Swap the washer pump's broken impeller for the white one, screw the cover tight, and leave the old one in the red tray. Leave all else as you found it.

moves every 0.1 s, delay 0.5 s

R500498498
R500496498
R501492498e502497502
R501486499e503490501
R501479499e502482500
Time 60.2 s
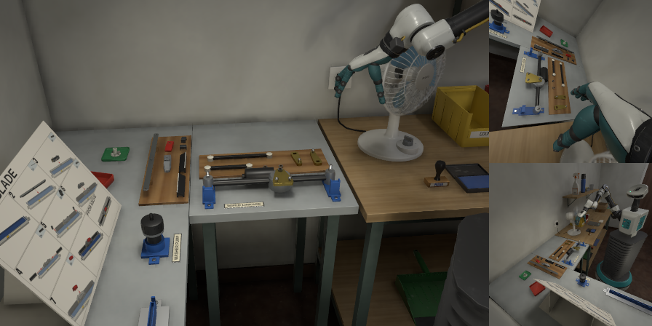C530 R576617535500600500410500544096t515488623i521606624m504606625r487607622l472604602e674541511

R501475498e499476498
R500471498501500500500e499471495
R500468498e497468491
R500470499e497470493
R500473499e499473497
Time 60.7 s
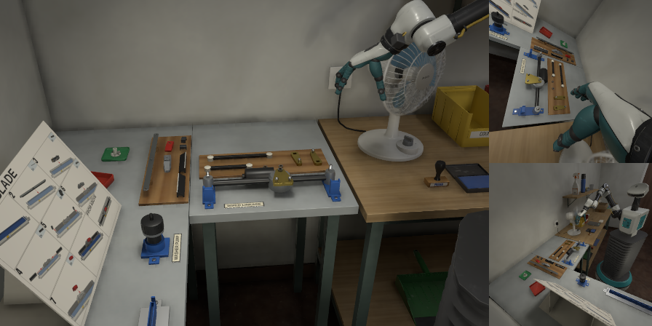C530 R576614535500600500410500544096t515488623i521606624m504606625r487607622l472604602e674539511

R500475498e498474498
R500475499e499475499
R500475499e499475499
R499475499e499475499
R499475498e498475498
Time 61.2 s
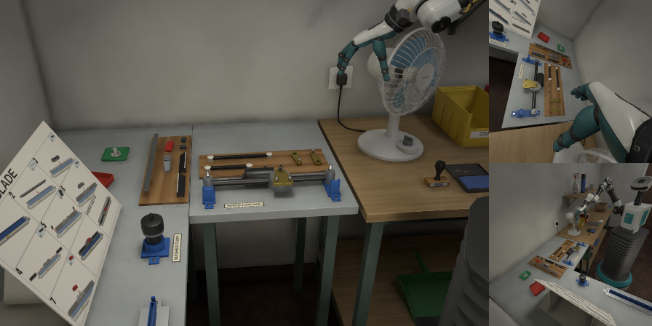C530 R576599535500600501410500544096t515488623i521606624m504606625r487607622l472604602e672521506

R499476498e499477500
R500476499e500477501
R500476499e499477501
R499477499e500478502
R499476498e499477501
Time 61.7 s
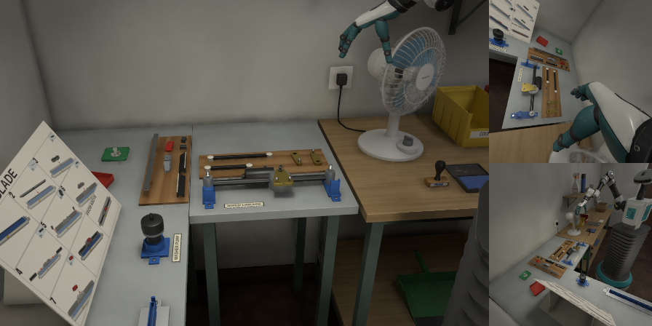C530 R576589535500600500410500544096t515488623i521606624m504606625r487607622l472604602e671510504

R499475499e499476500
R500476499e500478501
R500479499e500480502
R500480499e500481503
R499479499e500480502
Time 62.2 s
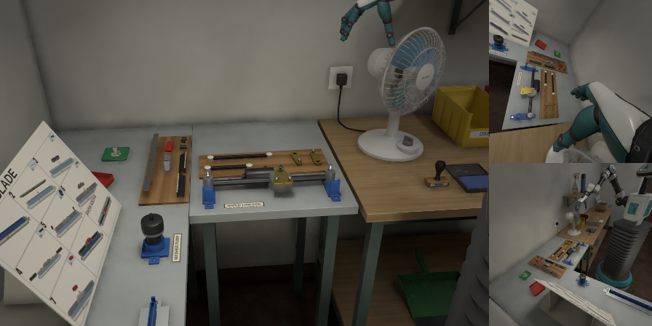C530 R576578535500600501410500544096t515488623i521606624m504606625r487607622l472604602e669498503

R499479498500500500500e500481503
R499482498e502483507
R500487498e503489509
R500493499e503495508
hold
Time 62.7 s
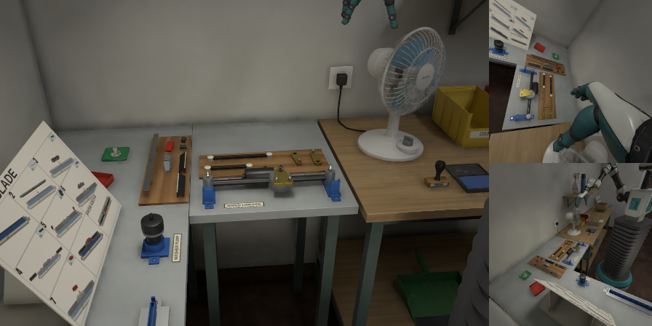C530 R576568535500600500410500544096t515488623i521606624m504606625r487607622l472604602e669487502

hold
hold
R500497498500500500500
hold
B501500502
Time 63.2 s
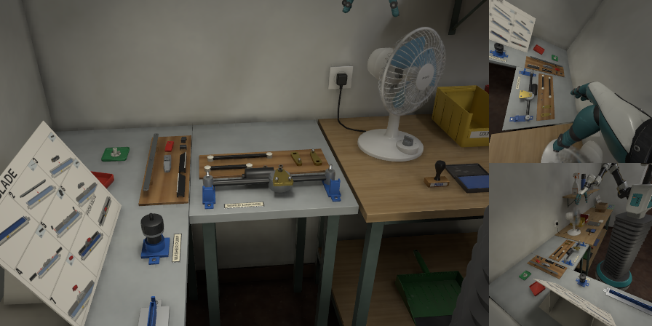C530 R576562535500600500410500544096t515488623i521606624m504606625r487607622l472604602e669479503

B504500508
B509500518
B514501529
B519502540
B524502549
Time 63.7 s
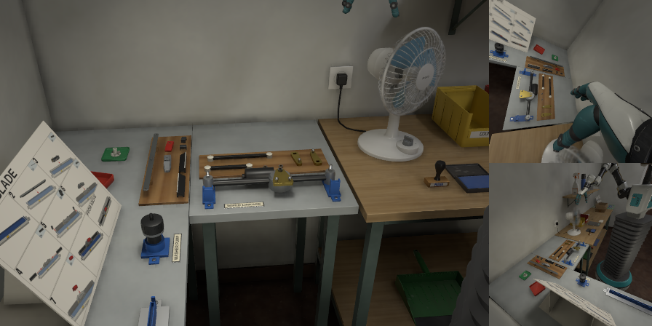C530 R576562535500600500410500543096t515488623i521606624m504606625r487607622l472604602e668479503

B528502557
B531503565
B533503571
B536503575
B538504578
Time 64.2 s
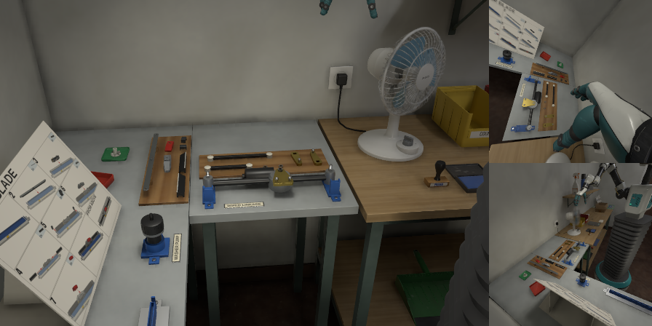C530 R554562529500600500405500532096t515488623i521606624m504606625r487607622l472604602e649479507

B539504580
R499499497 B539504583
B539504582
B538504579
B536504575
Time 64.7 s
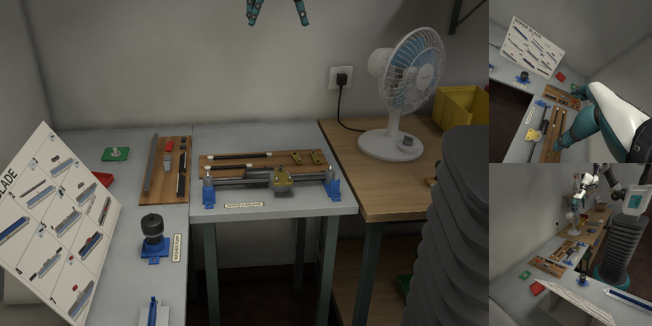C530 R514562508500600500400500510096t515488623i521606624m504606625r487607622l472604602e616479510

B534504570
B530503564
B527502556
B523502548
B519501538
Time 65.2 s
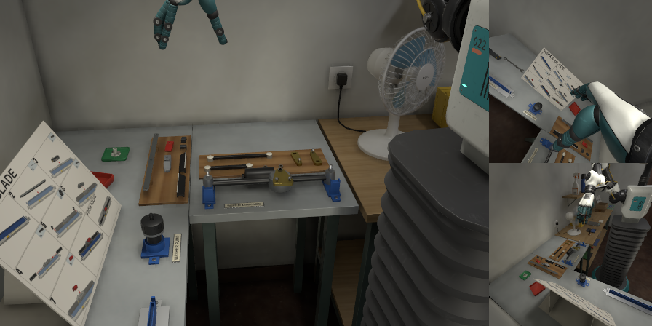C530 R472562470500600500402500480096t515488623i521606624m504606625r487607622l472604602e569479501

B513501528
B508500518
hold
hold
hold
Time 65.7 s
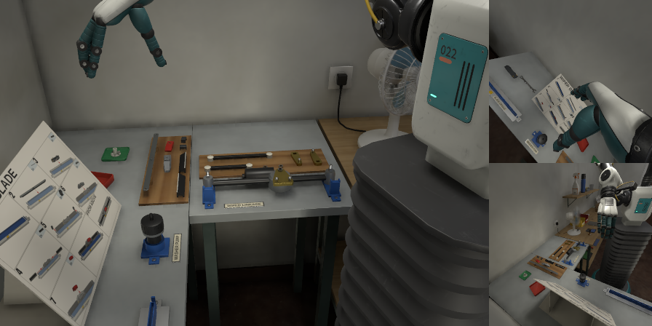C530 R450562435500600500409500460096t515488623i521606624m504606625r487607622l472604602e537479486

hold
hold
hold
hold
hold
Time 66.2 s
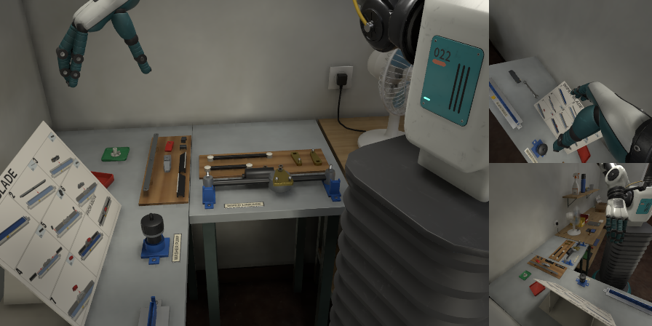C530 R447562428500600500410500456096t515488623i521606624m504606625r487607622l472604602e529479482

hold
hold
hold
R500500500
R499501502500499500500
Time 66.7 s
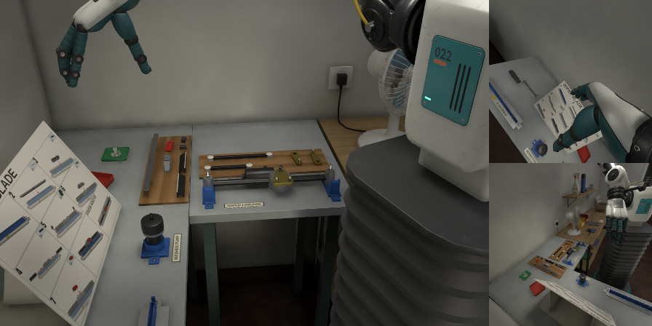C530 R446562428500600500410500456096t515488623i521606624m504606625r487607622l472604602e529479481

R498502505
R497503507500499500500
R495505509499499501500
R494507510499498501500
R494509512499498501500
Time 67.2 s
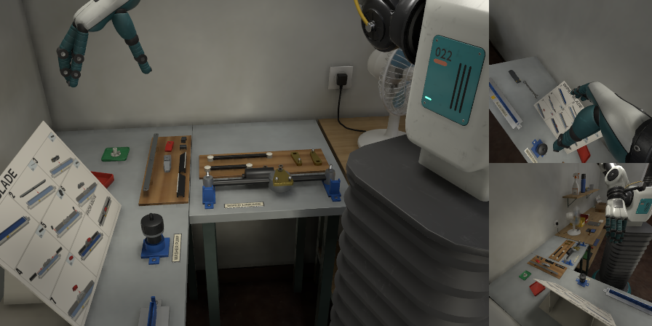C530 R446562428500600500410500456096t515488623i521606624m504606625r487607622l472604602e529479482

R494511513500498501500
R493513514499498501500
R492515516
R492518518499498501500
R492521519
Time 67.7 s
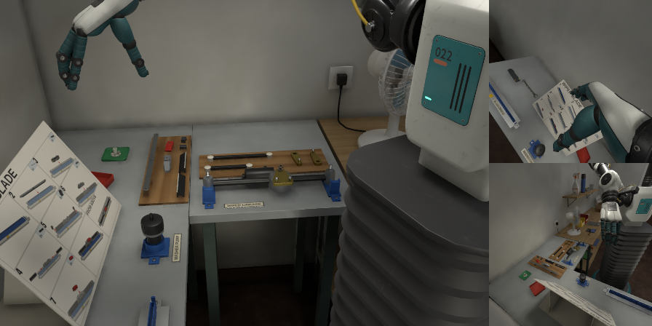C530 R443566433499600499412499453096t515488623i521606624m504606625r487607622l472604602e525487491

R492523519499499502500
R493526519
R494528519500500502500
R495531519500500502500
R496533518
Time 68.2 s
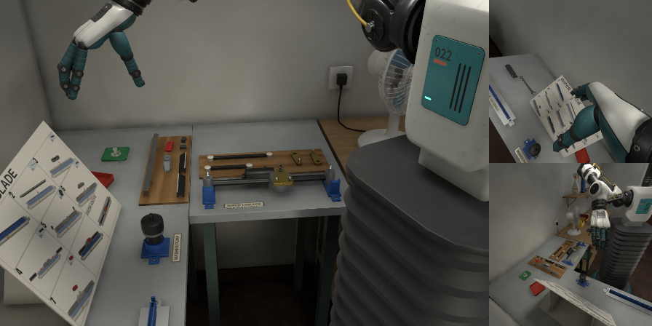C530 R440573441498600497413497451096t515488623i521606624m504606625r487607622l472604602e522499502

R498535517500501501500
R499537516500502501500
R501538515500502501500
R502539513501502500500
R504539511501502500500e510550503
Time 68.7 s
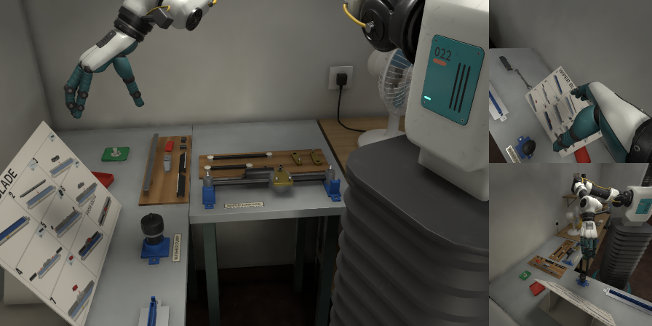C530 R436587451496600496413494450096t515488623i521606624m504606625r487607622l472604602e521521514

R506539509502503499500e513550500
R508539506e514558498
R508537506501503499500e513546496
R509534504501503499500e514541494
R510532503501503499500e513538493
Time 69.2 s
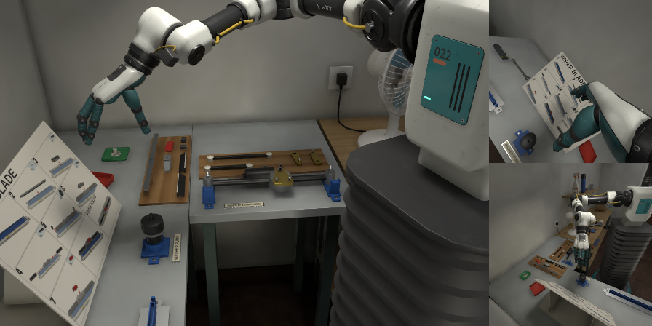C530 R436606459495600497412494453096t515488623i521606624m504606625r487607622l472604602e524549521

R511530501501502498500
R510526500501502498500
R509524499
R508520499501502499500
R508516499
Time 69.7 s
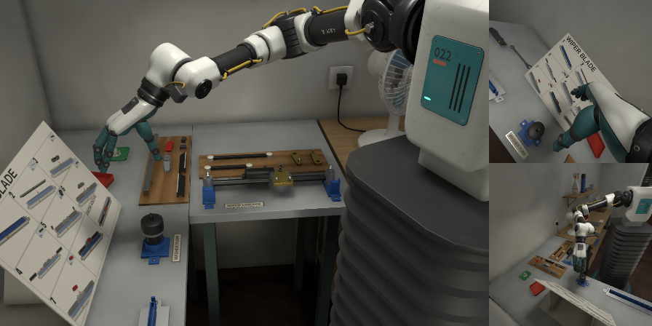C530 R440625462496600498410496457096t515488623i521606624m504606625r487607622l472604602e529572520

R507512498501501499500
R505508498
R502504498
R501501499
hold
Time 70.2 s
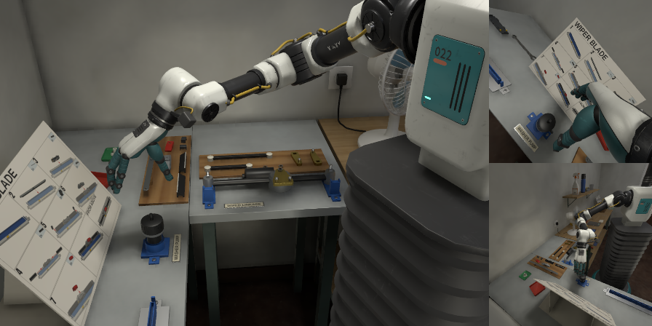C530 R444638463499600499408499460096t515488623i521606624m504606625r487607622l472604602e536588515

hold
hold
hold
R501497498
R501497497
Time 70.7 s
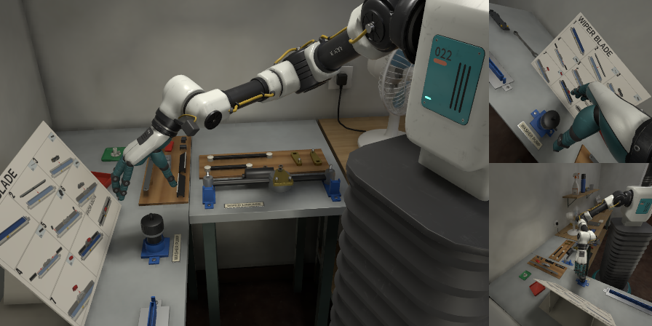C530 R446641463500600500408499460096t515488623i521606624m504606625r487607622l472604602e537591514

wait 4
Rr500499500
Ri501500500m501500500r500480501l501492504
Ri502500500m502500500r501448487l503463506
Rr502437457l507439486
Ri502500500r502457447l506446460
Rr502485460l505472455
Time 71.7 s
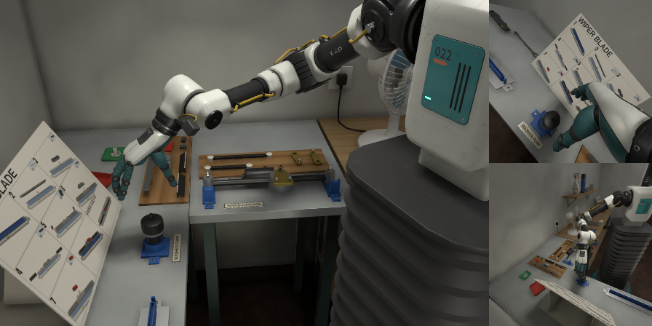C530 R446640462500600500408499460096t515488623i521606624m504606625r487607622l472604602e537591514

Rr501499486l501496473
Rr500500498l500500491
R500499499500501499500t500505501i500493501m500494500r500500497l500501495
R500503499500503499500t500512501i500485501m500488500
R500508499500506500500t500512501m500488500
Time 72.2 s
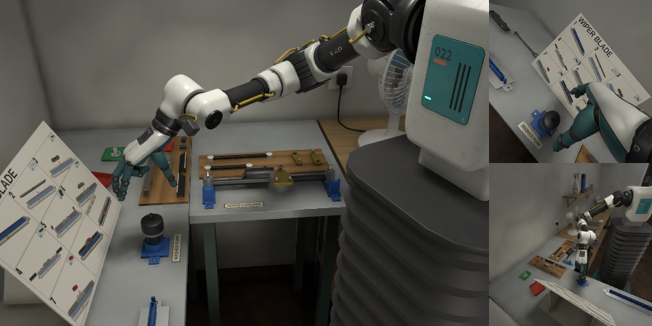C530 R446640462500600500408499460096t515488623i523605624m506606625r489540576l479539579e537591514

R501517498500511500500t500506500i500496500m500495500
R501523498501515500500t500505500i500499500m500495500
R501527497501518500500t500509501i500495500m500496500r500501499l500500499
R501526498501519501500t500503500i500498500r500501500l501500500
R501522498500520500500t500510500i500496500m500496500r500500499l500500499
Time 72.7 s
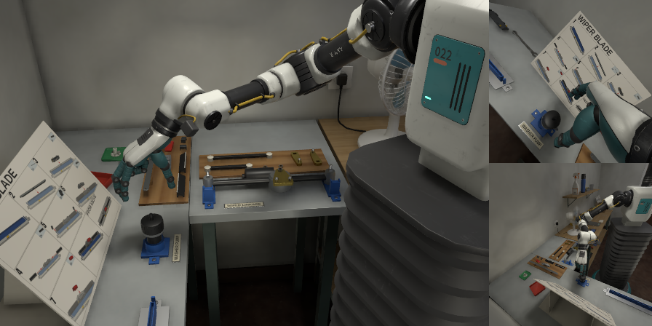C530 R446641462500600500407500463085t515496624i524594626m506598625r490540566l479539560e538592513

R501518499500520500500t500497500i500502500m501500500r500500501l500500501
R500515499500520500500t500497500
R500515499501519500500
R500513498501519500500
R501512498501517500500
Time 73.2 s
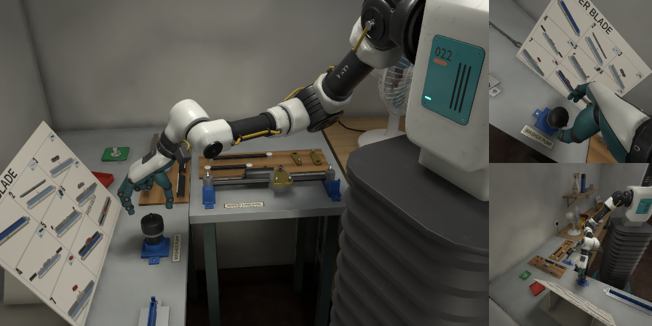C530 R446653462500600500401500488069t515505625i524589626m506591625r490540566l479539559e543609499

R501508499501514501500l500500499
R501506500501511501500
R500502500500517500500
R500500499500527500500
R500498499500541500500
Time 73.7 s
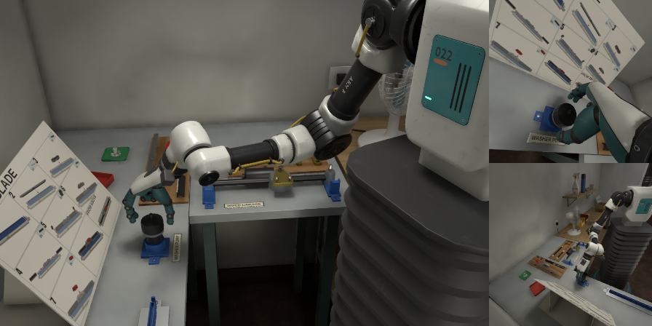C530 R446661462500600500402501521072t515503625i524590626m507591625r490540566l478539560e546619484

R501499498500551500500
R500499498500556500500
R500498499501558499500
R500498500501558499500
R500498500501556499500
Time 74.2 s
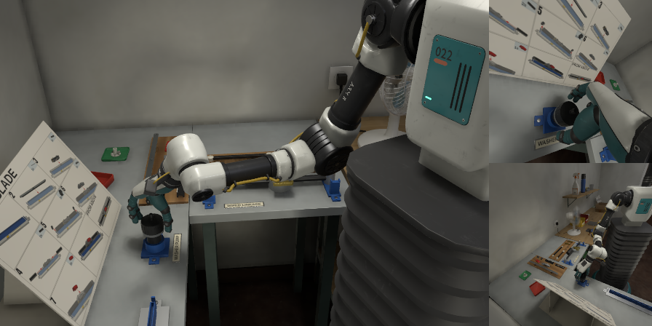C530 R446663462500600500415500552072t515503625i524590626m507591625r490540566l478539559e545623474

R501498500501548500500
R501497499500539500500
R502497499500523499500
R502497500
hold
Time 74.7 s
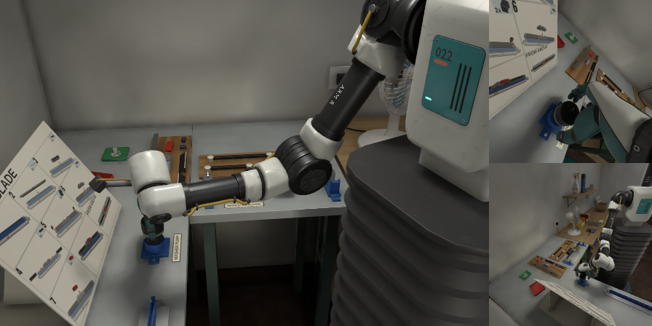C530 R446663462500600499491501600072t515503625i524590626m507591625r490540566l478539559e530621453

hold
hold
hold
hold
hold
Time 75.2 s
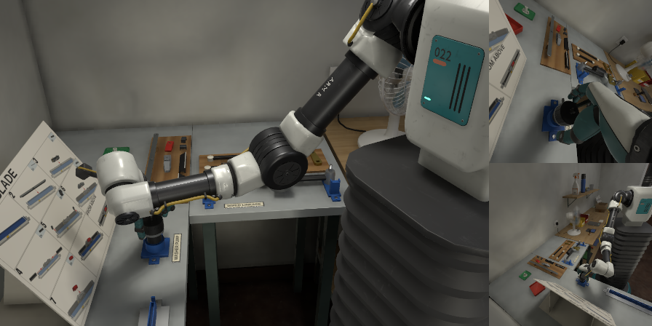C530 R446663461500600500535500593072t515503625i524590626m507591625r490540566l478539559e517613446

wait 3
R501498501t500504500i500496500m500495500
hold
Ri500496500m500495500
Rt500503500i500496500m500495500
R502498499t500503500i500496500m500495500
Rt500503500i500495500m500495500
Rt500503500i500495500m500495500
Rt500504500i500495500m500495500
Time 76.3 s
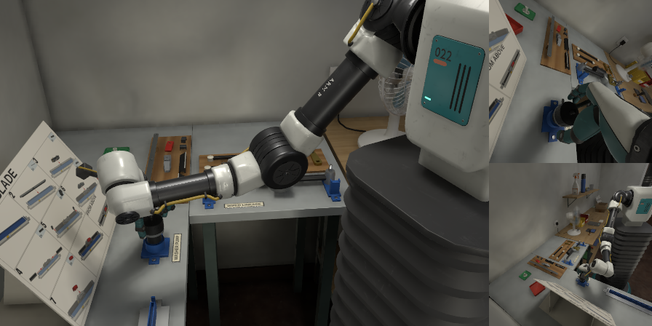C530 R446663462501600500535500594066t515506625i524587626m507587625r490540566l478539559e517613447

Rt500504500i500495500m500495500
Rt500504500i500495500m500495500
Rt500504500i500495500m500499500
Rt500504500i500499500
Rt500505500i500501500
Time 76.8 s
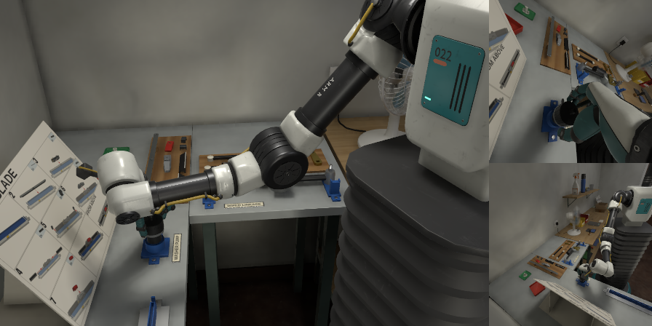C530 R446663462501600500535500594054t515510625i524580626m507579625r490540566l478539559e517613447

Rt501514498i499492499m499492498r500500498l501500499
Rt502528493i498483496m499484495r500500497l501500497
Rt503539487i498476494m499478492
R501498500500495501500r500500497
R501498500500487501500t503540486i497476494m500478493r500500497l501500498
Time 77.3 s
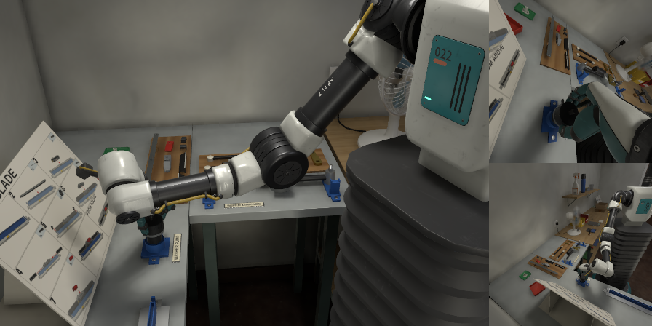C530 R446663462501600500535500594047t515515625i524576626m507577626r490540566l478539559e517613447

R500498500500473501500l501501498
R499498500500457500500r500500497l500501498
R499498500500446500500t499540486m500480493r500500497l500500498
R498498500500441501500
R498498500500439501500r500501497l500501498
R500498499500440501500
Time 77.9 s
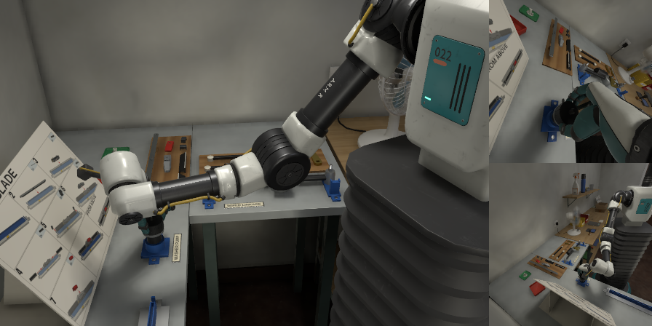C530 R446663462500600500525500597042t517518625i523575625m506574625r490540562l479539556e521616448

R501498499500440501500t502538488i499480495m500482494l500501498
R501499499500441501500t503541485i498479494m500480493r499501499l500501499
R501499499500440500500l500501499
R501499499500440500500r499501499
R501498500500443500500r500502499
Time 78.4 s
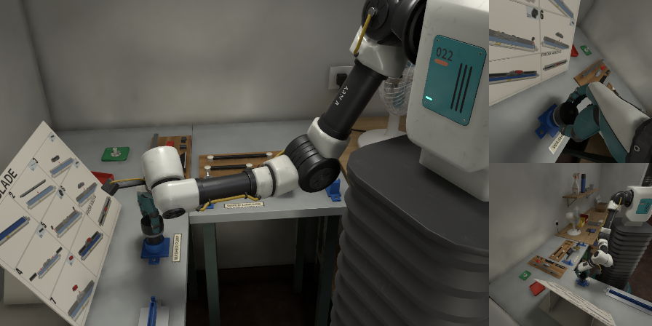C530 R446663462501600499448501585042t515517625i523574626m506574625r491540558l479540553e537623460

R501498500499449500500
R501499500499453500500
R502499500499455499500
R501499501500457499500t506541486i497478494m499479492
R501499501500458499500
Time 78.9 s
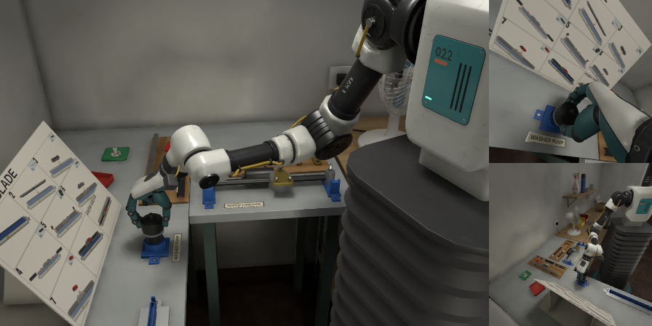C530 R446663462500600501400500502042t513517624i524574625m507574625r490542556l478542551e546617487

R501499501500457499500
R501499501500455499500
R501499501500452499500
R501499501500448499500
R501499501500446499500
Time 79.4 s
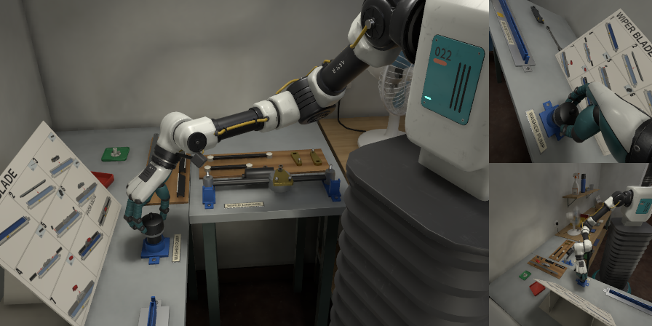C530 R446663462500600501429500430042t513517624i524574625m507574625r490543556l478542551e538604502

R501499501501445499500
R502499501501449499500
R502499501501459498500
R502499501501472498500
R502498501501485499500
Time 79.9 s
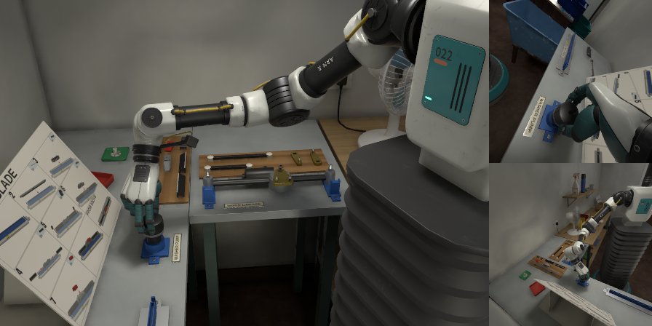C530 R445663462499600500498500400042t515517624i524574626m506574625r490543556l478542551e522603491

hold
hold
Rt503536489i497479494m500481493
R502499501501500499500t501517497i499490498m500491498
Rt500499500i500501500m500501500
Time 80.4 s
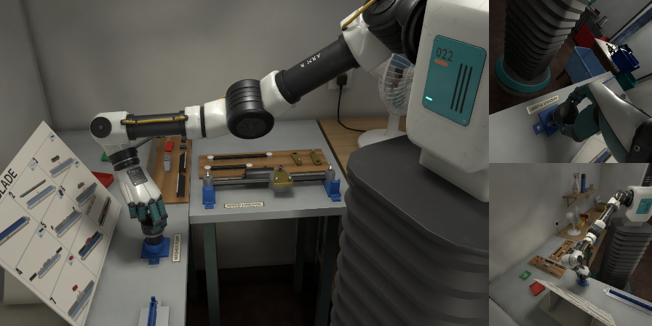C530 R445663462499600499566499425042t516518624i524575626m506574625r490543556l478542551e502595467

Rt500497500i500502500m500502500
Rt500496500i500504500m500504500
Rt500490500i499509500m500509500r500499502l500499501
Rt500493500i499509500m500509500r500498506l501498505
R503497499501500500500t500497500i499504500m500506500r500499504l500498504
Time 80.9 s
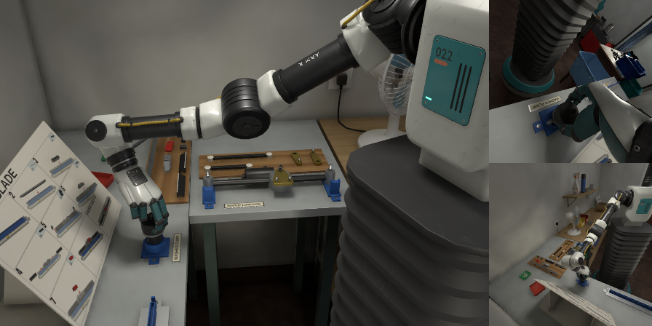C530 R445663462499600499570500428042t516518624i524575626m506575625r490543556l478542551e501594465

Ri500499500m500499500r500497504l501498504
R503497499500506500500t500502500i500497500r500498504l501498503
R502498500500516500500
R501498501500530500500l500500502
R502498501500542500500r500500502
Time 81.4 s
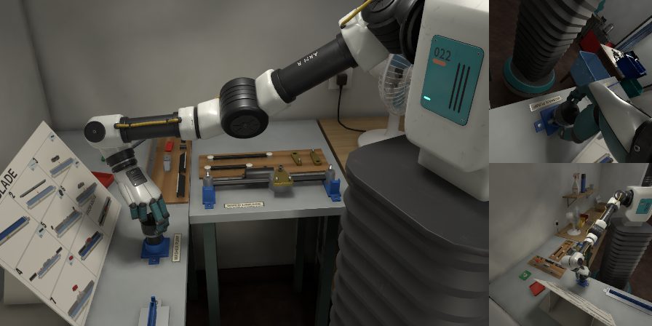C530 R445663462500600499570500428060t515509624i524585626m506584626r490542558l478541552e500594465

R503498500500550500500
R503498499500555500500r500501501l500500501
R502497498499555501500r500501501
R502497498499552501500l500500501
R502498498499548501500
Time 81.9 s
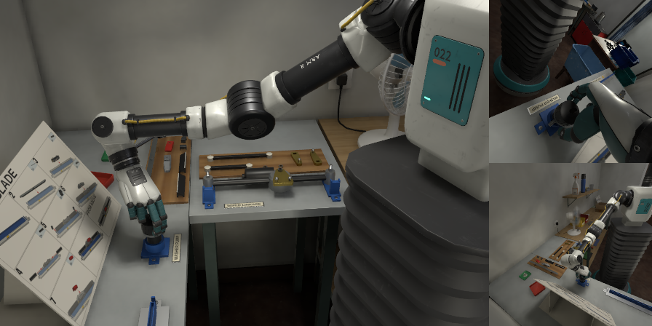C530 R445663462500600500555500416058t515510624i524583626m506584626r490539564l479538558e505598471

R501499498499545501500
R500499499499544501500
R500498498499543501500
R500498498500544501500
R500498499500545501500
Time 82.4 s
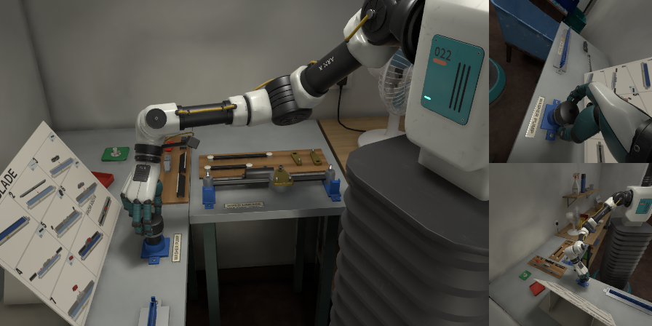C530 R446663463501600501472502404058t516511624i524583626m506584626r490540566l478539559e527602497

R500499499501548501500
R500499499501553500500
R500499499501557500500
R500499499501560500500
R500499499502560500500
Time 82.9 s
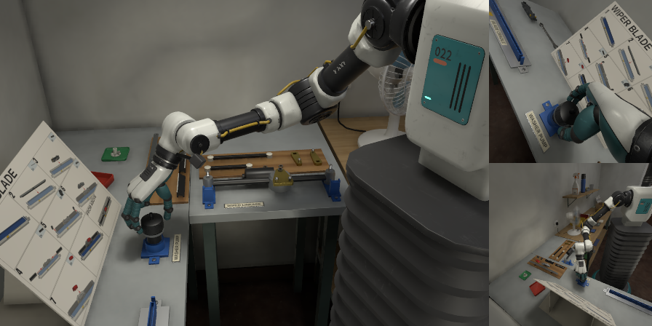C530 R446663462501600500415501447058t515511624i524583626m506584626r490540566l478539559e541606501

R500499499502561500500
R500499499501560499500
R500499499501560499500
R500499499501560499500
R501498498501559499500
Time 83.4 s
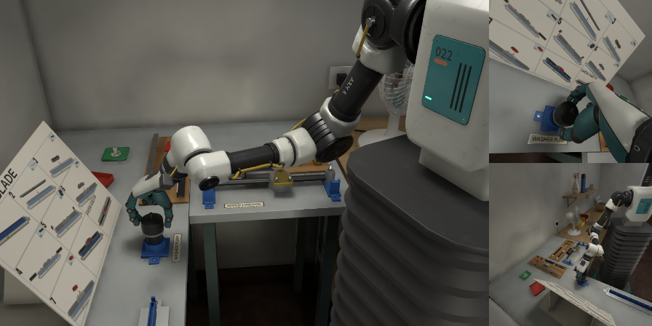C530 R446663462500600499405501532058t515511624i524583626m506584626r490540566l478539559e546621480

R501497498501552499500
R501497499501540499500
R502497500501527499500
hold
R502498500500504499500
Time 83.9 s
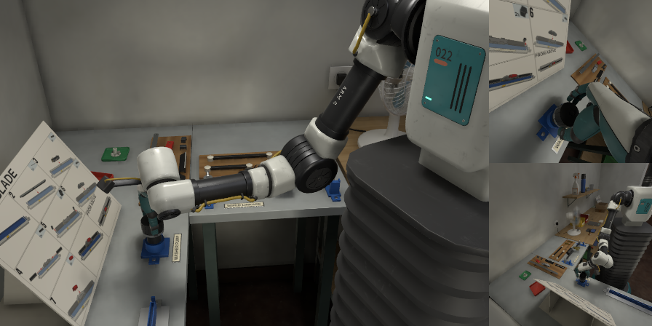C530 R446663462499600499476501597058t516511624i524583626m506584626r490540566l478539559e531621455

hold
R501498499
Rt499505500i500496500m500495500
hold
Rt500505500i500495500m500494500
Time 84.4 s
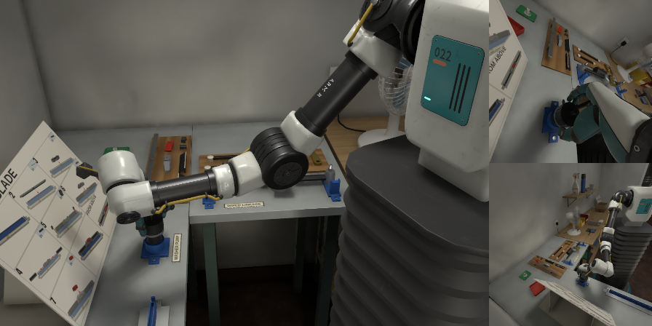C530 R446663462500600500535500594058t516511624i524583626m506584626r490540566l478539559e517613447

Rt500504500i500495500m500494500
Rt500499500i500495500m500494500
Ri500494500m500497500
Rt500501500i500499500
Rt501516498i499493499m500493498r500500499l501501499
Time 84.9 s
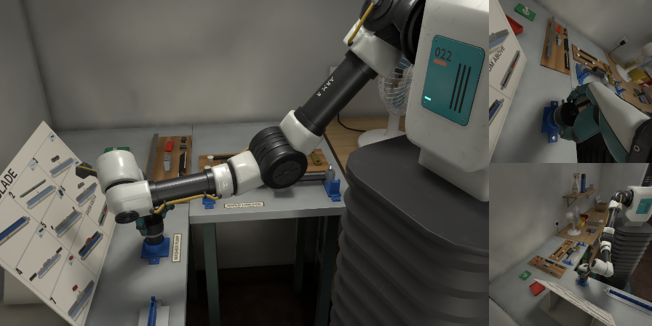C530 R446663462500600500535500594051t515514624i524580626m506580626r490540566l478539559e517613447

Rt502531493i498486497m500485495r500500497l501501498
Rt504542486i498479494m499479492l501500497
R501498499500499501500t503540487r500500497l501500497
R501498500500492501500t503541486i498477494m499477492r500500497
R502498500500482500500t503540486r500500497l500500498
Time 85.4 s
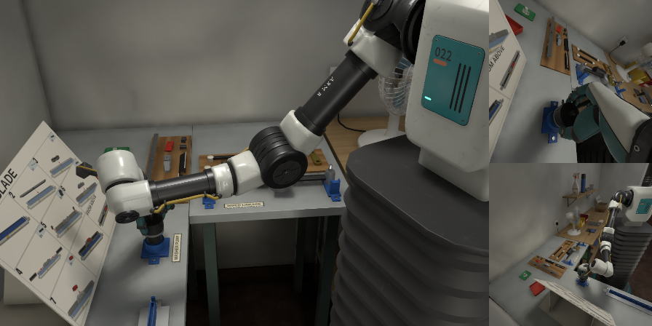C530 R446663462500600500535500594046t515514624i524575626m506575626r490540566l478539559e517613447

R502498500500467500500r500500497l500500498
R501498499500453500500
R502498499500444500500m500478492r500501497l500501498
R502498500500442501500
R502498500500440501500
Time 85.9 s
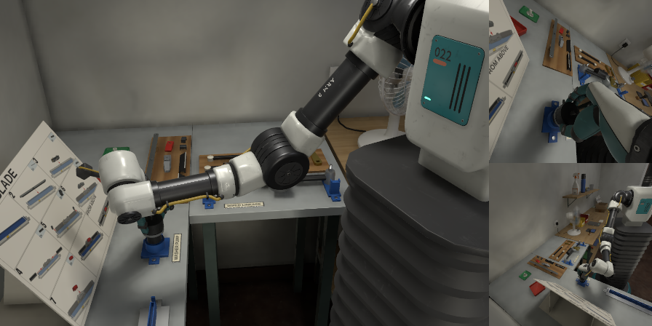C530 R445663462500600500529500596042t515517624i524574625m506574625r490540562l479539556e518613447

R502498500500440501500r499501498l500501498
R501498500500440500500
R501498500500440500500
R502498500500440500500r500502499l500501499
R502498500499441501500
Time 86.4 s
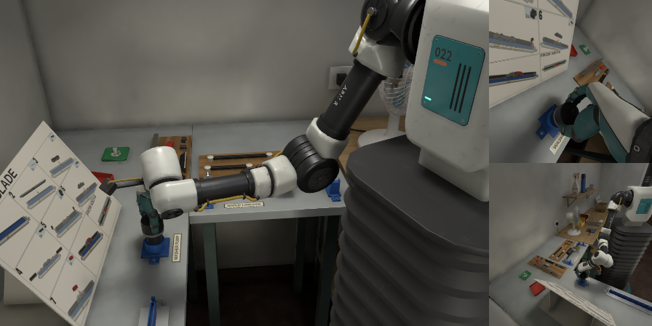C530 R445663462500600500450501587042t515517624i525573626m507574626r491541558l479540553e534622457

R502498500499445500500
R501498501499450500500
R501498501499454500500
R501498501499457500500
R501499501500457499500
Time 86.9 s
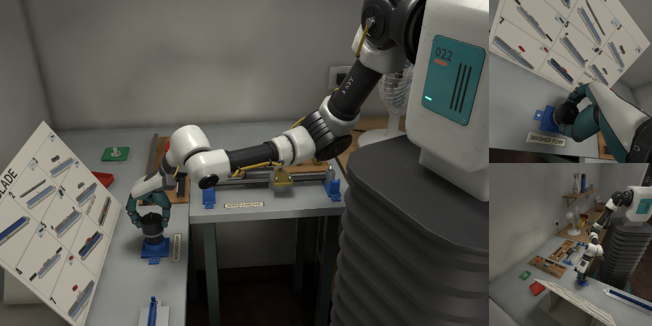C530 R446663462501600501400500504042t516517624i525573626m507574626r490543556l478542551e546619484

R501498501500457499500
R501498502500456499500
R500498502499455500500
R500499502500450500500
R500499502500447499500
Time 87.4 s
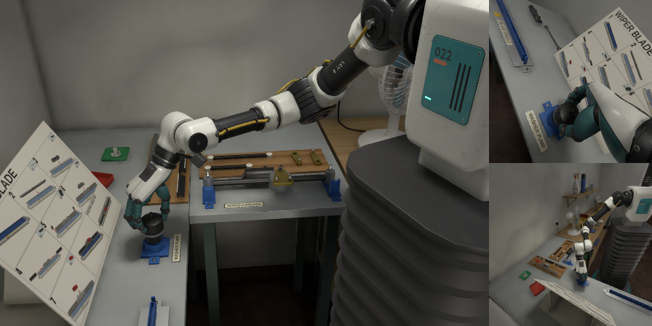C530 R446663462500600500427500431042t516517624i525574626m507574626r490543556l478542550e539605502

R500499501501445499500
R500499501501445499500
R500498501500453499500
R500498501500464498500
R501498500501478499500
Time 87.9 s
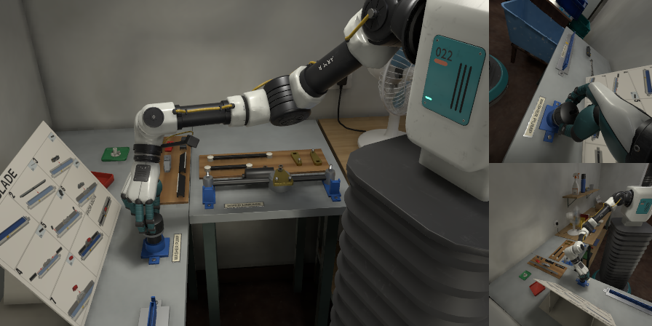C530 R446663462499600500497500400042t516518624i525574626m507575626r490543556l478542550e524602494

R501498500
hold
hold
Rt501527493i498485496m499485495
Rt500507499i499496499m500496499
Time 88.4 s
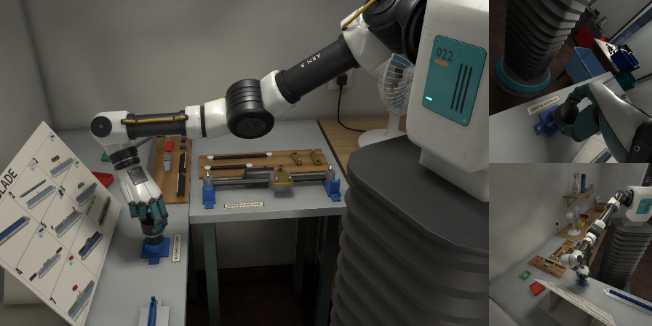C530 R446663462500600499566499425041t516518624i525574626m507575626r490543556l478542550e503596469

Rt500498500i500502500m500501500
Rt500496500i500503500m500503500
Rt500493500i500505500m500505500r500499501l500500501
Rt499491500i499509500m499509500r500498504l500498504
Rt499495500i499507500m499508499l501497504
Rt499499500i499502500m499502499r500498506l500499503
R503497499500503500500r500500504l500500502
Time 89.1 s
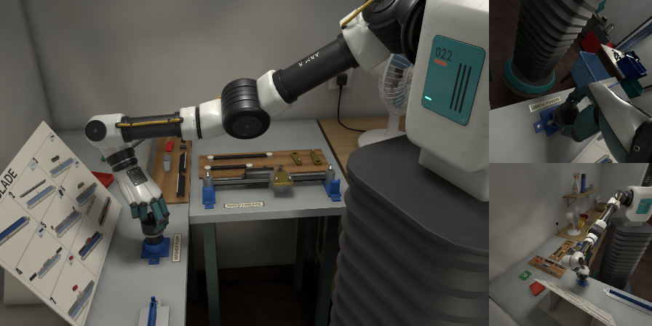C530 R446663462500600500570500428046t516517624i525577626m507577626r490543556l478542550e501595465

R503497500500511500500m500497500r500500504l500500502
R502498501500522500500t500501500r500500503
R502499501500537500500l501500502
R502498500500548501500r500500502
R503497500500554500500l500500502
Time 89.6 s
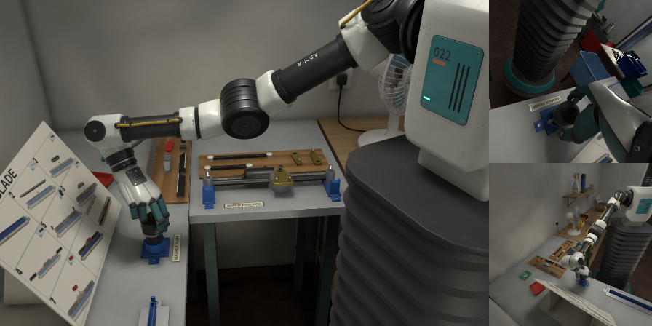C530 R445663462500600500570500428062t515509624i524585626m506586625r490541560l478540554e501595465

R503497499499556500500r500500501l500500502
R502498498499553501500
R501498498499549501500
R501498498499546501500l501499501
R500498498499544501500
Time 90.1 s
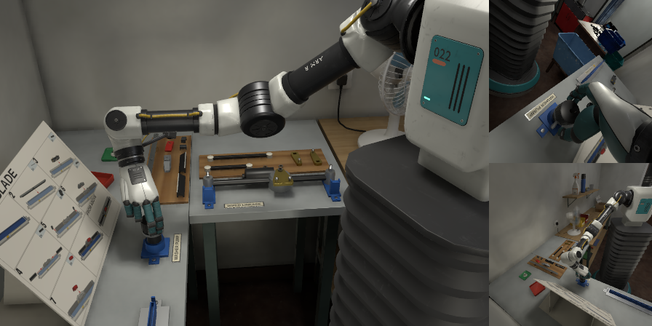C530 R445663463500600501523501403058t515510624i524583626m506583625r490541565l479540557e517602486

R501498498499543501500
R500498498500543501500
R500499499500545501500
R500499499500546501500
R500500499501551500500
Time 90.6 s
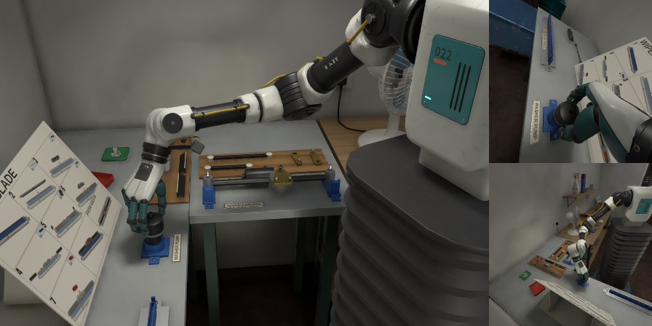C530 R446663463501600501450501414058t515510624i524583626m506583625r490541566l479540559e532602501

R500499499501556500500
R500499499501559500500
R500499499502559500500
R500499499502560500500
R500499499501560499500
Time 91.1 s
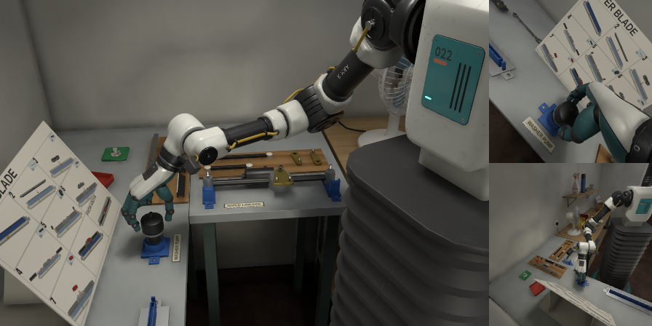C530 R446662462501600499405500470058t515510624i524583626m506583625r490541566l479539560e544610498

R500499499501560499500
R500499498501560499500
R501499498501559499500
R501498499501557499500
R501497499501545499500
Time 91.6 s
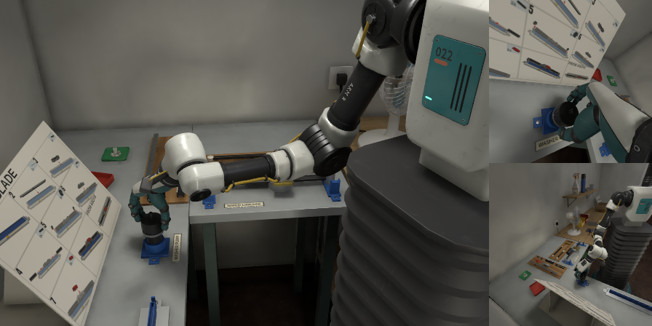C530 R446662462500600499420500561058t515510624i524583626m506583625r490541566l479539560e543623470

R501497499501533499500
R502497499500517499500
R502497500500507499500
hold
hold
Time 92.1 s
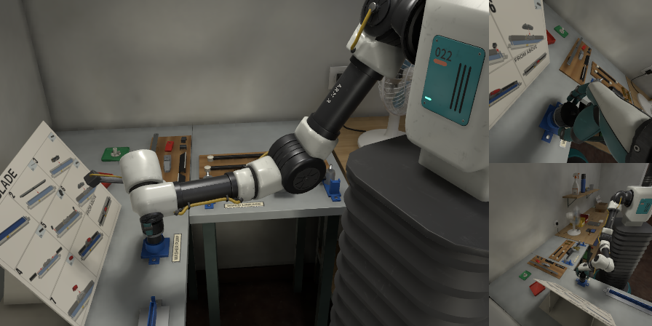C530 R446663462499600499505501600058t515510624i524583626m506583625r490541566l479539560e525618450

hold
Rt500505500i500495500m500495500
hold
Rt500505500m500495500
Rt500504500i500495500m500495500
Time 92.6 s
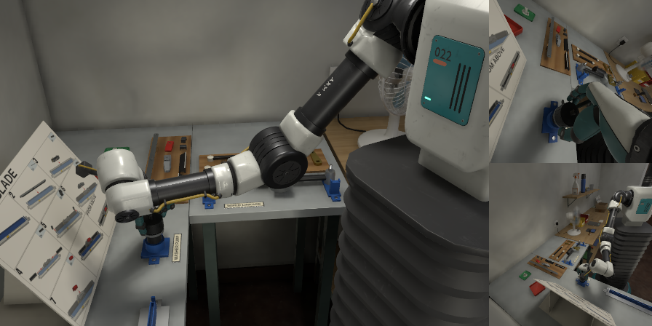C530 R446662462500600500535500593058t515510624i524583626m506583625r490541566l479539560e517613447

Rt500499500i500494500m500495500
Ri500494500m500495500
Rt500501500i500499500m500499500
Rt501518497i499493498m500494498r500500499l500500499
Rt502533492i498486496m500487495r500500497l500500497
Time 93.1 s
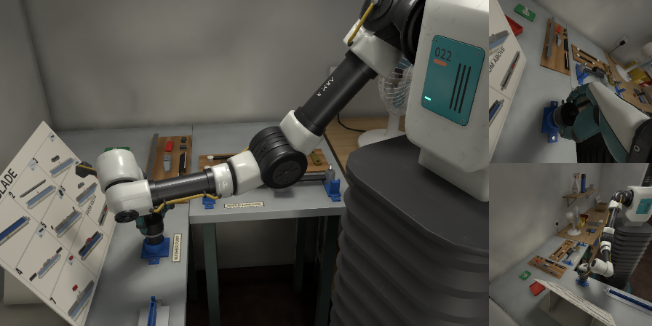C530 R446663462500600500535500594049t515515624i524579626m506578625r490541566l479539560e517613447

Rt504542486i498480494m499481493
R502498499500495500500t503540487i498480495r500500497l501500497
R502498499500486500500t503541486i498478494m499480493r500500497l501501497
R502498500500473500500
R502498500500458500500r500500497l500500498
R502498500500447501500r500500497l500500498
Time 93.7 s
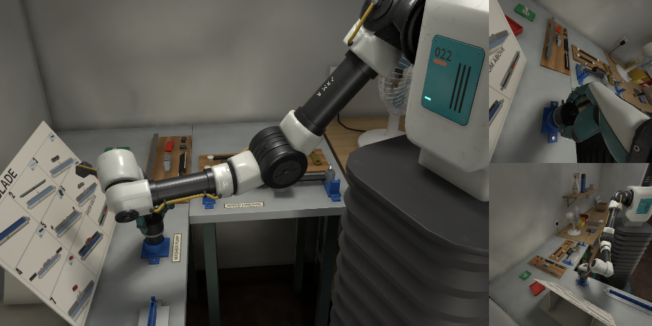C530 R446663462500600500535500594043t516516624i524574625m506575625r490540565l479539559e517613447

R502498500500442501500
R502498500500440501500r500501497l500501498
R502498500501440500500
R502498500501440500500
R502498501500440501500t502541486r499501499l500501499
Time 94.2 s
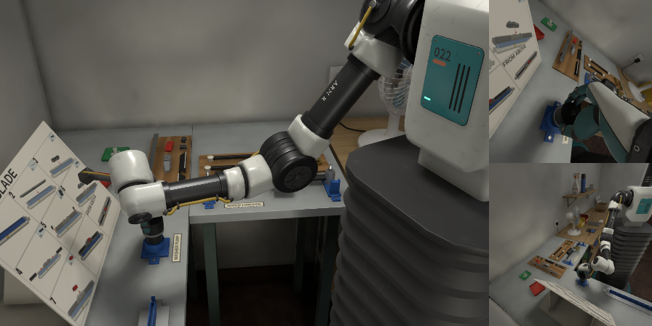C530 R445663462501600500503500600041t516518624i525574625m505574625r490540561l479540554e524618450

R502498501499440501500
R502498501500440500500
R501498501500443500500t501541486r500502499
R501498501500447500500
R501498501499452501500
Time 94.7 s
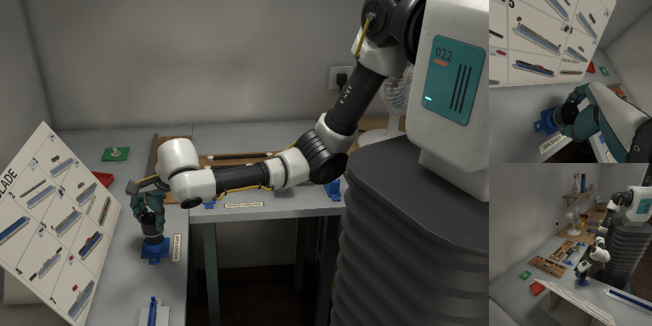C530 R445663462501600500419500559041t517517624i525573625m505574625r491541557l479540552e543623470

R501498501499455500500
R501498502500457500500
R500498502500457500500
R500498502500456500500
R500498502500455500500
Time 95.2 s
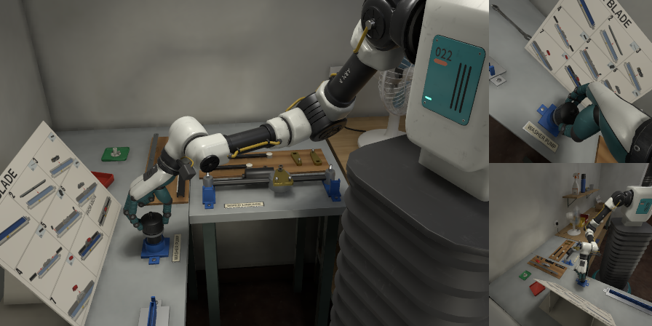C530 R446662462501600501405501468041t517518624i525574625m505574625r490543556l478541551e544611497

R500499502500452500500
R499499502500448500500t500540486l500501500
R499498502500445500500
R499499501500444499500
R499498500500448499500
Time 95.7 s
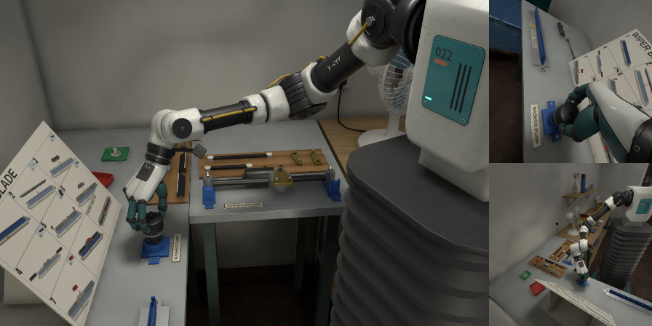C530 R446662462500600501451501413041t516518624i525574625m505574625r490543556l478541551e533602501

R499498500500459499500
R500497499501472500500
R501496499501485500500
R501494499
R500493499
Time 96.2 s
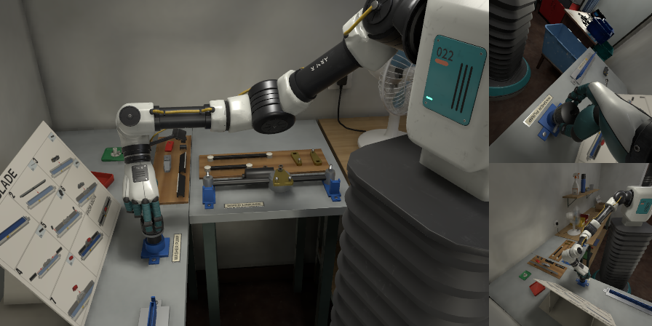C530 R446662462499600500534500406041t516519624i525574625m505575625r490543556l478542551e512601480

R500493499i496478494m501478492
R501494499
hold
hold
Rt506534490i497481496m498481494
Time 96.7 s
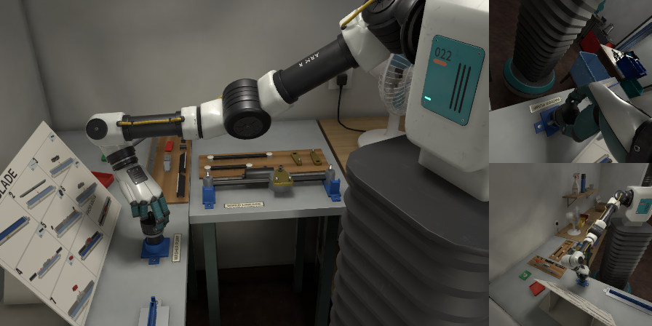C530 R446662462500600500570500428041t514519624i525574625m505576625r490543556l478542551e501595466

hold
Rt508535490
hold
R503497499t505534490i497482495m500482494
R503497499t504530492i498485496m500485495
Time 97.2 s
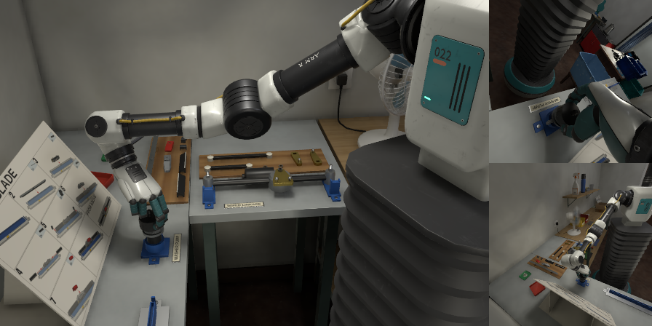C530 R445661462500600500570500429041t511518624i524573625m508576625r490543556l478542551e502595467

hold
hold
R502494500500503500500
R502490499500506500500
R502484498500510500500
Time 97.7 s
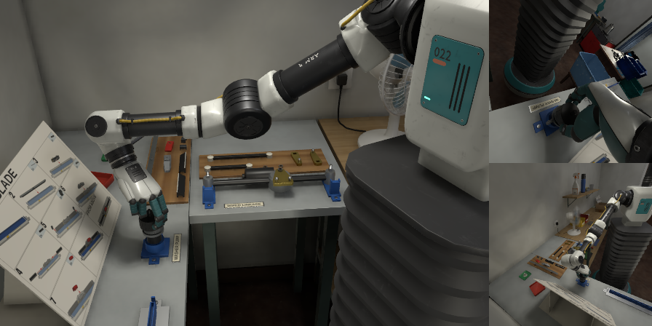C530 R446660462500600500570500428042t514517624i524574626m506575625r490543556l478542551e502596467

R503482493500513500500
R503483483500516500500
R503489469500518500500
R503496456500519500500
R503501448499520500500
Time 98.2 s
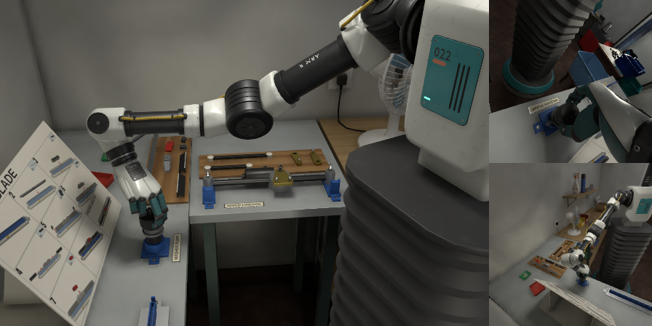C530 R446659462500600500567500426042t515517624i524574625m507575625r490543556l478542551e503597469

R502507450499519500500
R502514456499518500500
R502527469500516500500t504534490i497482496m499483495
R502538482500514501500t504532491i497483496m499484495
R502544493500511501500t504536489i498481495m499482494
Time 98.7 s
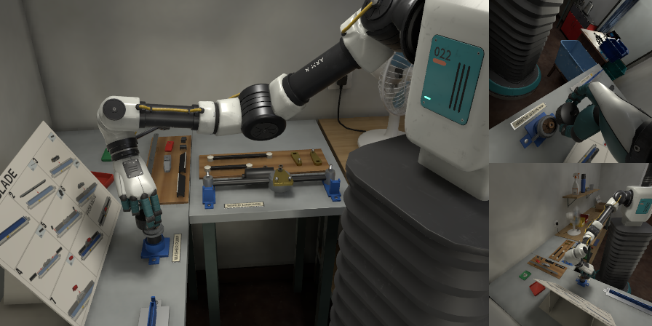C530 R446654452500600501545500411042t515517624i524574625m507575625r490543556l478542551e510602475

R501542498500509501500t505539486i498479494m500481493
R501531500t504541486i498478494m500480493
R501519499500503501500
R501508499
R502503500t503534490i497482496m500483495
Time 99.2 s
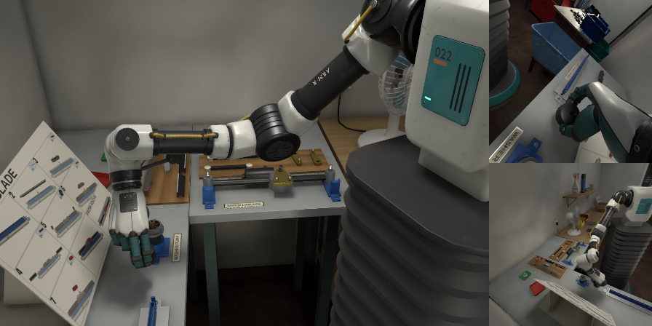C530 R446664433501600500518500402042t515517624i523574625m506575625r490543556l478542551e516610467

Rt503530492i498485497m500486496
R501499500
Ri498484496
hold
hold
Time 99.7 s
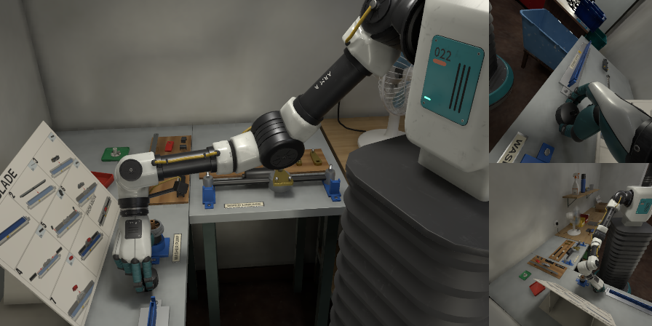C530 R446678433500600500509500400042t516517624i524574625m506574625r490543556l478542551e518612463

hold
hold
hold
R500498500
hold
hold
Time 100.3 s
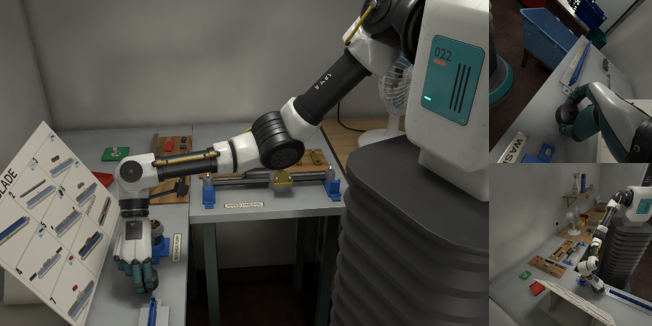C530 R446679433500600500509500400042t516517624i524574626m506575625r490543556l478542551e518612463

hold
Rt501523495i498488498m500489497
Rt500508499i499496499m500496499
Rt500499500i500501500m500501500
Rt500497500i500503500m500503500
Rt500496500i500505500m500505500
Rt500491500i500511500m500511500r500498503l501498503
Rt500494500i500508500m500507500r500499503l500499503
Rt500497500r500498506l500499504
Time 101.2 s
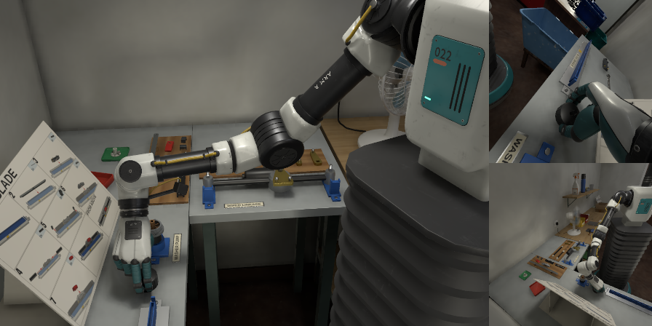C530 R446679433500600500509500400045t516515624i523575626m506575625r490543556l478542551e517612463

Rr500499503l500499502
R502493499l501497504
R502486499t500501500i500499500r500498503l501498503
R501475500500501500500l501499503
R501466502500503500500r500499503
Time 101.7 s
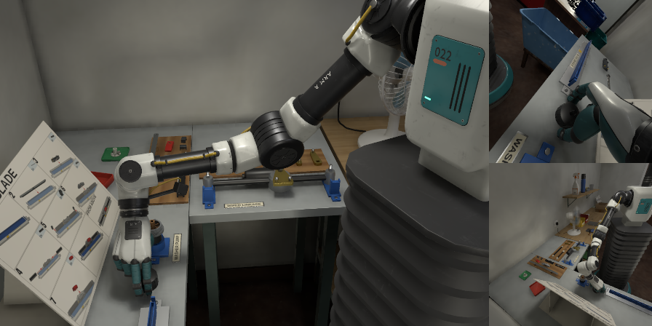C530 R446679433500600500509500400062t516508625i524585626m506585625r490542559l478541553e517612463

R501458505500506500500r500500502
R502457506500509500500l500501501
R502464506500509499500r500501501
R502475504500507499500r500501501
R501486502
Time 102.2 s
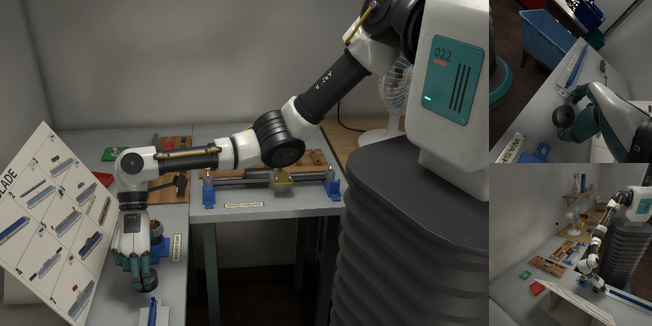C530 R446673433500600500508500400061t515509625i524584626m506585625r490539564l479538558e518612465

R501494500500502500500
hold
hold
hold
R501498505500502500500t500512500i500489500m500488500
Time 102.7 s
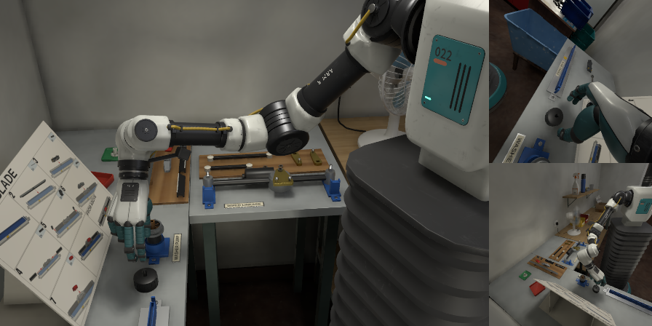C530 R446657436500600500496500400061t515509624i524584626m506585625r490540566l479539559e521611476

R500497512500506500500
R500496523500511500500t499511500i500489500m500488500
R501495532500515500500t500510500i500494500
R501495538500518501500t500503500i500494500m500495500
R501495540500520501500t500503500i500495500m500495500
R501496537500520500500t500504499i500496499m500497499
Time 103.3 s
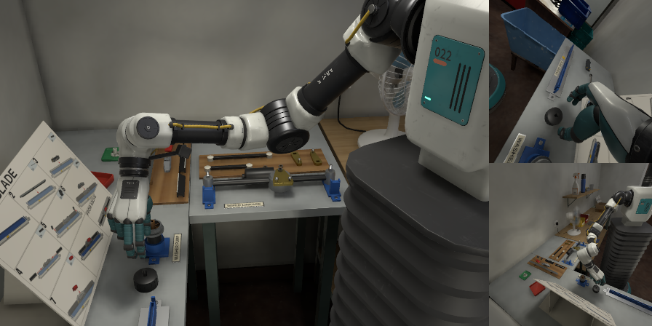C530 R446656437500600500493500400050t515514625i524579626m506579626r490540566l479539559e522610477

R501498533500520500500t501515496i499492498m500493497r500500498l500500498
R500503523500520500500t500504499i500497499m500497499r499500500l501500500
R500508513499520500500t501509498i500495499m500495499r500500498l500500498
R501511505500520500500t499493502i501504501m500503502r500500501l500500501
R501511501500520500500
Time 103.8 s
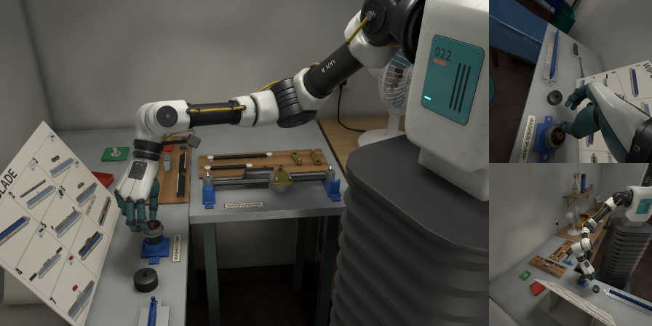C530 R446655454500600500466500406029t515524625i524568626m506568626r490540566l479539559e528604495

R501509499500520501500
R500507499500519501500
R501505499501514500500
R501503499501509500500
R501501499501505500500
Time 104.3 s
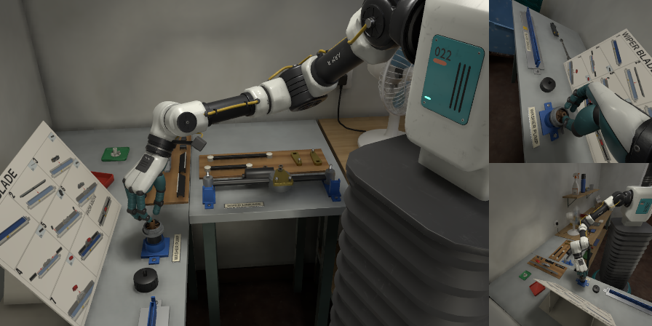C530 R446658462501600500437500423017t516532623i524564625m506564625r490540565l479539558e535599506

hold
hold
hold
hold
hold
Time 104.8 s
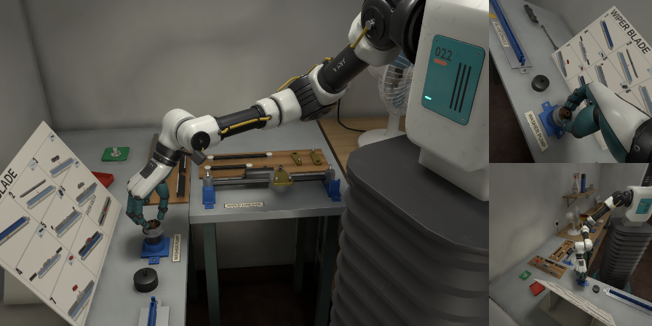C530 R446661462500600500420500440025t515527624i524566625m506566625r490540566l478539559e540604503

hold
hold
hold
R500499499
hold
R500499498
hold
R500499499
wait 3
R500499499
R500500498
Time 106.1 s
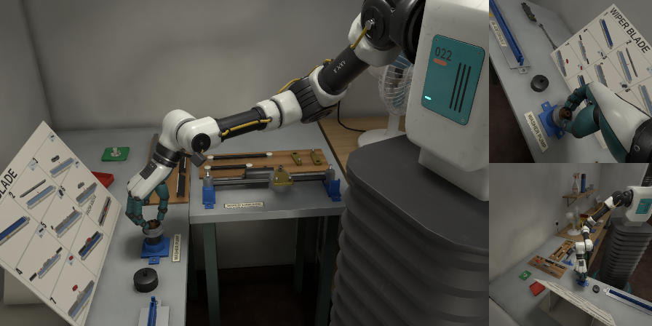C530 R446661462500600500419500441025t515527624i524566625m506566625r490540566l478539559e540605502

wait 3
Rt500506500i500495500m500495500
hold
Ri500495500m500494500
Rt500505500i500495500m500494500
Rt500504500i500495500m500495500
Rt500504500i500495500m500494500
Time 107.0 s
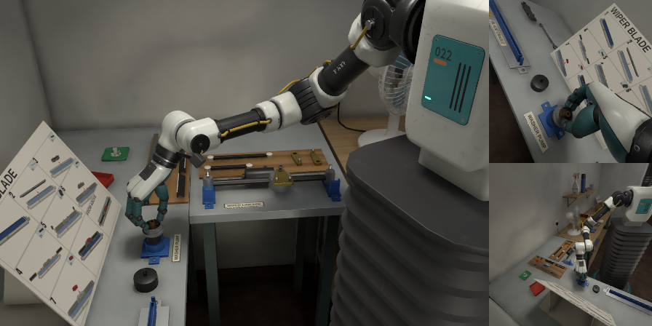C530 R446662462500600500419500441025t515527624i524566625m506566625r490540566l478539559e540605502

Rt500499500i500495500m500494500
Ri500495500m500494500
Ri499494500m500500499
Rt500507498i499499499m500498498
Rt501512497i499498499m499497498r500500498l501500498
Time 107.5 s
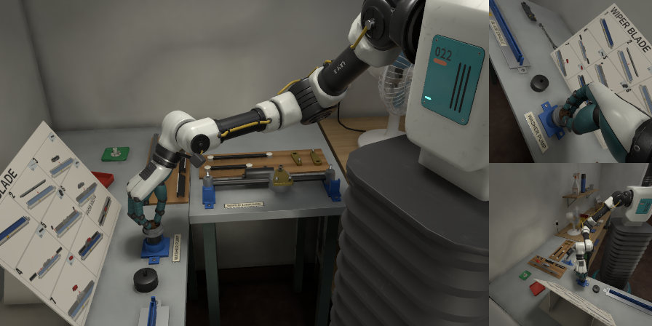C530 R446662462500600500419500441009t515534625i524559625m506558626r490540566l478539559e540605502

Rt501512497i499499498m499496498r500500497
Ri499497498m499495498l501500497
R501497499t501508498i499496498m500495498r500500497
R500495499r500500497l500500498
R500492499l500500498
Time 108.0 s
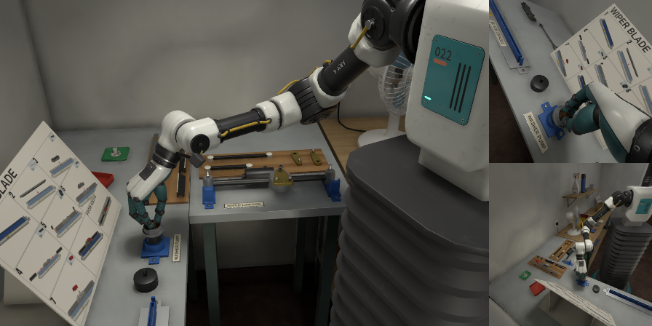C530 R445662462500600500419500441006t515533625i524553626m507554625r490540566l478539559e540605502

R501489499r500500497l500500498
R501487499
R502486500500502500500r500501497l500501498
R503484503500506500500
R505482507500510500500
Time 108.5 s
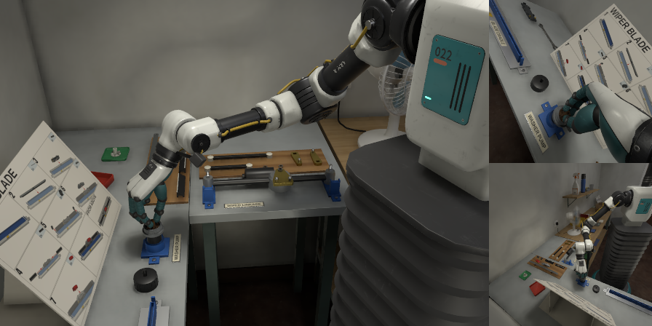C530 R446661462500600500419500441004t515536624i524555625m506554626r490540562l479539556e540605502

R507481510500514500500r499501499l500501499
R507482511500516500500
R506485508500513500500
R505489505500509500500r500501499l500501499
R503494502500505500500
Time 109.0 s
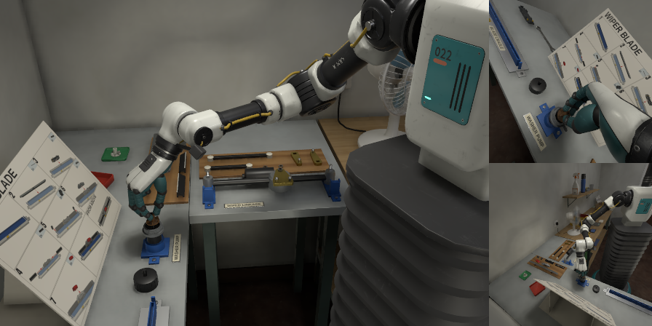C530 R446656463500600500417500444004t515536624i524555625m506554626r490541558l479540553e540601506

hold
hold
hold
B503498498
B510491492
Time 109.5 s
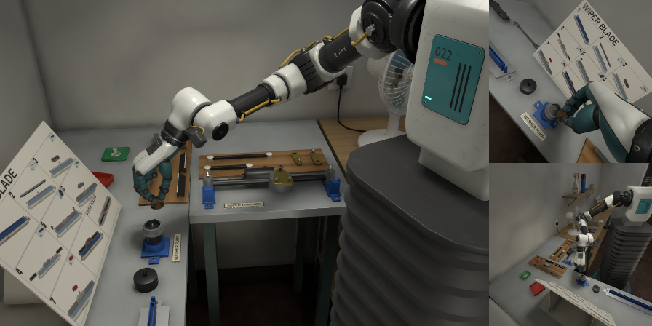C530 R449649467500600500407500462004t515536624i524555625m506554626r490542557l478541552e541591515

B520482484
B530473476
B538466470
B543462467
B545460465
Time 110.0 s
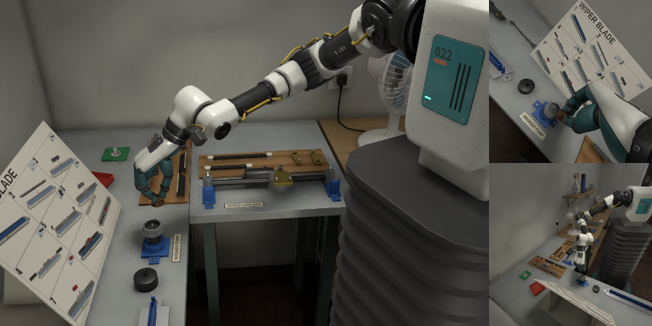C530 R449648468500600500407500464004t515536624i524555625m506554626r490542556l478542551e541590516

B542462467
B538466470
B530473475
B521481482
B511490491
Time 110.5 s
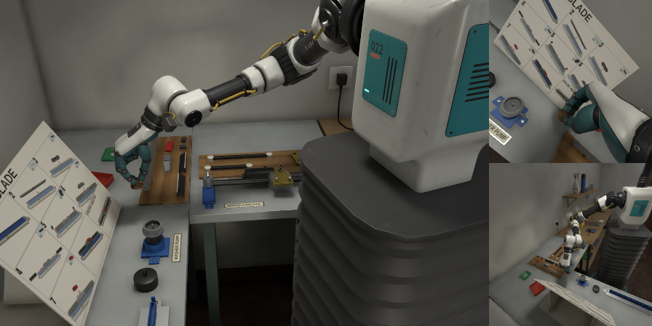C530 R431649490500600500403500474004t515536624i524555625m506554626r490542556l478542551e530590526

hold
hold
hold
hold
hold
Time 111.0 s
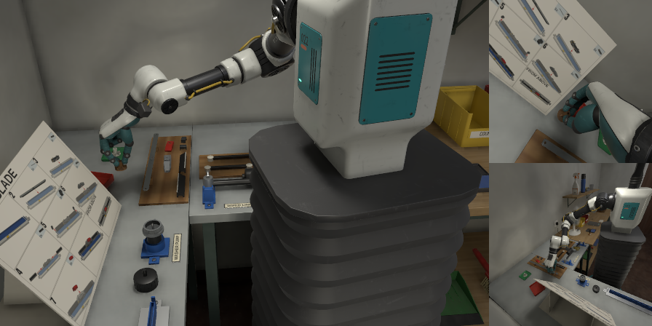C530 R417649510500600500401500483004t515536624i524555625m506554626r490542556l478542551e519589539

hold
hold
hold
hold
hold
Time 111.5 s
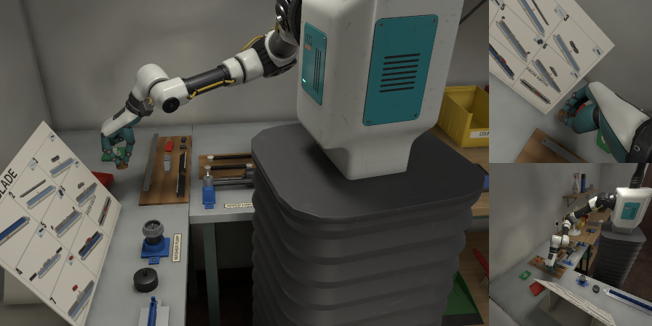C530 R418648510500600500401500483004t515536624i524555625m506554626r490542556l478542551e518590539

R494500503t500508498
R487502508
R475504516
R466506522
R460507527
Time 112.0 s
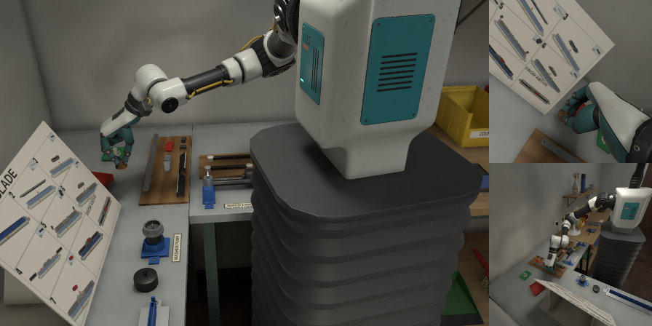C530 R418648510500600500401500483004t515536624i524555625m506554626r490542556l478542551e518590539

R458509528t500509497r500501500
R461512526501502500500t500511496m500494497
R466516522501504500500t500512496i499495498
R476521516501507501500
R484524511501508501500r500500499
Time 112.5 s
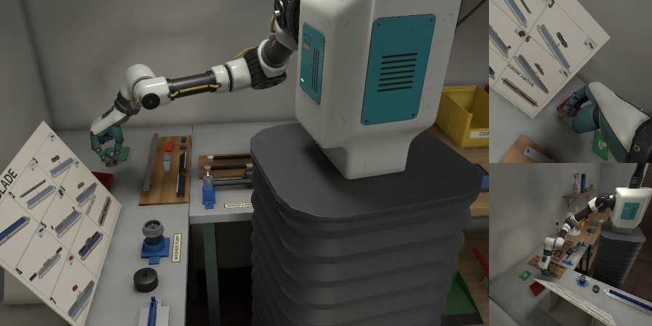C530 R408651517500600500401500483004t515536625i524555625m506554626r490542556l478542551e513596534

R491521507501507501500
R495514504501506501500
R498507502
hold
R501498499
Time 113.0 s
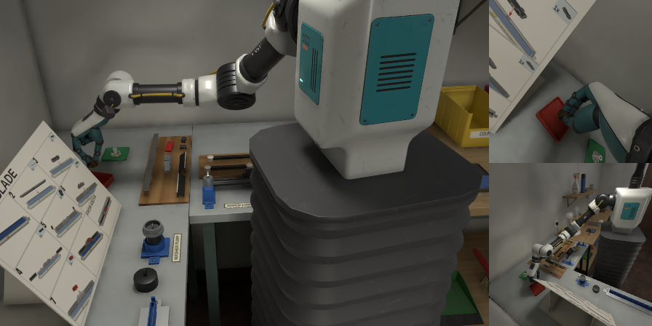C530 R391659528500600499401500489003t514536624i524555625m507554626r490543556l478542551e495603519

hold
Rt502511497m499493497
R501501500
R501507499
R501515499
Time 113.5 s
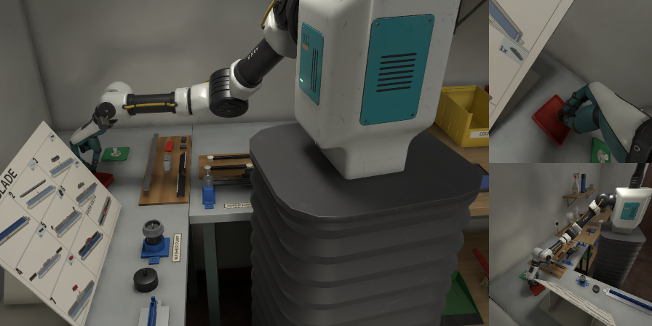C530 R389665530500600500400500495003t514536624i524554625m507555626r490543556l478542551e490605513

R501522499t501508497i499497499m499495497
R501522499
R501517498500500500500m500495498
R501510499t500508498m500496498
R502505499
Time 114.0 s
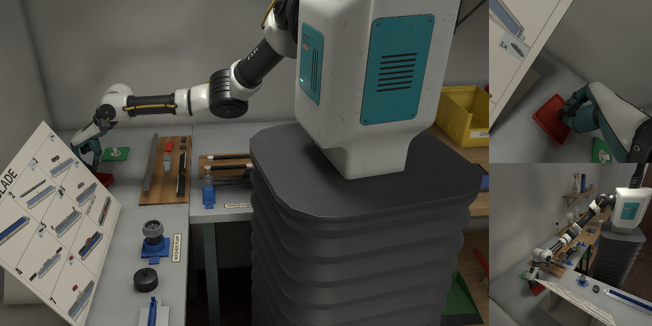C530 R389667530500600500400500495003t515536624i524555625m506554626r490543556l478542551e490605512

hold
hold
R501498499
hold
hold
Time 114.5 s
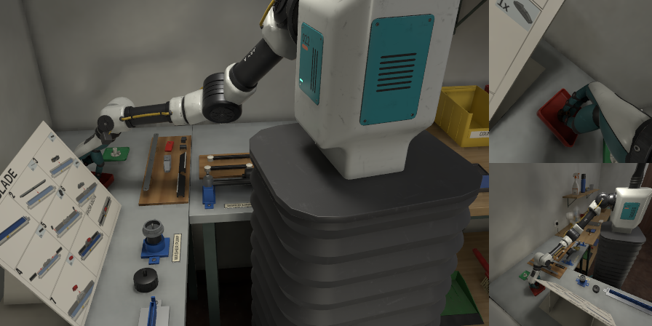C530 R389676530500600500400500495004t515536624i524555625m506554626r490543556l478542551e487606508

hold
hold
R502497499
hold
hold
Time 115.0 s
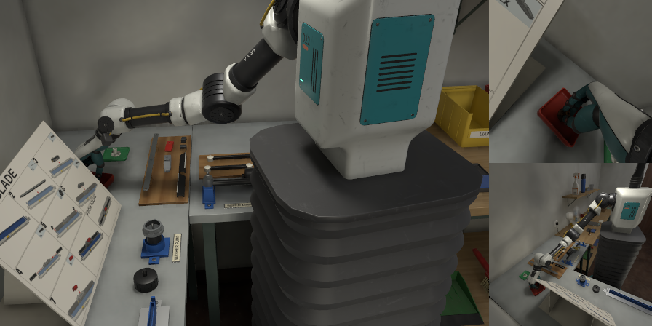C530 R389676530500600500400500495004t515536624i524555625m506554625r490543556l478542551e486606507

hold
Rt500506498i499497499m500497499
Rt500502500i500499500m500499500
Rt500499500i500501500m500501500
Rt500497500i500503500m500503500
Rt500495500i500505500m500505500
Rt500487499i500514499m500515499r500498504l501498503
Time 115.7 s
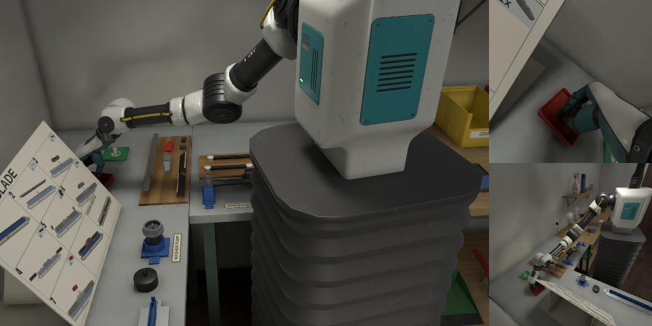C530 R389676530500600500400500495004t515536624i524555625m506554626r490543556l478542551e487606508

Rt500491500i500511500m500512499r500499504l500499503
Rt500495500r500498507l500499504
Rm500502500l500499502
Rr500500504l501498504
R502497499r500500502
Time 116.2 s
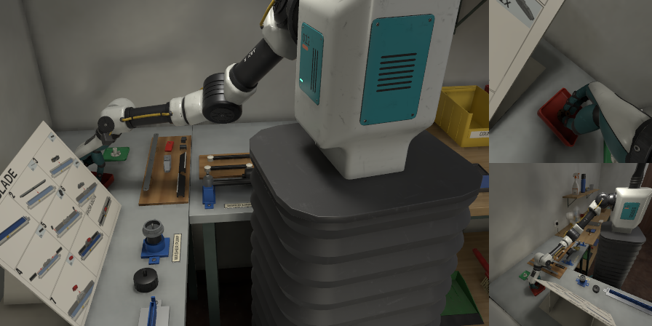C530 R389676530500600500400500495012t514532625i524559625m506559626r490543556l478542551e487606508

R502493499r500500502l501499504
R502487500r500500502l500500502
R500479502500502500500
R500474506500504500500r500500501
R498472514500509500500
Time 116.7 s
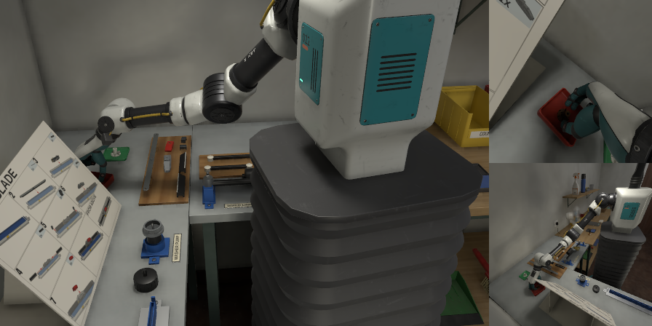C530 R389676530500600500400500495030t515524625i524569625m506569625r490541564l478539557e487606508

R497472522500513500500
R497475525500516500500
R498478526500515500500
R499484521500512500500
R500488515500509500500
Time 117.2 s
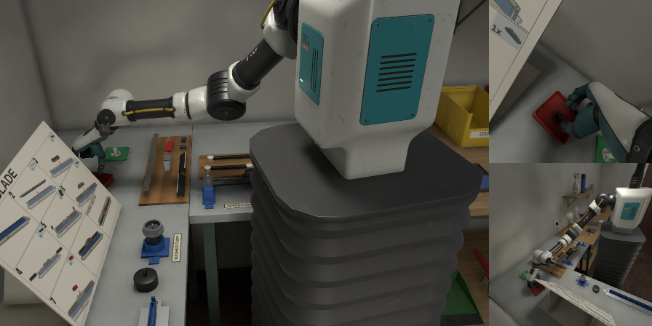C530 R389669532500600500400500499030t515524625i524569625m506569625r490541566l478539559e489606511

R501494507
hold
hold
hold
B503497496
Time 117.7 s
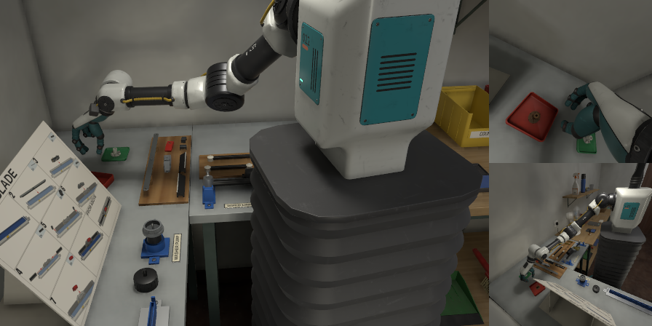C530 R387659543500600500402500521030t515524625i524569625m506569625r490540566l478539559e488602515

B512489486
B521481475
B524477470
B519482476
hold
hold
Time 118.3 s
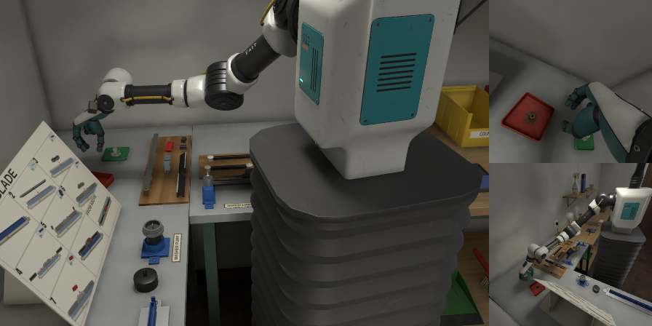C530 R388658545500600500403500525030t515524625i524569625m506569625r490540566l478539559e488601516

hold
hold
hold
hold
hold
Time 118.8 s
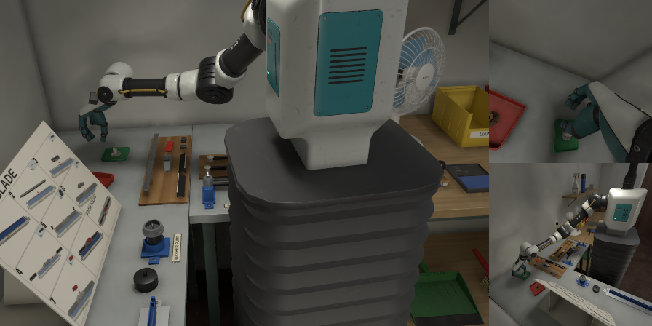C530 R384661565501600499405501532030t515524625i524569625m506569625r490541566l478539559e484601526

hold
hold
hold
hold
R503501503500502500500
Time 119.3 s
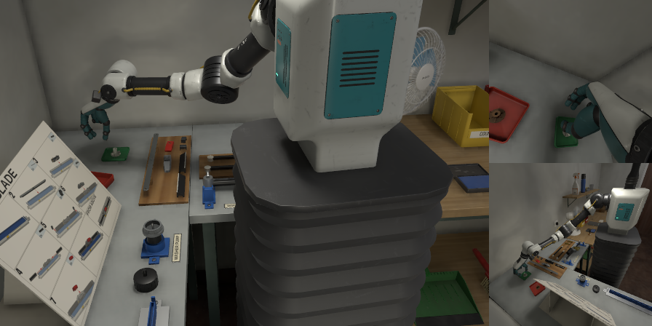C530 R387658563500600500405500532030t515524625i524569625m506569625r490541566l478539559e484601526

R504505508500505500500
R507511516500509500500
R510515521500513500500
R513519523501515500500
R515519522501514500500
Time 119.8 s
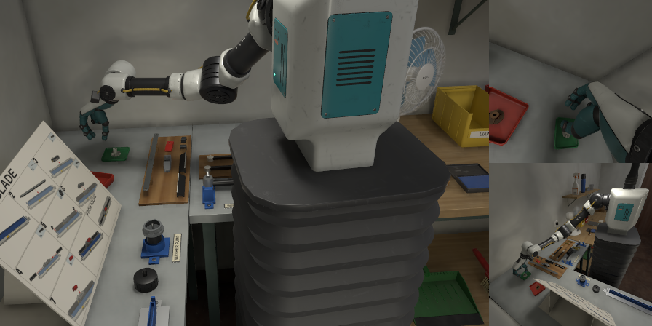C530 R387658563500600500405500532030t515524625i524569625m506569625r490541566l478539559e484602526

R513515517501511500500
R509510512500508500500
R505504505
hold
hold
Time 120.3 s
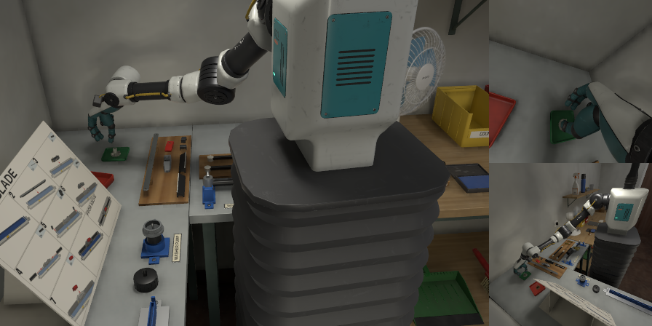C530 R390665571500600500412500547030t515524625i524569625m506569625r490541566l478539559e483602525

hold
hold
hold
hold
R501500499
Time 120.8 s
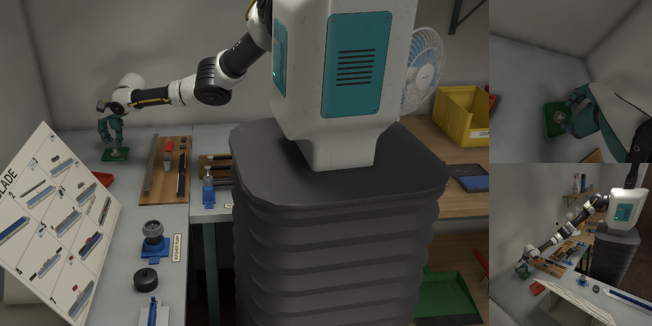C530 R393670577500600500418500557030t515524625i524569625m506569625r490541566l478539559e481601523

R501502499
R501506499
R501508499
R501509499
R501508499
R502505498
R502503498
hold
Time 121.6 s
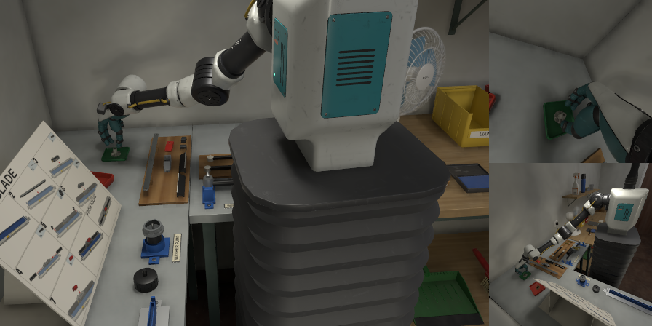C530 R393672577500600500418500557030t515524625i524569625m506569625r490541566l478539559e480601522

hold
R502497498
hold
hold
hold
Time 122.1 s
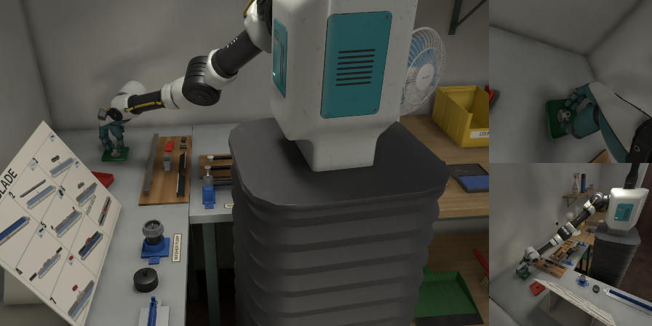C530 R393677577500600500417500556030t515524625i524569625m506569625r490541566l478539559e475600520

hold
R503497498
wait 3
R502497498t500506500i500495500m500496500
hold
Rt500506500i500495500m500495500
Rt500505500i500495500m500495500
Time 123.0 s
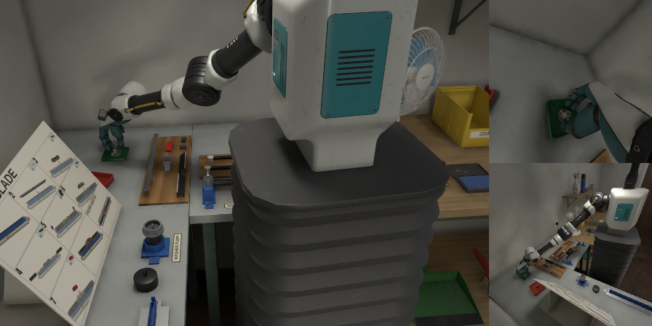C530 R393677577500600500418500557030t515524625i524569625m506569625r490541566l478539559e475600519

Rt500505500i500495500
Rt500505500i500495500m500495500
Rt500505500i500495500m500495500
Rt500505500i500495500m500495500
Rt500505500i499494500m500495500
Rt500502499i499499499m500499499
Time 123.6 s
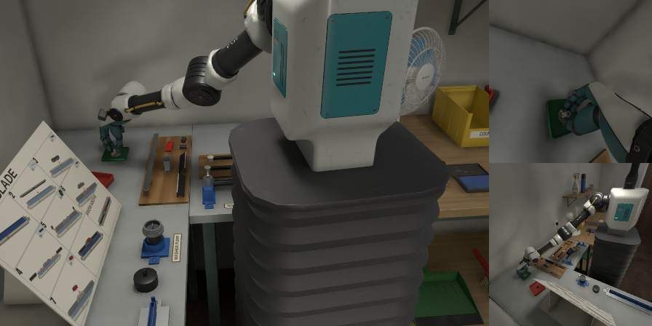C530 R393677577500600500418500557014t515533625i524561625m506562625r490541566l478539559e475600520

Rt501507497i499498498m500498498r500500499
Rt501511496i499496498m500497498r500500497l501500497
R502497498t501513496i499494498m500495498
R502494498t501511496r500500497
R502491498r500500497l501501497
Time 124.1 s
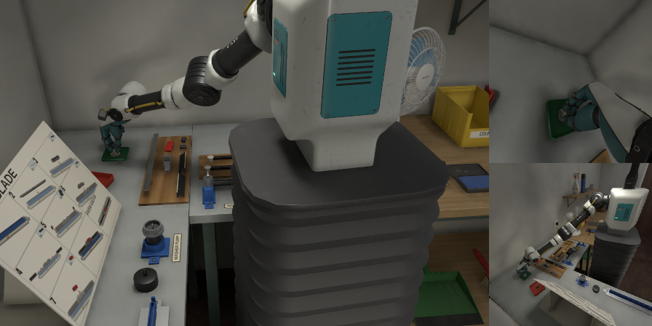C530 R393677577500600500418500557005t515536625i524556626m506557626r490541566l478539559e475600520

R501484496
R500476491t501510497r500500497
R499469480r500500497l500500498
R499465468
R499465455r500501497l500500498
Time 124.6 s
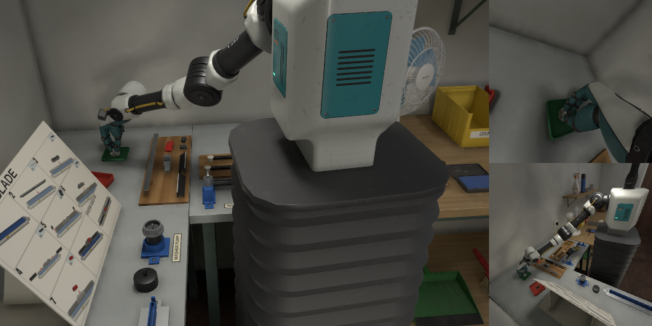C530 R393676577500600500418500557003t515539624i524557625m507558625r490540562l479539556e477600520

R501467449500500499500
R503470447
R504473449r499501499l500501499
R505480460
R504486473500499500500
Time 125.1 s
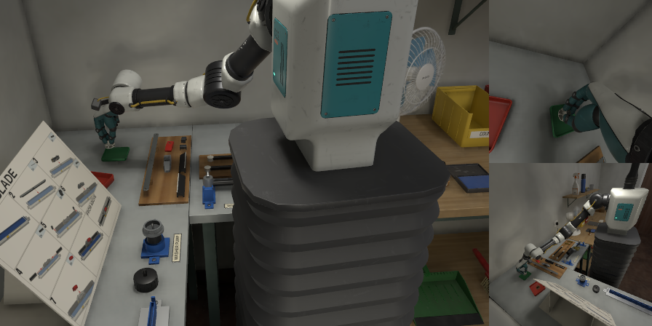C530 R392664568500600500418500557003t515539624i524557625m507557625r490540559l479540553e486604524

R503492486t500510497r500501499l500501499
R501496494
hold
hold
hold
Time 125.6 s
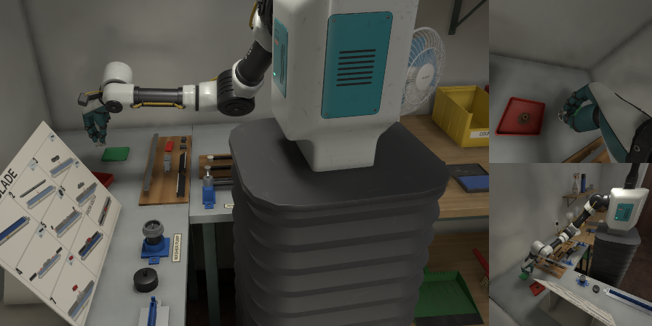C530 R394651545500600501418500557003t515539624i524557625m507557625r490542557l479541551e495610523

hold
R499499499
hold
hold
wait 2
B495504503
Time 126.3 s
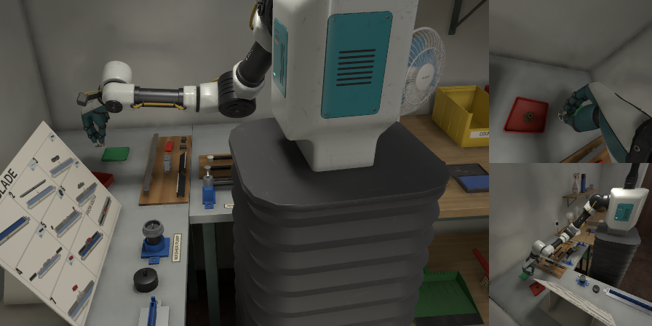C530 R394651544500600501417500556003t515538624i524556625m507557625r490543556l478542550e495610523

B486511508
B476518514
B468524519
R505495498 B460530524
B455534527
B453536528
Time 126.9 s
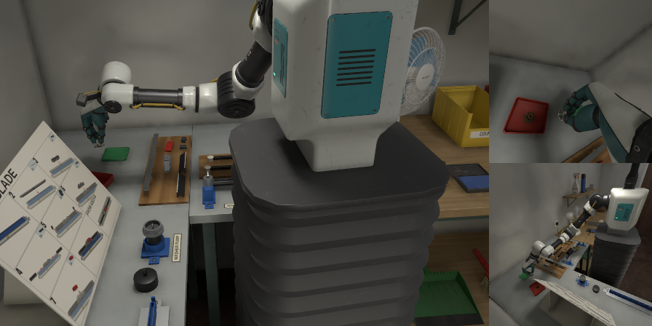C530 R394652544501600500417500556003t515538624i524556625m507557625r490543556l478542550e495610522

B453536528
B455533527
B459530525
B465526521
B473521516
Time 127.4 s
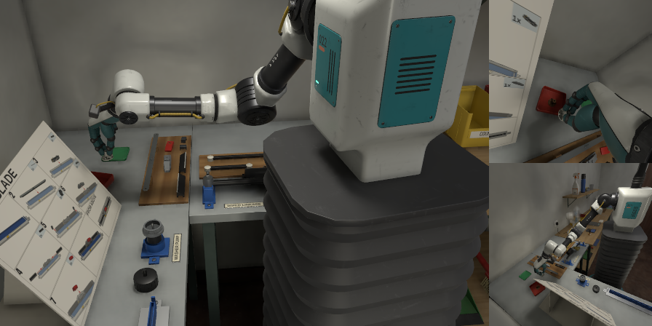C530 R407651523500600501413500549003t515538624i524556625m507557625r490543556l478542550e509610510

B483513510
hold
hold
hold
hold
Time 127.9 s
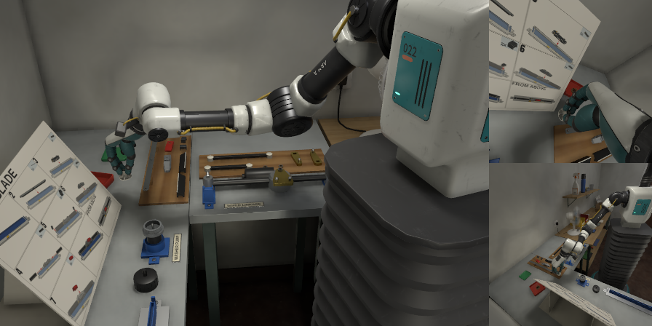C530 R424651499500600501409500541003t515538624i524556625m507557625r490543556l478542550e527610494

hold
hold
hold
hold
hold
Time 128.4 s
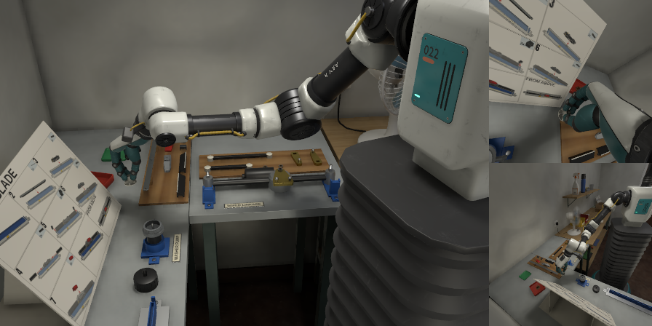C530 R427652495501600500408500539003t515538624i524556625m507557625r490543556l478542550e530610491

R502499494500497500500
R506498487500494500500
R512498477500489500500
R516498470500485500500
R519498464499482500500
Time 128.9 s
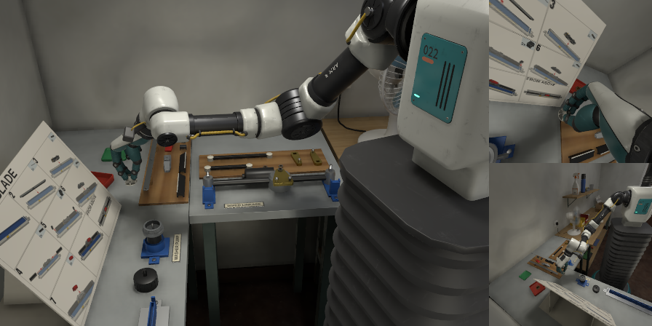C530 R428651494500600501408500539003t515538624i524556625m507557625r490543556l478542550e531610492

R520498461499481500500
R522499461500481500500
R522501462500481500500
R522506465500481500500
R521511468499482500500
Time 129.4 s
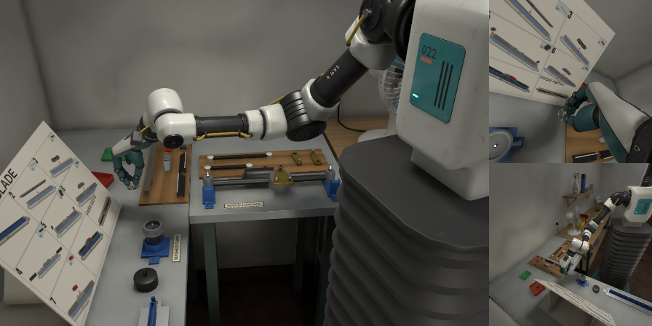C530 R431651487500600501404500527003t515538624i524556625m507557625r490543556l478542550e534611492

R517513477499486499500
R511510485499491500500
R505505492500495500500
hold
R501499499
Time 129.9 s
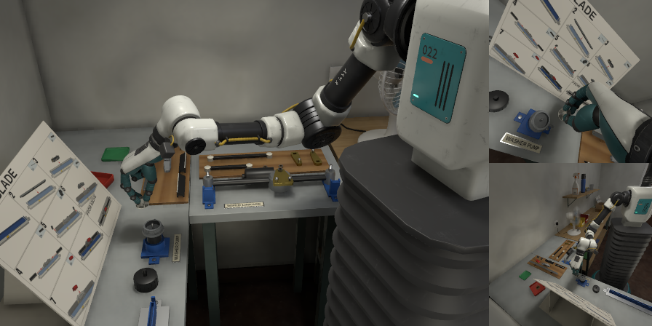C530 R441652469500600501400500496003t515538624i524556625m507557625r490543556l478542550e542616491

hold
hold
hold
hold
R500500499
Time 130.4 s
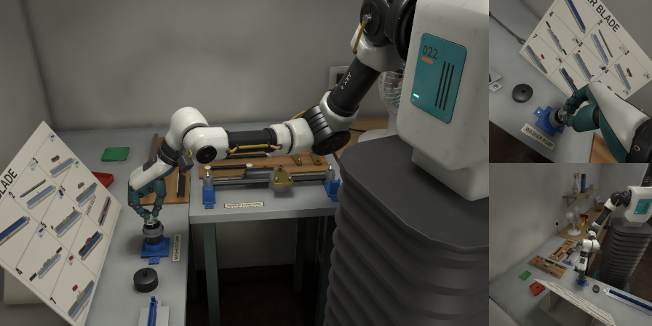C530 R446656462500600500402500481003t515538624i524556625m507557625r490543556l478542550e546618488

R501501499
R501502499
R502502499
R501503499
R501503499
R501503499
R501502499
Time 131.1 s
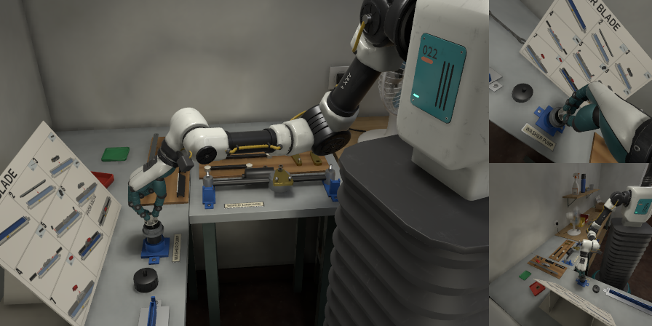C530 R446657462500600500402500481003t515538624i524556625m507557625r490543556l478542550e546618488

R501502499
hold
hold
hold
R500500499
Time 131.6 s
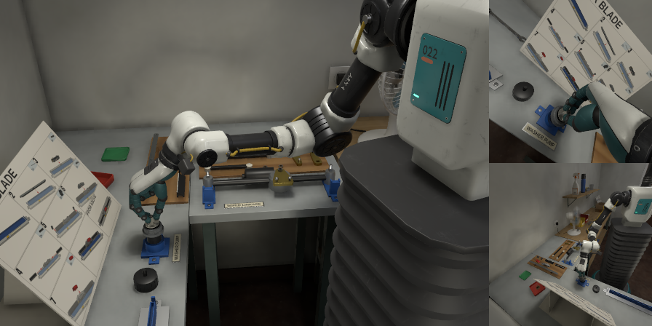C530 R446659462500600500402500481003t515538624i524556625m507557625r490543556l478542550e547619488

R500501499
R500503499
R501504499
R501504499
hold
R500500500
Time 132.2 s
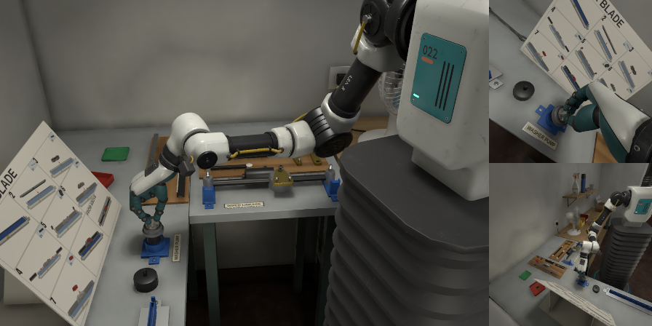C530 R446660462500600500402500481003t515538624i524556625m507557625r490543556l478542550e547619488

hold
hold
hold
Rt500505498i499497499m500497499
Rt500499500i500499500m500499500
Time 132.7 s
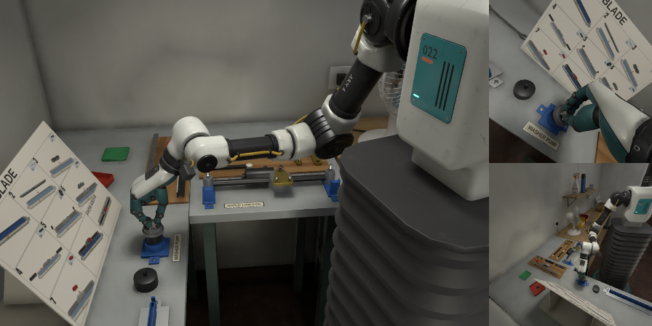C530 R446662462500600500402500481003t515538624i524556625m507557625r490543556l478542550e548619487

Rt500498500i500502500m500502500
Rt500496500i500504500m500504500
Rt500490500i501511500m500511500r500499502l500499501
Rt500490500i500510500r500497503l501498505
Rt500493500i499506500m500505500r500498506l500499504
Ri499501500r500499504l501498504
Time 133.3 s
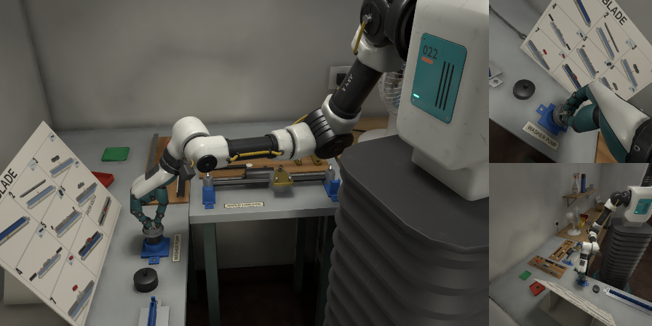C530 R446662462500600500402500481006t515536625i524557626m507558625r490543556l478542550e548619487

Rr500500503l500499504
Rr500500502l501499504
R501497499500499500500r500500502l500501503
R501494498500498500500r500500502l500500502
R500490499500495500500r500500502l500500501
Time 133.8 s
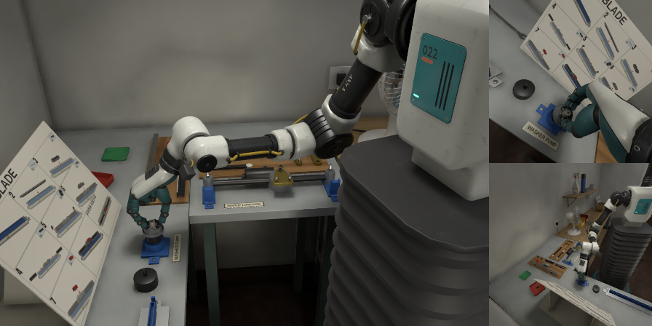C530 R446662462500600500402500481026t515527624i524567625m507568625r490540560l478540555e547619487

R500485499500492500500r500500502
R500483499500491500500r500500502
R501486499500492500500
R501491499500495500500
hold
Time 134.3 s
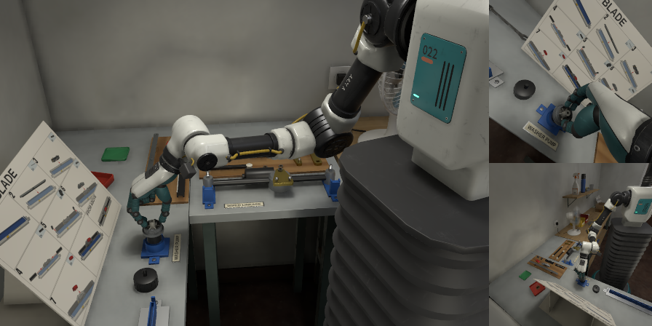C530 R446661462500600500402500479026t515526624i524567626m507567625r490540564l478539559e547619487

R500497499
hold
hold
R500498496500497500500t500489500i500512500m500512500
R500498492500494500500t500477500i500524500m500523500
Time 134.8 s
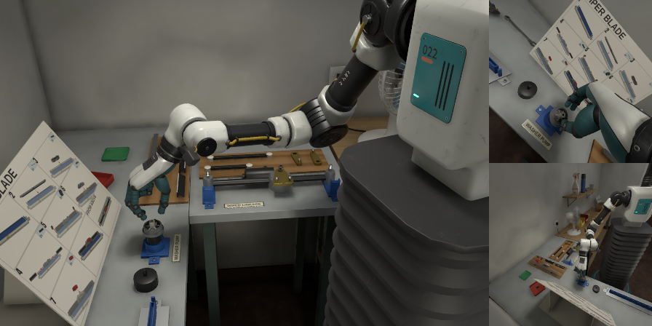C530 R446656462500600500405500468026t515526624i524567626m507567625r490540566l478539559e546616493

R500499485500488500500m500521500
R501499479500484500500
R501499475500480500500
R500498474500479500500
R500498474500479500500
R500498474500479500500
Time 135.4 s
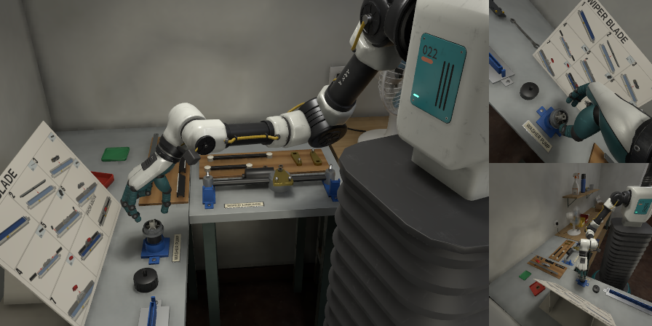C530 R446655460500600500408500461064t515508625i524587626m507587625r490540566l478539559e544616492

R501499474500479500500
R501499474500479500500
R501503475500480500500
R501509477500481500500
R501518480500483500500
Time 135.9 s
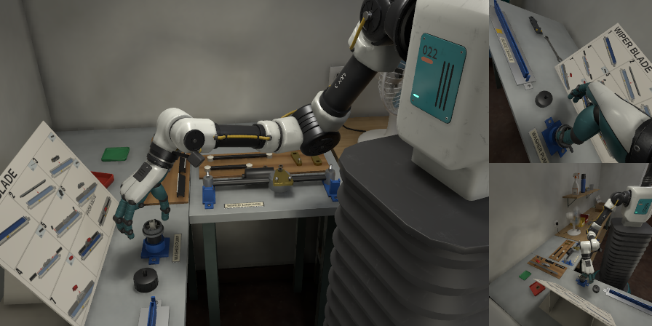C530 R446655449500600500424500435072t515503624i524591626m507590625r490540566l478539559e540617486

R500524482499485500500
R501523487500489500500
R501517491500493500500
hold
R501502498
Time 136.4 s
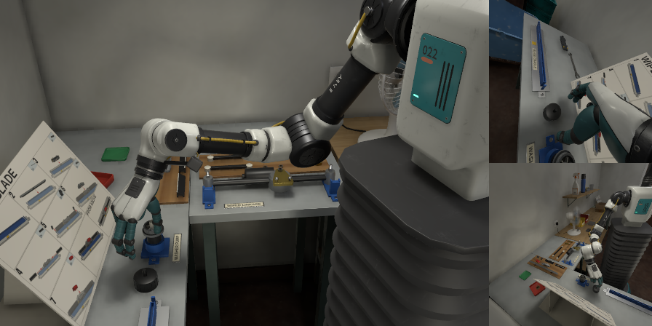C530 R446658437500600501451500413072t515503624i524591626m507590625r490540566l478539559e534619476

hold
hold
hold
hold
hold
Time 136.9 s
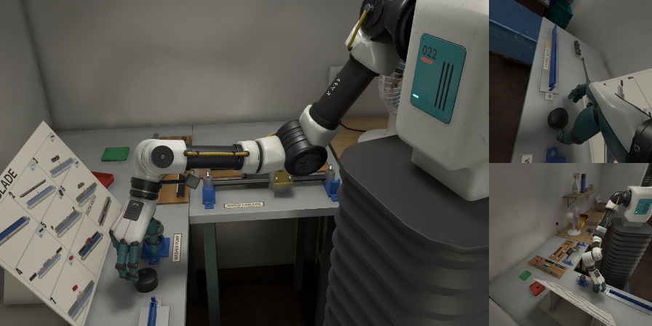C530 R446667433500600500463500407072t515503624i524591626m507590625r490540566l478539559e530619469

hold
hold
R502498500
hold
hold
R501499500
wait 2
R500502500
R500507500
R500514500
R500519500
R500520500
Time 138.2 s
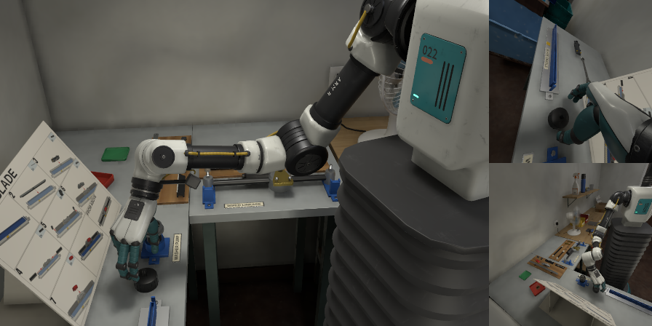C530 R446667433500600500463500407072t515503624i524591626m507590625r490540566l478539559e531619469

R500518500
R501512500
R501507499
R501503499
hold
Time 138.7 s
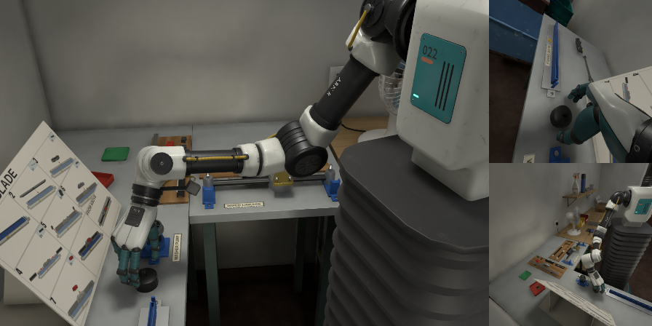C530 R446672433500600500463500407072t515503624i524591626m507590625r490540566l478539559e530619468

hold
hold
Rt500505500i500496500m500495500
hold
Rt500505500i500496500m500495500
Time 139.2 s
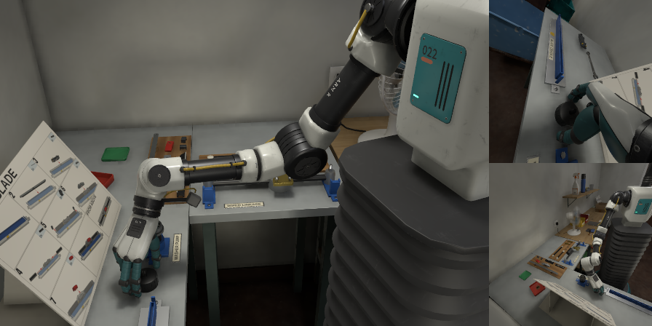C530 R446679433500600500463500407072t515503624i524591626m507590625r490540566l478539559e530620466

Rt500504500i500495500m500495500
Rt500504500m500495500
Rt500504500i500495500m500495500
Rt500504500i500495500m500495500
Rt500504500i500495500m500495500
Rt500504500i500495500m500495500
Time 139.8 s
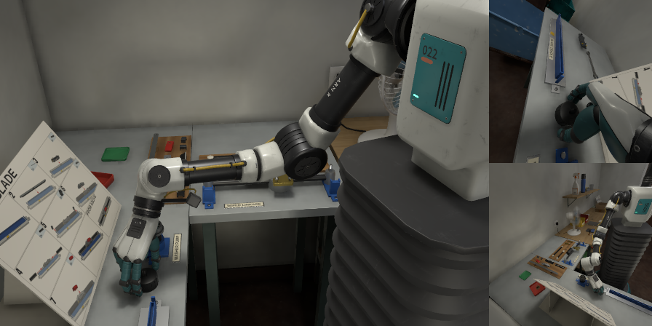C530 R446679433500600500463500407063t515508624i524586626m507585625r490540566l478539559e530620466

Rt500504500i500495500m500495500
Rt500504500i500495500m500498500
Rt500499500i500494500m499500500
Rt500507499i500497499m500496499
Rt502523496i499490498m500488497r500501498l501501498
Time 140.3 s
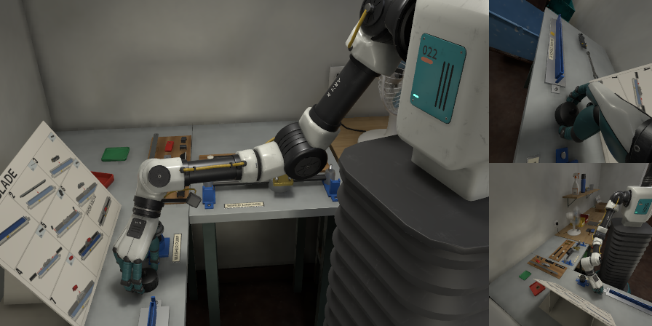C530 R446679433500600500463500407049t515514624i524579626m507577625r490540566l478539559e530620466

Rt504539489i498484496m500482494r500500497
Rt504542486i498481495m499480493l501500497
R501496499i497479494m499479492r500500497l500500498
R501493499t504541486i497478494m499478492r500500497l500500498
R501484500500498500500r500500497l500500498
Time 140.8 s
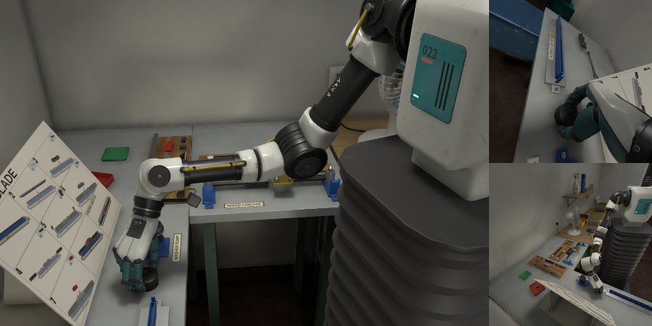C530 R446679433500600500463500407045t515514624i524574625m506575625r490540566l478539559e530620466

R501472502500494500500r500500497l501501498
R501460503500490500500
R500452505500488500500r500501497l500501498
R501454504500488500500
R501464504500490500500
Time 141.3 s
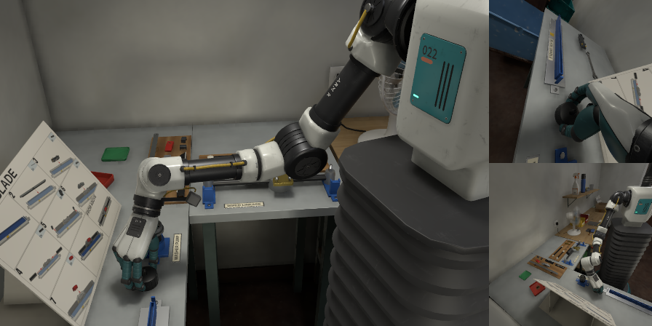C530 R446678433500600500463500407042t515517624i524574625m506574625r490540561l479540556e530620466

R501478502500493499500r499501498l500501498
R501489500
hold
Rr500502499
hold
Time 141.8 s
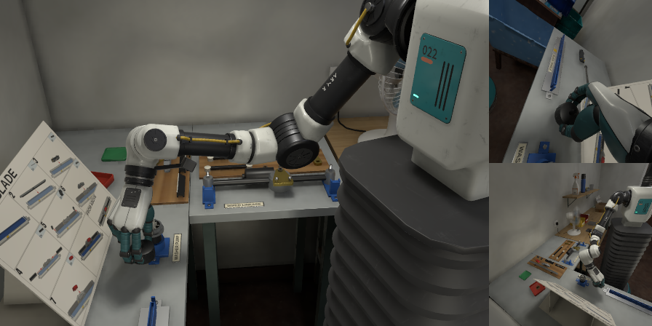C530 R446659435499600500479500402042t515517624i524574625m506574625r490541558l479541553e527616471

R501498500
R501498503500498500500
R501498507500495501500
R501497513500490501500
R501497519500485500500
R500496523500482500500
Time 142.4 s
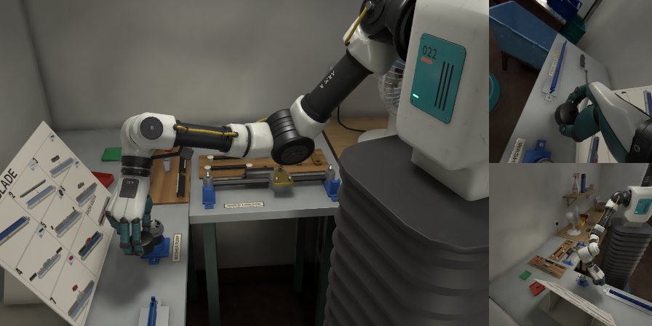C530 R446655436500600500483500401042t515517624i524574625m506574625r490543556l478542551e524615473

R501496525500481500500
R501495525500481500500
R501495525500481500500
R501495525500481500500
R501496525500481500500
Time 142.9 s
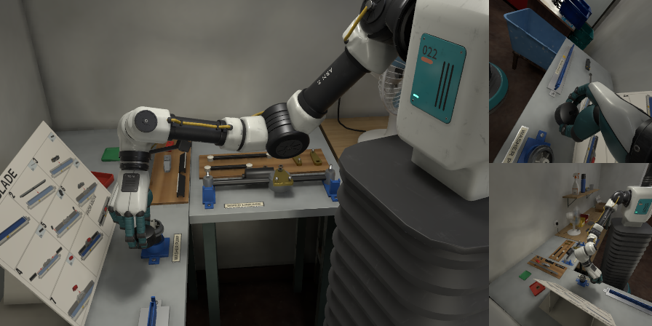C530 R446655442500600500498500400042t515517624i524574625m506574625r490543556l478542551e522612475

R501497523501481500500
R501499520501482500500
R501504514501484500500
R501508508500486500500
R502511503500488500500
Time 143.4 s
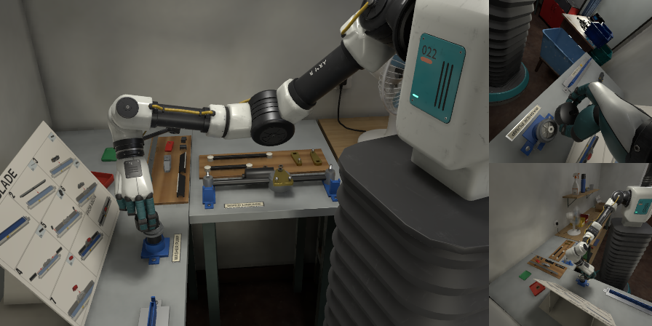C530 R445654454500600499530500405042t515517624i524574625m506574625r490543556l478542551e515606478

R502511500501490500500
R502509499501492500500
R502506499500494500500
hold
hold
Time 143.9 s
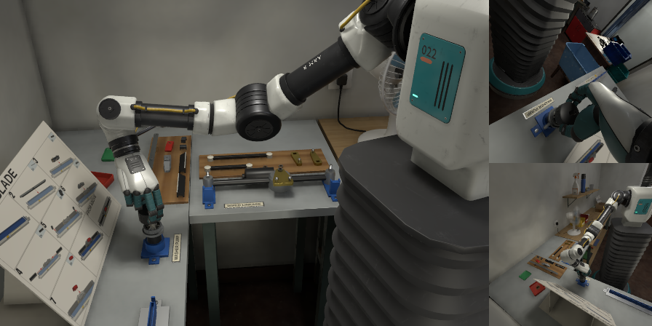C530 R445656462500600499555500416042t515517624i524574625m506574625r490543556l478542551e507601474

R502498499501500500500
hold
hold
hold
hold
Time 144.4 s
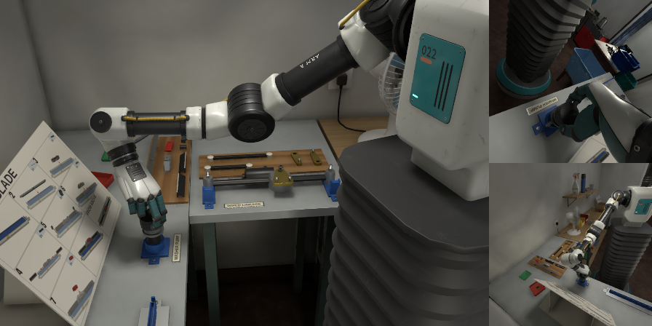C530 R445660462500600499563499423042t515517624i524574625m506574625r490543556l478542551e504598469

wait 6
R502500499
R503501499
R503502499
R502502500
R501502500
hold
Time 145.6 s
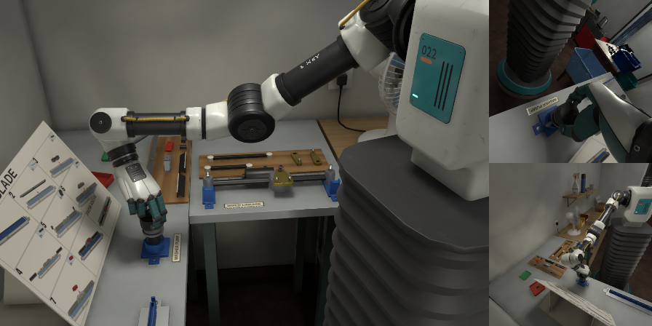C530 R446660462500600500563500423042t515517624i524574625m506574625r490543556l478542551e504598468

hold
hold
R502498500500509500500
R502499500500520500500
R501499501500536501500
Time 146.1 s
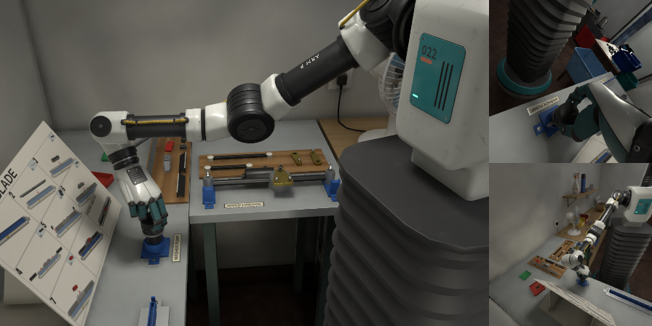C530 R446662462500600500563500423042t515517624i524574625m506574625r490543556l478542551e504598468

R501499501500548501500
R502499501500556500500
R502499501499557500500
R502499500499555500500
R502499500500552501500
R502499500500551500500
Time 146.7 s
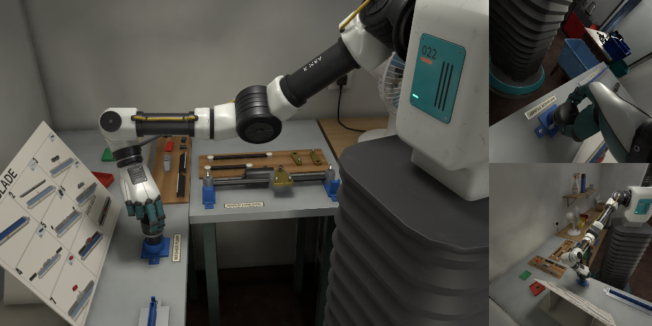C530 R446662462500600501543501410041t515517624i524574625m506574625r490543556l478542551e510602475

R502499500500550501500
R502499500500550500500
R502499500500552500500
R502499500500554500500
R502499500501556501500
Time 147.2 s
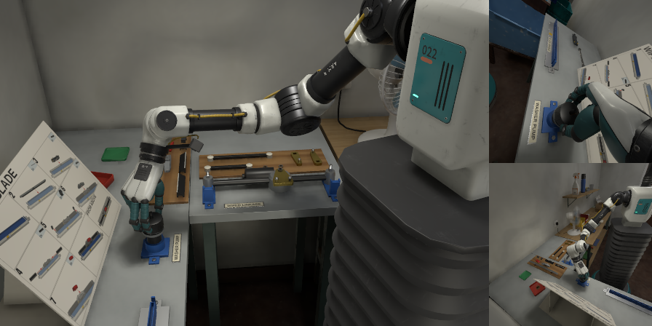C530 R446662462500600500456501410041t514518624i524574625m506574625r490543556l478542551e533609495

R502499500501558500500
R502499500501560500500
R502499500501561499500
R502499499501560499500
R502499499501560499500
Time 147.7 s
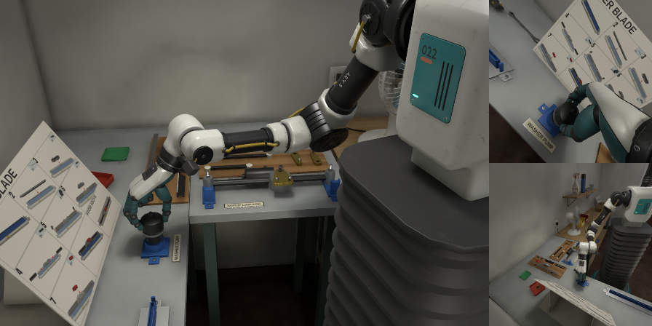C530 R446662462500600499402500482041t514518624i524574625m506574625r490543556l478542551e548621484

R502499499501560499500
R502499499501560499500
R502498499501560499500
R502498499501557499500
R502498499501547499500
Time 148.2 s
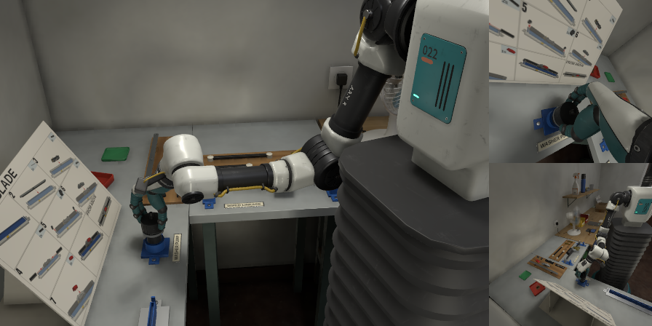C530 R446662462500600499424501565041t515517624i524574625m506574625r490543556l478542551e543625462

R502498499500534500500
R502498499500518500500
R502498499500507500500
hold
hold
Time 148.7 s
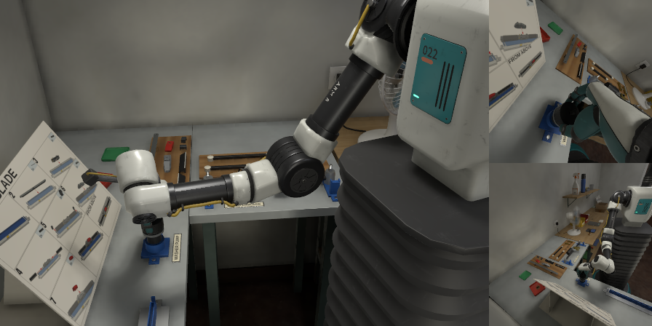C530 R446663462500600500513500599041t515517624i524574625m506574625r490543556l478542551e523617446

Rt503533490i498482496m500483494
Rt501513498i499493499m500493498
Rt500499500i500501500m500501500
Rt500497500i500503500m500503500
Rt500496500i500505500m500504500
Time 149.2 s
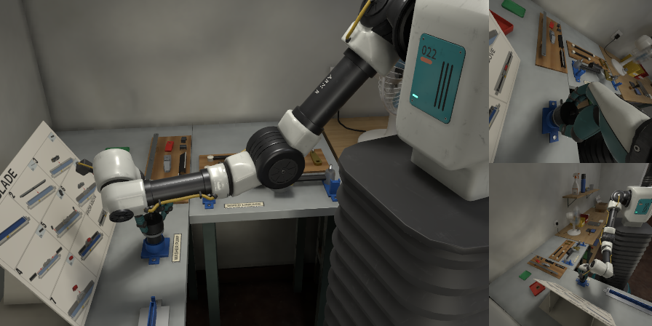C530 R446663462500600500543500590041t515517624i524574625m506574625r490543556l478542551e515611444

Rt500491500i499510500m500510500r500499502l500499501
R501498500t500494500i499508500m500507500r500498506l501498505
Rt500498500i499503500m500503500r500498505l500499504
R500498500500499500500r500497504l500499503
R501498500500492500500t500502500r500499505l501498503
R501498500500482500500l501498503
R502499499500466500500
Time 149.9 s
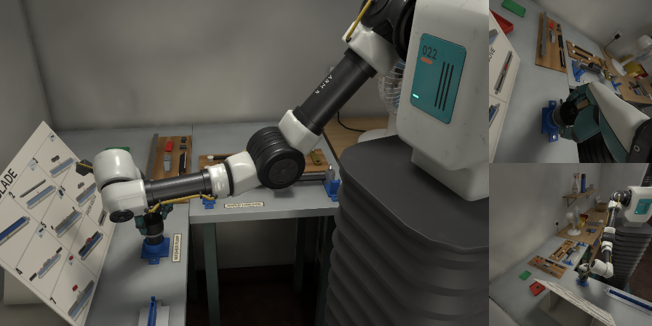C530 R446663462500600500543500590053t515512625i524580626m506580625r490543556l478542551e515611444

R501498499500453501500r500500502l500500501
R502498499500445501500r500500501l500501501
R502498500500442501500
R501498500500441500500l500501501
R501498500500441500500
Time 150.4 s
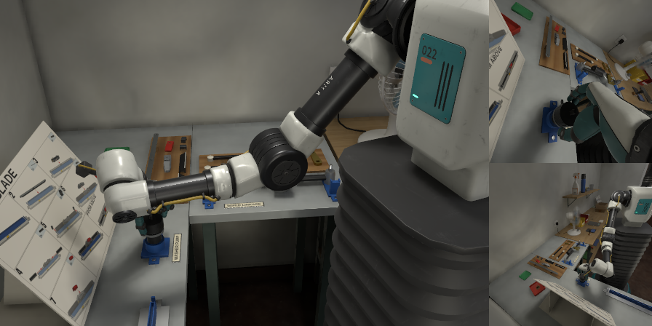C530 R446663462501600500533500594058t515510625i523583626m506583625r490540564l479538557e518613445

R500498500500441501500
R501498500500441501500
R501498499499440501500
R500498499499441501500
R500498499499442500500
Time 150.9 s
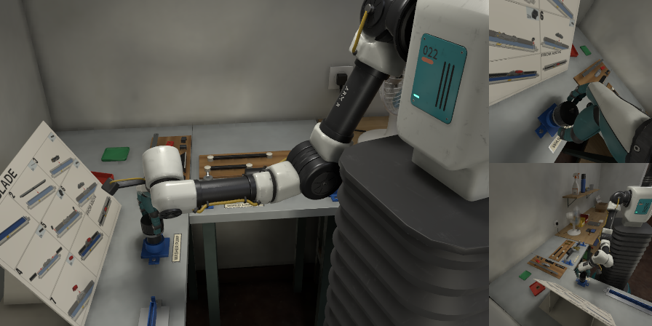C530 R446663462501600500448501586058t515510625i523583626m506583625r490540566l479539559e538624454

R500498499499444500500
R500498499499447500500
R500498499499450500500
R500497499499450499500
R500497499499450499500
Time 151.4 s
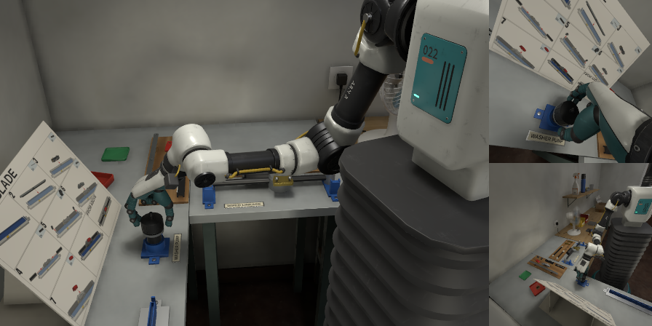C530 R446663462500600501400500503058t515510625i523583626m506583625r490540566l479539559e548622479

R500497500498450499500
R500497500498448499500
R499497500499445499500
R500497498500444499500
R500497498500444499500
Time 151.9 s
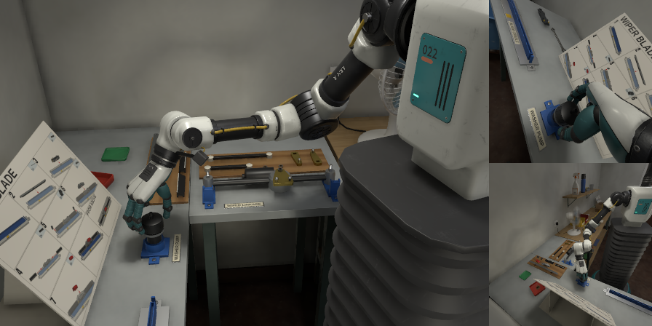C530 R446663462500600502434501425058t515510625i523583626m506583625r490540566l479539559e539611496

R502496497500453499500
R503495497500465498500
R503496499500480498500
R503496499500491499500
hold
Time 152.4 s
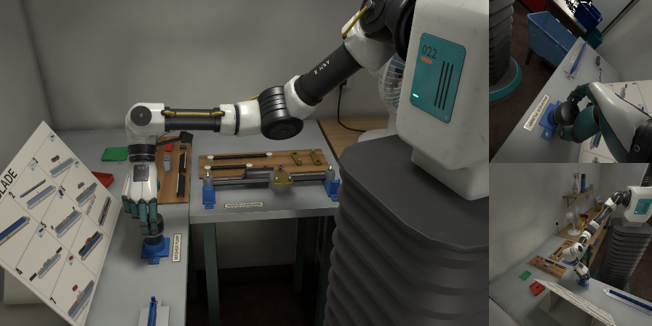C530 R446663463499600501516501401058t515510625i523583626m506583625r490540566l479539559e518606483

hold
hold
R501498499t500505500i500495500m500495500
hold
Rm500495500
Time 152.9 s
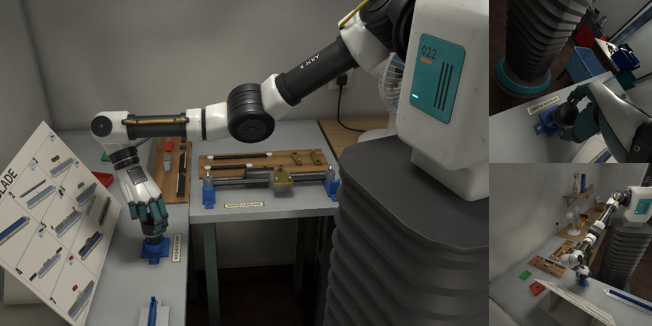C530 R446662462500600500563500422058t515510625i523583626m506583625r490540566l479539559e504598468

Rt500504500i500495500m500495500
Rt500504500i500495500m500495500
Rt500504500i500495500m500498500
Ri500497499m500497499
Rt501520496i499490498m500490497r500501498l500500498
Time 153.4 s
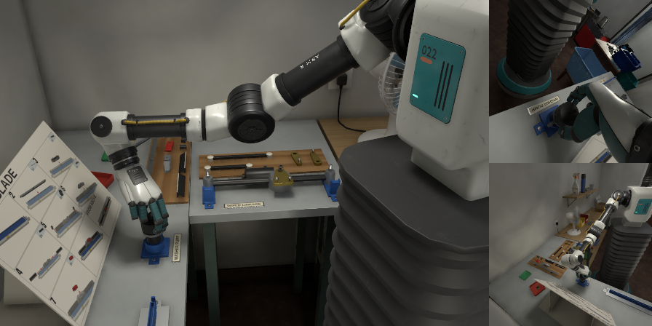C530 R446662462500600500563500422051t515514625i523580626m506579626r490540566l479539559e504598468

Rt503535490i498483496m500483494r500500497
Rt504541486i498480495m500480493l501500497
R502498500500503500500t504539486r500500497
R502498499500511500500t504540486i498478495m500478493r500500497l501501498
R502498500500524500500r500500497l501501498
R501498500500540501500i497478494r500500497l500500498
R501499501500551501500l500500498
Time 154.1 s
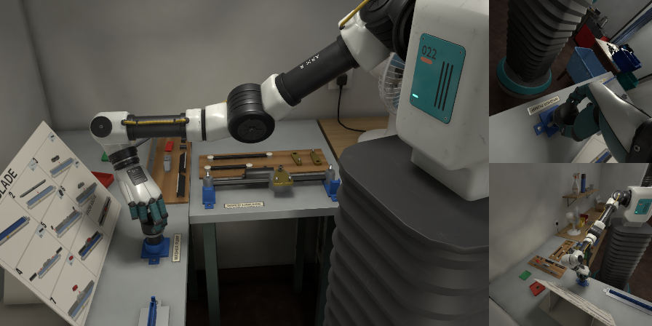C530 R446662462500600500563500422042t515518624i524575625m506575625r490540564l478539558e504598468

R502498500500556500500r500501497l500500498
R502498500500556500500
R501498500500554500500t505540485m499478492l500501498
R501498500500552501500
R501499500500550501500r499501499
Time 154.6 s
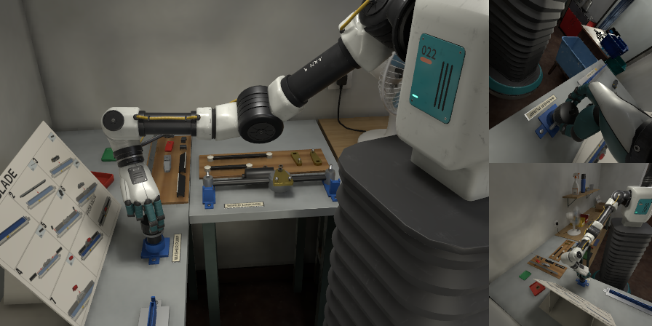C530 R446662462500600500530501405041t515518624i524575625m507575625r490540560l479540554e516605481

R501499500500550501500
R501498499500551501500
R501498499501552501500r500501499l500501499
R501499499501554500500
R501499500501557500500
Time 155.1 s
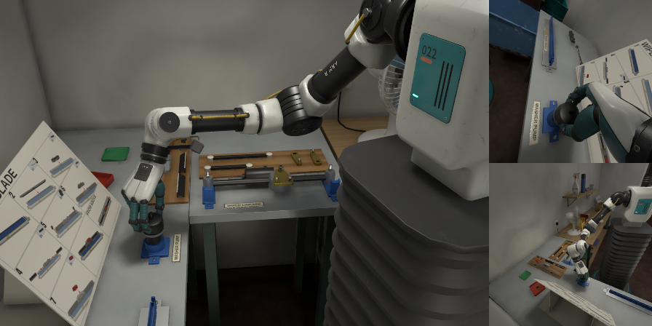C530 R446663462501600500451501413041t515518624i524574625m507575625r490541557l478541552e534609495

R501499500501559500500
R501499500501560500500
R501499499501561500500
R501499499501560499500
R501499499501560499500
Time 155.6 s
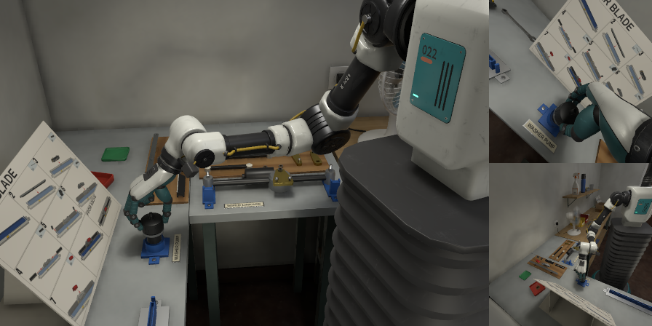C530 R446663462501600499402500479041t515519624i524575625m506575625r490542556l478542551e547619487

R501499499501560499500
R501499499501560499500
R501499499501558499500
R501498499501555499500
R501498500500543499500
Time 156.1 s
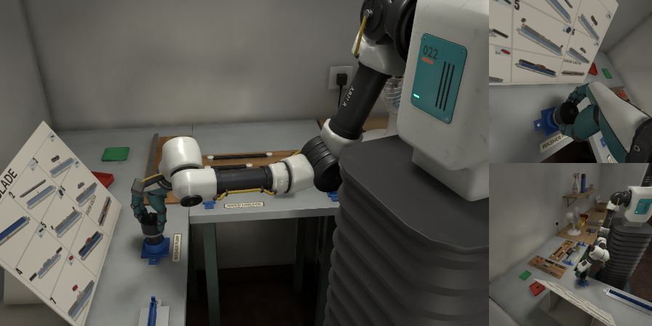C530 R446663462500600499428501570041t516518624i524575625m506575625r490542556l478542550e543625460

R501498500500529499500
R501498500500515500500
hold
hold
Rt505537489i498481496m499481494r500501500
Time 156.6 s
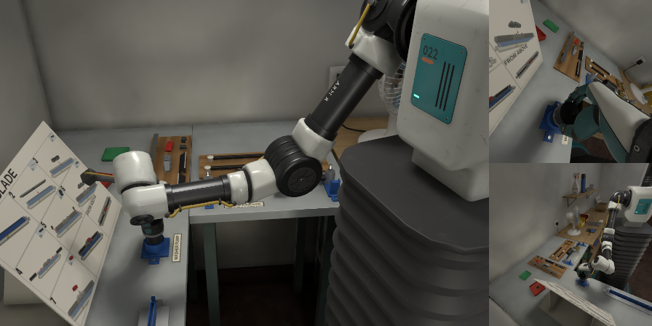C530 R446663462499600500518500598041t516518624i524574625m506574625r490542556l478542550e522616446

Rt502518497i499491499m500491498
Rt500499500i500501500m500501500r500499500
Rt500498500i500503500m501503500r500499500
Rt500496500i500505500m500504500
Rt500491500i500510500m500510500r500499502l500499501
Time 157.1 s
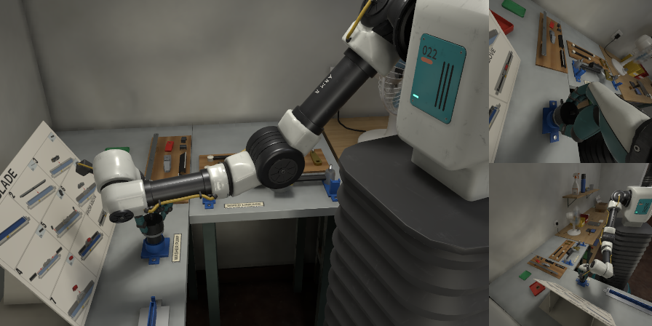C530 R446663462500600500543500590042t515518624i524574626m506575625r490543556l478542550e515611444

Ri500507500r500499506l501498505
R502498499t500497500i500503500m500504500r500499505l500498504
Rt500501500m500499500l501498506
R502498499500494500500t500503500r500500502
R501498499500484500500r500500502l501500504
R501499499500469500500r500500502l500500502
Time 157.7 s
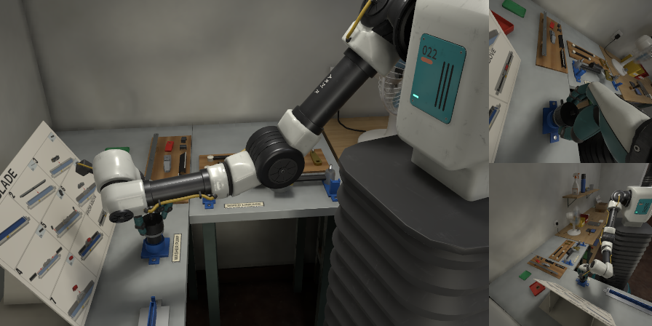C530 R446663462500600500543500590057t515510625i524582626m506582626r490541557l478541551e515611444

R501499499500455500500r500500502
R502499500500446500500r500500502l500500501
R502498500500442500500r500500502
R502497500500441501500
R501498500500440501500
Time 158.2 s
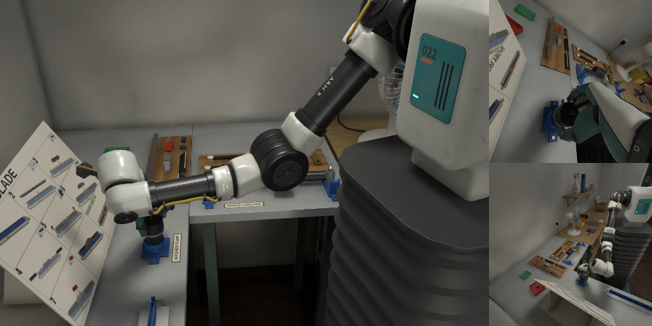C530 R446663462500600500531500595058t515510625i524583626m506583626r490541563l479539558e517613445

R501498500500440501500
R500498499500440501500
R500498499499440501500
R500498499499441500500
R501498499499442500500
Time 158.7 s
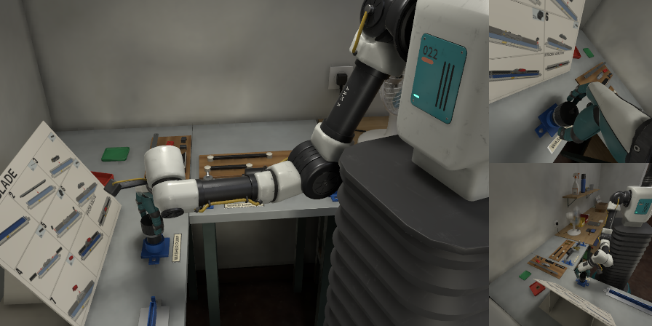C530 R446663462501600500444501583058t515510625i524583626m506583626r490541565l479539560e537624454

R501498499499444500500
R500498499499447500500
R500498499499449500500
R500498499499450500500
R500498500499450499500
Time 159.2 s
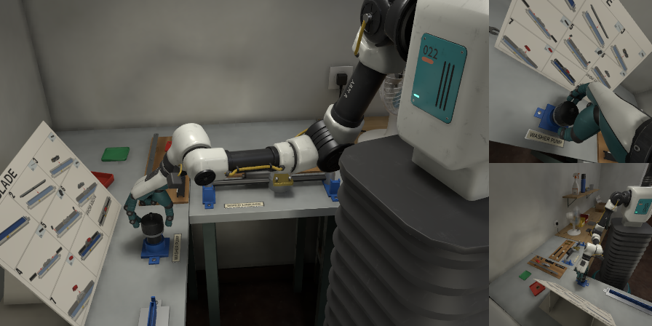C530 R446663462501600501400501498058t515510625i524583626m506583626r490541565l479539560e548623478

R499497500499451499500
R499497499499449499500
R500497499499446499500
R500498499499444499500
R500497499499444499500
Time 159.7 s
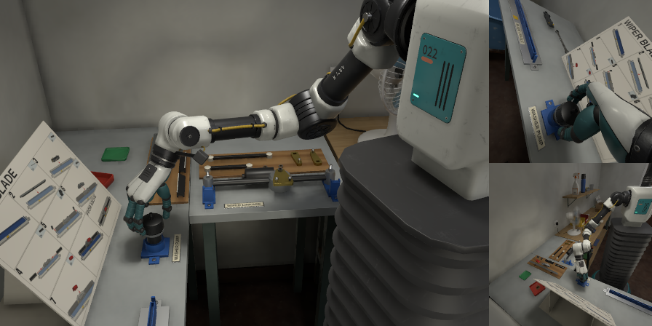C530 R446663462499600502438501421058t515510625i524583626m506583626r490541565l479539560e539612496

R502496497500451498500
R503496497500462498500
R503496498500475499500
R503496499500488499500
hold
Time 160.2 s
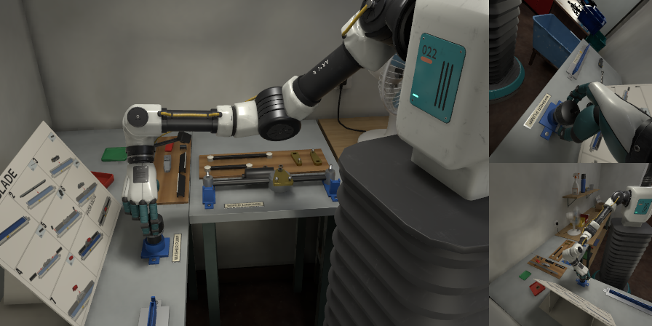C530 R445663463499600501521501402058t515510625i524583626m506583626r490541565l479539560e519606484

hold
hold
Rt500504500i500495500m500495500
hold
Rt500504500i500495500m500495500
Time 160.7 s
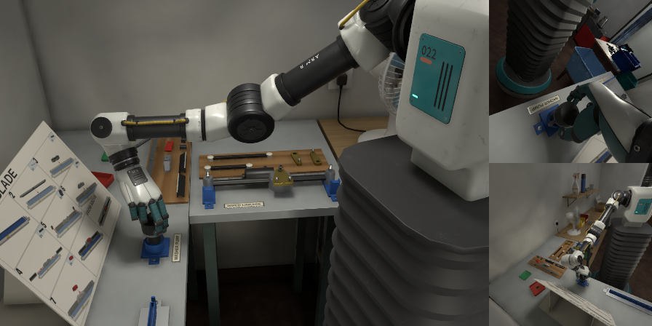C530 R446663462500600499563500422058t515510625i524583626m506583626r490541565l479539560e504598468

Rt500504500i500495500m500495500
Rt500504500i500494500m500494500
Rt500504500i500494500m500495500
Rt500507499i499496499m500496499
Rt501523495i498489497m500490496r500500498l500500498
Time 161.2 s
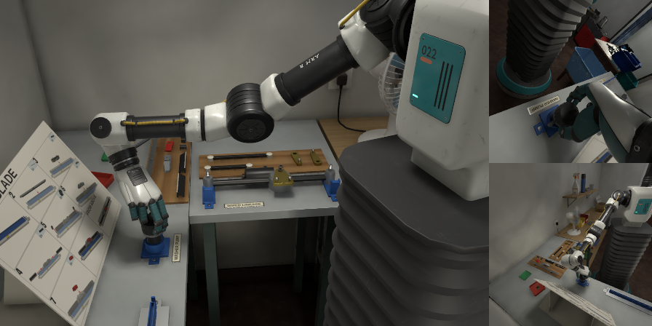C530 R446663462500600500563500422050t515514625i524579626m506579626r490541565l479539560e503598468

Rt503537488i498482495m500483493r500500497l501500497
Rt504540486i498480495m499481493
R502497500500501500500t504541486i498478495m499479493r500500497l501501497
R502497500500508500500t504540486i497478494r500500497
R502498499500518501500l500500498
R501498500501532501500r500500497l500500498
R501498500500544501500
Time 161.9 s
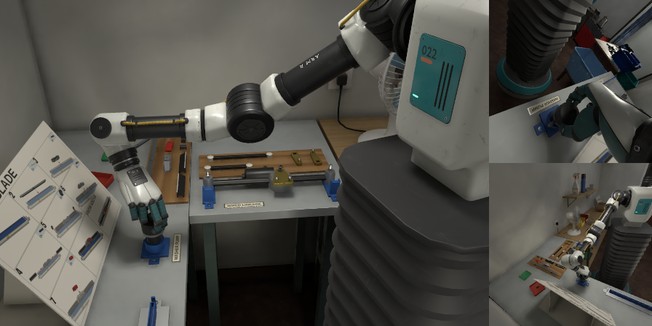C530 R446663462500600500563500422042t515518624i524575625m506575625r490541564l479539558e503598468

R501498500500551500500r500501497l500501498
R501498500499554500500
R501498500500554500500
R501498500500553501500r499501499l500501498
R501498500500552501500
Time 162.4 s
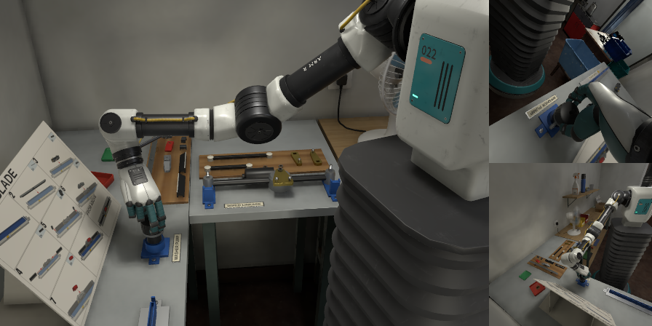C530 R446663462500600500544501410041t515518624i524574625m505574625r490541560l479540554e509602474

R501498500500551501500
R501498500500550501500
R501498500500549501500
R501498500501551501500
R501498500501553500500
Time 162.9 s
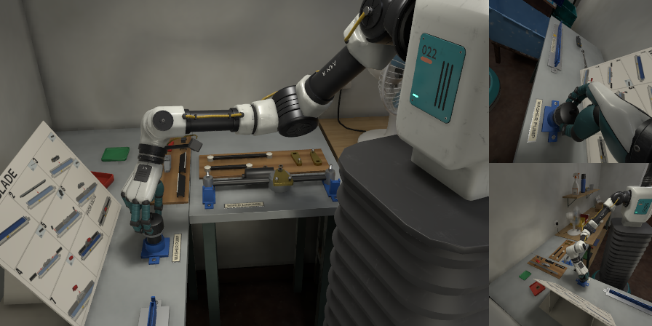C530 R446663462501600501461501408041t515518624i524574625m505574625r490542557l479541552e531609494

R501498500501555500500
R501498500501555500500
R501498500502555500500
R501498500502555499500
R501498500501555499500
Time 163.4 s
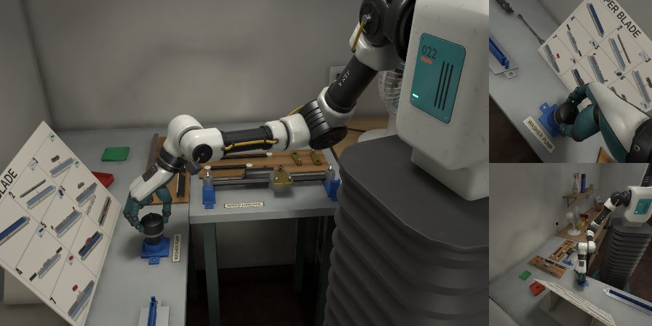C530 R446663462500600499406500467041t515519624i524575625m505574625r490542556l478542551e546617490

R501498500501554499500
R501498500501555500500
R501498499501554500500
R501498499501554500500
R501498499500553499500
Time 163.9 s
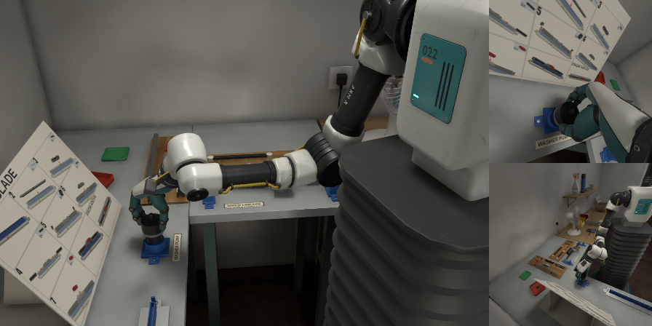C530 R446663462500600499416501554041t516518624i524574625m505574625r490542556l478542551e545625465

R502498500500547499500
R502498500500536500500
R503498499500523500500
R503498499500511500500
Rt511541485m500479492r500501499
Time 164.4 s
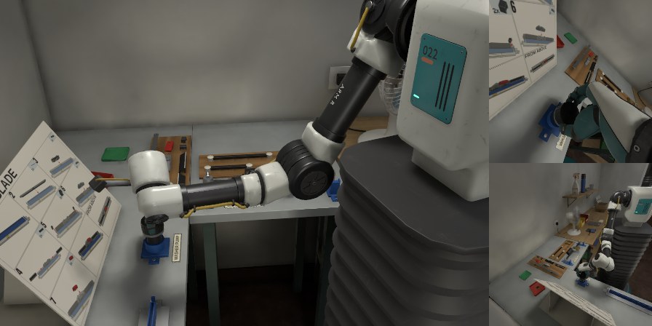C530 R446663462500600500491500600041t515518624i524574625m505574625r490542556l478542551e528620448

hold
Rt514541485
Rt511532492i497485497m499483495
Rt503511499i499495499m499494499
Rt499499500i500501500m499501500
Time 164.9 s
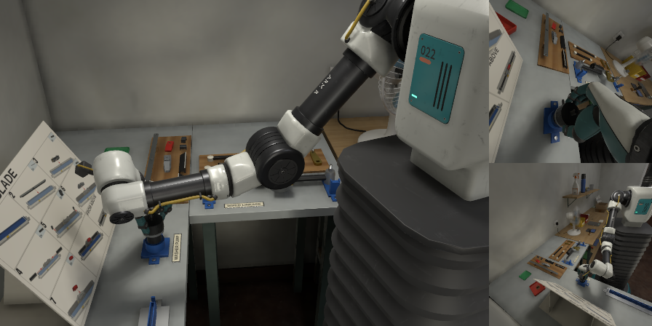C530 R445663462500600500542500591041t508518624i525573625m506575625r490542556l478542551e515611444

Rt499497500i500503500m499503500
Rt500496500i499505500m500505500
Rt503485499i500517500m500516500r500498504l500499504
Rt505485500i498518500m500513500r500499504l500499503
Rt505490500i498511500r500498507l501498506
Rt503498500l500500503
Ri500498500r500500504l500500503
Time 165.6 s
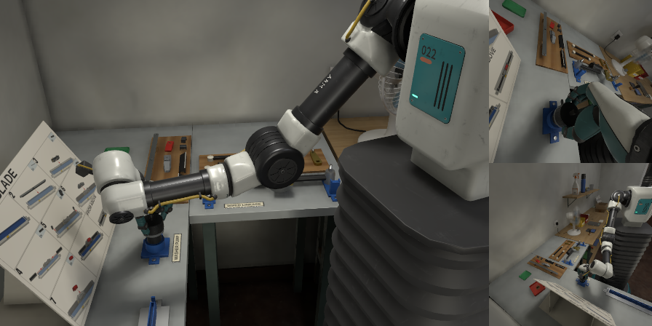C530 R446663462500600500543500590046t509515624i526576625m507577626r490543556l478542551e515611444

R501497499t501501500i500499500r500500502l500500502
R501495499500498500500r500500502
R502493499500495500500
R502489500500490500500r500500502l501500501
R502485500500485500500
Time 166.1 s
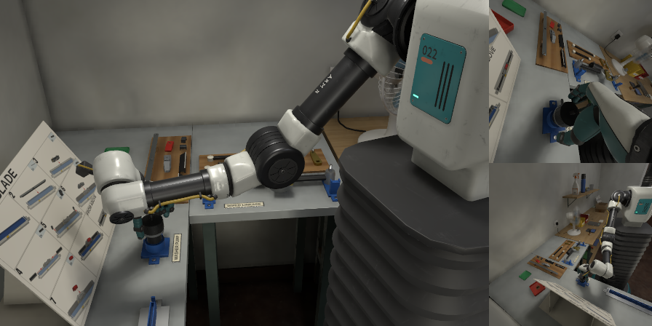C530 R446663462500600500543500590075t514502624i524592626m507591626r490540563l478540556e515611444

R501480500500482500500
R501479499500482500500l500499501
R501475499500481501500
R501473499500481500500
R502471499500482500500
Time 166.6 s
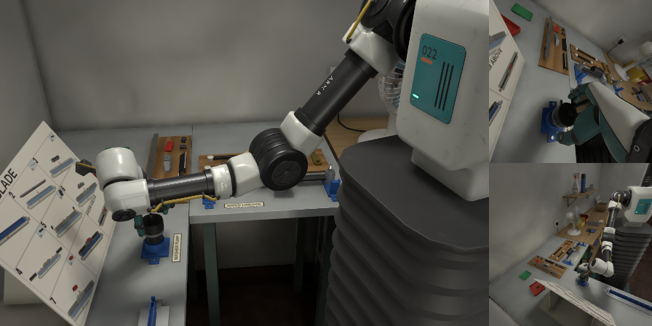C530 R446661462500600500535500594074t515502624i524591625m507591626r490541566l479540559e517612445

R501472500500484500500
R501477500500487500500
R501483500500491500500
hold
R501496499
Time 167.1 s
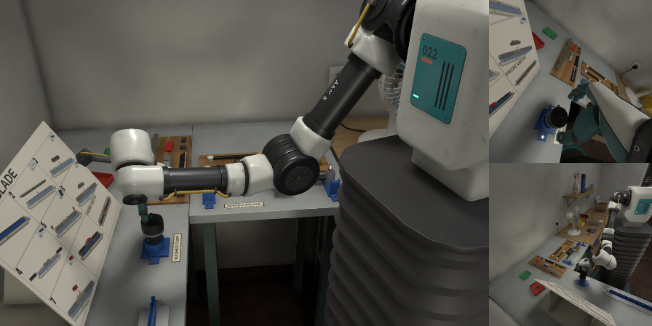C530 R446648462500600500501500600074t515502624i524591625m507591626r490541566l479539560e523617447

hold
hold
hold
hold
hold
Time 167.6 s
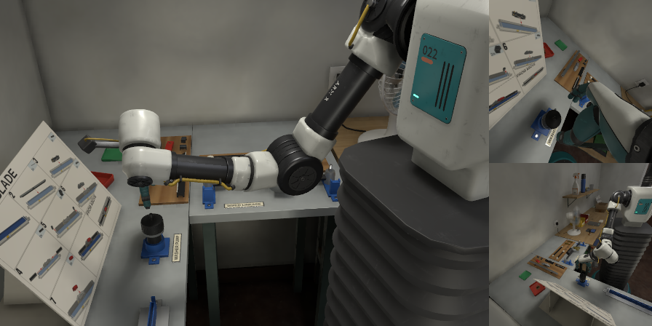C530 R446642462500600500488501599074t515502624i524591625m507591626r490541566l479539560e525618449

hold
hold
hold
hold
hold
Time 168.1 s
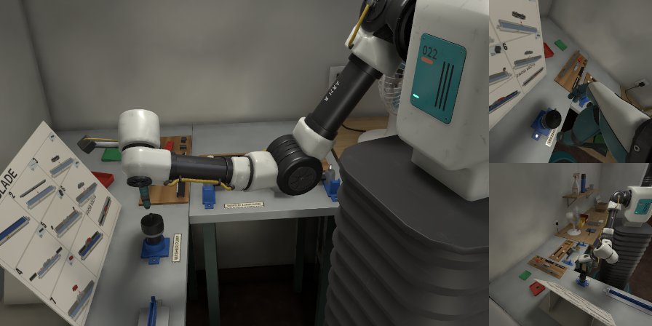C530 R446642462500600500488500599074t515502624i524591625m507591626r490541566l479539560e525618449

hold
hold
hold
hold
hold
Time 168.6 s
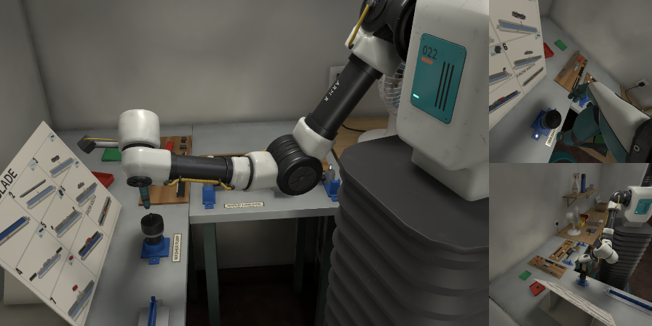C530 R446642462500600500488500599074t515502624i524591625m507591626r490541566l479539560e525618449

done
